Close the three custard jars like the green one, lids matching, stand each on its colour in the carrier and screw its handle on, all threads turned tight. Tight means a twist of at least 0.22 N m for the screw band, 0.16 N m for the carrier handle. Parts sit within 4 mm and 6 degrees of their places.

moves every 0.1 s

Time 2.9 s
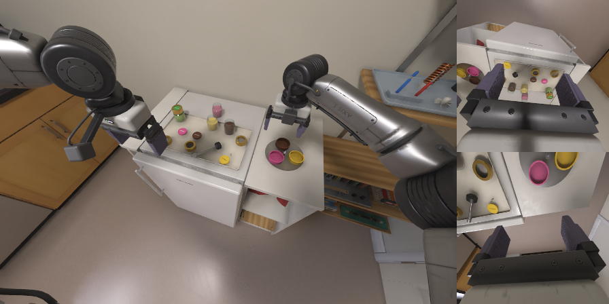C555 R547597341500600500595500469094e589561271 L452577308500600500405500531094e381517270

hold
B500501497
B500503490
B500506479
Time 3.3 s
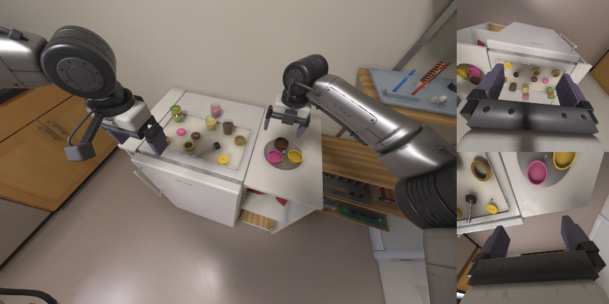C555 R547597341500600500595500469094e589561272 L452577308500600500405500531094e380517269

B500509468
B500512458
B499515449
B498518441
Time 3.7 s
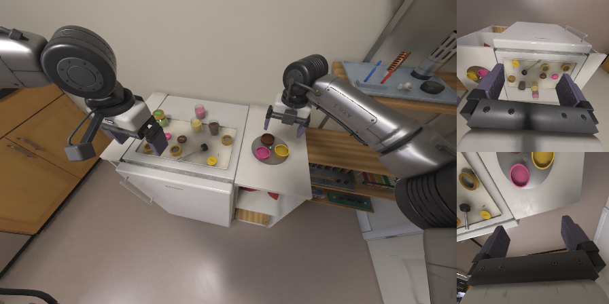C554 R547597341500600500595500469094e588561273 L452577308500600500405500531094e380517268

B497520434
B496522428
B495523423
B494524420
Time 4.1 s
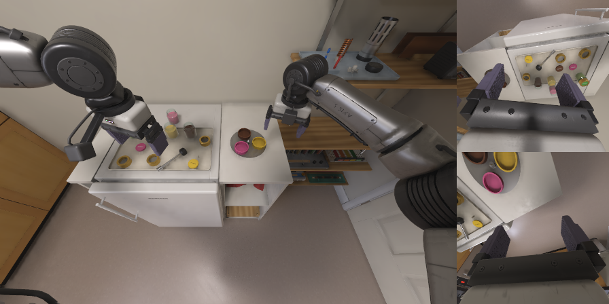C554 R547597341500600500595500469094e588561274 L452577308500600500405500531094e380517267

B492525417
B490524417
B488523418
B488522421
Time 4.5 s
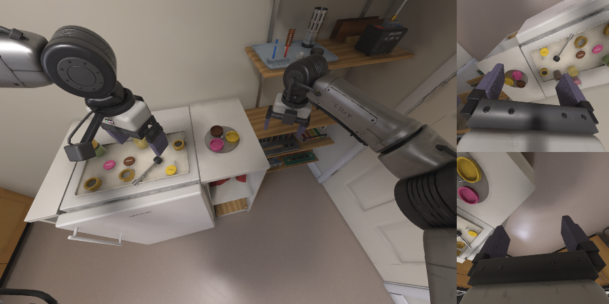C555 R547597341500600500595500469094e588561275 L452577308500600500405500531094e380517267

B488520425
B487517430
B488514436
B489512443
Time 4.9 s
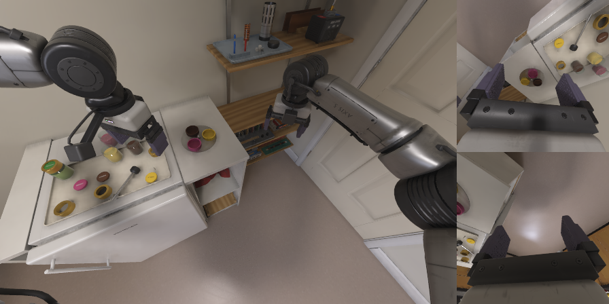C555 R547597341500600500595500469094e588561274 L452577308500600500405500531094e380517268

B490510452
B492508461
B494506471
B496503482
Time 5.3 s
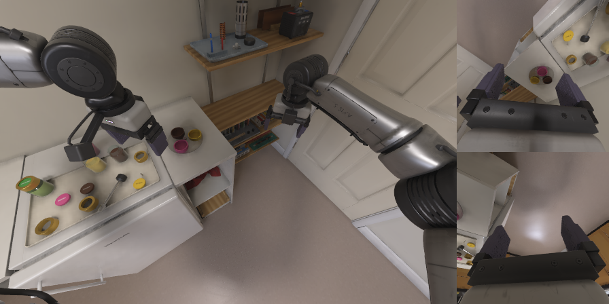C555 R547597341500600500595500469094e589561272 L452577308500600500405500531094e381517269

hold
hold
hold
hold
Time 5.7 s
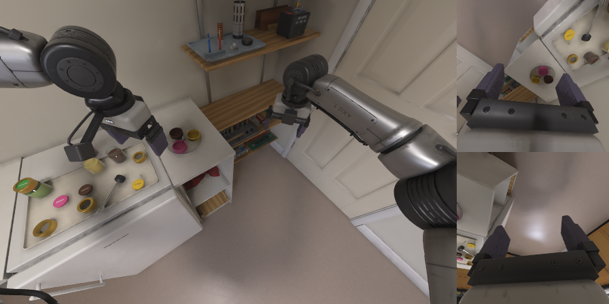C554 R547597341500600500595500469094e589561271 L452577308500600500405500531094e381517270

hold
R489506500500505505490 L491507500500497500469
R476513500500510511500 L480516500500494500500
R457522498498518518500 L463528500500491500500
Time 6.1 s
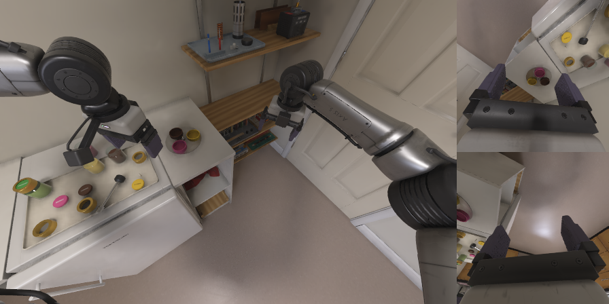C554 R540601341490599500591510459092e589564272 L446581308500600500403500526085e377520269

R444525496495525524500 L450537500500488500500
R437524495491530528500 L441542501500487500500
R441519494488530528500 L441541500500487501500
R456512494489523522500 L455533500500490501500e464569483
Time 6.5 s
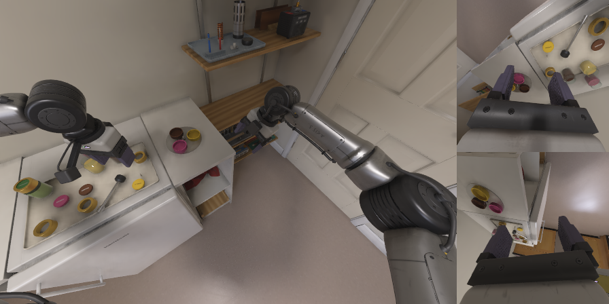C555 R516610338454589499559530425084e586577274 L423598308500600500400500508063e359542261

R470506495491516515500 L469523500500493501500e477556488
R479502496492512512500 L477517501500495501500e488529488
R480502497492511511500 L478515501500495501500e494498483
R480503497492511511500 L477515500500495501500e499474480
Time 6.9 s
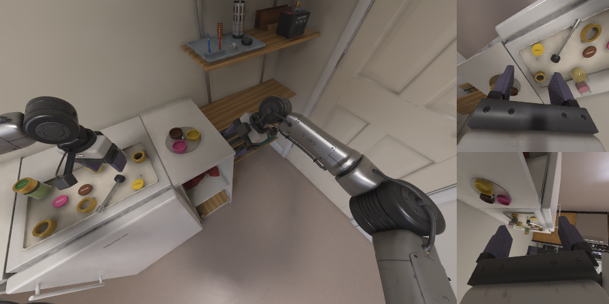C555 R506611336439579498539528412084e585584273 L413605308500600500400500500063e352556255

R472502495487516514500 L468521500500493500500e503460476
R462501493478523521500 L454531501500490500500e503463473
R455498491471527526500 L442539501500487500500e501475475
R456496491466528527500 L438542500500487500500
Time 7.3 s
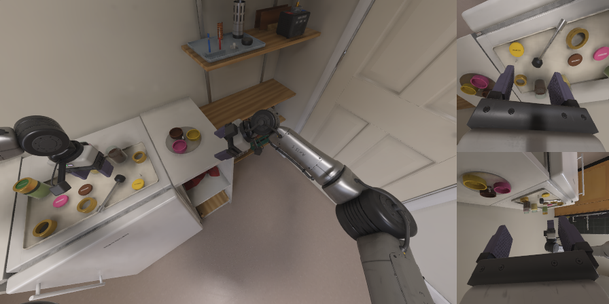C555 R493611334420560499507507400084e583594273 L397616309500600500401500487063e353543245

R460493493462527527500 L438543500500487500500
R465492496459526527500 L438543501500487501500
R470491497457524527500 L441542500500486501500
R475491498455522527500 L446540500500486501500
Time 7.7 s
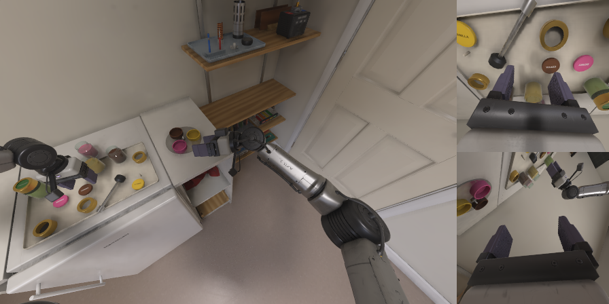C555 R476607331403523509479440423084e579606270 L368636308500600500406500466063e352543243

R479493500454520526500e495519494 L457534500500488500500
R482495502452518527500e495515495 L470524501500491500500
R487497504451516527500 L484513501500494500500
R490500505450515528500
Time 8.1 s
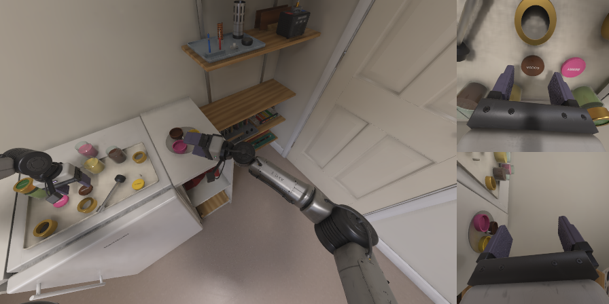C555 R469606332404498527498401486084e577613268 L357645308501600500411500455063e351548244

R493504506449514528500 L500502500
R495508506449513529500
R498512505449512529500
R499517504448512530500
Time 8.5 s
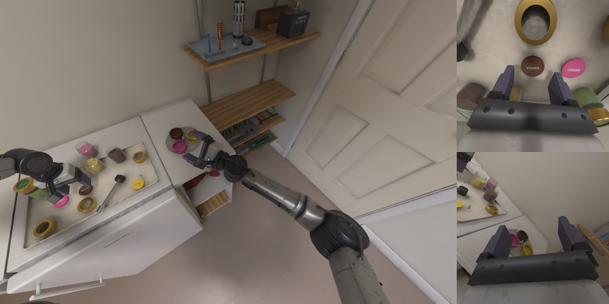C555 R467609334414489550540425553084e575619266 L357645308500600500411500455063e351548245

R500520502449511530500
R500523500451511529500
R500521499460509524500
R500516498472507517500
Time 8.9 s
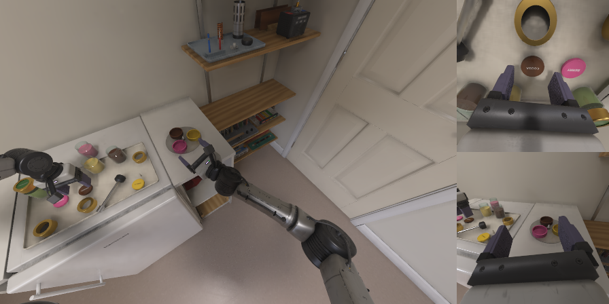C555 R467618334425496566565484574084e571628261 L357645308500600500411500455063e351548245

R500510499484504509500
hold
hold
hold
hold
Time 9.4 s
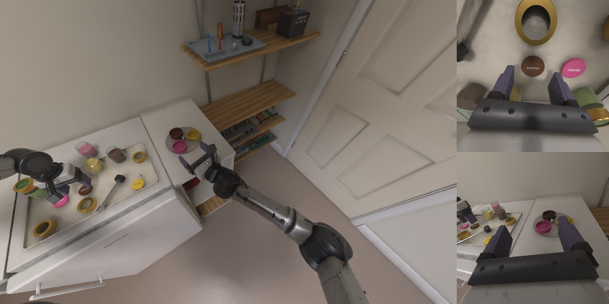C555 R467620334427500569569500573084e570630260 L357645308500600500411500455063e351548245

R500500500500500500500 L499508501
L499515501
L500519501
L501518500
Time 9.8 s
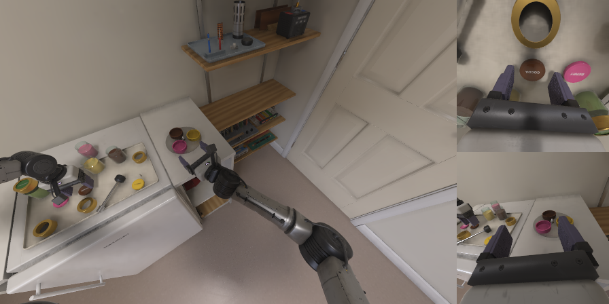C555 R467620334427500569569500573084e570630260 L357650309500600500411500455063e351551247

L500513500
L500507500500500501500
L500503500
L500501500
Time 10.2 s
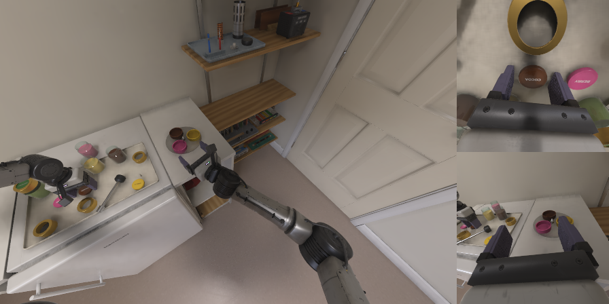C555 R467620334427500569569500573084e570630260 L357654309500600500411500455063e350554248

hold
L500500500500500500481
hold
hold
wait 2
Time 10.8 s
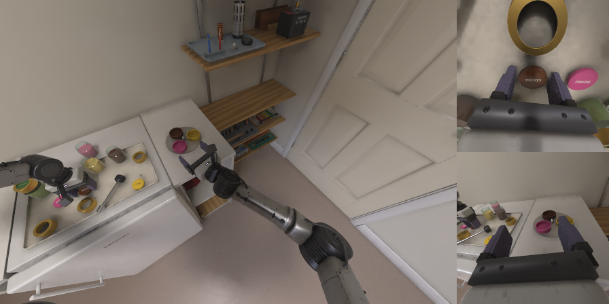C555 R467620334427500569569500573084e570630260 L357654309500600500411500455054e350554248

hold
hold
hold
L500488500
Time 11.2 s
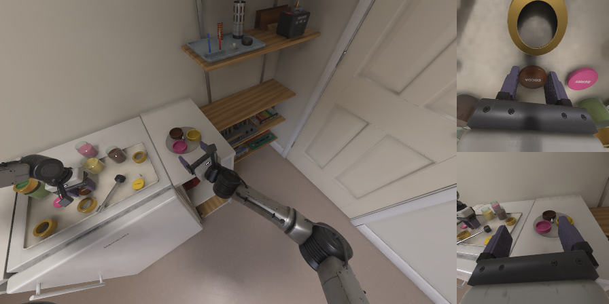C555 R467620334427500569569500573084e570630260 L357654309500600500411500455047e350554248

L500475502500499500500
R500500500 L503460508500495500500
L509454517500491500500
L517459532500485500500
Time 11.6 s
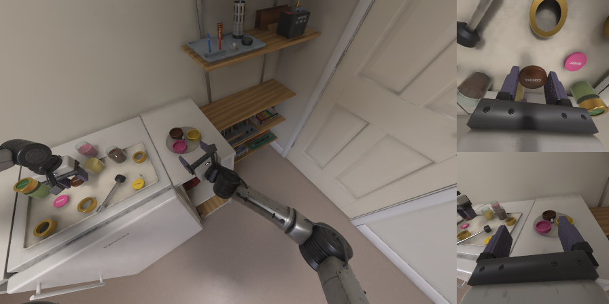C555 R467620334427500569569500573084e570630260 L359637314499600500415499447047e351547245

L523473544500480500500
L527488551500477500500
L528497553500477500500
L526501550501477500500
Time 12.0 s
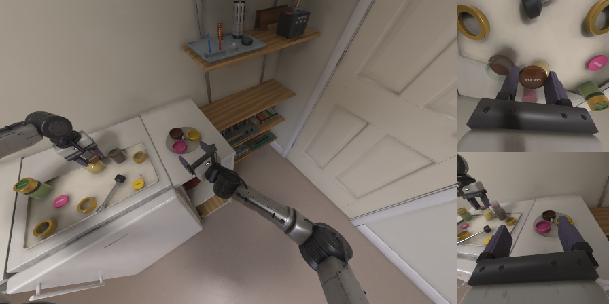C554 R467620334427500569569500573084e570630260 L369632332500600499433499426047e351564256

L523501544501478500500
L517501533501482500500
L511501521500487500500
L505500510500493501500
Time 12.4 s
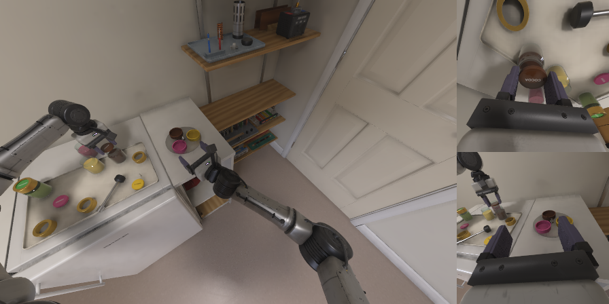C554 R468620334427500569569500573084e570630260 L376632347500600499457500410047e356589267

hold
hold
hold
L500506500
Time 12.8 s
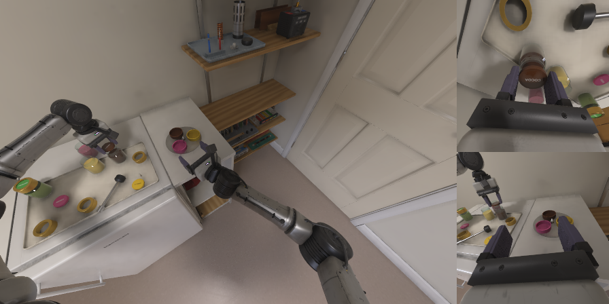C555 R467620334427500569569500573084e570630260 L376632347499600500457500410047e357590268

L500511500
L500512500
L500508500500500500513
L500504500
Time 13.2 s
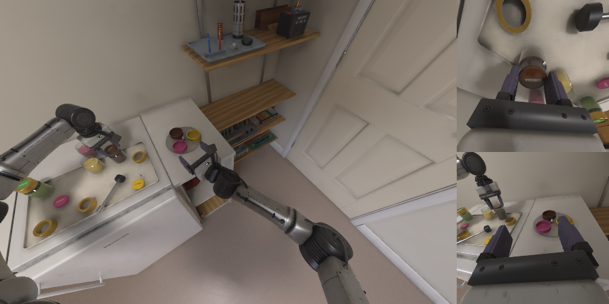C555 R468620334427500569569500573084e570630260 L376637347500600499457499410047e357591268

hold
hold
hold
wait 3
L504492501500494500510
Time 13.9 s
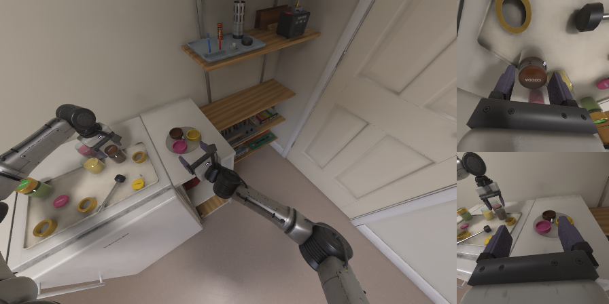C555 R468620334427500569569500573084e570630260 L376637347500600500457499410060e357592268

L510484501501488500500
L519484501501481500500
L525491501500475500500
L530505501500473499500
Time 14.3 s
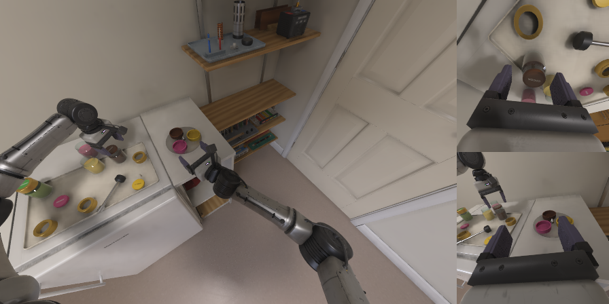C555 R467620334427500569569500573084e570630260 L383631348499600500482500402070e359593270

L531518501500473499500
L529529501500472500500
L526532501500473500500
L519526501500478500500
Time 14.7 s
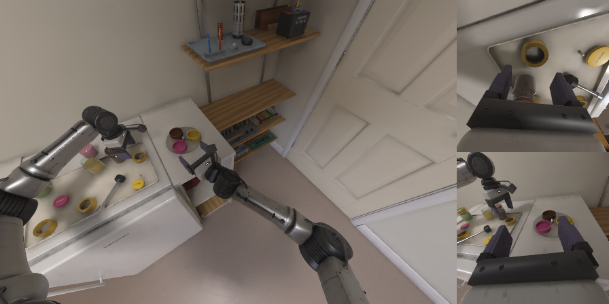C555 R467620334427500569569500573084e570630260 L395641348500600500521500402070e363602273

L511516501500484500500e505508503
L504507501500491500500
hold
hold
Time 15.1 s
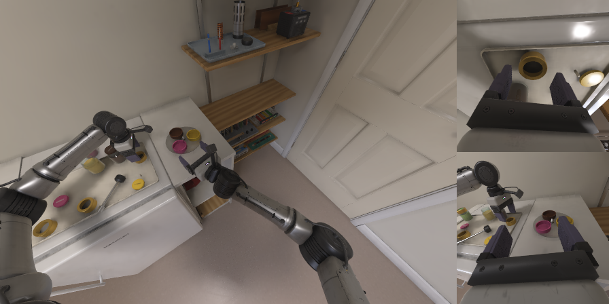C555 R467620334427500569569500573084e570630260 L398646349500600500536500407070e365604274

hold
L500508500
L500516500
L501520500
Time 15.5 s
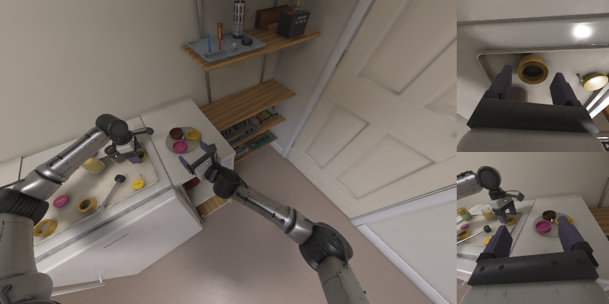C555 R467620334427500569569500573084e570630260 L398650349500600500536500407070e365605274

L501517500
L500512500
L499508500
hold
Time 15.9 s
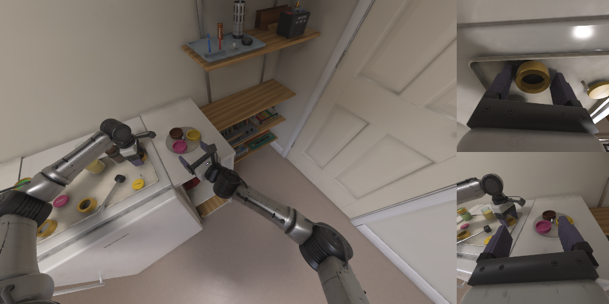C555 R467620334427500569569500573084e570630260 L398655349500600500536500407070e366607273

hold
hold
L500500500500500500478
hold
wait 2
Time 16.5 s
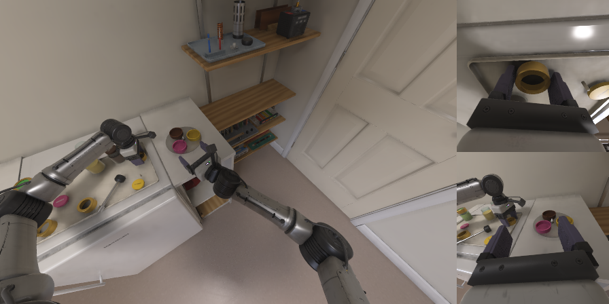C555 R468620334427500569569500573084e570630260 L398655349500600500536500407056e366607273

hold
hold
hold
L500500500500500500493
L500500500500500500504
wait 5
L500492500
L500483500
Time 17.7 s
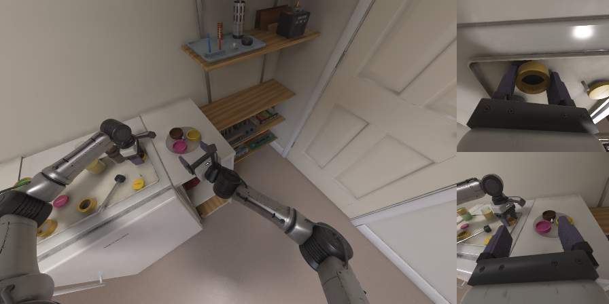C555 R468620334427500569569500573084e570630260 L398654348500600500536500407055e366607273

L500472500
L500465500
L498461500500499500500
L494463500500497500500
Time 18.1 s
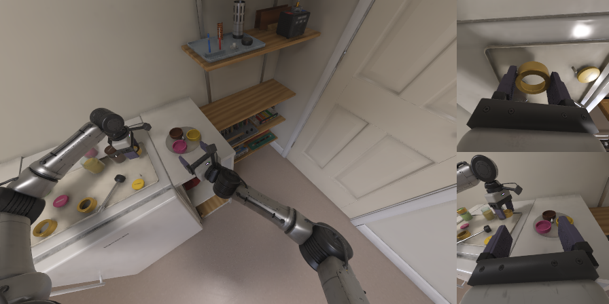C555 R468620334427500569569500573084e570630260 L398642349500600500536500407055e364602274

L481468499500491500500
L467475498500485500500
L458488498500481500500
L457499498500480500500
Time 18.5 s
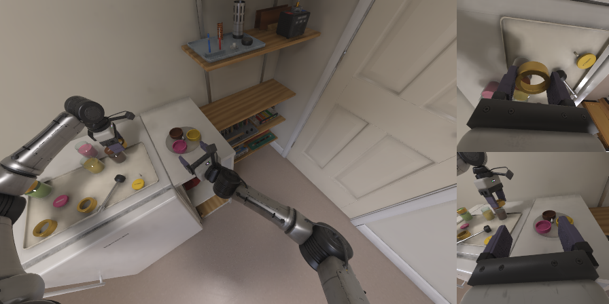C555 R467620334427500568568500573084e570630260 L386630348500600500553500415055e360595271

L467506498500483500500
L479507499500488500500
L490506499500494500500
L497502500500498500500
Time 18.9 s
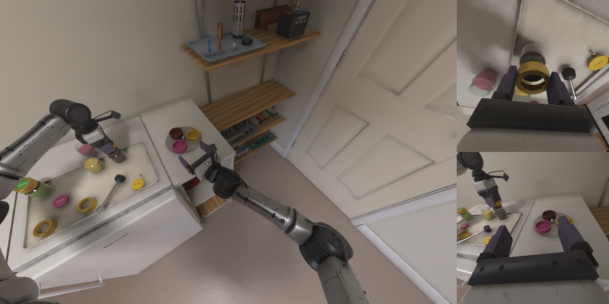C555 R467620334427500568568500573084e570630260 L376632347500600500567500426055e357592268

L500500500
hold
hold
L500501501
L500502501
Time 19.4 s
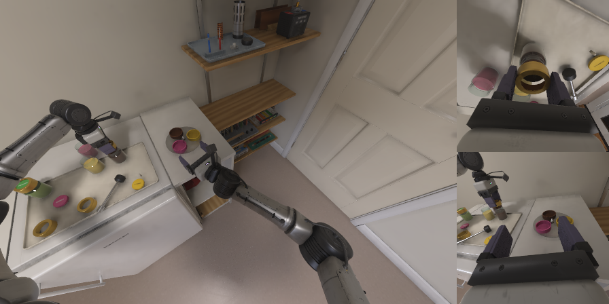C555 R467620334427500569569500573084e570630260 L376632347500600500568500427055e357592268

L501504501
L501506500
L500507500
L500506499
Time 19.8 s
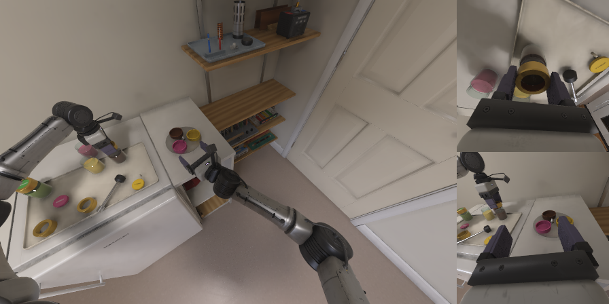C554 R467620334427500569569500573084e570630260 L376634347500600500568500427055e358593268

L500507500
L500500500
hold
hold
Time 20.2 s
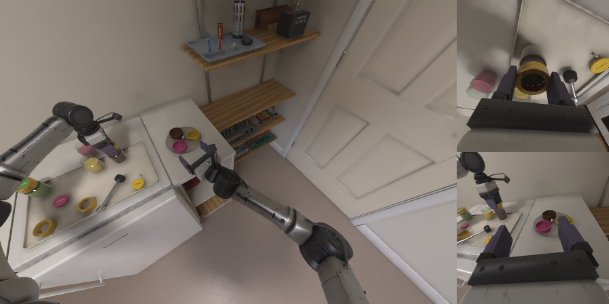C554 R467620334427500569569500573084e570630260 L376634347500600500568500427055e358593268

hold
L500500499
hold
hold
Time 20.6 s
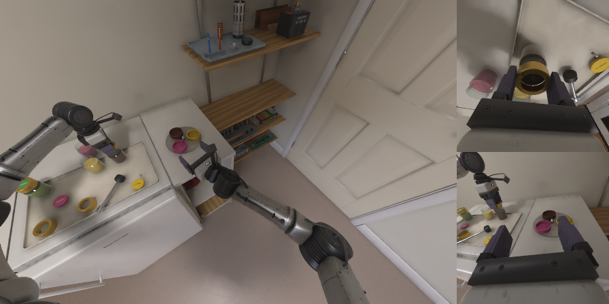C555 R467620334427500569569500573084e570630260 L376634347500600500568500427055e358593268

hold
L500501500
L500503500
L500505500
L500506500
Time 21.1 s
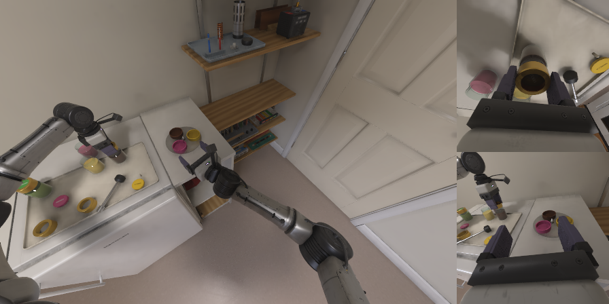C555 R467620334427500569569500573084e570630260 L376635347500600500568500427055e358593268

L500506500
L500506500
L500506500
L500500500
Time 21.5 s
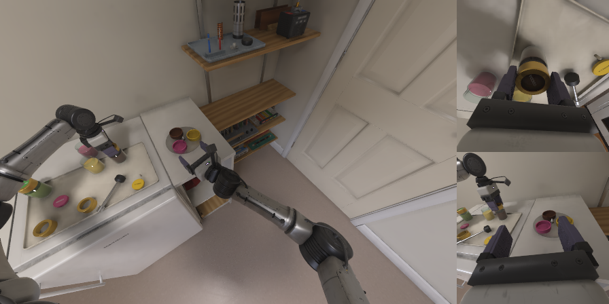C554 R467620334427500569569500573084e570630260 L376637347500600501568500427055e358594267

hold
hold
hold
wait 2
L500501499
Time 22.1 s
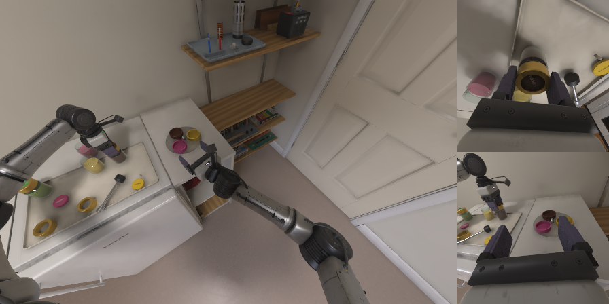C555 R468620334427500569569500573084e570630260 L376637347500600500568500427055e358594268

L500503499500503500500
L500503500499518500500
L500503500499535500500
L501503499499549500500
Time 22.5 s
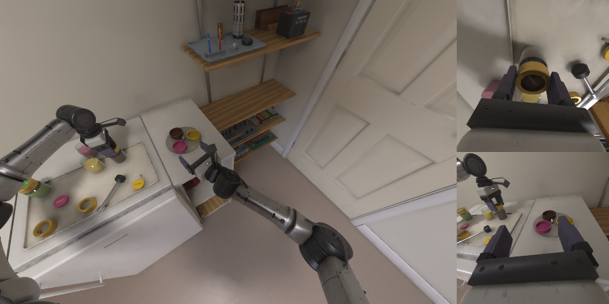C554 R467620334427500569569500573084e570630260 L376638347500600500540500409055e358594268

L501504499500556500500
L501504499500560500500
L501504499499560500500
L502503499499560500500
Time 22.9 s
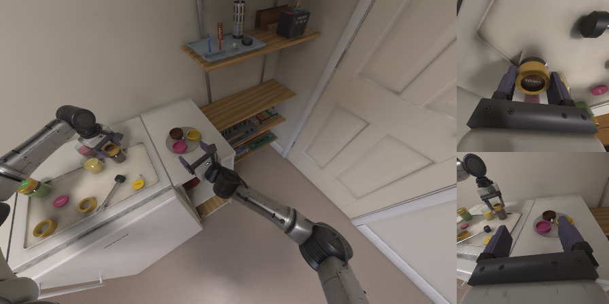C554 R467620334427500569569500573084e570630260 L376638347500600500458500409055e358593267

L502504499499560500500
L501504499500561500500
L501504499500561500500
L501504498499560501500
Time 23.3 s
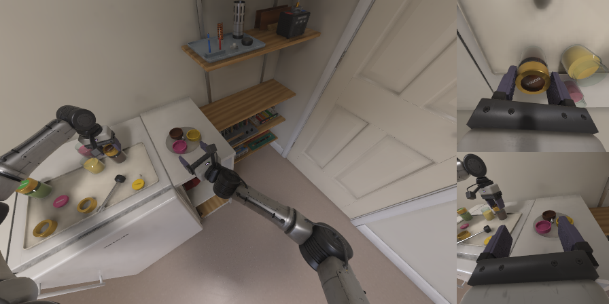C554 R467620334427500569569500573084e570630260 L376638348500600500404500473055e357592267

L501504498499560501500
L501504498500560500500
L500504498500560500500
L500504498499560501500
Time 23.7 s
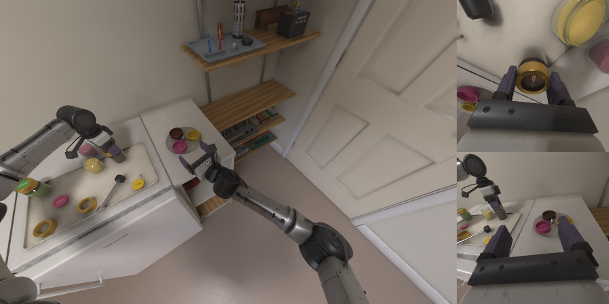C554 R467620334427500569569500573084e570630260 L376638347501600500416500555055e357591267

L500504499499560501500
L500504499500560500500
L500504499500560500500
L500504499500560500500
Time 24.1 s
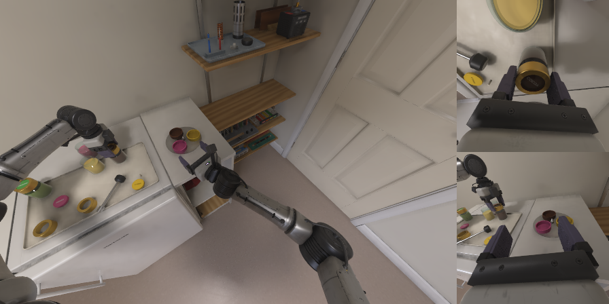C554 R467620334427500569569500573084e570630260 L376638347500600500486500599055e357591268

L500504499500561500500
L500504499500561500500
L500504499500560500500
L500504499500560500500
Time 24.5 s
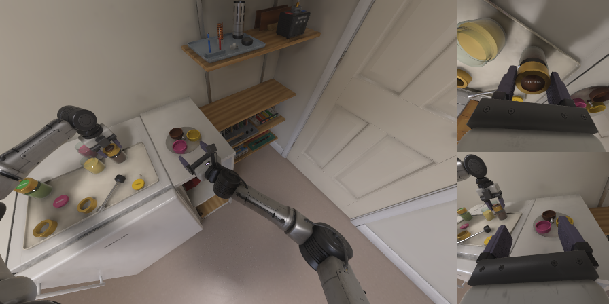C554 R467620334427500569569500573084e570630260 L376638347500600500566500575055e357590268

L500504499500559500500
L500504499500552500500
L500504500500542500500
L500504500500525500500
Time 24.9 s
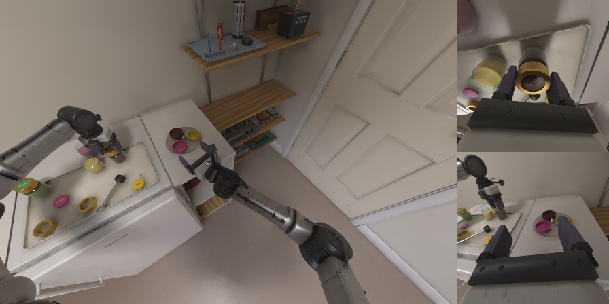C554 R467620334427500569569500573084e570630260 L376638347500600500598500522055e357590268

hold
hold
hold
L509499499500491500490
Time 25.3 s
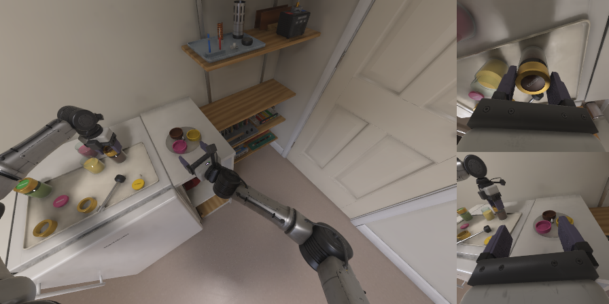C554 R467620334427500569569500573084e570630260 L376638347500600500599500515055e357590268

L520494499500480500500
L536486499500469500500
L549480499500461500500
L557477499500456500500e515514518
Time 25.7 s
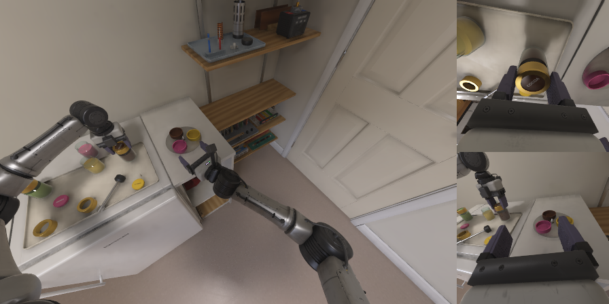C555 R467620334427500569569500573084e570630260 L392632347499600500581500559055e360593271

L559478498500454499500
L559479498500454499500
L560479499500454500500e524506528
L560478499500455500500e523492530
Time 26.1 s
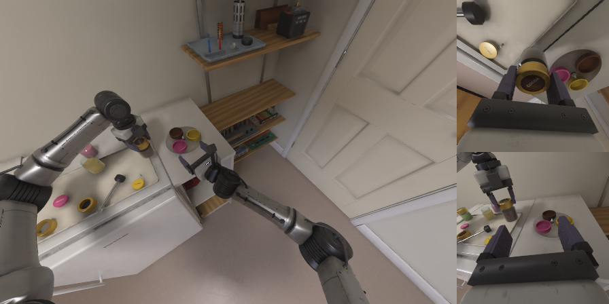C555 R468620334427500569569500573084e570630260 L417624346500600500528500596055e369599282

L559477498500455500500e523484530
L559479498500454500500e526481531
R499500501 L558479498500454500500e527477530
R493500507 L555479499500454499500e528476528
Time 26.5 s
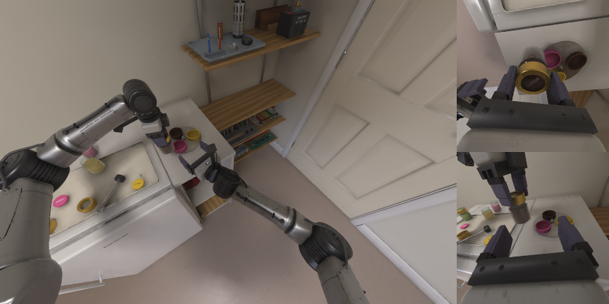C555 R467620334427500569569500573084e570630260 L442615345499600500464500593055e379591295

R485499515 L549480499500456499500e527477524
R473499526 L535485499500464500500e521482517
R467500531 L521490500500473500500e513488510
R471500527 L509495500500485499500e507496505
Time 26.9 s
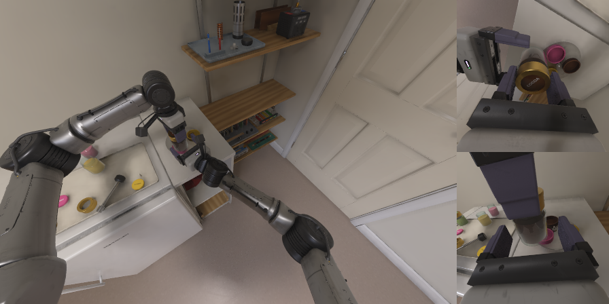C554 R456620345427500568568500573084e558627265 L455609345500600500425500566055e388584302

R481500518500500500463
R492500508
L501500500500500500500
hold
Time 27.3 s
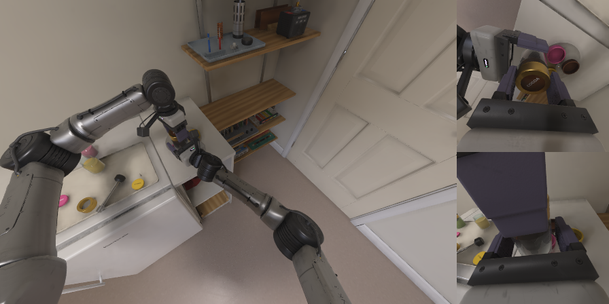C555 R453620348427500568568500573069e551624267 L456609345500600500424500565055e389583303

hold
hold
hold
hold
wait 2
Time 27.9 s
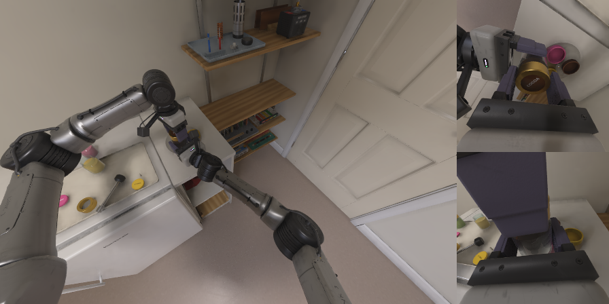C555 R453620348427500568568500573058e551624267 L456609345500600500424500565055e389584303

L500499500500518500500
L500499500500536500500
L500499500500549500500
L500499500500554500500
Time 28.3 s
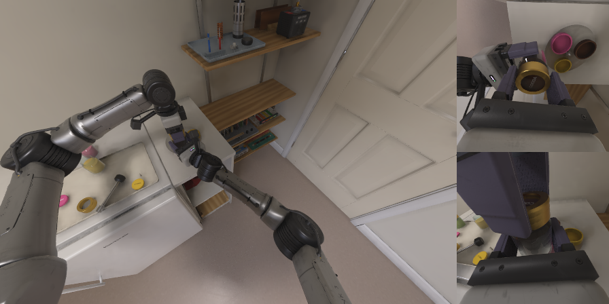C555 R453620348427500568568500573058e551624267 L456609345500600500468500595055e389584303

L499499500500557500500
L499499500500558500500e498496499
L499499500500559500500
L500499500500559500500
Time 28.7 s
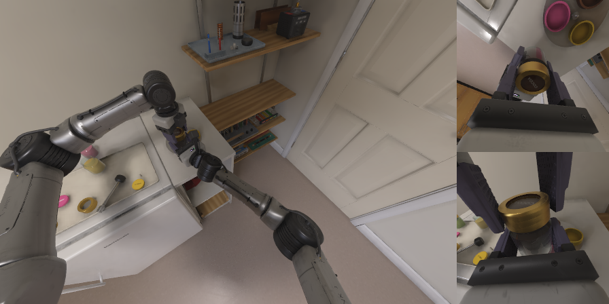C555 R452620348427500568568500573058e551624267 L456610345500600500549500587055e389583303

L500500501500558500500
L500499500500558500500
L499499501500558500500
L499499501500558500500e499496500
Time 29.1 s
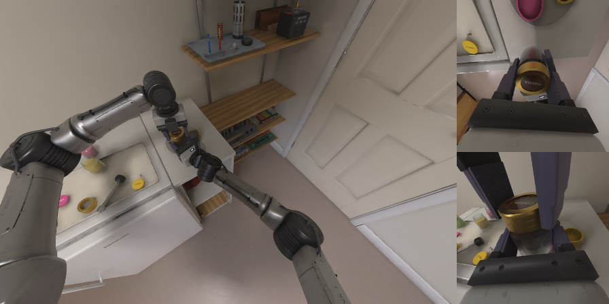C555 R453620348427500568568500573058e551624267 L456610345500600500598500522055e389584303

L500499501500553500500
L500499500500545500500
L500499500500532500500
L500499500500521500500
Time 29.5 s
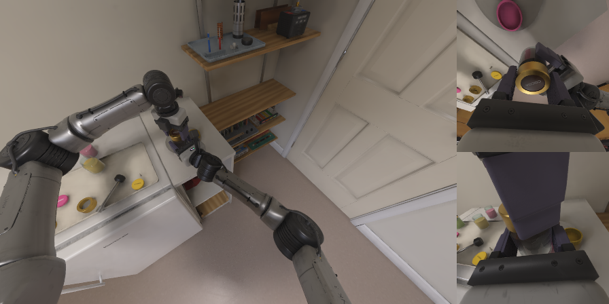C555 R453620348428500569569500572058e551624267 L456610345500600500594500467055e388582303

L499499500499511500500
hold
hold
hold
R500500500500497500510
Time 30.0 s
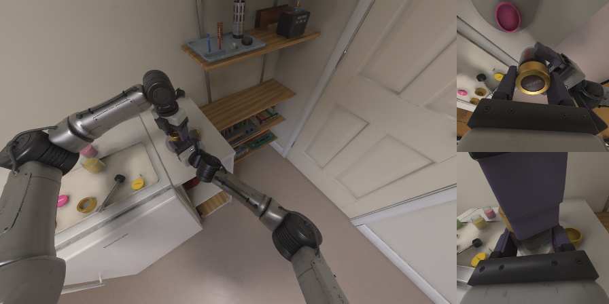C555 R453620348429501570570500571058e550625266 L456610345500600500593500462055e389582303

hold
hold
hold
hold
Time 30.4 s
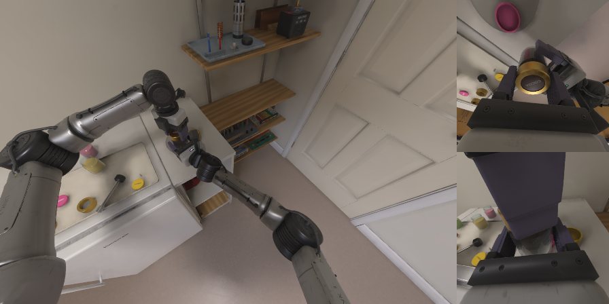C555 R453620348428501569569500572068e551624267 L455610345500600500592500460055e389582303

hold
R503500496500499500517
R510500489
R521500480 L498502505500496500500
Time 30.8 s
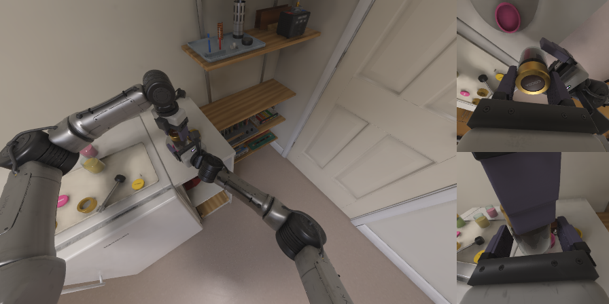C554 R454620346427501569569500573085e554625266 L455609345500600500592500460055e389582303

R531500471 L494506513501490500500
R531500470 L487513527500481500500
R523500477 L478520542500473500500
R512500487 L472525553500468500500
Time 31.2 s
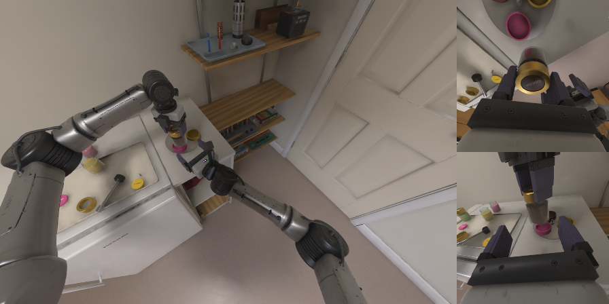C555 R466620335427501568568500573085e568629261 L450615356500600499599500484055e389584303

R505499496 L469526559501465500500
L470526557501465500500
L472525553501466501500e527503513
R500500500 L478520543501470501500e527500512
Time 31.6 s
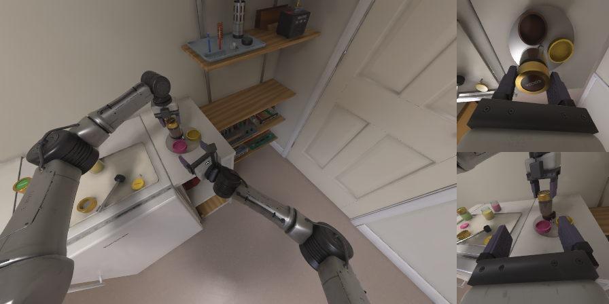C555 R468620334427501568568500573085e570630260 L437626379500600499594500533055e398587308

L485513530501476501500
L492508517501484500500
hold
hold
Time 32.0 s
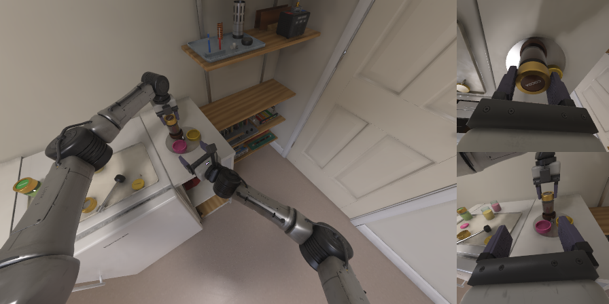C555 R468620334427501568568500573085e570630260 L433631387500600500583500555055e405587310

hold
hold
hold
L499504501
L500510501
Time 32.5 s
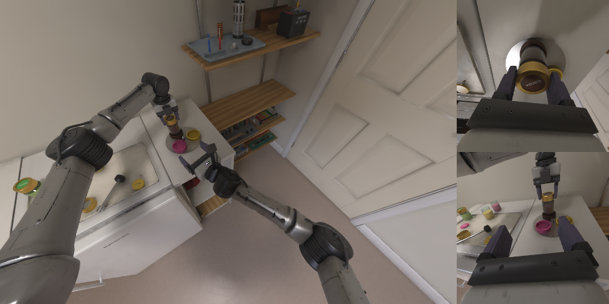C555 R468620334427501568568500573085e570630260 L433631387500600500584500555055e405588310

L500515500
L501516500
L500513501
L500508500500500500511
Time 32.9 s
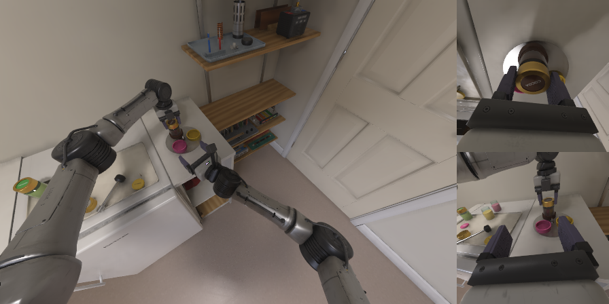C555 R468620334427501568568500573085e570630260 L433638387500600500584500555055e406591310

L500503500
hold
hold
hold
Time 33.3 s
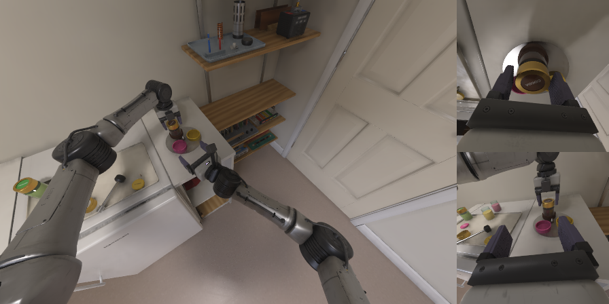C555 R468620334427501568568500573085e570630260 L433639387500600500584500555066e406591310

hold
hold
hold
L500489500
L498479499
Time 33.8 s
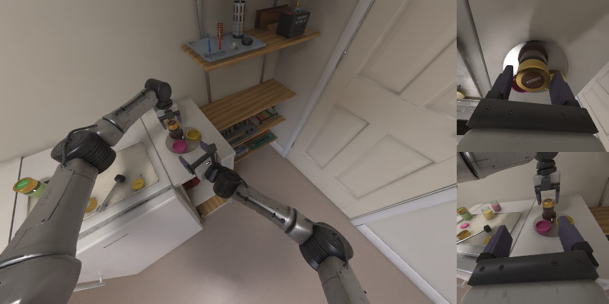C555 R468620334427501568568500573085e570630260 L433636387500600500584500555066e405590310

L492475494500497500497
L484479486500494500500
L471488473500490500500
L460496462499487500500e446498471
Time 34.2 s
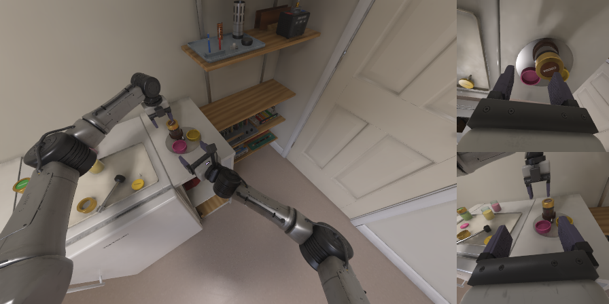C554 R468620334427501568568500573085e570630260 L427629381500600501579499562063e395588306

L453501456499485500500e442496464
L452501455499485500500
L452501454499486500500
L452500454500486500500
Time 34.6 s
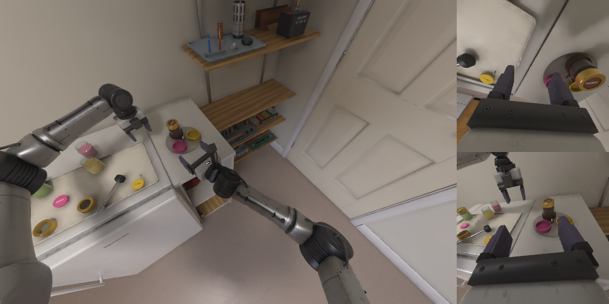C555 R468620334427501568568500573085e570630260 L405628360499600500562500578063e372586289

L452500454500485499500
L451500454499485499500
L451500454499486500500
L452500454500486500500
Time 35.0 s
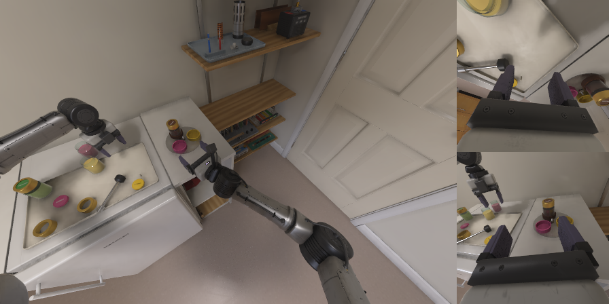C555 R468620334427501568568500573085e570630260 L385628341500600500545500590063e356579268

L452500454500486500500
L451500455499485500500
L452500455499485500500e486476451
L452502455500486500500e489478449
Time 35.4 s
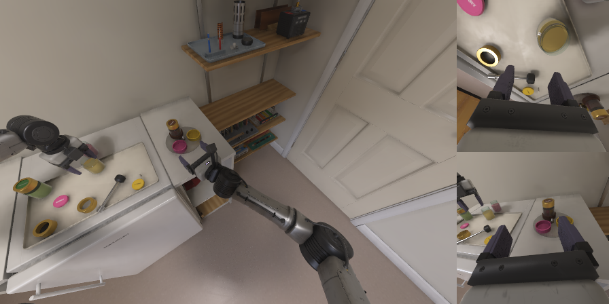C554 R468620334427501568568500573085e570630260 L367628324500600500527500596063e348568246

L452509454500486500500
L452517455500486500500
L456528458500486500500
R500500500 L461535463500486500500
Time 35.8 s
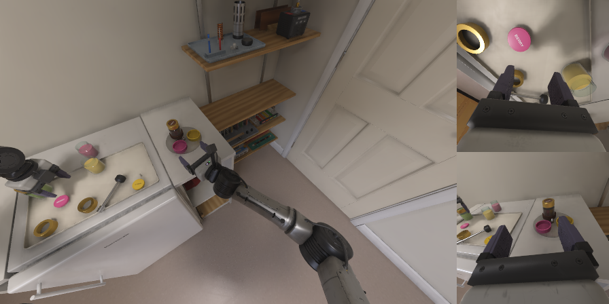C555 R468620334427501568568500573085e570630260 L346638303500600500504500600063e346560228

L471531472499488500500
L482520483500492500500
L492509493500496500500
hold
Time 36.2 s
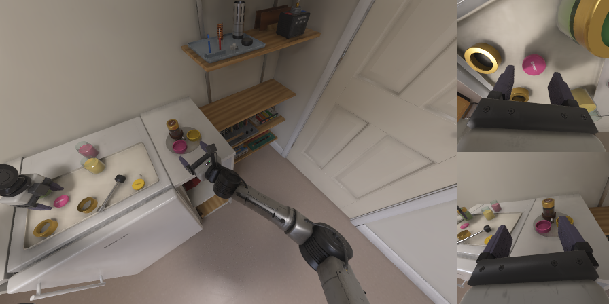C555 R468620334427501568568500573085e570630260 L339645296500600500494500600063e346559225

L500500500
hold
L500501500
L500508501
L500515502
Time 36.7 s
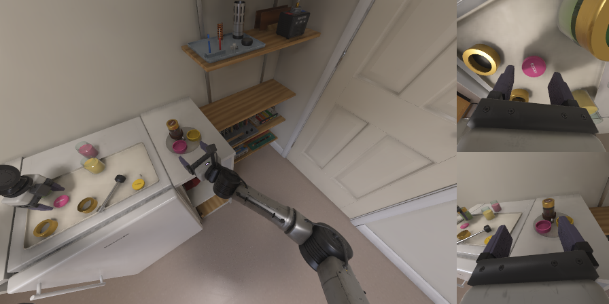C555 R467620334427501568568500573085e570630260 L339647296500600500494500600063e346560226

L500518502
L500517501
L499513500
L500508500
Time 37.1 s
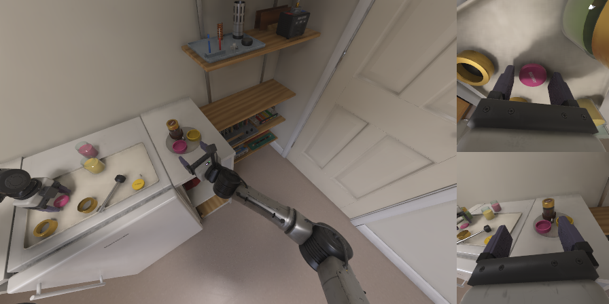C555 R468620334427501568568500573085e570630260 L339654297500600500494500600063e346562229

hold
L500501500
L500500500500500501482
hold
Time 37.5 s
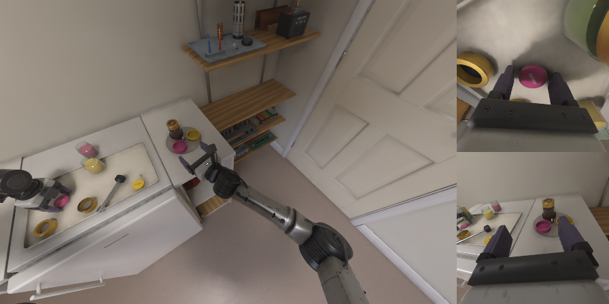C555 R468620334427501568568500573085e570630260 L339654297499600500494500600063e346562230

L500500500500500500500
hold
hold
hold
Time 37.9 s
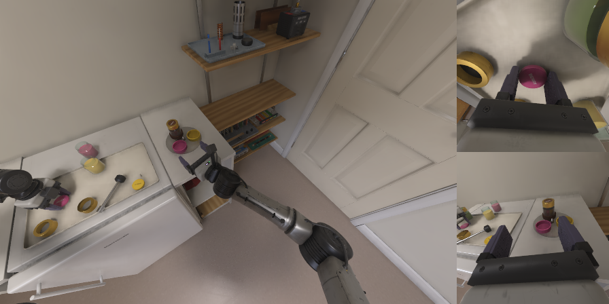C555 R468620334427501568568500573085e570630260 L339654297500600500494500600048e346562230

hold
hold
L500492509500494500500
L500483520500487500500
L499473538500480500500e501509517
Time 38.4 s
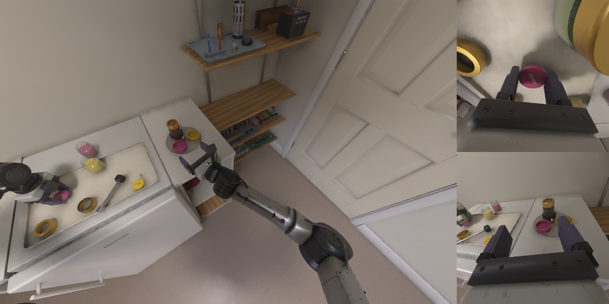C555 R468620334427501568568500573085e570630260 L339650302500600500481500598048e346562231

L499467551500475500500e502515527
L500464560500473500500e504520536
L500464562500472500500
L500470562500472500500
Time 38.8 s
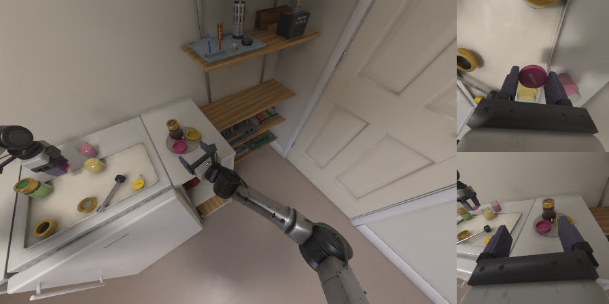C555 R468620334427501568568500573085e570630260 L338635327500600499445501583048e347569245

L500478561500472501500
L500490557501472501500
L500500551501473501500
L499507538500477501500
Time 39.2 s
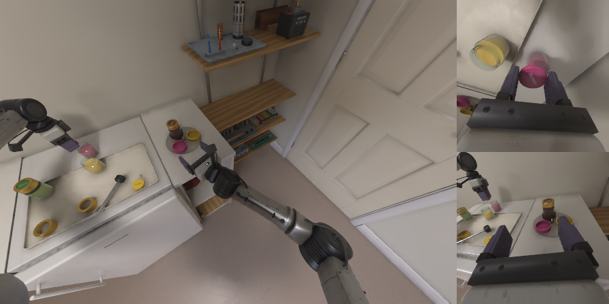C554 R468620334427501568568500573085e570630260 L338631350500600500417501555048e356579268

L500509523500484501500
L499506510500492501500
hold
hold
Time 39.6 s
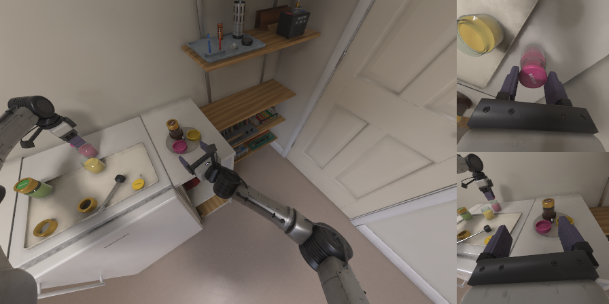C555 R467620334427501568568500573085e570630260 L338633354500600499411500546048e361582276

L499500500501500500500
hold
L500500500
L500501500
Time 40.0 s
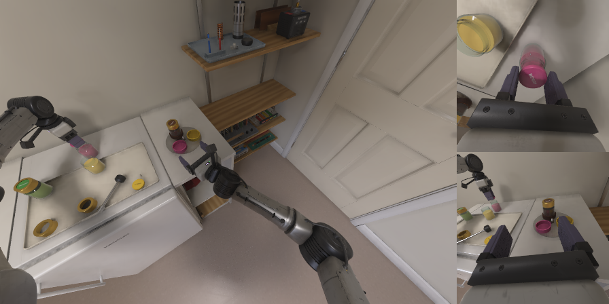C555 R468620334427501568568500573085e570630260 L338633354500600500411500546048e360581275

L500506501
L500511501
L501511500
L500508500500500500513
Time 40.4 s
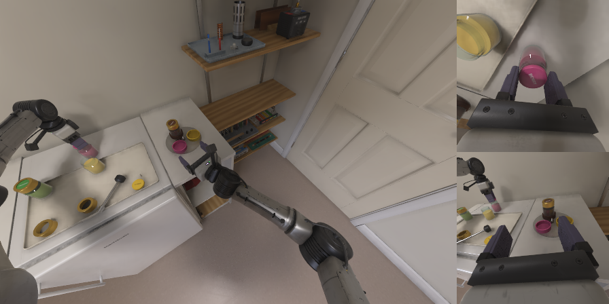C555 R468620334427501568568500573085e570630260 L338637354500600500411500546048e361583276

L500504500
hold
L500500500
hold
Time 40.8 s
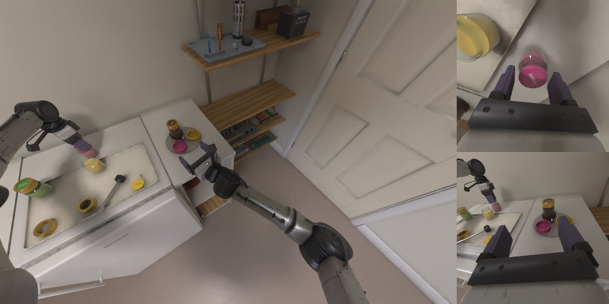C555 R468620334427501568568500573085e570630260 L338638354500600500411500546061e361583276

hold
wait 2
L500491498500499500500
L500482493500497500510
L500483477500490500500
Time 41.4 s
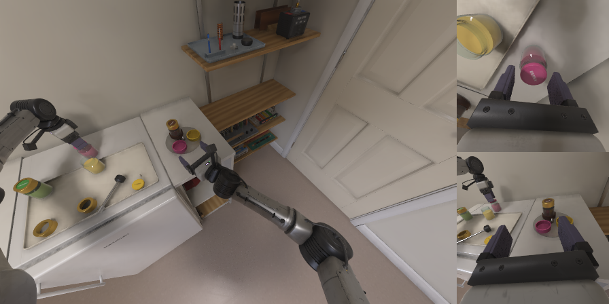C555 R468620334427501568568500573085e570630260 L338635353500600500411500545061e360581274

L501490460500484500500
L501496444500480500500
L502499437500479500500
L502500434499478499500e481472438
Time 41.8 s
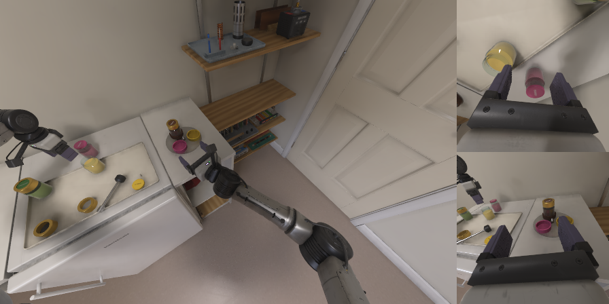C555 R468620334427501568568500573085e570630260 L339631336499600500403499523071e349571252

L502501434499477499500
L502501433500477499500
L502501432500478499500
L502505433500478499500
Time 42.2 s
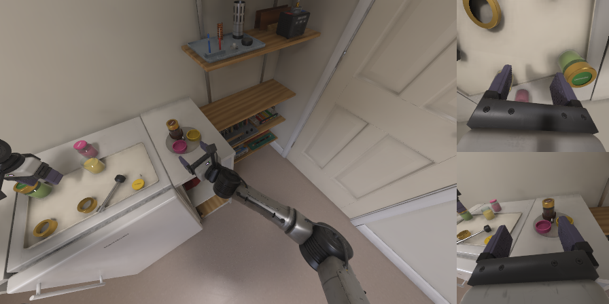C555 R468620334427501568568500573085e570630260 L340631308499600500400499491071e346560227

L502512434499478500500
L502524438499477500500e506486457
L502533445500478499500
L502529460500482499500
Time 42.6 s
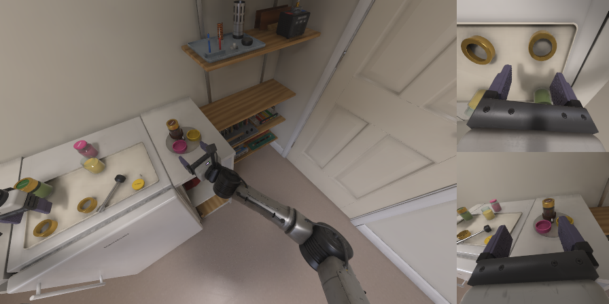C555 R468620334427501568568500573085e570630260 L341640279500600500410500456071e348553209

L500519475500488500500
L500509489500493500500
L500503496
hold
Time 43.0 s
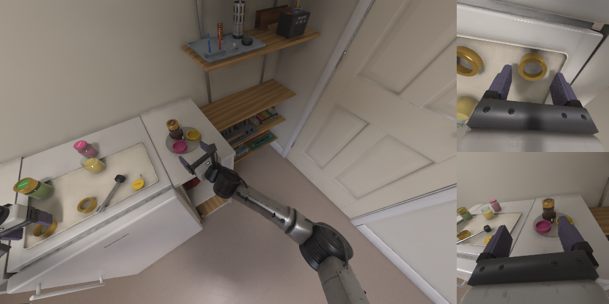C555 R468620334427501568568500573085e570630260 L341646272500600500416500446071e349552206

hold
L499507501
L499515502
L500519502
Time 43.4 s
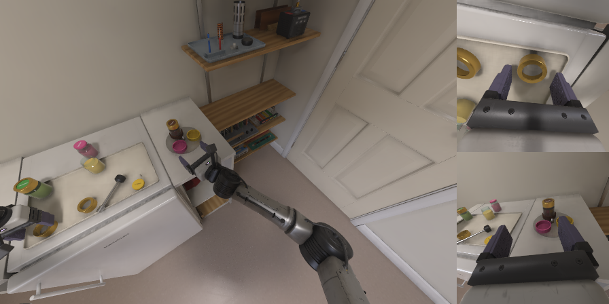C555 R468620334427501568568500573085e570630260 L341649273500600500416500446071e349553208

L500518501
L500513500
L500507500
L500503500
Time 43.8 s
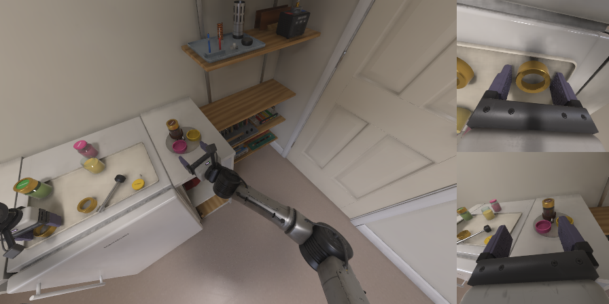C555 R468620334427501568568500573085e570630260 L341654273500600500416500446071e348555211

hold
hold
L499499500500500500478
hold
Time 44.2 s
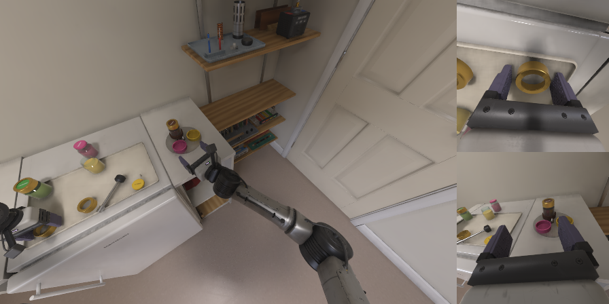C555 R468620334427501568568500573085e570630260 L341654273500600500416500446071e348555211

L500500500
hold
hold
hold
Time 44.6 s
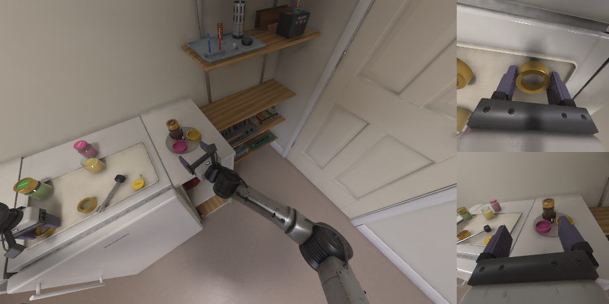C555 R468620334427501568568500573085e570630260 L341655273500600500416500446056e348555211

hold
hold
L500500500500500500493
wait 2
L500495510500491500500
L499489522500479500500e498505509
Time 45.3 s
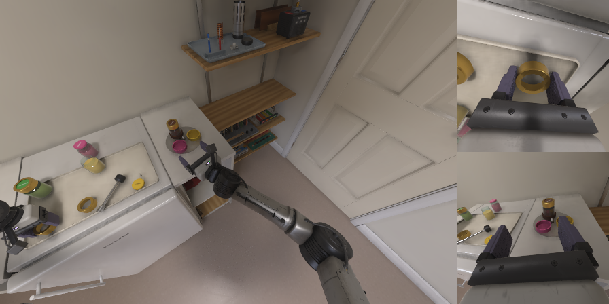C555 R468620334427501568568500573085e570630260 L341653275500600500421500439055e347555212

L499481540500466500500
L499477554500458500500
L498475563500453500500
L498475565500452500500
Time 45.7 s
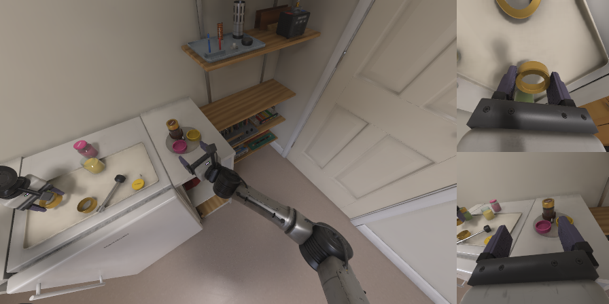C554 R468620334427501568568500573085e570630260 L340643298500600500471500404055e346559224

L499474566500452501500e500521544
L499475566500452501500
L499476566501452501500
L498479565501452501500
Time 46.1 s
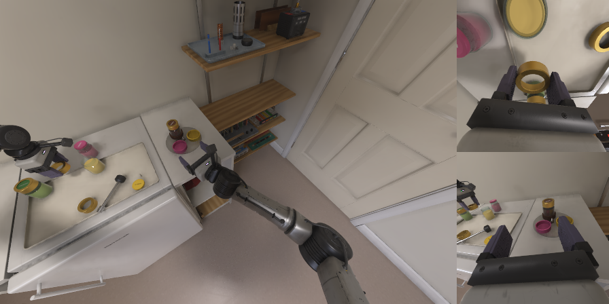C554 R468621334427501568568500573085e570631260 L339634326500600500539499408055e347568244

L498486565501452501500
L498494563500452501500
L499502553500454501500
L499506540501459501500
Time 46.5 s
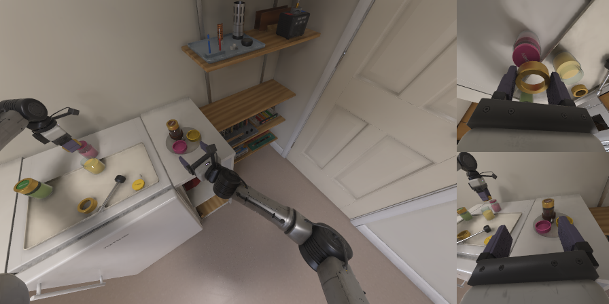C554 R468620334427501568568500573085e570631259 L338632349501600499588499453055e356579268

L499507523501473501500
L498506511500487501500
L498504503500495501500
hold
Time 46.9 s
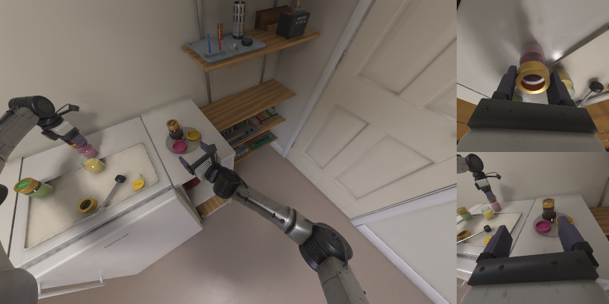C555 R468620334427501568568500573085e570630260 L338634354500600500596500471055e361582276

hold
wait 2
L500501500
L500503500
L500505500
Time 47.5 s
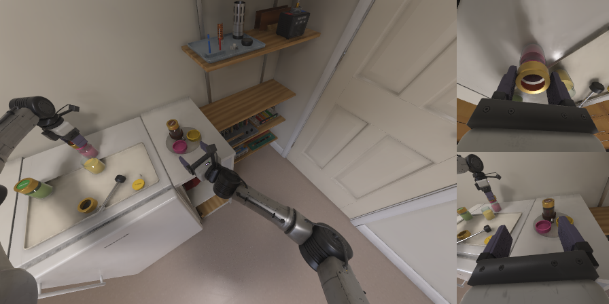C555 R468620334427501568568500573085e570630260 L338634354500600500596500471055e361582276

L500506500
L499506500
L499506500
L500506500
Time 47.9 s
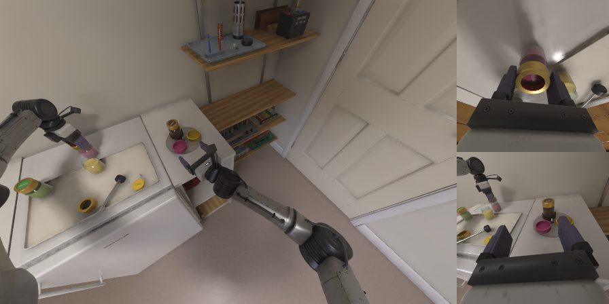C555 R468620334427501568568500573085e570630260 L338637354500600500596500471055e361583276

L501506500
L501507500
L500500500
hold
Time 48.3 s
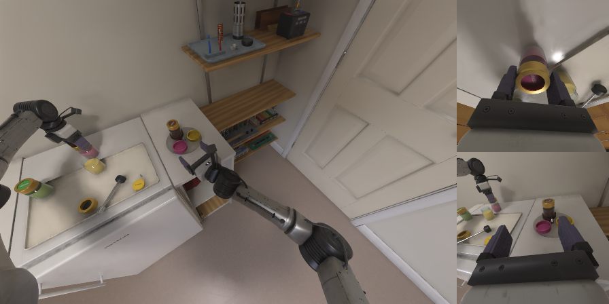C554 R467621334427501568568500573085e570631260 L338637354501600500596499471055e361583276

hold
L500500500
hold
hold
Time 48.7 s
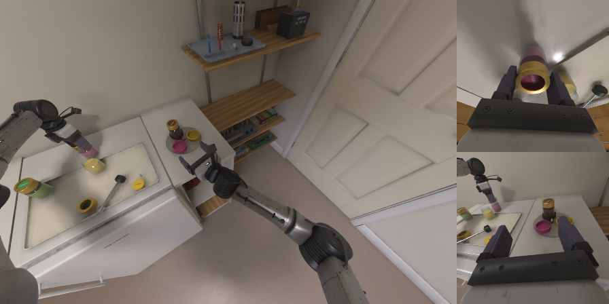C554 R467620334427501568568500573085e570630260 L338637354500600500596500471055e361583276

hold
L501500500
L501502500
L501504499
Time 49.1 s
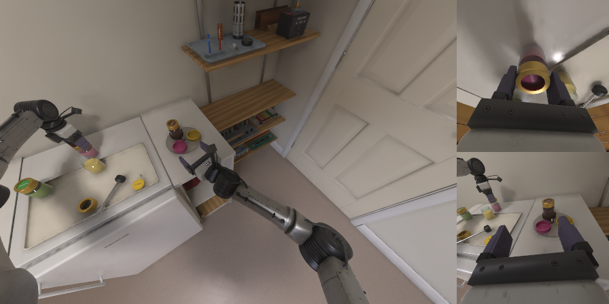C555 R468620334427501568568500573085e570630260 L338637354500600500596500471055e361583276

L500505499
L500506500
L500505500
L500500500
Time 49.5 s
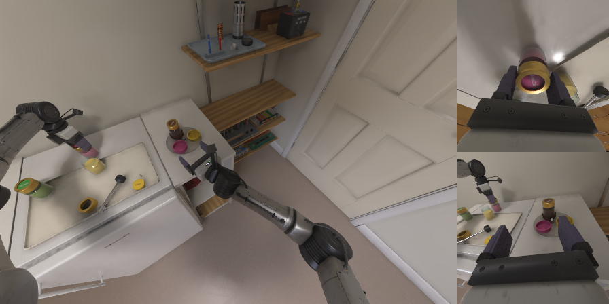C554 R467620334427501568568500573085e570630260 L338639354500600500596500471055e361584276

hold
hold
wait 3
L500502500
L500504500500503500500
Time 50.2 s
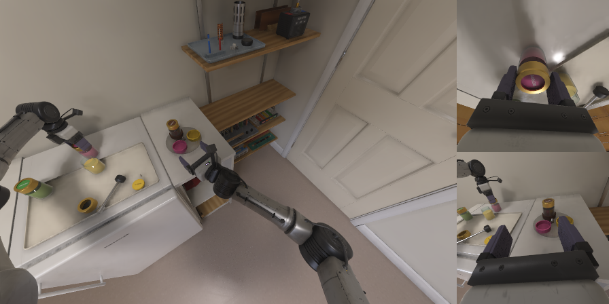C555 R468620334427501568568500573085e570630260 L338639354500600500596500471055e361584276

L500504500500518500500
L501504500500536500500
L501505500499549500500
L501505500499556500500
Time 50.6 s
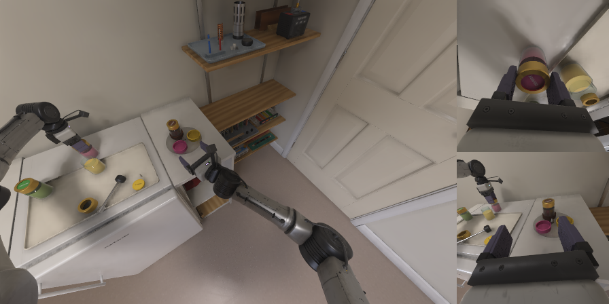C554 R467621334427501568568500573085e570630260 L338639354500600500574500433055e361584276

L501505500500559500500
L502505500500561500500
L502505500499561500500
L502505500499560500500
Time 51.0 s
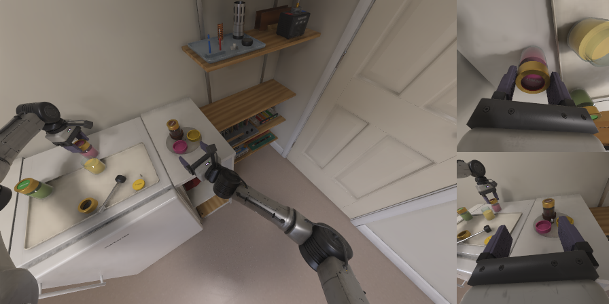C554 R467620334427501568568500573085e570630260 L338639354500600500498500400055e361584276

L502505499500560500500
L502505499500560500500e499498501
L502505499499561500500
L502505499499560500500
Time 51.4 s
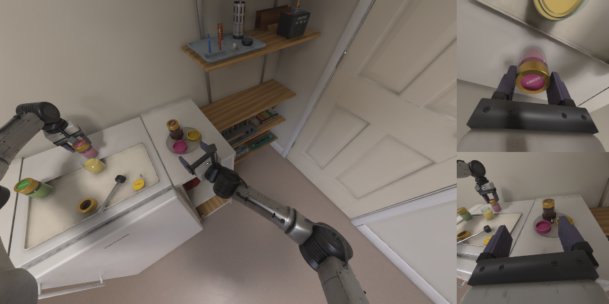C554 R467620334427500568568500573085e570630260 L338639354500600500424500436055e361583276

L502505499499560500500
L502505499499560500500
L502505499499561500500
L502505499499561500500
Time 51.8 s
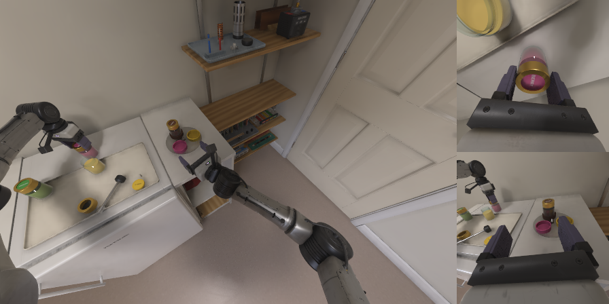C554 R467620334427501568568500573085e570630260 L338639354500600500400500505055e361584276

L502505499500560500500
L502505499500560500500
L501505499500560500500e500498502
L501505499499561500500
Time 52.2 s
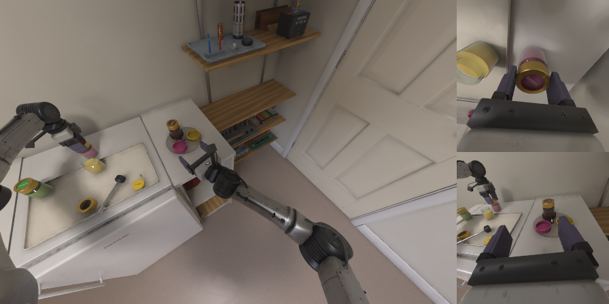C554 R467620334427501568568500573085e570630260 L338639354500600500447500585055e361584276

L501505499500561500500
L501505499500560500500
L501505499500560500500
L501505499500559500500
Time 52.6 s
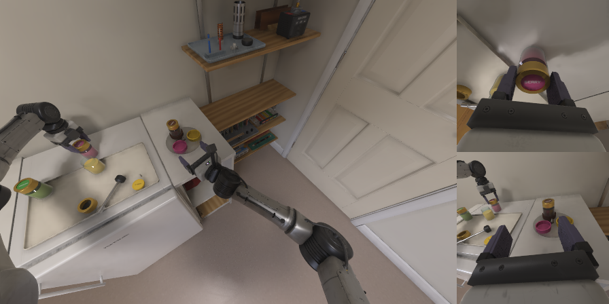C554 R467620334427501568568500573085e570630260 L338639354500600500530500595055e361584276

L501505500500552500500
L501505500500542500500
L501505500500525500500
hold
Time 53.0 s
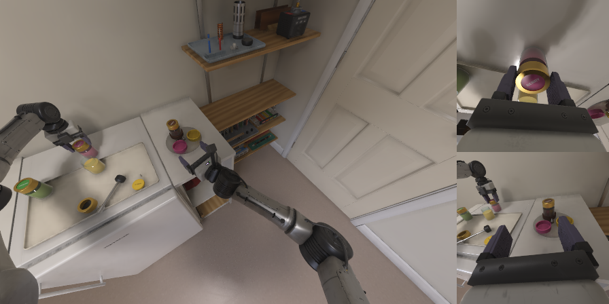C554 R467620334427501568568500573085e570630260 L338639354500600500578500563055e361584276

hold
hold
L504493499500499500490
L509479499500497500500
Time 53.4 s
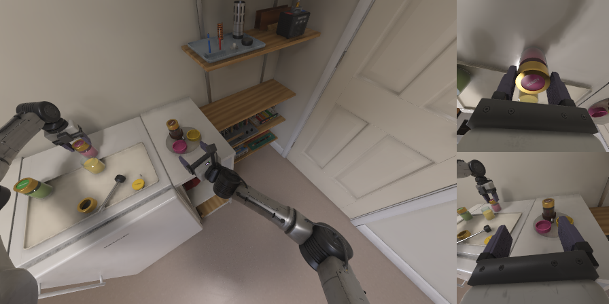C555 R468620334427501568568500573085e570630260 L339637354500600500578500563055e361584276

L522460498500490500500
L536448498500482500500
L551445497500477500500
L560450495500475500500
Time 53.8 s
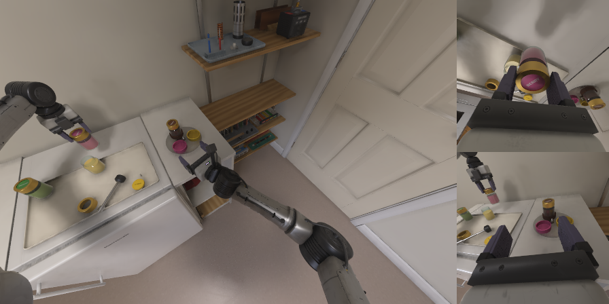C555 R467620334427501568568500573085e570630260 L356617353499600500559500581055e358579271

L563465494500474500500e499492501
L563479495500474499500e502495504
L563491495500474499500
L564497495500474499500
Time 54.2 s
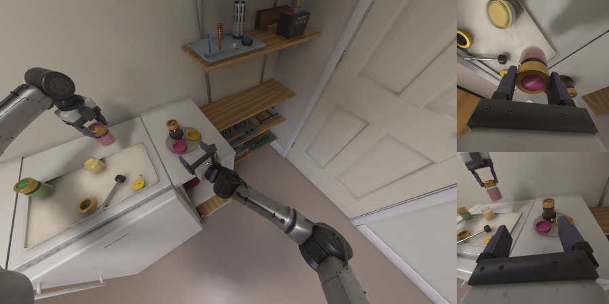C555 R467620334427501568568500573085e570630260 L382610351499600500525500597055e359577273

L565500494500474500500
L565500495499474500500
L564500495500474499500
L565499495500474499500
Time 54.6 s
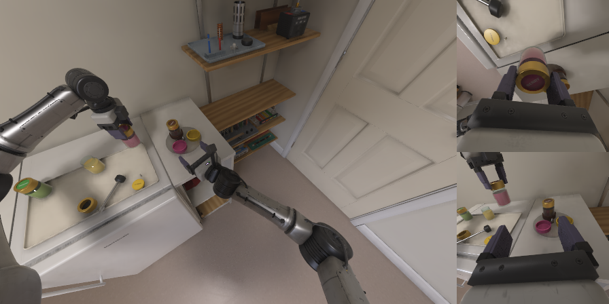C555 R468620334427501568568500573085e570630260 L408610349500600500488500599055e364580280

L564499494500474500500
L564499495500474500500e526504528
L563500495500474500500
R499500501 L562499495500475499500
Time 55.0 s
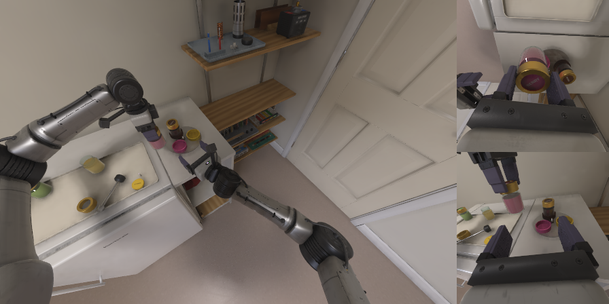C555 R467620334427501568568500573085e570630260 L435609347499600500452500588055e374581292

R493499507 L558499495500475499500
R485500515 L552499496500475500500
R473500526 L537500498500479500500
R467500532 L523499499500485500500e514498509
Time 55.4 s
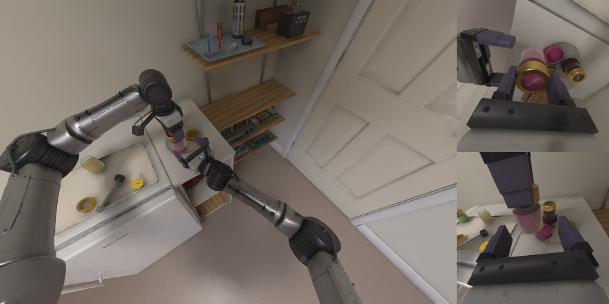C555 R460620342427501568568500573085e563628263 L454609345500600500427500568055e387584302

R470499527 L510499499500492500500e506495504
R481500517500500500463 L502499500500497500500
R492501508
hold
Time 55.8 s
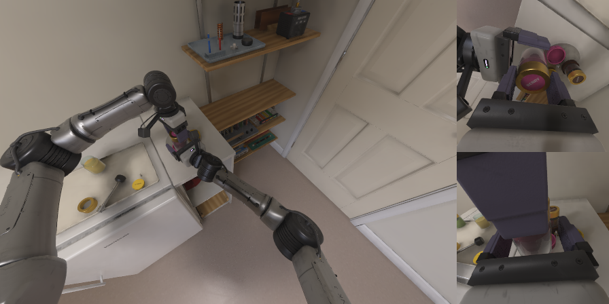C555 R452620348427500568568500573085e551625267 L456610345500600500424500565055e389583303

L500499500
hold
hold
hold
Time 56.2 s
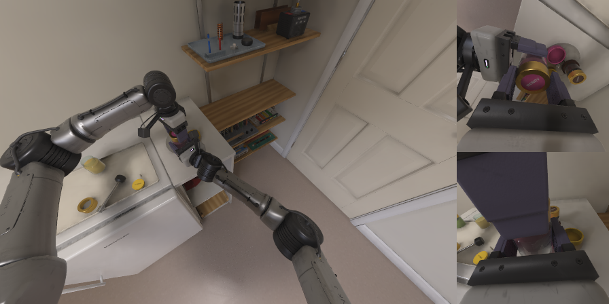C555 R452620348427501568568500573058e551625267 L456610345500600500424500565055e389583303

hold
hold
hold
L500499500500517500500
L500499500500536500500
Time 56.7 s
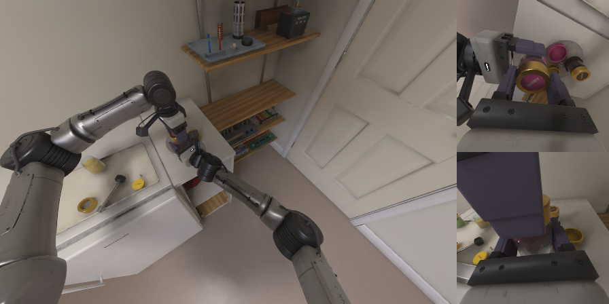C555 R452620348427501568568500573057e551625266 L456610345500600500435500576055e389584303

L500499500500549500500
L500500500500555500500
L500500500500558500500
L500499500500558500500e499496500
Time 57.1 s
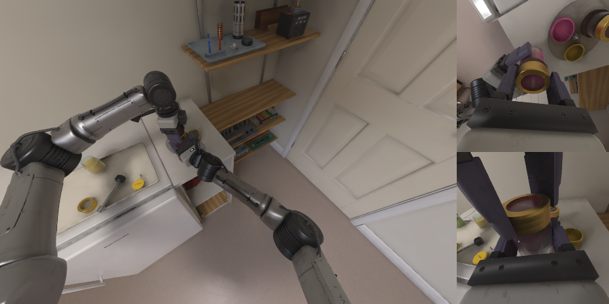C555 R453620348427501568568500573057e551625267 L456610345500600500509500600055e389584303

L500499500500558500500
L499499500500558500500
L499499500499559500500
L500500500499559500500
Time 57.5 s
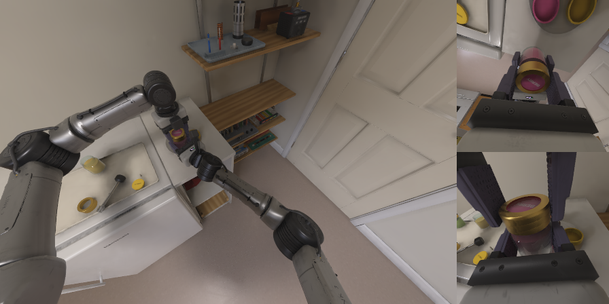C555 R452620348427501568568500573057e551624267 L456610345500600500573500568055e389583303

L500500500500559500500e500498500
L500499500500557500500
L499499500500552500500
L499499500499545500500
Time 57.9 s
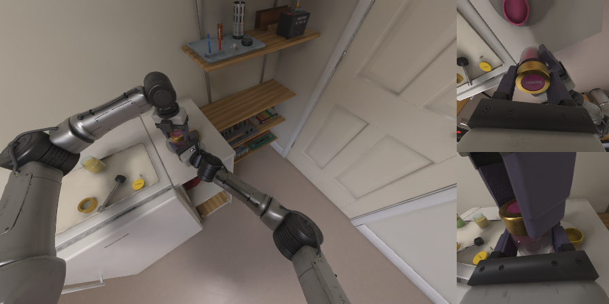C555 R452621348427501568568500573057e551625266 L456611345500600500599500486055e388583303

L500499500499533500500
L500499500500521500500
L500499500500512500500
hold
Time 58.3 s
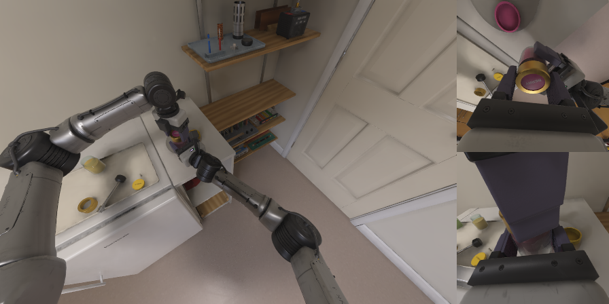C555 R453621348429501570570500571057e550626266 L456611345500600500593500462055e389583303

hold
L500499500
R499500499500497500510
hold
L500499500500503500500
L500499500500504500500
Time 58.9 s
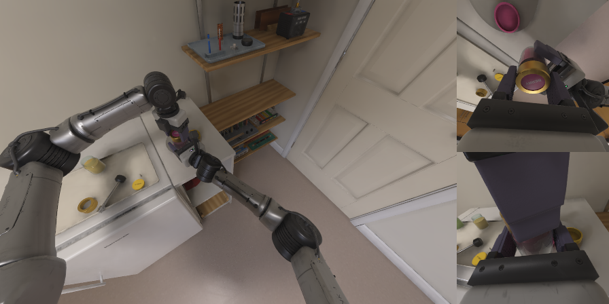C555 R452621348428501569569500572067e550625266 L456611345500600500592500460055e389583303

hold
L500499500500499500500
R502500499500500500517
R508500493
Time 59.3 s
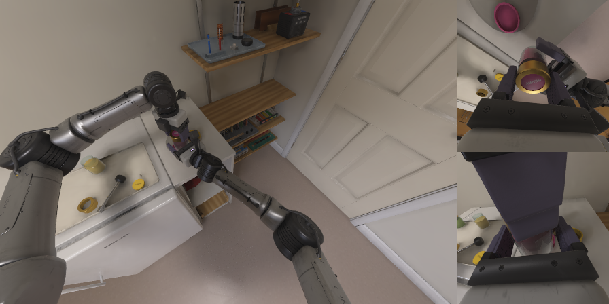C555 R453621348427501569569500573080e551625266 L456610345500600500592500460055e389583303

R515500485 L499501501
R526500475 L496506506500498500500
R533500469 L492513513500497500500e497501498
R528500474 L485523524500496500500
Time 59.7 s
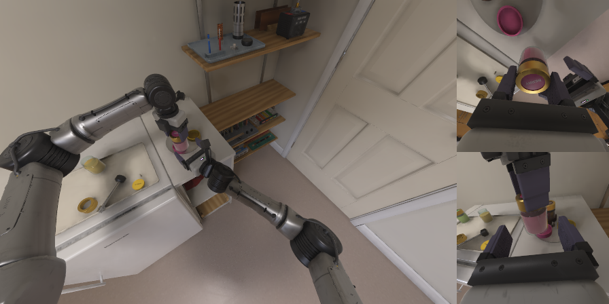C555 R463621339427501569569500573084e564629262 L454613347500600499592500462055e388584302

R518500482 L479531534500494500500
R507500492 L476535537500493500500
R502500498 L477533534501494500500
L484524524501496500500
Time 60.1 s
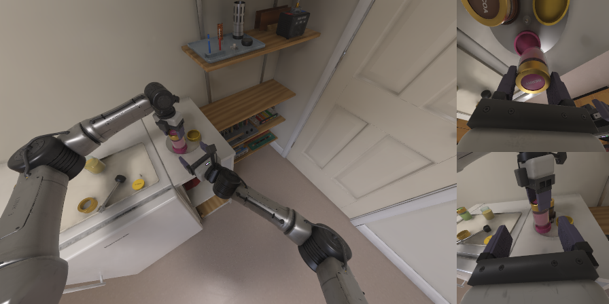C555 R467621334427501569569500573084e570631259 L444629363500600499596500471055e389588302

L490515516501497501500
L496506508
L499502503500499500500
hold
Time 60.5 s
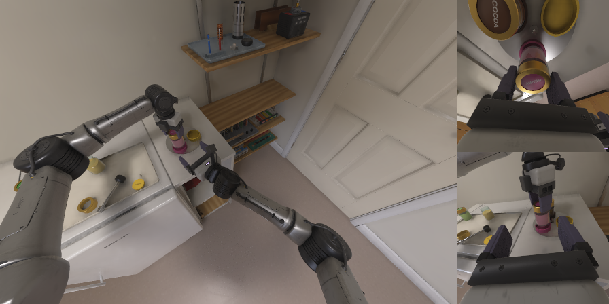C555 R467621334427501569569500573084e570631259 L442631366500600500596500473055e390589303

hold
L500504500
L500510500
L499515500
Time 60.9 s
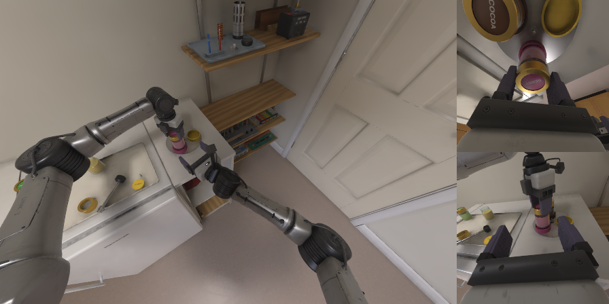C555 R467621334427501569569500573084e570631259 L442634366500600500596500473055e390590303

L500515500
L500512500
L500508500500500500511
hold
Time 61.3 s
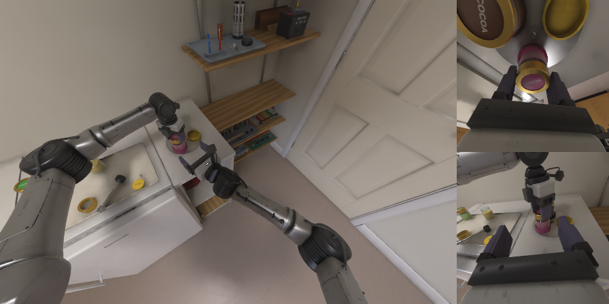C555 R467621334427501569569500573084e570631259 L442639365500600500596500473055e390592302

hold
L500500500
hold
hold
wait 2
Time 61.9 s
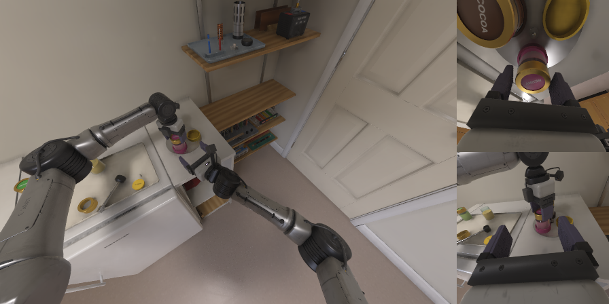C555 R467621334427501569569500573084e570631259 L442639365500600500596500473066e390592302

L500489500
L499479499500499500497
L494475493500495500500
L488479483500490500500
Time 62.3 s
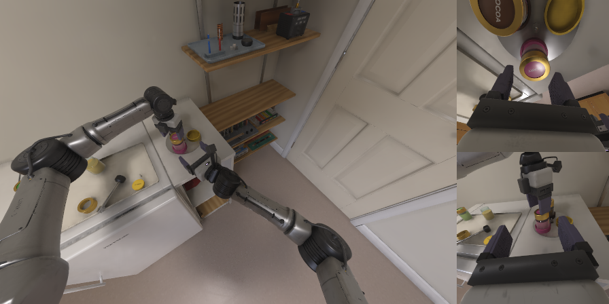C554 R467621334427501569569500573084e570631259 L441631363500600500598500478063e389590302

L478488468500484500500e467490479
R500500499 L469496456500479500500
L463500449499476500500
L462502447499476500500
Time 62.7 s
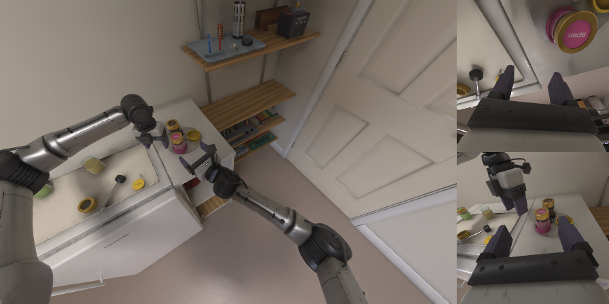C555 R468621334427501569569500573084e570631259 L430629348500600500600500504063e373586290

L462509446500476500500
L462519447500476500500
L464530449499476500500
L469537455499477499500
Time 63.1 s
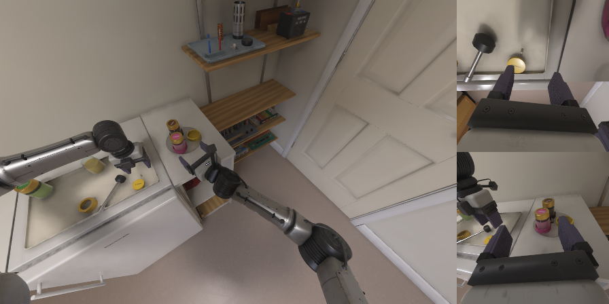C555 R467621334427501569569500573084e570631259 L413638323499600500591500541063e357581269

L478531468500481499500
L486520480500486500500
L494509491500492500500
hold
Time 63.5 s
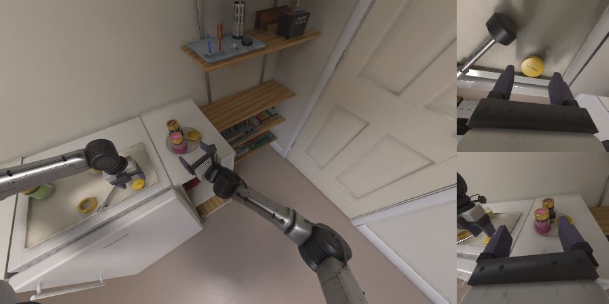C555 R468621334427501569569500573084e570631259 L408646316500600500582500557063e352577260

hold
hold
L500508500
L501516499
L502519498
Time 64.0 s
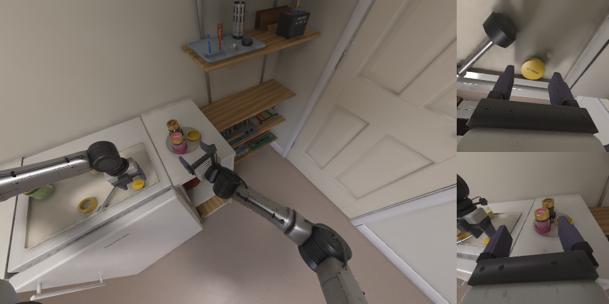C554 R467621334427501569569500573084e570631259 L408648316500600500582500557063e352578261

L501517499
L500513500
L500508500
hold
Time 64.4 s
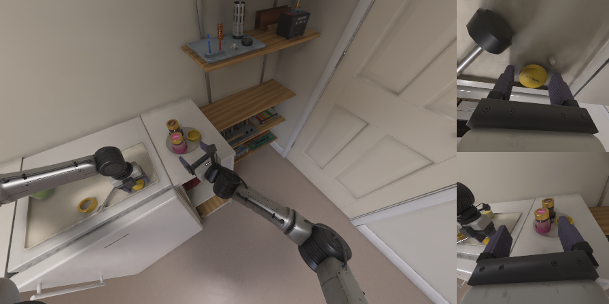C555 R467621334427501569569500573084e570631259 L408655315500600500582500557063e353580262

hold
L500500500500500500482
hold
hold
hold
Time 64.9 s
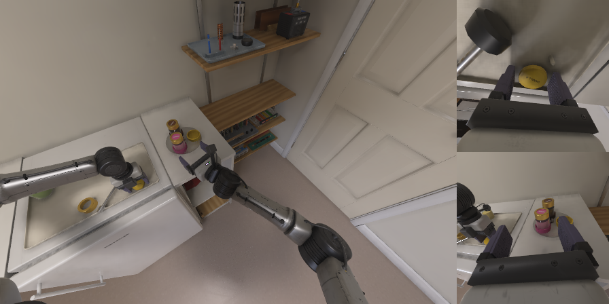C555 R468621334427501569569500573084e570631259 L408655315500600500582500557056e353580262

hold
hold
hold
hold
L498488501500498500500
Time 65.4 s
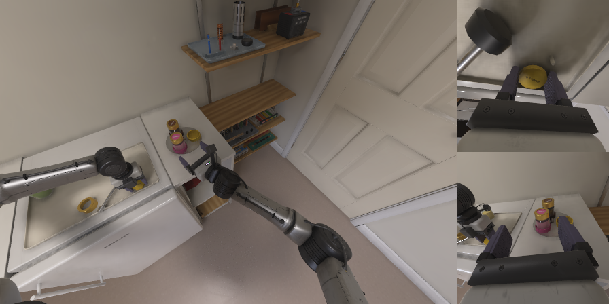C555 R468621334427501569569500573084e570631259 L408655315500600500582500557048e353580262

L494474503500493500500
L482460507500478500500
L469454511500464500500
L458460515499455500500
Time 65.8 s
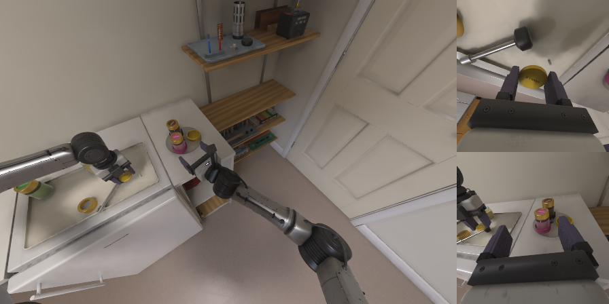C555 R468621334427501569569500573084e570631259 L399638318500600500556500583048e351574257

L453473518499451500500
L450487519500450500500e495496489
L450496519500450501500
L450500518500450501500
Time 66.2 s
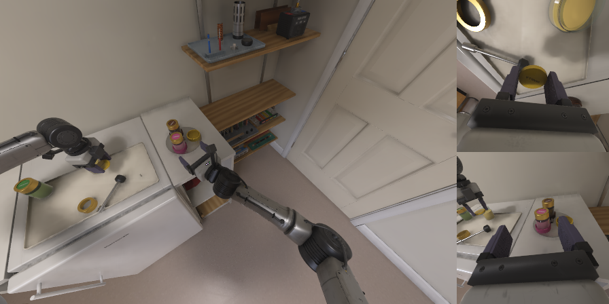C555 R468621334427501569569500573084e570631259 L378633326500600499486501599048e349571252

L450500518500450501500
L453500518501450501500
L458500516500452501500
L470501511500460500500
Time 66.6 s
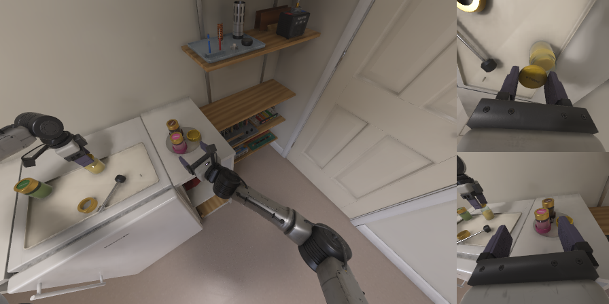C555 R468620334427501569569500573084e570631259 L359633333500600499425501566048e349572253

L481501507500471500500
L492501503500484501500
L498500501
hold
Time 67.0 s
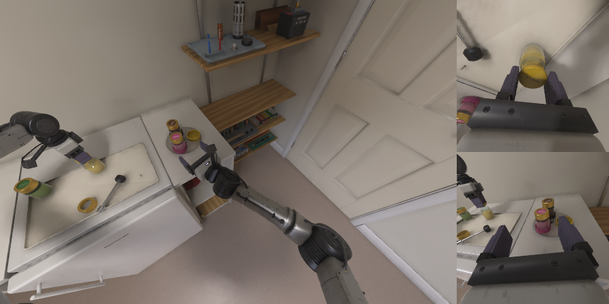C555 R468621334427501569569500573084e570631259 L356633334500600499413500550048e350572254

hold
L500505501
L500510501
L501512500
L500509500501500500513
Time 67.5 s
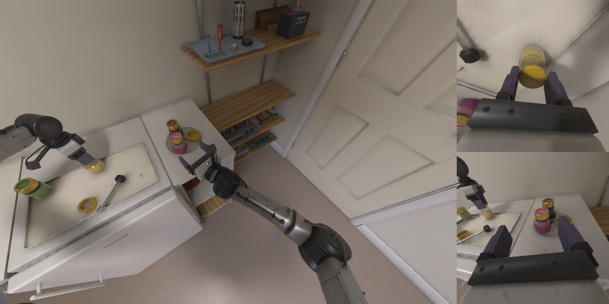C555 R468621334427501569569500573084e570631259 L356636334500600499413500550048e350573255

L500505500
L500501500500500500500
L500500500
hold
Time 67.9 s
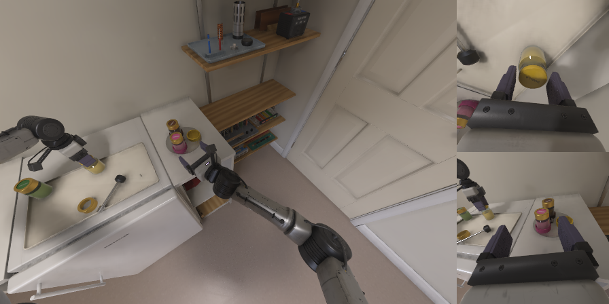C555 R468620334427501569569500573084e570631259 L356637334500600500413500550061e350573255

hold
hold
hold
L501492498500497500500
L502485492500491500510
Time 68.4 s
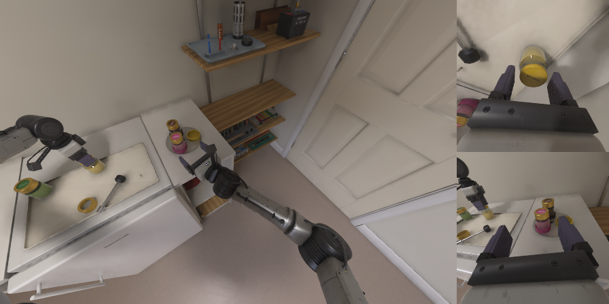C555 R468621334427501569569500573084e570631259 L357635334500600500412500547061e350573254

L505484477500475500500
L509490460500457500500e490484463
L513504445500447500500e491478456
L516517438500444499500e493478453
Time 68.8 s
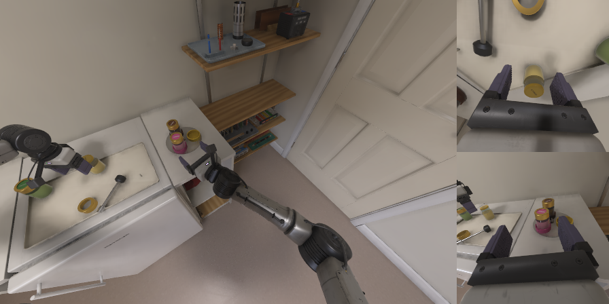C555 R467621334427501569569500573084e570631259 L361634316499600500401499488071e347566241

L515527438500442499500
L514530444500443500500
L511526457500451500500
L508518472500462499500
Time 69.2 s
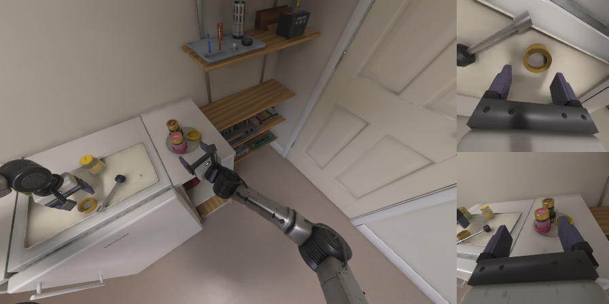C555 R468621334427501569569500573084e570631259 L366644295499600500436500423071e346558228

L503509486500477499500
L501503495
hold
hold
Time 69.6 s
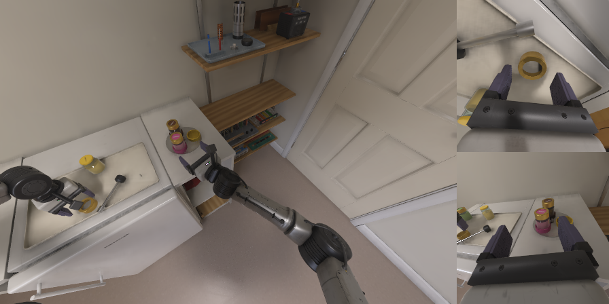C555 R468621334427501569569500573084e570631259 L367646293500600500447500415071e346557226

L500508500
L501516501
L501519501
L500518501
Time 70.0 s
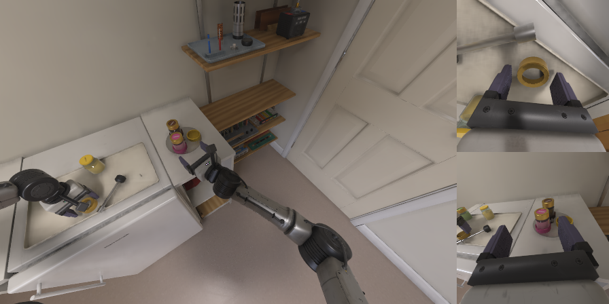C555 R468621334427501569569500573084e570631259 L367651293500600500446500416071e346559229

L500513500e499507504
L500507500
L500503500
hold
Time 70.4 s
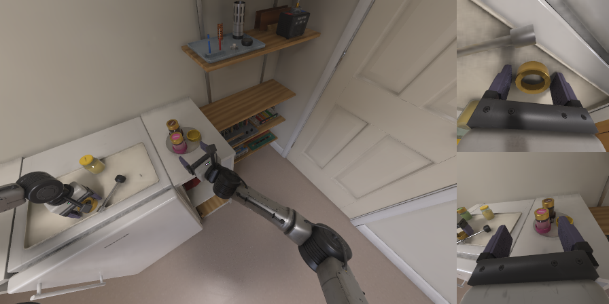C555 R467621334427501569569500573084e570631259 L367655293500600500446500416071e346561231

hold
L500500500500500500478
hold
hold
hold
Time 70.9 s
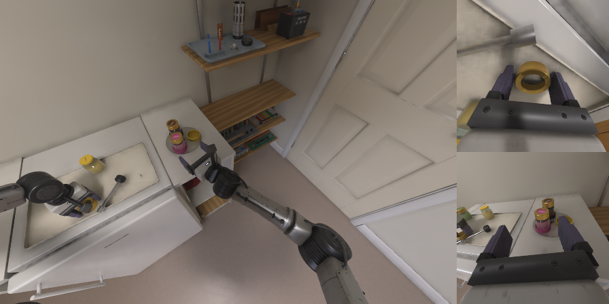C555 R468621334427501569569500573084e570631259 L367655293500600500446500416060e346561231

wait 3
L500500500500500500492
hold
hold
L498488508500490500500
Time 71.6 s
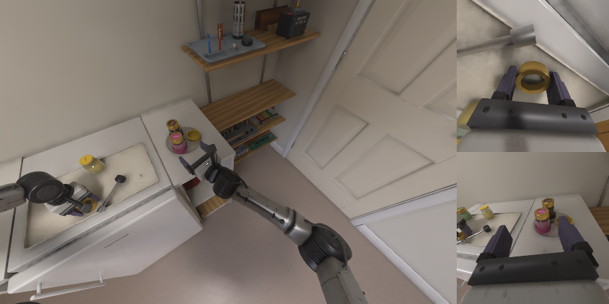C555 R468621334427501569569500573084e570631259 L367655293500600500447500415055e346561231

L495475519500478500500
L491459535500464500500
L488451548500455500500
L486453555500451500500
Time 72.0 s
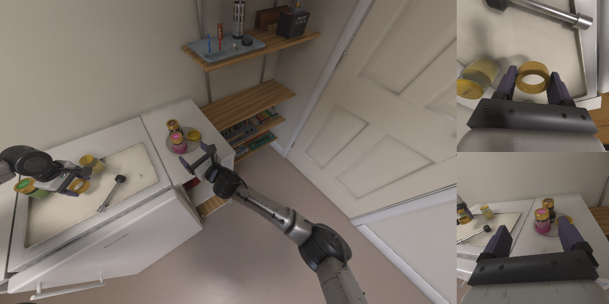C555 R468621334427501569569500573084e570631259 L363637309500600500500500400055e346561233

L486464557500450500500
L487480554500449501500
L488494547500451501500
L491505535500460501500
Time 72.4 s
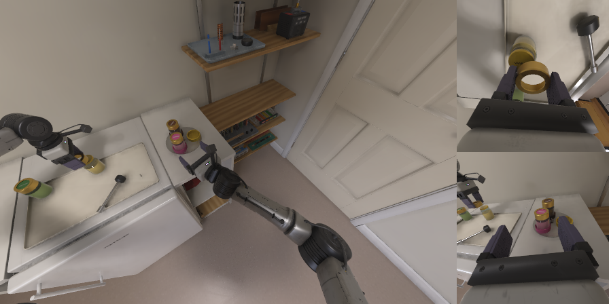C554 R468621334427501569569500573084e570631259 L357630330501600500565499424055e348569248

L494510522500471501500
L498509510500484501500
hold
hold
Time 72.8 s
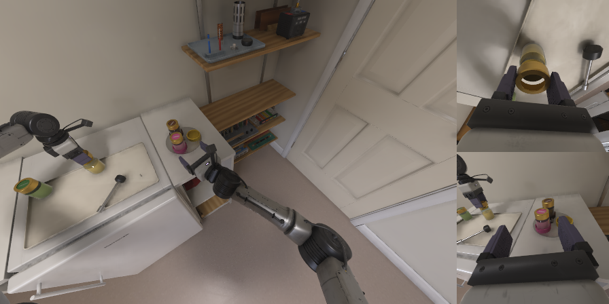C555 R467621334427501569569500573084e570631259 L356633334500600499579500438055e350572254

hold
L499501500
L500502500
L500503500
L500504500
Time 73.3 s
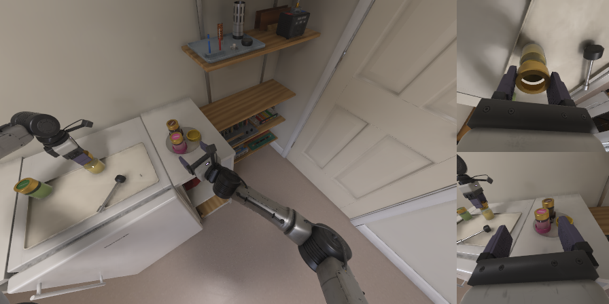C555 R468621334427501569569500573084e570631259 L356633334500600499579500438055e350572254

L500506500
L500506500
L500506499
L500506499
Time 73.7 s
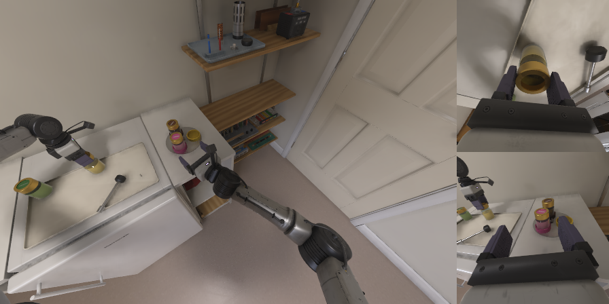C555 R468621334427501569569500573084e570631259 L356636334500600500579500438055e350572254

L500506500
L500506500
L500506500
L500505500
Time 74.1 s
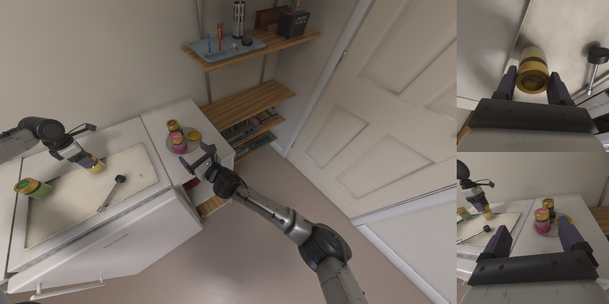C555 R468621334427501569569500573084e570631259 L356638334500600500579500438055e350573255

L500500500
hold
hold
hold
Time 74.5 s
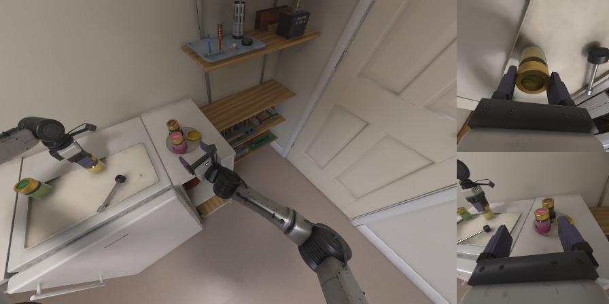C555 R468621334427501569569500573084e570631259 L356638334500600500579500438055e350573255

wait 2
L500502500
L500504501501503500500
L500504500501518500500
L500505500500535500500
L501505500500548500500
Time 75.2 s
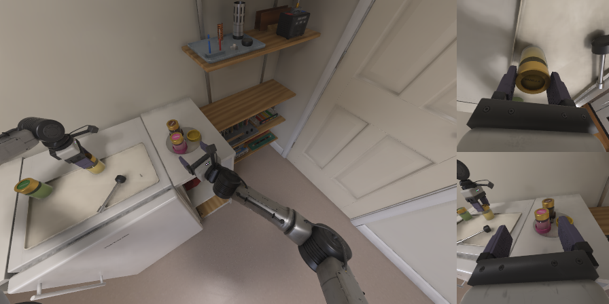C554 R467621334427501569569500573084e570631259 L356638334500600500561500421055e350573255

L501505500500556500500
L501505500500560500500
L501505500500560500500
L501505499500560500500
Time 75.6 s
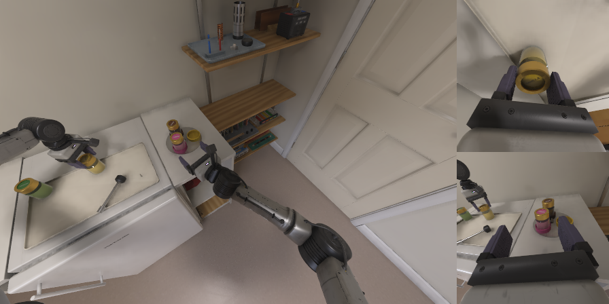C554 R467621334427501569569500573084e570631259 L356638334500600500484500401055e350573255

L501505499500560500500
L501505499500560500500
L501505499500560500500
L501505499500560500500
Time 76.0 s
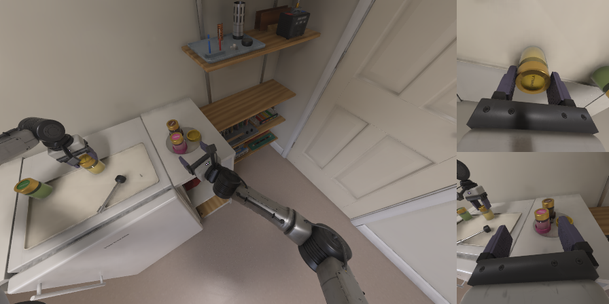C554 R467620334427501569569500573084e570631259 L356638334500600500415500448055e350572255

L501505499500560500500
L501505499500560500500
L501505499500561500500
L500505499500560500500
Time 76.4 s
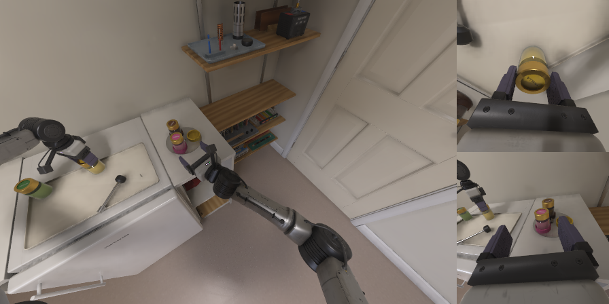C554 R467620334427501569569500573084e570631259 L356638334500600500405500531055e350572255

L500505499500560500500
L500505499500560501500
L500505499500560501500
L500505499500560500500
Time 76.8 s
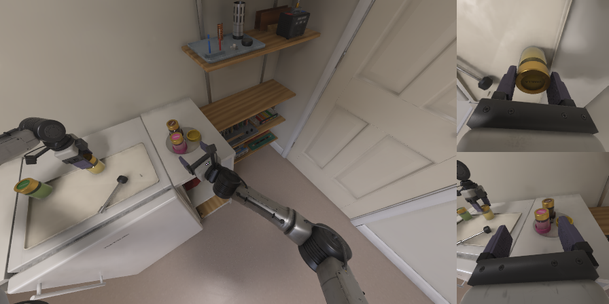C554 R467620334427501569569500573084e570631259 L356639334500600500461500592055e350572255

L500505499500561500500
L500505499500560500500
L500505499500560500500
L500505499500560500500
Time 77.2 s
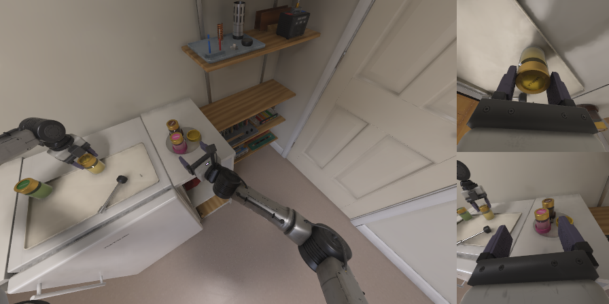C554 R467621334427501569569500573084e570631259 L356639334500600500544500590055e350572255

L500505500500559500500e499504500
L500505500500552500500e499504500
L500505500500542500500e499502500
L501505500500525500500e500500500
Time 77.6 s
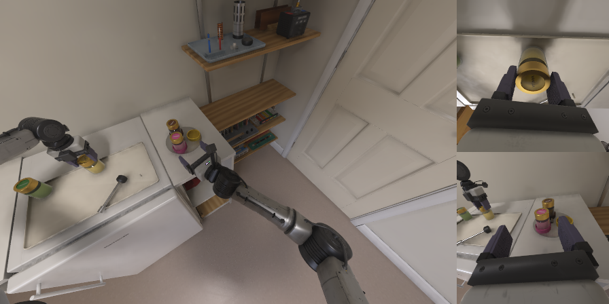C555 R467620334427501569569500573084e570631259 L356639334500600500593500537055e350572255

Le500501500
hold
hold
L510501501500493500490
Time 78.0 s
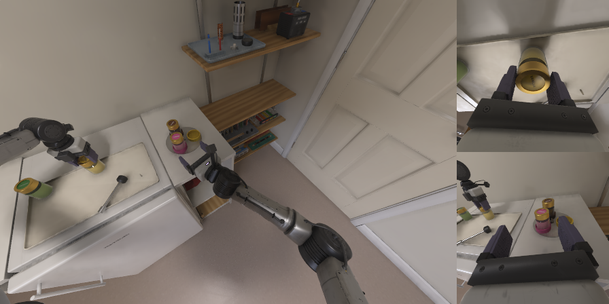C554 R467620334427501569569500573084e570631259 L356639334500600500596500529055e350573255

L522497502500484500500
L540490504500474500500
L553483506500467500500
L561479507500464500500
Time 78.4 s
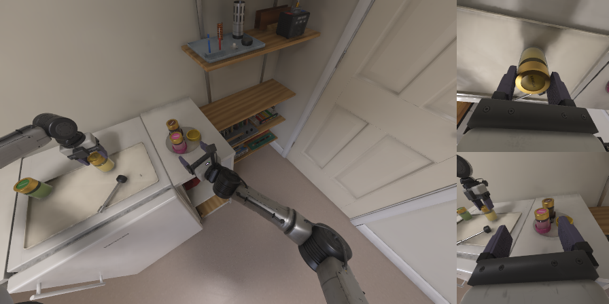C555 R468620334427501569569500573084e570631259 L371635336500600500580500559055e351574258

L564480507500463500500
L565481507500462500500
L565482507501462499500e516512531
L563481508501462499500e520512533
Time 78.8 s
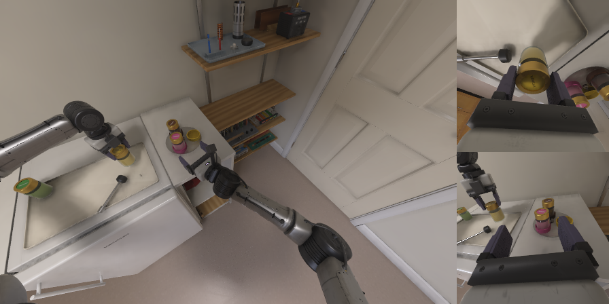C555 R468620334427501569569500573084e570631259 L394628338499600500545500589055e356580268

L563481508500462500500e523511535
L564482507499463500500
L565482507500463500500
L564482507500462499500
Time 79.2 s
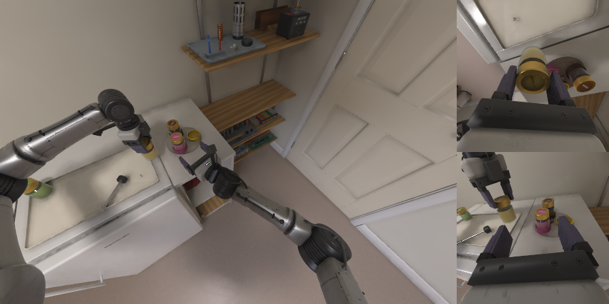C555 R467621334427501569569500573084e570631259 L425620342499600500486500599055e368585285

R499500501 L563481507500462499500
R493500507 L559482506500463500500
R485500515 L553483506500464500500e540499531
R474499525 L537487505500470500500e528492521
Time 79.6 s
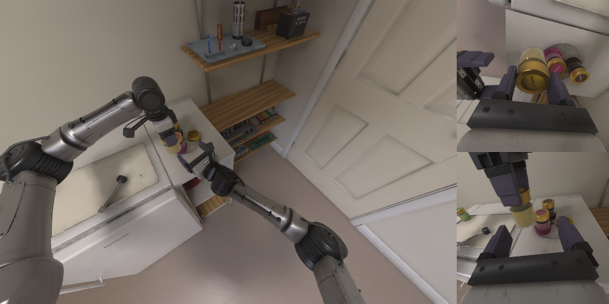C555 R465621337427501569569500573084e566630261 L449613345500600500437500578055e385587300

R466500531 L523490503501478500500e516489512
R471499527 L509495501500488500500e506491505
R481500518500500500463
R492501509
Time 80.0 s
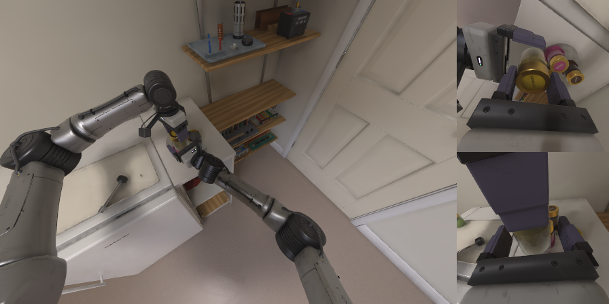C554 R454620347427501569569500573084e552625266 L456610346499600500422500563055e389583303

L501499500
hold
hold
hold
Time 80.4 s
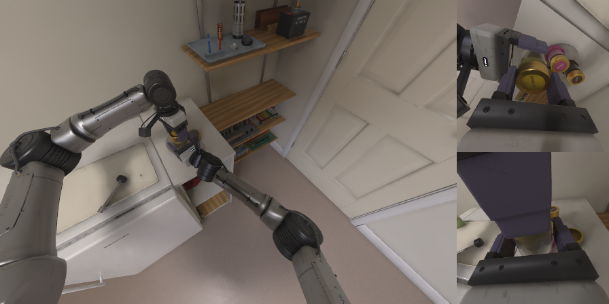C555 R453620348427501569569500573067e551625266 L456610346500600500422500563055e389583303

hold
hold
hold
hold
L500500500501517500500
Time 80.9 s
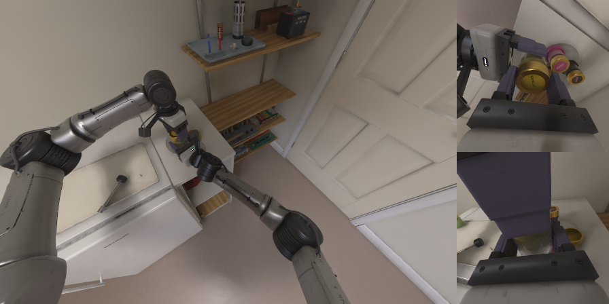C555 R453620348427501569569500573058e551625266 L456610346500600500422500563055e389583303

L500500500501536500500
L500500500500549500500
L500499501500554500500
L500499501500557500500
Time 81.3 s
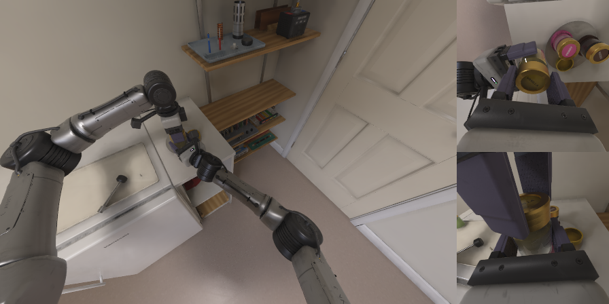C555 R453620348427501569569500573058e551625266 L456610346500600500475500597055e389583303

L500500500501559500500
L500500500501559500500e498497499
L500500500500559500500
L500499501500558500500
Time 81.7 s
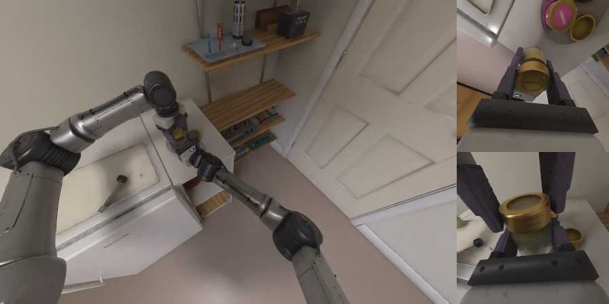C555 R453621348427501569569500573058e551625266 L456610345500600500556500583055e389583303

L500500501500558500500
L500499500501558500500
L500499500501558500500e498497499
L500499501500552500500
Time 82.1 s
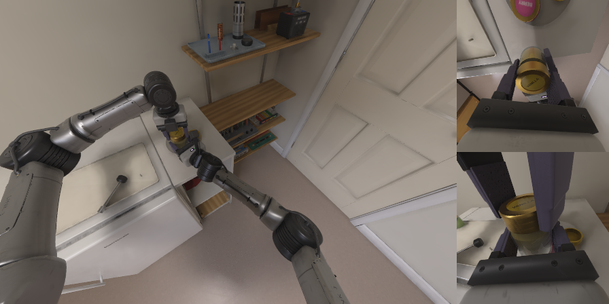C555 R453621348427500569569500573058e550625266 L456610345500600500599500515055e389583303

L500500501500546500500
L500500501500533500500
L500499500500521500500
L500499500500512500500
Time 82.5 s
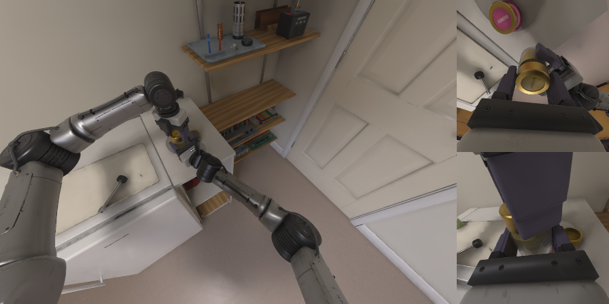C555 R453621348428501570570500572058e550626266 L456611346500600500594500466055e389583303

L500499500
hold
L500500499500502500500
L500500500500503500500
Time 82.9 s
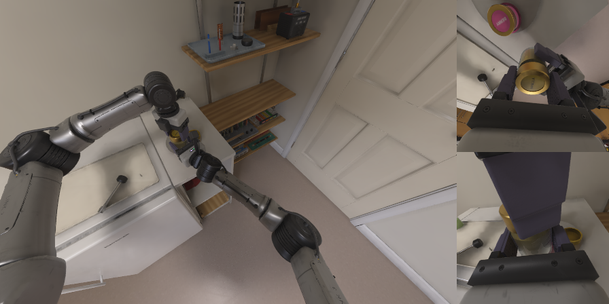C555 R453621348428501570570500572058e550626266 L456611346500600500593500463054e389583303

L500500500500507500500
L500499500500512500500
L499499499500513500500
L499499499500510500500
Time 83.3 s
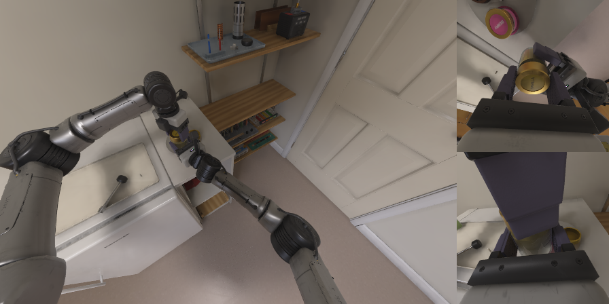C555 R453621348429500571571500571058e549627265 L456611346500600500590500456055e388583303

L500500500500507501500
hold
hold
hold
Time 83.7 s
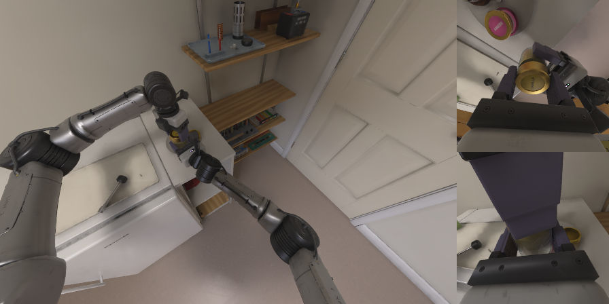C555 R453621348430500571571500570057e549627265 L456611346500600500588500453054e389583303

R499500499500496500510
hold
hold
L499499500
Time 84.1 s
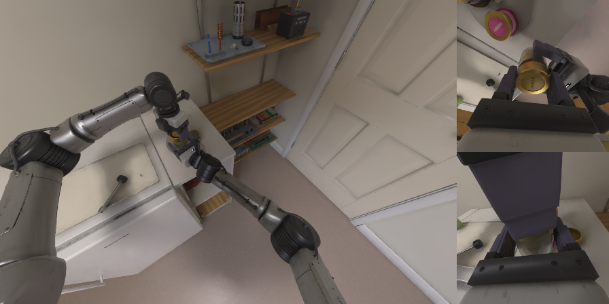C555 R453621348428500570570500572067e549627265 L456611345500600500586500449054e389583303

R501500499500498499517
R507500493
R515500485 L501500501500498500500
R526501475 L507504508500490500500
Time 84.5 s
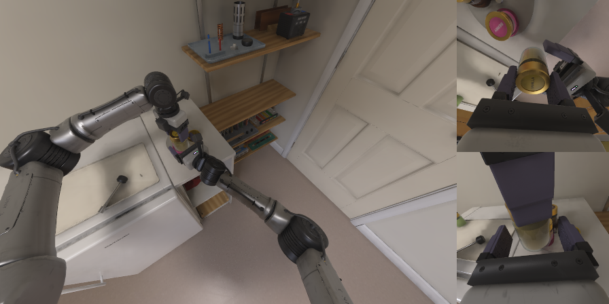C555 R457621344428501569569500572084e555627265 L456611346500600500587500451054e389583303

R533500469 L514509517500481500500
R529500474 L521517532500470500500e527504514
R519499483 L523523544501461499500
R507499492 L514525552501457500500
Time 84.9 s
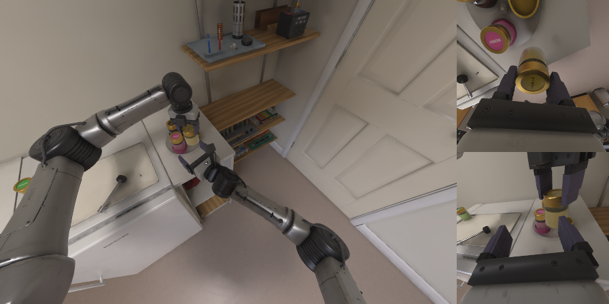C555 R467620334427501569569500573084e569631259 L464619360500600500600500496054e399585308

R502499498 L502525554501456500500
L490525552501456500500
L482523546501457500500
L481517534501465500500
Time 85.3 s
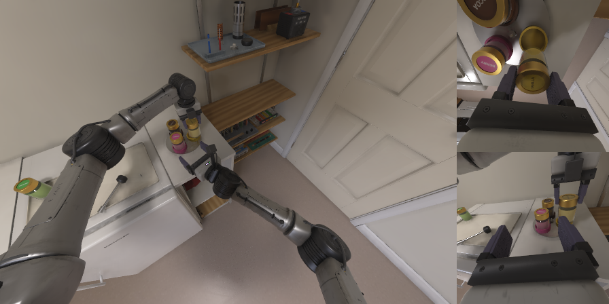C555 R468621334427501569569500573084e569632259 L459629380500600500584500555054e412588313

L485510522501474500500
L492504511500486500500
L497501504500495500500
hold
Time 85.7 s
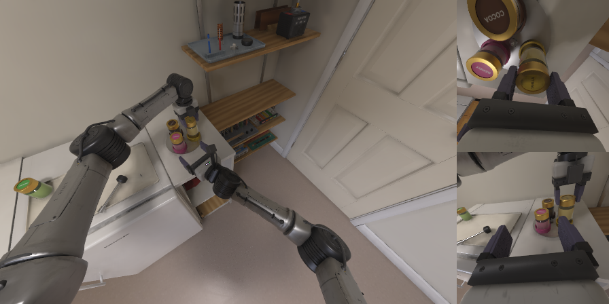C555 R468621334427501569569500573084e569632259 L457631385500600500573500568054e416589314

hold
L499505499
L499511499
L499515500
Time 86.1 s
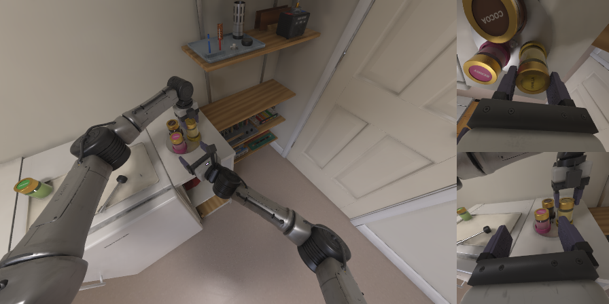C555 R468621334427501569569500573084e569632259 L456634384500600500573500568054e415590313

L500515500
L500512500
L500509500500500500512
hold
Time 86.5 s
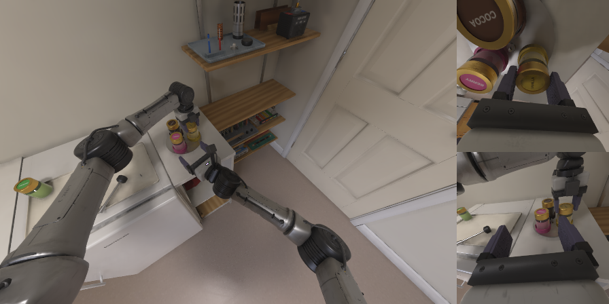C555 R468621334427501569569500573084e569632259 L456639384500600500573500568054e416593313

hold
hold
hold
hold
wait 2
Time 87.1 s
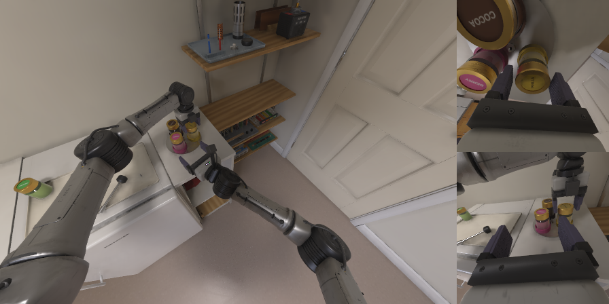C555 R468621334427501569569500573084e569632259 L456639384500600500573500568066e416593313

L500489500e498491501
L499479499500498500488
L493474495500492500500
L485480487500484500500
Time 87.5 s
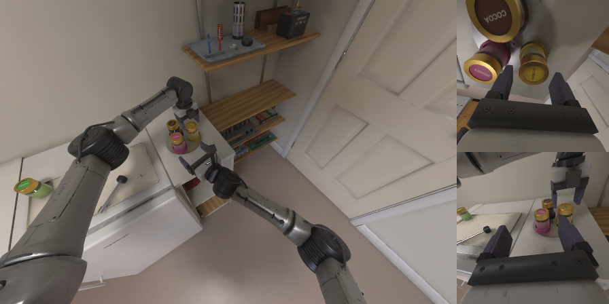C554 R468621334427500569569500573084e569632259 L455632383500600500570500572066e413589313

L474488476500473500500
L464496466499465500500
L457500460499461500500
L456501459500461500500
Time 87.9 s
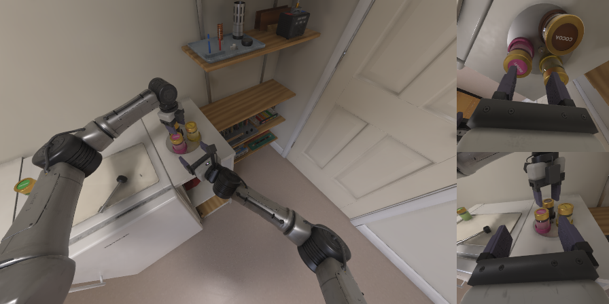C555 R468621334427501569569500573084e569632259 L444629373500600500537500593054e394591305

L456501459500461500500
L456501459499461499500e450492464
L455501458499460499500
L455501458499461500500
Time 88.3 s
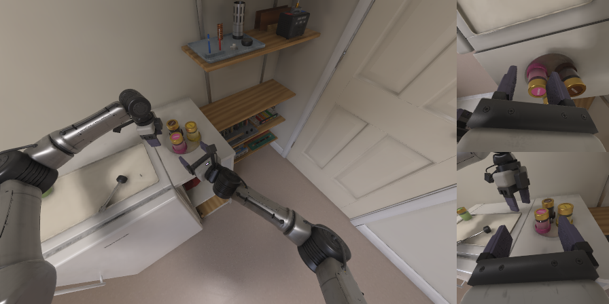C554 R468621334427501569569500573084e569632259 L424629353500600501475499597054e373588289

L455500458499461500500
L456502459500461500500
L456509459500461500500
L456518460499461500500
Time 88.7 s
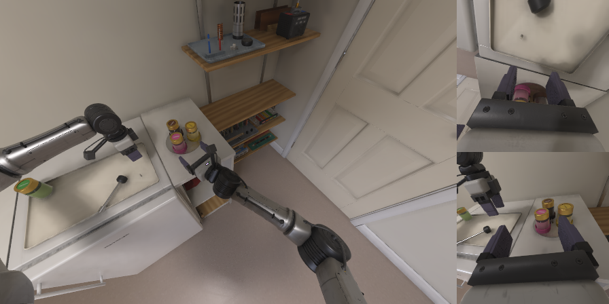C554 R468621334427501569569500573084e569632259 L405631336499600501427499568054e357581270

L459529462499460499500
L464536466500462499500
L474531475500469500500
L483520485500477500500
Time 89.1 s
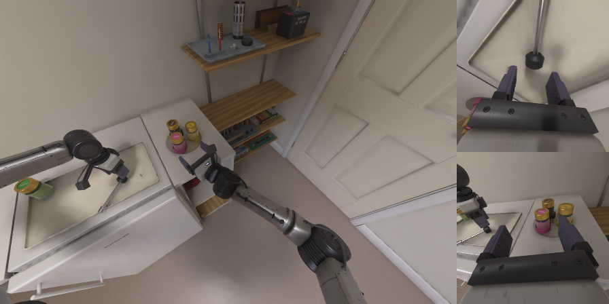C555 R467621334427501569569500573084e570632259 L391643322500600500402500522054e350573255

L493509494500488500500
L497503498
hold
L500500500500500500500
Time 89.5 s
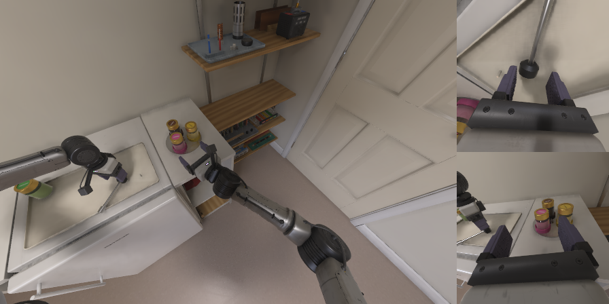C555 R468621334427501569569500573084e569632259 L389646320500600500401500511054e350572254

hold
L501501500500501500500
L504507500500504500500
L506515501500508500500
L505518501500507500500
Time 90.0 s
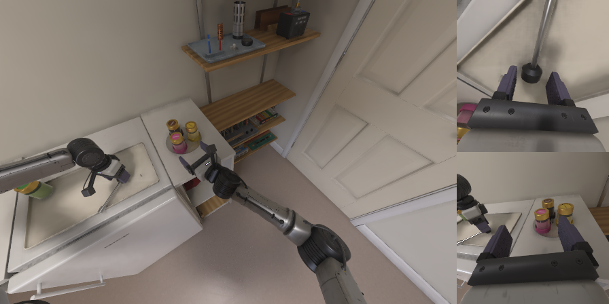C555 R467621334427501569569500573084e569632259 L390650320500600500402500518054e350573255

L503517500500504500500
L501513500
L500508500
hold
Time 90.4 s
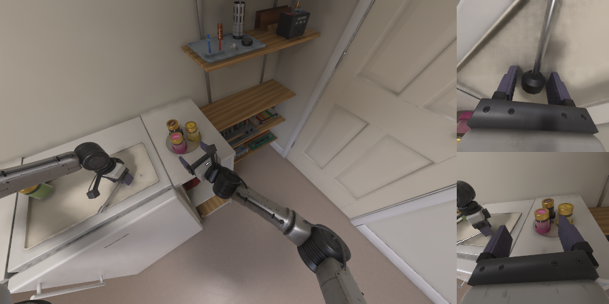C555 R467621334427501569569500573084e569632259 L391655320500600500402500520054e351575257

hold
L500500500500500500472
hold
hold
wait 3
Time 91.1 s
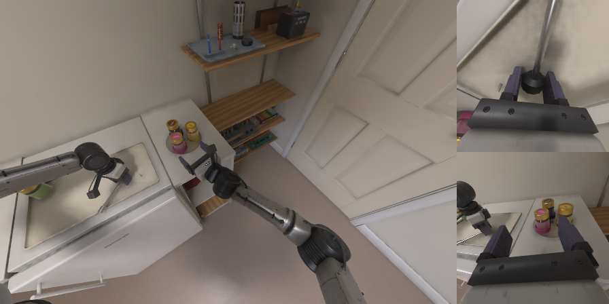C555 R468621334427501569569500573084e569632259 L391655320500600500402500520038e351575257

hold
hold
hold
hold
Re504494504
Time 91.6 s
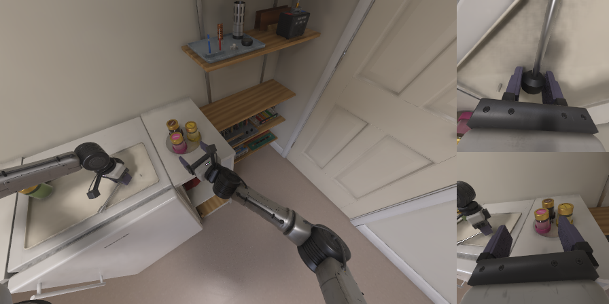C555 R468621334427501569569500573084e569632259 L391655320500600500402500520037e351575257

Re507487508
Re509482510
Re508481511
Re508480511
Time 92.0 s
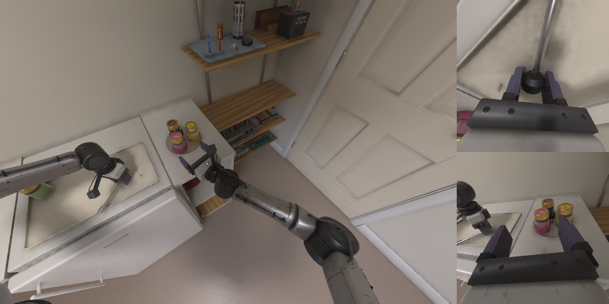C555 R468621334428500569569500572084e572625263 L391655320500600500402500520037e351575257

Re507479511
Re506476512
Re505474512
R500500500500500500460e504473512
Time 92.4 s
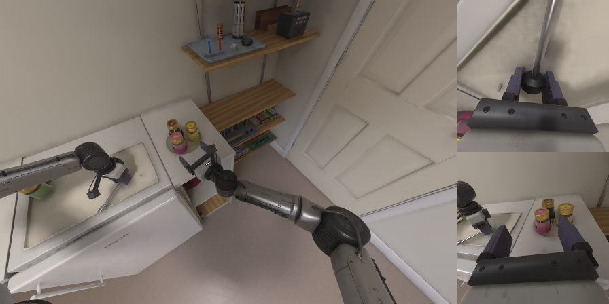C555 R468621334428500569569500572084e575616268 L391655320500600500402500520037e351575257

R498498499496500503460e502480509 L505494502500501500500
R495495497491500509460 L513486505500504500500
R491490493482500517500e496505499 L528475511500508500500
R488485490474500525466e493509498 L542466516500511500500
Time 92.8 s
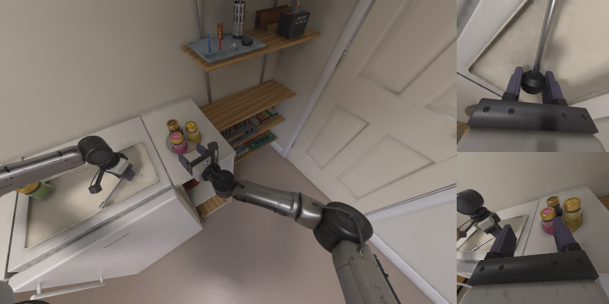C555 R466618333428501569568518571068e575612269 L396649322500600500403500526037e352576259

R486481489469500530500e490513497 L553459520500512500500
R485481489468500532500e487518495 L557458522500512500500e523518540
R484481488468500532500 L558459522500512500500e529515545
R484480487467500532500 L558458522500513500500
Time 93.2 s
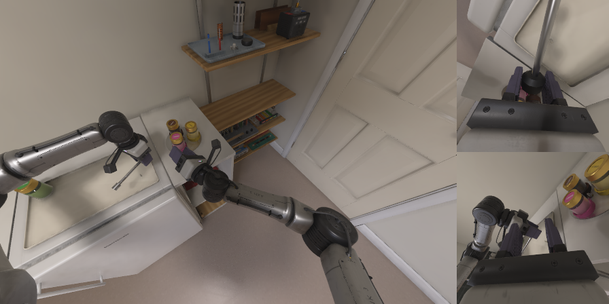C555 R459609327427500569542579544043e569619268 L422630332500600500410500544037e360584275

R485481488468500531500 L557459522500513500500
R486482489469500530500 L558459522500513500500
R488486491475500525500e479520491 L556460521500512500500
R492490494483500517500 L551460519500512500500e546492539
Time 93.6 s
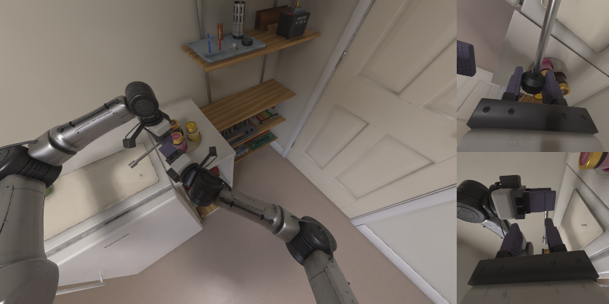C555 R453603323427500568506600506043e560628264 L446613342500600500420500560037e378586295

R492494500491500509500 L540467515500511500500e535482528
R489497508496500504500 L527477510500509500500e522478517
R480500517 L513488506500505500500e511487508
R473501526 L504495502e504495503
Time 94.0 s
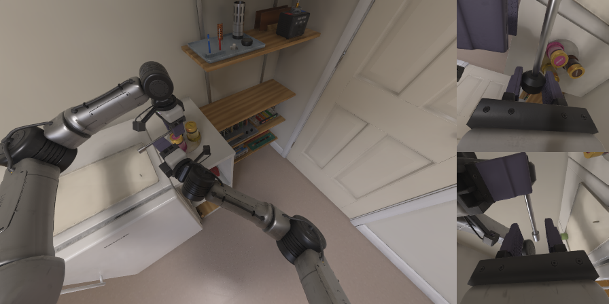C555 R447602327427501568501600500043e553628264 L456604346500600500427500568037e389580303

R474500525e473484511
R481500518501500499460e480486508
R490500510501500499460e489491504
R496501504500500500460e495497502
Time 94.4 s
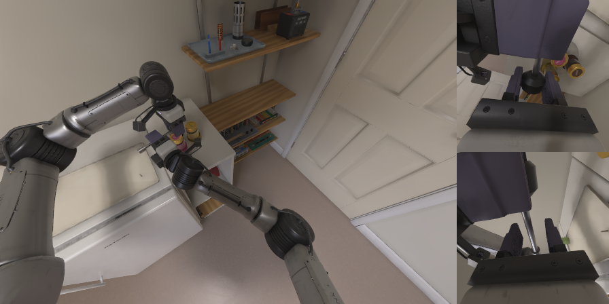C554 R440602334427500568501600501043e545623267 L456604345500600500427500568037e389579303

L500500500
R500500500500500500464
hold
hold
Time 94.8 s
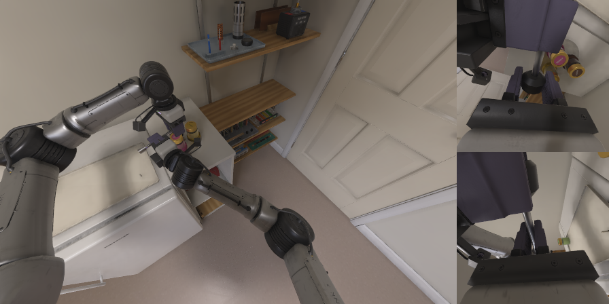C555 R440602334427500568501600501010e544623268 L456604346500600500427500568037e389579303

hold
hold
R500500500
hold
hold
L500499500500500500512
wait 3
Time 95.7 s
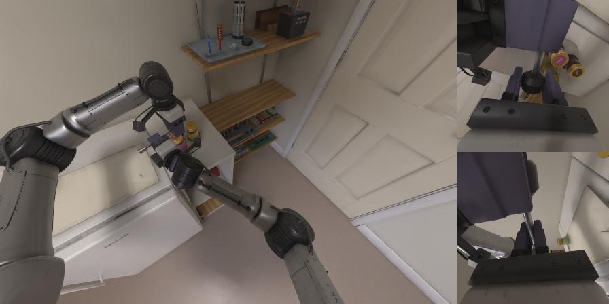C555 R440602334427500568501600501009e544622268 L456604345500600500427500568043e389579303

hold
hold
R500501500502500498500
R501508501509500491500
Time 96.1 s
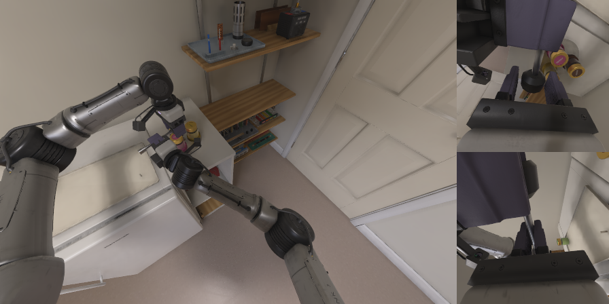C555 R440602334427501568502600501009e545623268 L456604345500600500427500568049e389579303

R503516502518500483500
R506524506529500472500e513491505
R510529510537500465500e515486508
R514529515540500461500
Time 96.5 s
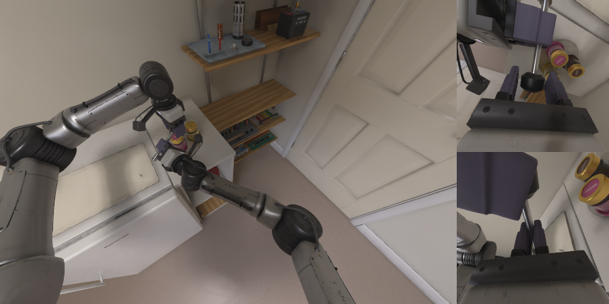C555 R443613337427500568542579545009e549620269 L456604345500600500427500568049e389579303

R518526518540500461500
R521519521539500462500e513482509
R521513522536500465500
R517506518527500473500
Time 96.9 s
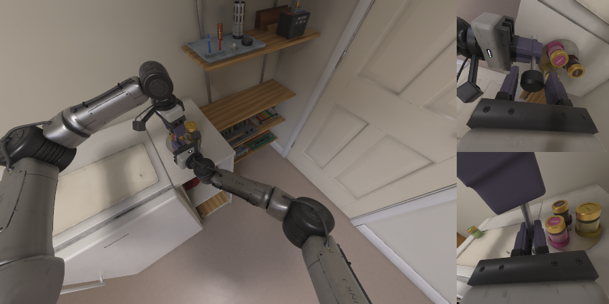C555 R451620346427500569568515572009e554613273 L456604345500600500427500568049e389579303

R511502512517500483500 L500500500500500500478
R505500505508500492500
hold
hold
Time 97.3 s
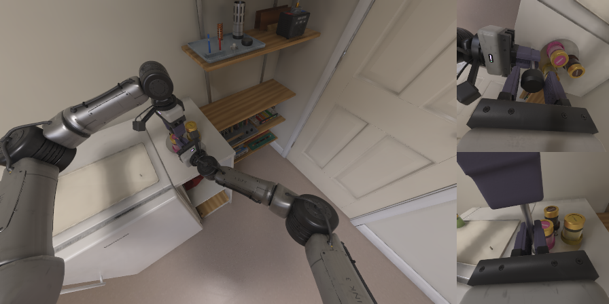C555 R453621348427500568568500573009e556610274 L456604345500600500427500568040e389579303

hold
hold
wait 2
R500500500500500500513
hold
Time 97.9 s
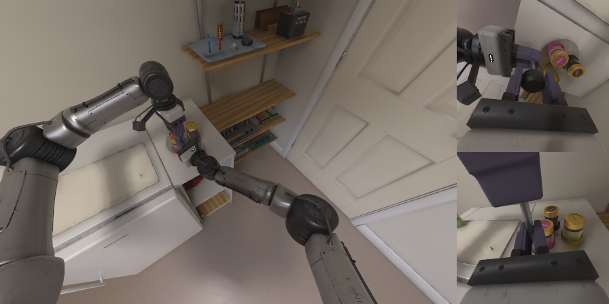C555 R453621348427501568568500573009e556610274 L456604345500600500427500568037e389579303

hold
hold
R502500499500500500540
R508500493500500500540
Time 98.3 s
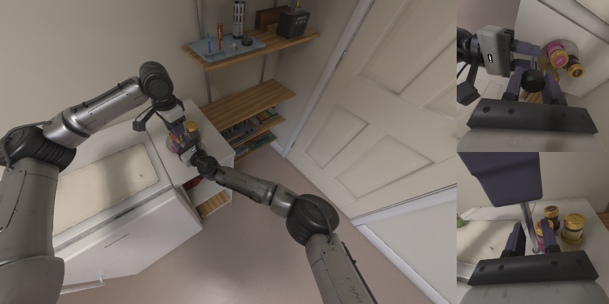C555 R453621347427501568568500573035e556610274 L456604345500600500427500568037e389579303

R516500485500500500540 L500497501500498500500
R526500475500500500540e537495496 L499490505500488500500e501488501
R532500470500500500535e544494493 L496483511500474500500e503483502
R527499475e535497493 L493483521500459500500e505487503
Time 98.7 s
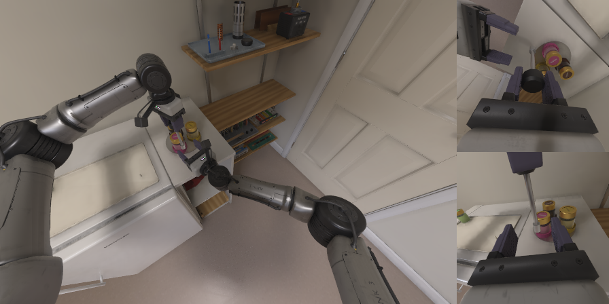C555 R465621337427501569569500573066e570609272 L455600349500600500412500547037e389575304

R517500483e522500494 L491489528500448500500e509494505
R506500492 L489495532500443500500e511496506
L488498533500442500500e512497507
L489500533501442500500e511499506
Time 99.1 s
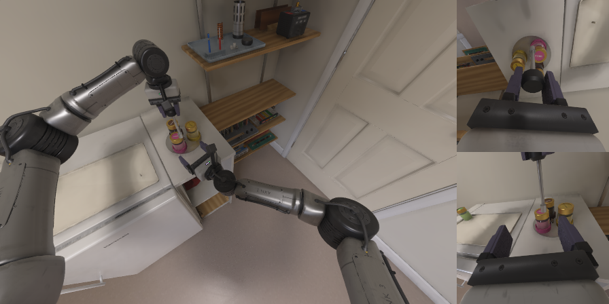C555 R467620334427501569569500573084e576608271 L450598362500600499405500468037e394573306

R500499500 L489500533501443500500e514497507
L489502533501442500500e515499507
L489505531500443501500e516501506
L492516525500446501500e513505506
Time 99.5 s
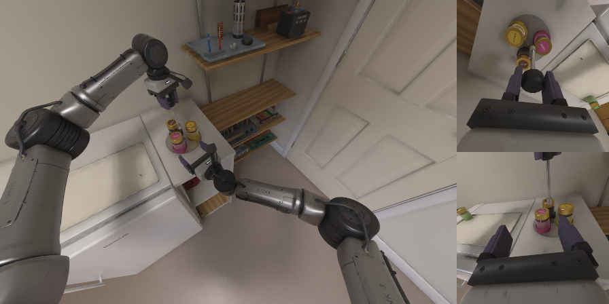C555 R468620334427501569569500573084e576608271 L445599375500600499460499408037e400572309

L494529519501452500500e508509505
L497538511501469500500e502517500
L498541505500485500500e499520498
L500531502500495500500e499514498
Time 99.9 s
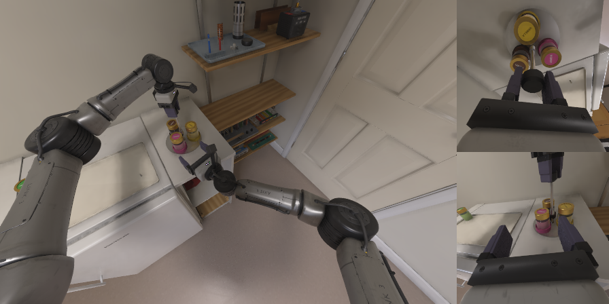C555 R468621334427501568569500573084e576608271 L444615379500600500498500400037e402579310

L499519501
L500507500
hold
L500500500
hold
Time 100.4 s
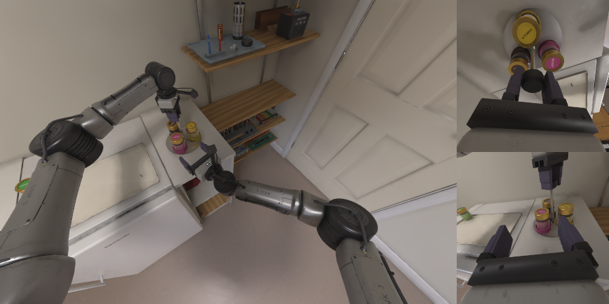C555 R468621334427501568568500573084e576609270 L444619379500600500498500400037e402582310

hold
hold
L500500499
L500502499
L499505500
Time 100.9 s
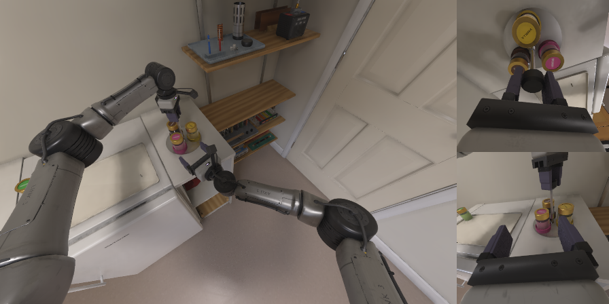C555 R467621334427501568568500573084e576609270 L444619379500600500498500400037e402582310

L499506500
L500506500
L500505500
L500505500
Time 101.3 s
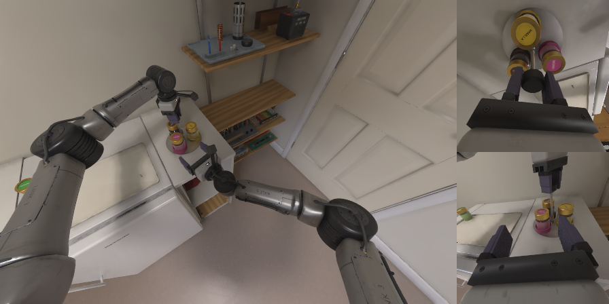C555 R468621334427501568568500573084e576609270 L444622379500600500498500400037e401583310

L500506500
L500505500
L500500500
hold
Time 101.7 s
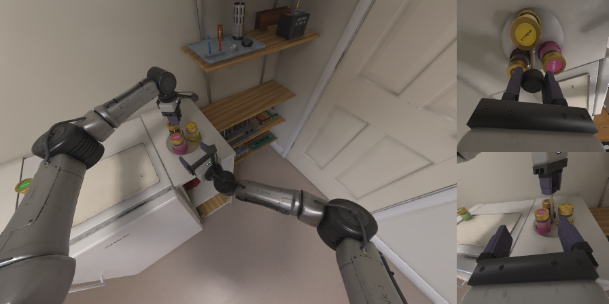C554 R467621334427501568568500573084e576609270 L444623379500600500498500400037e402584309

hold
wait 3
L500501500501500500500
L500503500501502500500
L500503500501517500500
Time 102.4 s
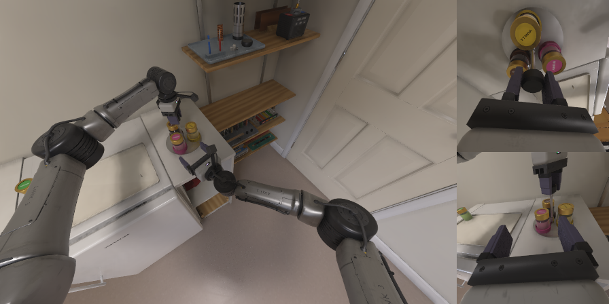C554 R467621334427501568568500573084e576609270 L444623379500600500497500400037e401584309

L500503501501534500500
L500503501501547500500
L500503501501554500500
L500503501501558500500e499499500
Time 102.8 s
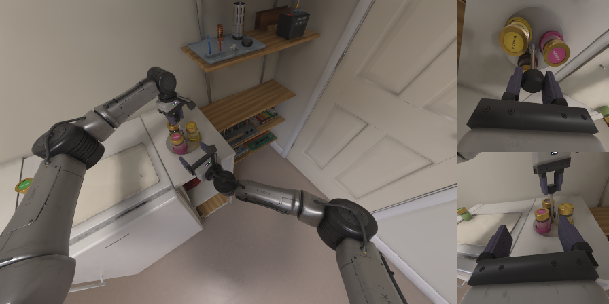C555 R467621334427501568568500573084e576609270 L444623379500600500441500419037e402584310

L500503501501558500500
L500503501501558500500
L501503501500557500500e500497500
L501503501500558500500
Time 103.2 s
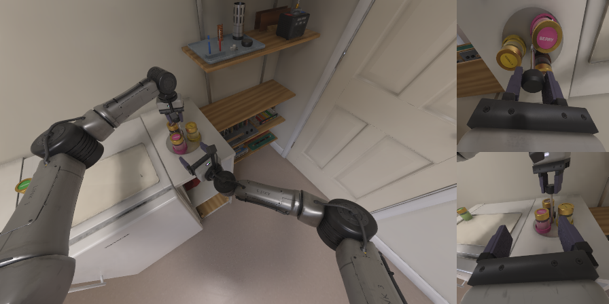C555 R467621334427501568568500573084e576609270 L444623379500600500401500489037e401583310

L501503501500558500500
L501503501500558500500
L501503501500558500500
L501503501500558500500e500498500
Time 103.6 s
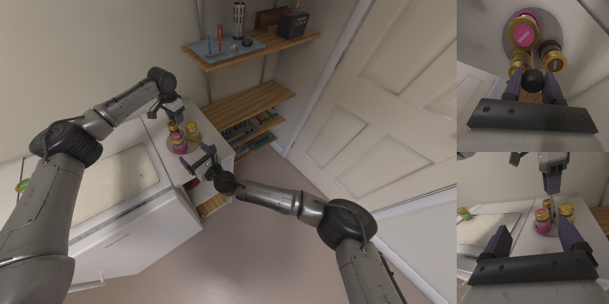C555 R467621334427501568568500573084e576609270 L444623379500600500418500558037e401582310

L501503501500558500500
L501503501500558500500
L501503500500558500500
L501503500500557501500e500498500
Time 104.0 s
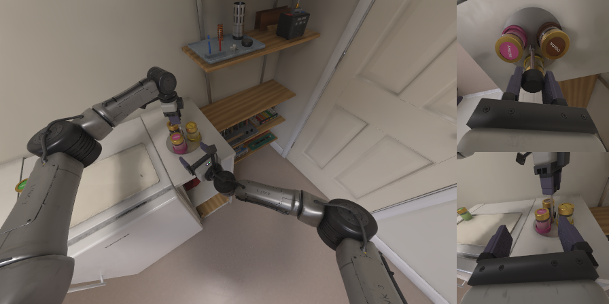C555 R467621334427501568568500573084e576609270 L444623379500600500497500600037e401582309

L501504500500558501500
L501504500500558501500
L501504500500558501500
L501504500500558501500e501498501
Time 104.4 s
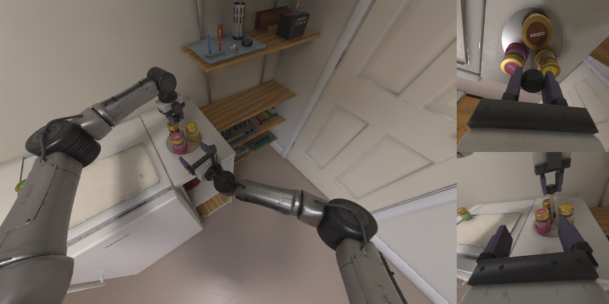C554 R467621334427501568568500573084e576609270 L444623379500600500571499570037e401581309

L501504500500557501500e501497501
L501504500500550501500e500500499
L501504500500540501510
L501504500500524501500
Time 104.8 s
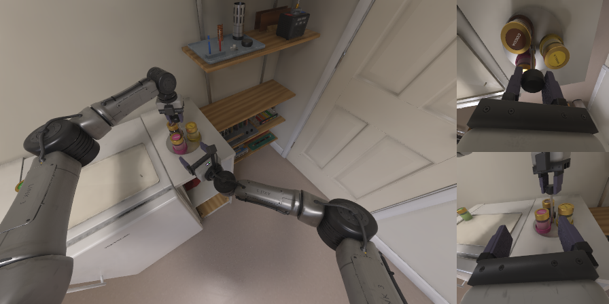C554 R467621334427501568568500573084e576609270 L444623379501600500600499507037e401580309

hold
hold
hold
hold
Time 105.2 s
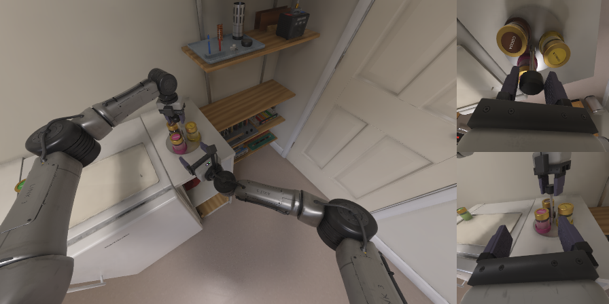C555 R468621334427501568568500573084e575609270 L444624379500600500600500499047e401581310

L499499500500498500500
L500500500500483500500
L500500500500466500500
L500500501501453500500e499499499
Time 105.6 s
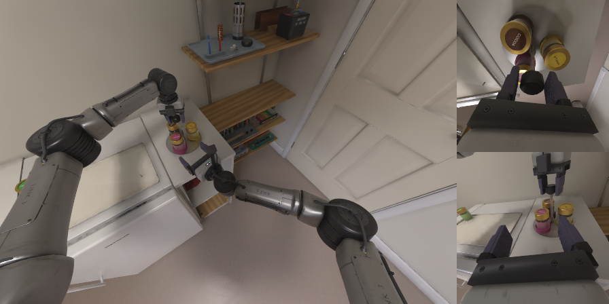C555 R468621334427501568568500573084e576609270 L444624379500600500599500515047e401581310

L499499501501447500500
L499499500500444500500
L500500500500443499500
L501500500500443499500e499499499
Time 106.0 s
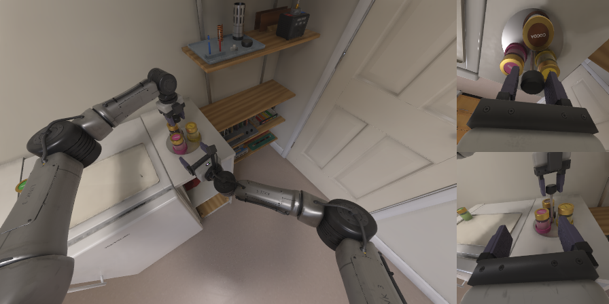C555 R468622334427501568568500573084e575609270 L444624379500600501552500585047e401582309

L500500500500443500500
L500499500500443500500
L500500500500442500500
L500500499500443500500
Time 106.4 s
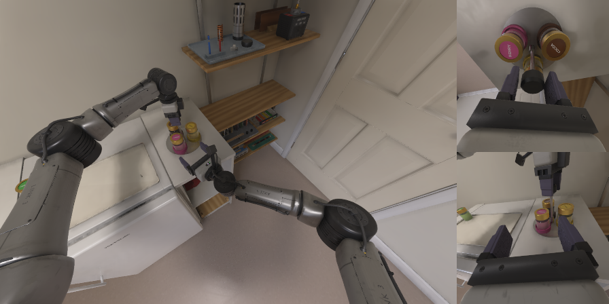C555 R467621334427501568568500573084e575609270 L444624379500600501472499596047e401582309

L500500500500443500500e500499500
L500500500500443499500
L500499501500443499500
L500500500500443500500
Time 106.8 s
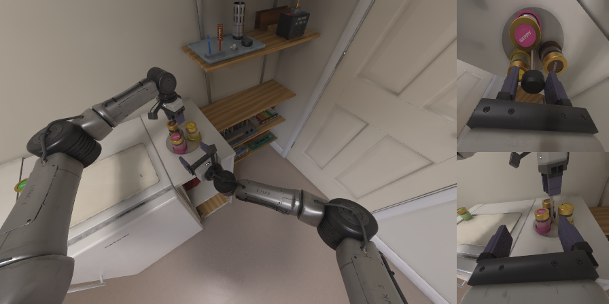C555 R467621334427501568568500573084e576609271 L444623379500600500411500545047e401582309

L500500500500443500500
L500500500500443500500e500499500
L500499500500443500500
L500499500500443500500
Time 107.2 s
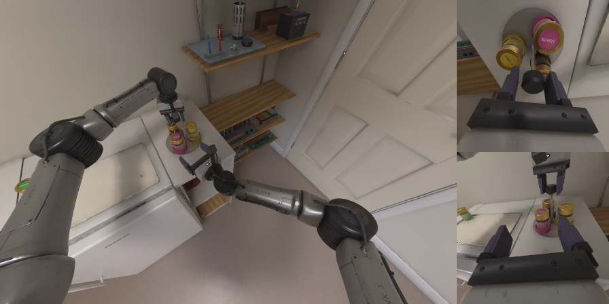C555 R468621334427501568568500573084e576609270 L444623379500600500406500465047e401582310

L500500500500443500500
L500500499500442500500e499501499
L500500500501444500500
L500499500501451500500
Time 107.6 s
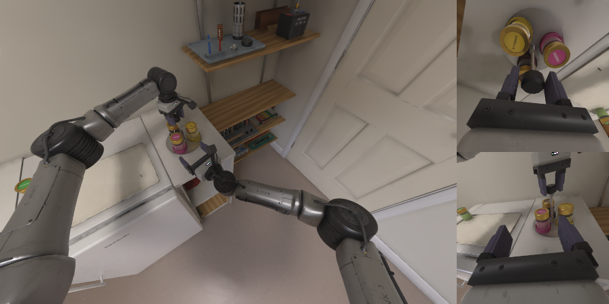C555 R468621334427501568568500573084e576609270 L444623379500600500462500407047e401583309

L500500500500461499479
L500500500500477499500
L500500500500491500500
L500500500
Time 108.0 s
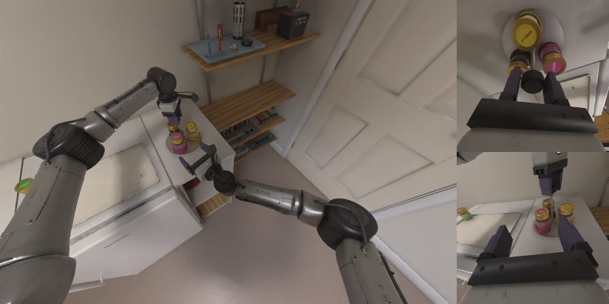C555 R467621334427501568568500573084e576609270 L444623379500600500499500400038e401584309

hold
hold
hold
hold
L500500500500517500500
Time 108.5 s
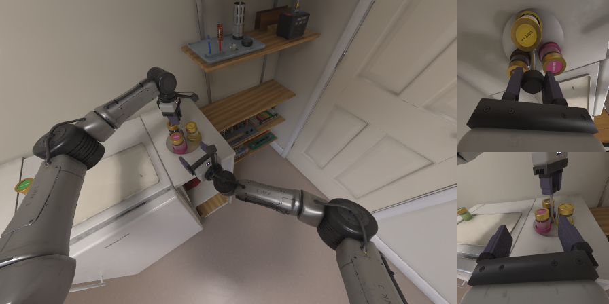C555 R467621334427501568568500573084e576609270 L444623379500600500497500400037e401584309

L500500500500536500500e499496500
L500500500500548500500
L500500500500553500500
L500500500500557501500
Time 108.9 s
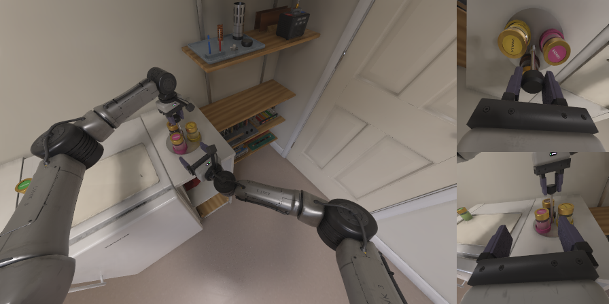C555 R468621334427501568568500573084e576609270 L444623379500600500441501419037e401583309

L500500500500558501500
L500500501500557501500e500495500
L500500501500557501500
L500500501500557501500
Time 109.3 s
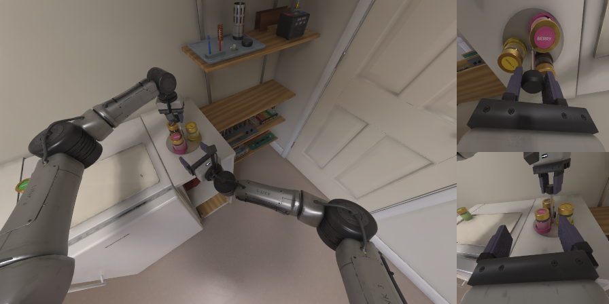C555 R467621334427501568568500573084e576609270 L444623379501600500400501500037e401582309

L500500501500557501500
L500500501500557501500
L500500501501557501500e499496500
L501500501501558501500
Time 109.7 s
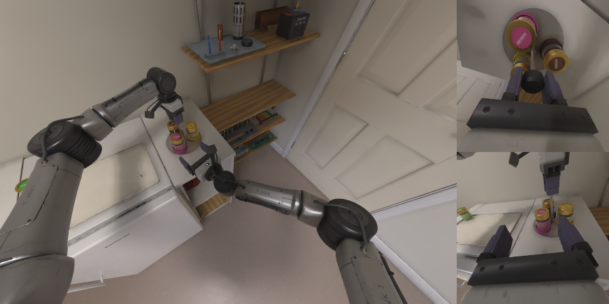C555 R467621334427501568568500573084e576609270 L444623379501600500432500573037e401582309

L501500501501558501500
L501500500501558501500
L501500500501557500500
L501500500501557500500e499497500
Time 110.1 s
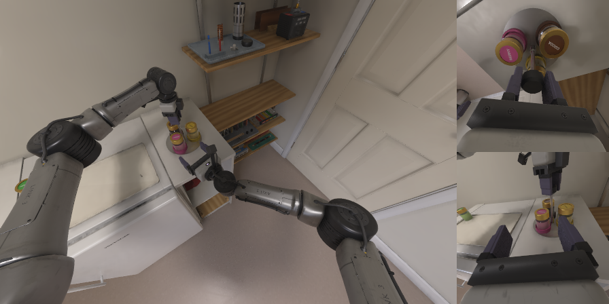C554 R467621334427501568568500573084e576609270 L444623379500600500507500600037e401582309

L501500500501557500500
L501500500501558500500
L501500500501557500500
L501500500501558500500e498497499
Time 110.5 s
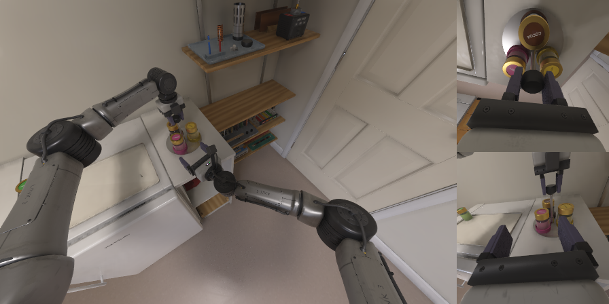C554 R467622334427501568568500573084e576609270 L444623379500600500578500562037e401581309

L501500500501556500500
L501500500500549500500
L501500500500540500510
L501500499500523500500
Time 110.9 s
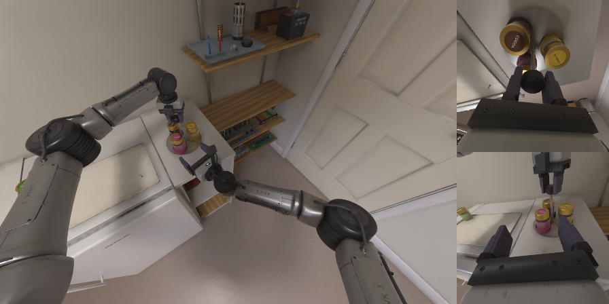C555 R467622334427501568568500573084e576609270 L444624379500600500600500502038e401581310

L500500499500509500500
L500500500
L499500501500497500500
L500500500500482500500
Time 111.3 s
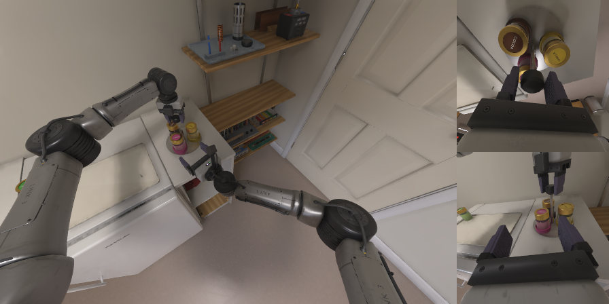C555 R467622334427501568568500573084e575610270 L444624379500600500600500502047e401581310

L500500500500466500500e499499499
L500500500500453500500
L500500500501446500500
L500500500501444500500e500500501
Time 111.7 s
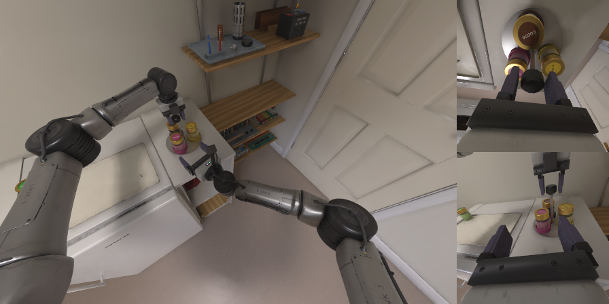C554 R467621334427501568568500573084e576609270 L444623379500600501576500565047e401581309

L500500500500443499500
L500500500500443499500
L500500500500443500500
L500500500500442500500e501498501
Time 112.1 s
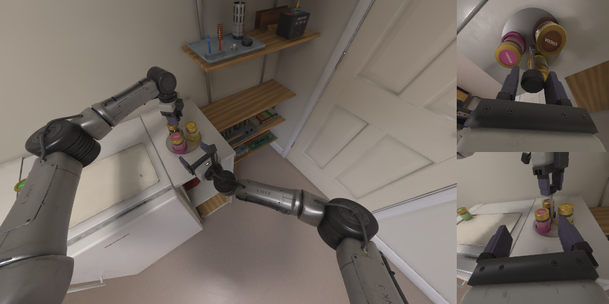C555 R468621334427501568568500573084e576609271 L444623379500600501503499600047e401581309

L500500500500443500500
L500500500500443500500
L500501500500443499500
L500501500500443499500
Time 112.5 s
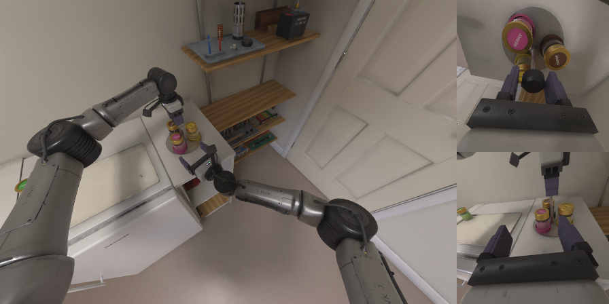C555 R468621334427501568568500573084e576609270 L444623379500600501436500577047e401582309

L500500500500443500500e500499500
L500499500500443500500
L500499500500443500500
L500501500500443500500
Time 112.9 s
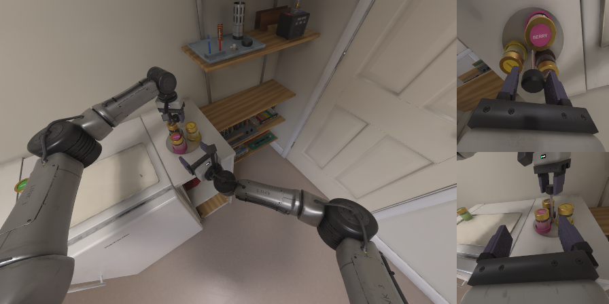C555 R467621334427501568568500573084e576609271 L444623379500600500400500495047e401582309

L500501500500442500500
L500500500500443500500e500501499
L500499500500443499500
L500500500500443500500
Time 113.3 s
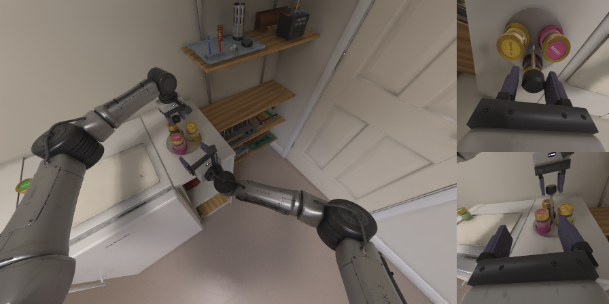C554 R468622334427501569569500573084e576609270 L444624379500600500436500423047e401583309

L500501500500444500500
L500500500501451500500e499500500
L500500500501461500479
L499499500500477500500
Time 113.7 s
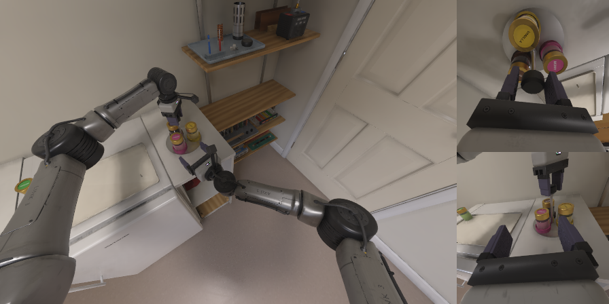C555 R467621334427501568568500573084e576609270 L444623379500600501491501400047e401584309

hold
hold
L500500500500500500500
hold
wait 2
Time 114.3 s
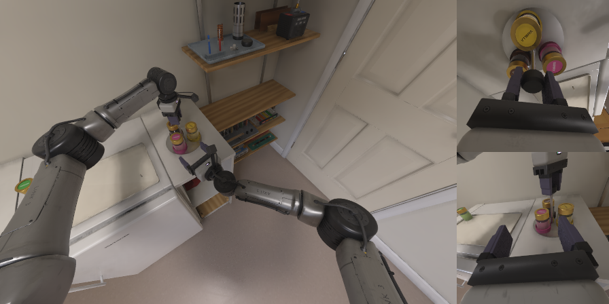C555 R467621334427501568568500573084e576609270 L444623379500600500499500400037e401584309

L500500500500517500500
L500500500500535500500
L500500500500548500500
L500500500500554500500e499496500
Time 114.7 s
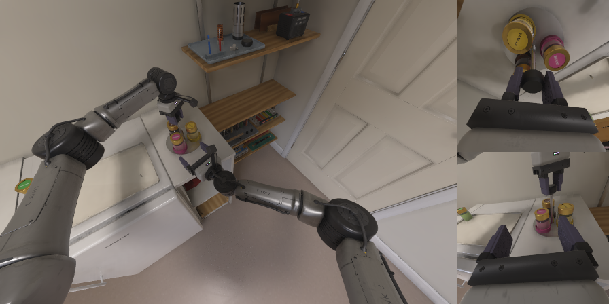C555 R468621334427501568568500573084e576609270 L444623379500600500458500409037e401584309

L500500500500557500500
L500500500500557500500
L501501500500557500500
L500501500500557501500e500498500
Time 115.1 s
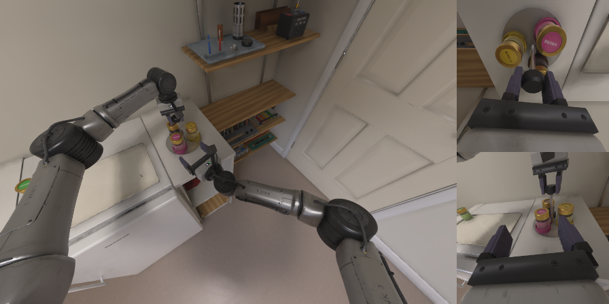C555 R468621334427501568568500573084e576609270 L444623379500600500405500469037e401583309

L500501500500557501500
L500501500500557501500
L500501500500557501500e500498500
L500501500500557501500
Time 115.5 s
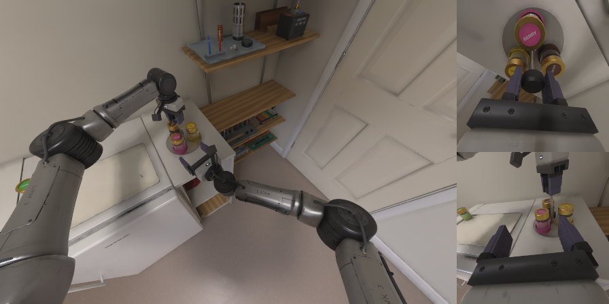C554 R467622334427501568568500573084e576610270 L444624379500600500413500549037e401583309

L500501500500557501500
L501501500500557501500e500496500
L501501500501557501500
L500501500501558501500
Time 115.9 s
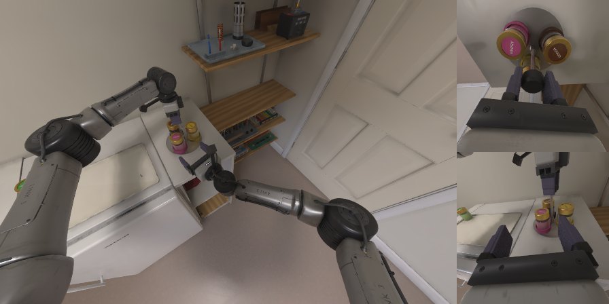C554 R467621334427501568568500573084e576609271 L444623379500600500467500594037e401581309

L500501500501558501500
L501501500501557500500
L501501500501557500500e500496501
L501501500501558500500
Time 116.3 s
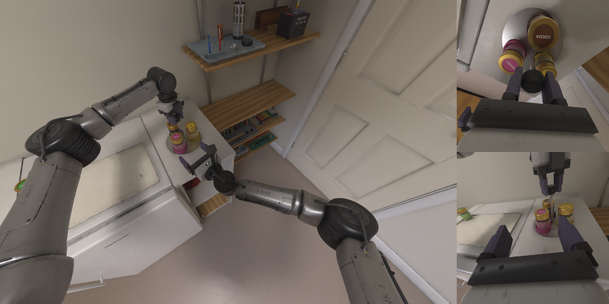C554 R467621334427501568568500573084e576609271 L444623379500600500556500583037e401580309

L501501500501558500500
L501501500501556500500
L501501500501549500500
L501501500501539500510
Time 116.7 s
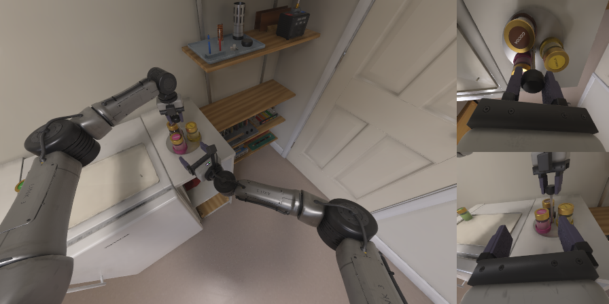C554 R467621334427501569569500573084e576609270 L444623379500600500598500519037e401580309

L501501500500523500500
L500501500500509500500
L500500500
L499499500501497500500
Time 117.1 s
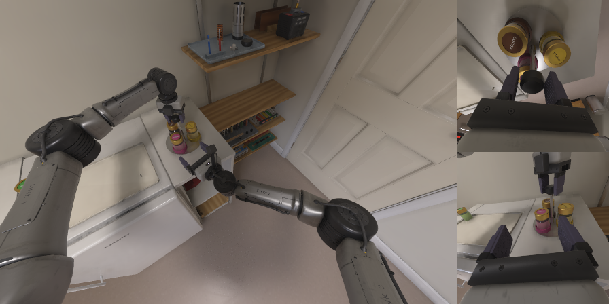C555 R468621334427501568568500573084e575609271 L444624379500600500600500498047e401581310

L500499500501482500500e498497499
L500500500500466500500
L500500500500453500500
L500500500500446500500
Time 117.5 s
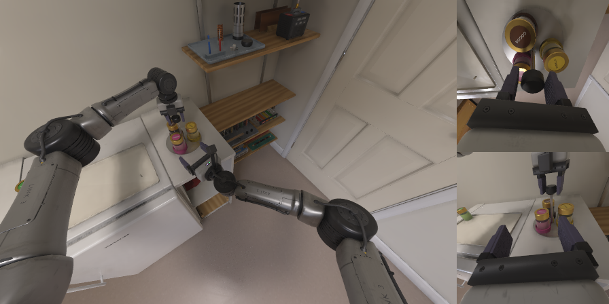C555 R468621334427501568568500573084e576609270 L444623379500600500592500540047e401580309

L500500500500444500500e501500501
L500500500500443499500
L500500500501443500500
L500500500500443500500
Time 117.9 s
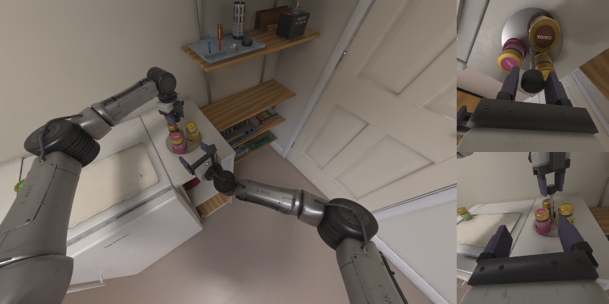C555 R467621334427501568568500573084e576609271 L444623379500600501533500594047e401581309

L501500500500443500500e501500500
L500500500500443500500
L500500500500443500500
L500501500500443499500e500502500
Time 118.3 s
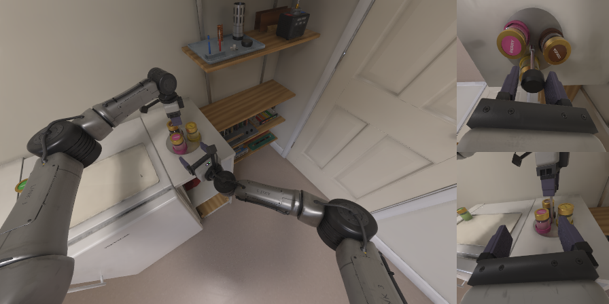C554 R468621334427501568568500573084e576609270 L444623379500600500453500588047e401582309

L500500500500443499500
L499500500500443500500
L500500500500443500500e500501500
L501500500500443500500
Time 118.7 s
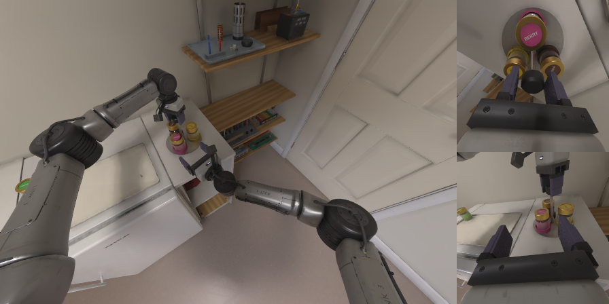C555 R468621334427501569569500573084e576609270 L444624379500600500403500525047e401583309

L500499500500443500500
L500500500500443500500e500500500
L500500500500443500500
L499500500500443500500
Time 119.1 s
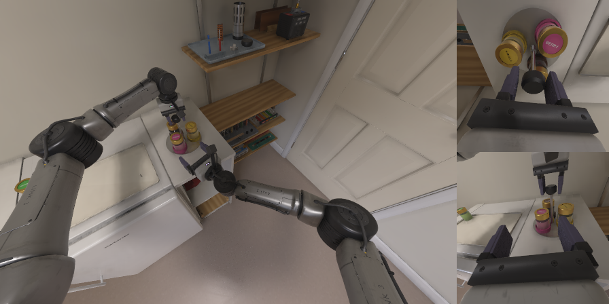C555 R467621334427501568568500573084e576609270 L444623379500600500416500446047e401582309

L500500500500443500500
L500501500501444500500
L500501500501451500500e499499500
L500500500500461500479
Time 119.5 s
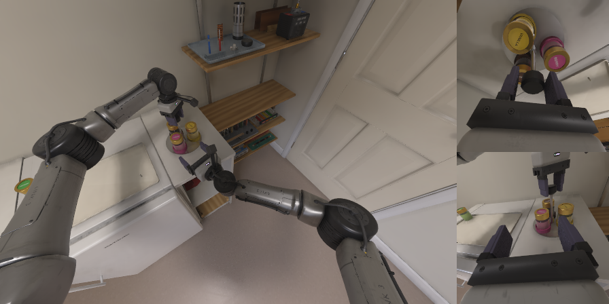C555 R468621334427501568568500573084e576609271 L444623379500600501478500402047e401584309

L500499500500477499500
L500500500
L500500500500499500500
L500500500
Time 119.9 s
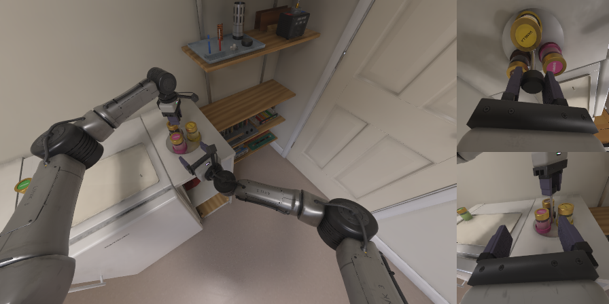C555 R468621334427501568568500573084e576609271 L444623379500600500498500400038e401583309

hold
hold
hold
L500500500500518500500
L500500500500538500500
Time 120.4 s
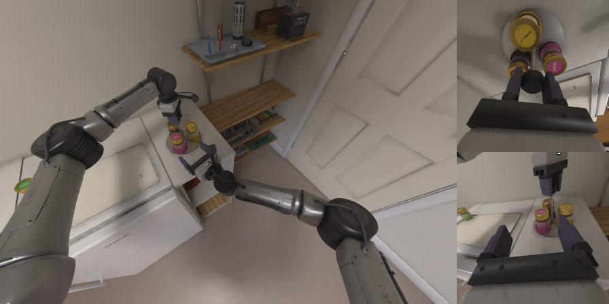C555 R468621334427501568568500573084e576609271 L444623379500600500489500401037e401583309

L500500500500552500500
L500501500500557501500
L500501500500560501500e500497500
L500501500500562501500
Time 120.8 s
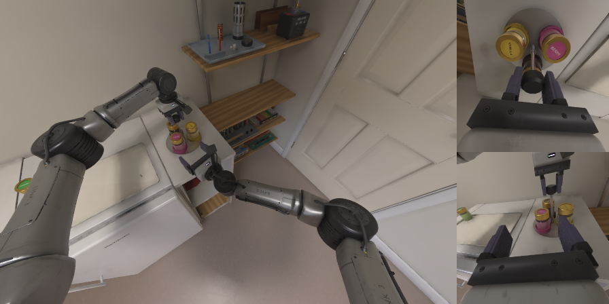C555 R468621334427501568568500573084e576609270 L444623379500600500421500438037e401583309

L500501500500561501500
L500501500500562501500e500498500
L500501501500561501500
L500502501500561501500
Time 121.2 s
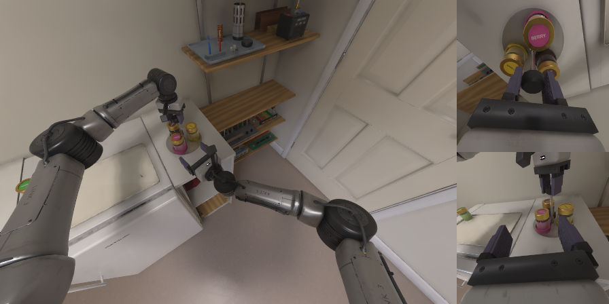C555 R467622334427501568568500573084e575610270 L444624379500600500402500522037e401583309

L500502500501561501500e499498500
L500502500501562501500
L501502501501562501500
L501502501501561501500
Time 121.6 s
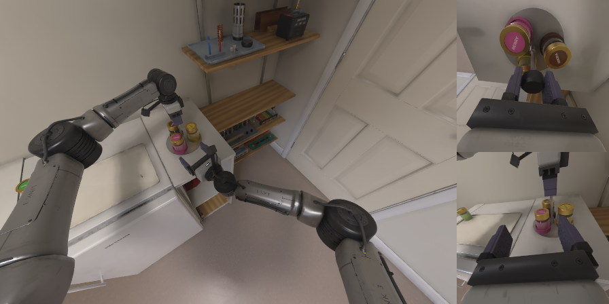C554 R467622334427501568568500573084e575610270 L444624379500600500455500589037e401582309

L501502500501561500500e499498500
L501503500501562500500
L501503500501562500500
L501503500501561500500e499498500
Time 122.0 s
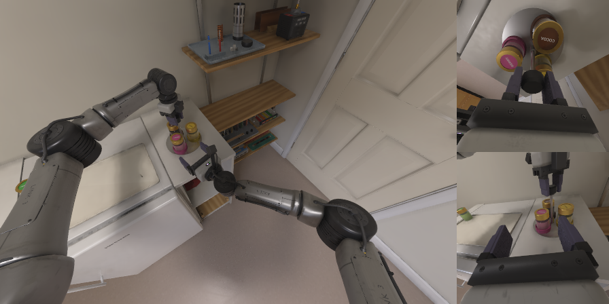C554 R467622334427501568568500573084e576609270 L444624379500600500541500591037e401582309

L501503500501561500500
L501503500501561500500
L501503500501559500500
L501503500501554500500e499498500
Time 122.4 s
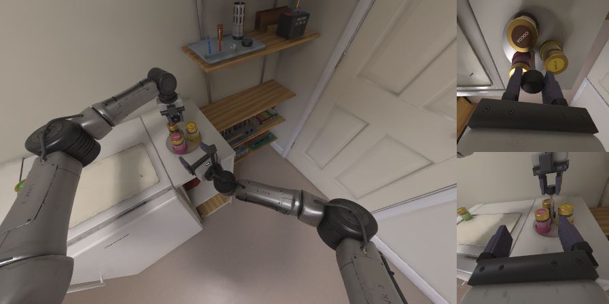C554 R467621334427501568568500573084e576609270 L444623379500600500593500537037e401581309

L501503500501541500500
L501503500500527500500
L501503500500514500500
hold
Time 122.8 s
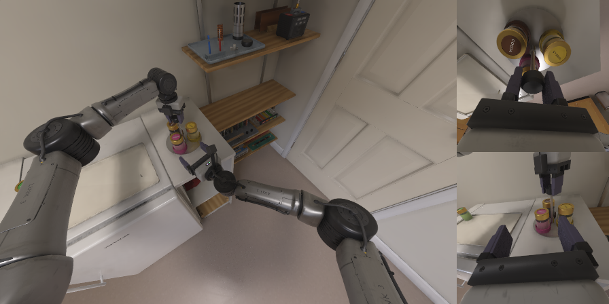C554 R468621334427501568568500573084e576609270 L444624379500600500599500487037e401580309

L500503499
hold
L500500500500500500500
hold
hold
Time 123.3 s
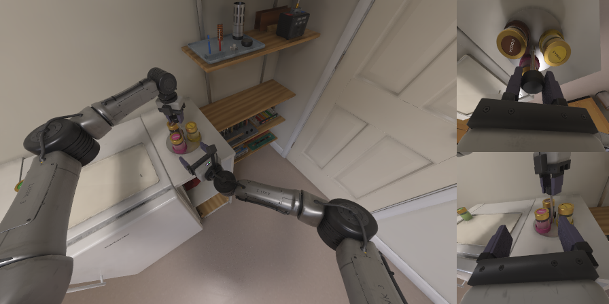C555 R468621334427501568568500573084e576609270 L444624379500600500599500487037e401580310

hold
L500500499500500500519
hold
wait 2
L500500500
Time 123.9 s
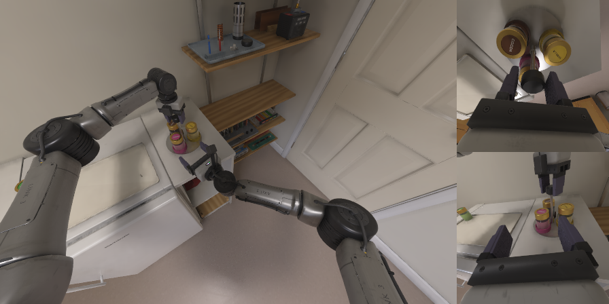C555 R468621334427501568568500573084e576609271 L444624379500600500599500487053e401580309

hold
L501500500500500500524
L500494499500502500500
L500487499
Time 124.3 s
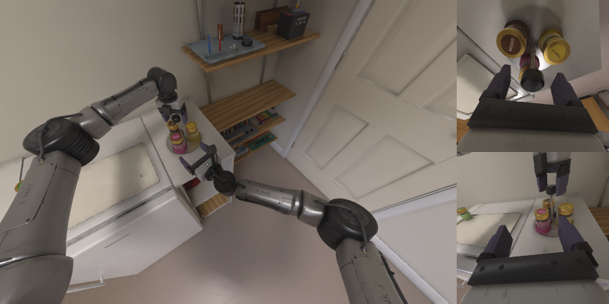C555 R468621334427501568568500573084e576609271 L444622379500600501599500485078e401580310

L500476499
L500468497
L499465490
L499467482
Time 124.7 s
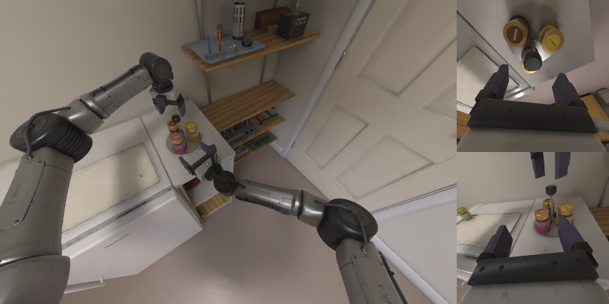C554 R468621334427501568568500573084e576609270 L444609376500600501599500485080e399575309

L498474473
L498482466
L498490466e476496487
L499495472e483496490
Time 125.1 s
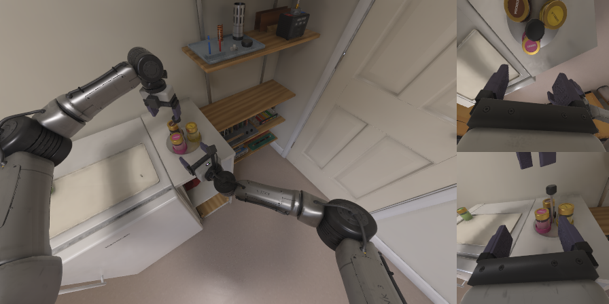C555 R468622334427501568568500573084e575610270 L443603363500600501599500485080e390574304

L500499483
hold
hold
hold
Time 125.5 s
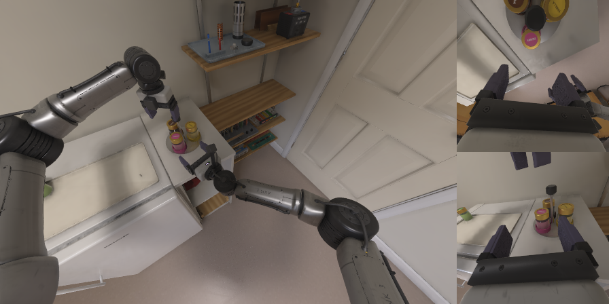C554 R468620334427501568568500573084e576608271 L443601360500600501599500485080e387571302

hold
hold
L500500500
hold
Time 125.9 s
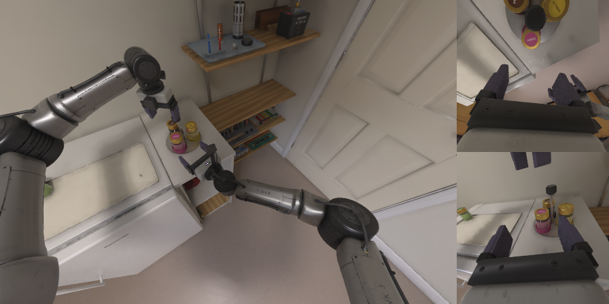C555 R468620334427501568568500573084e576608271 L443601360500600500599500485080e388571302

hold
hold
hold
hold
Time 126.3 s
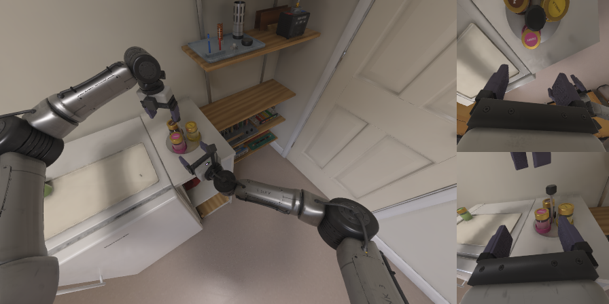C555 R468620334427501568568500573084e576608271 L443601360500600500599500485080e388571302

done
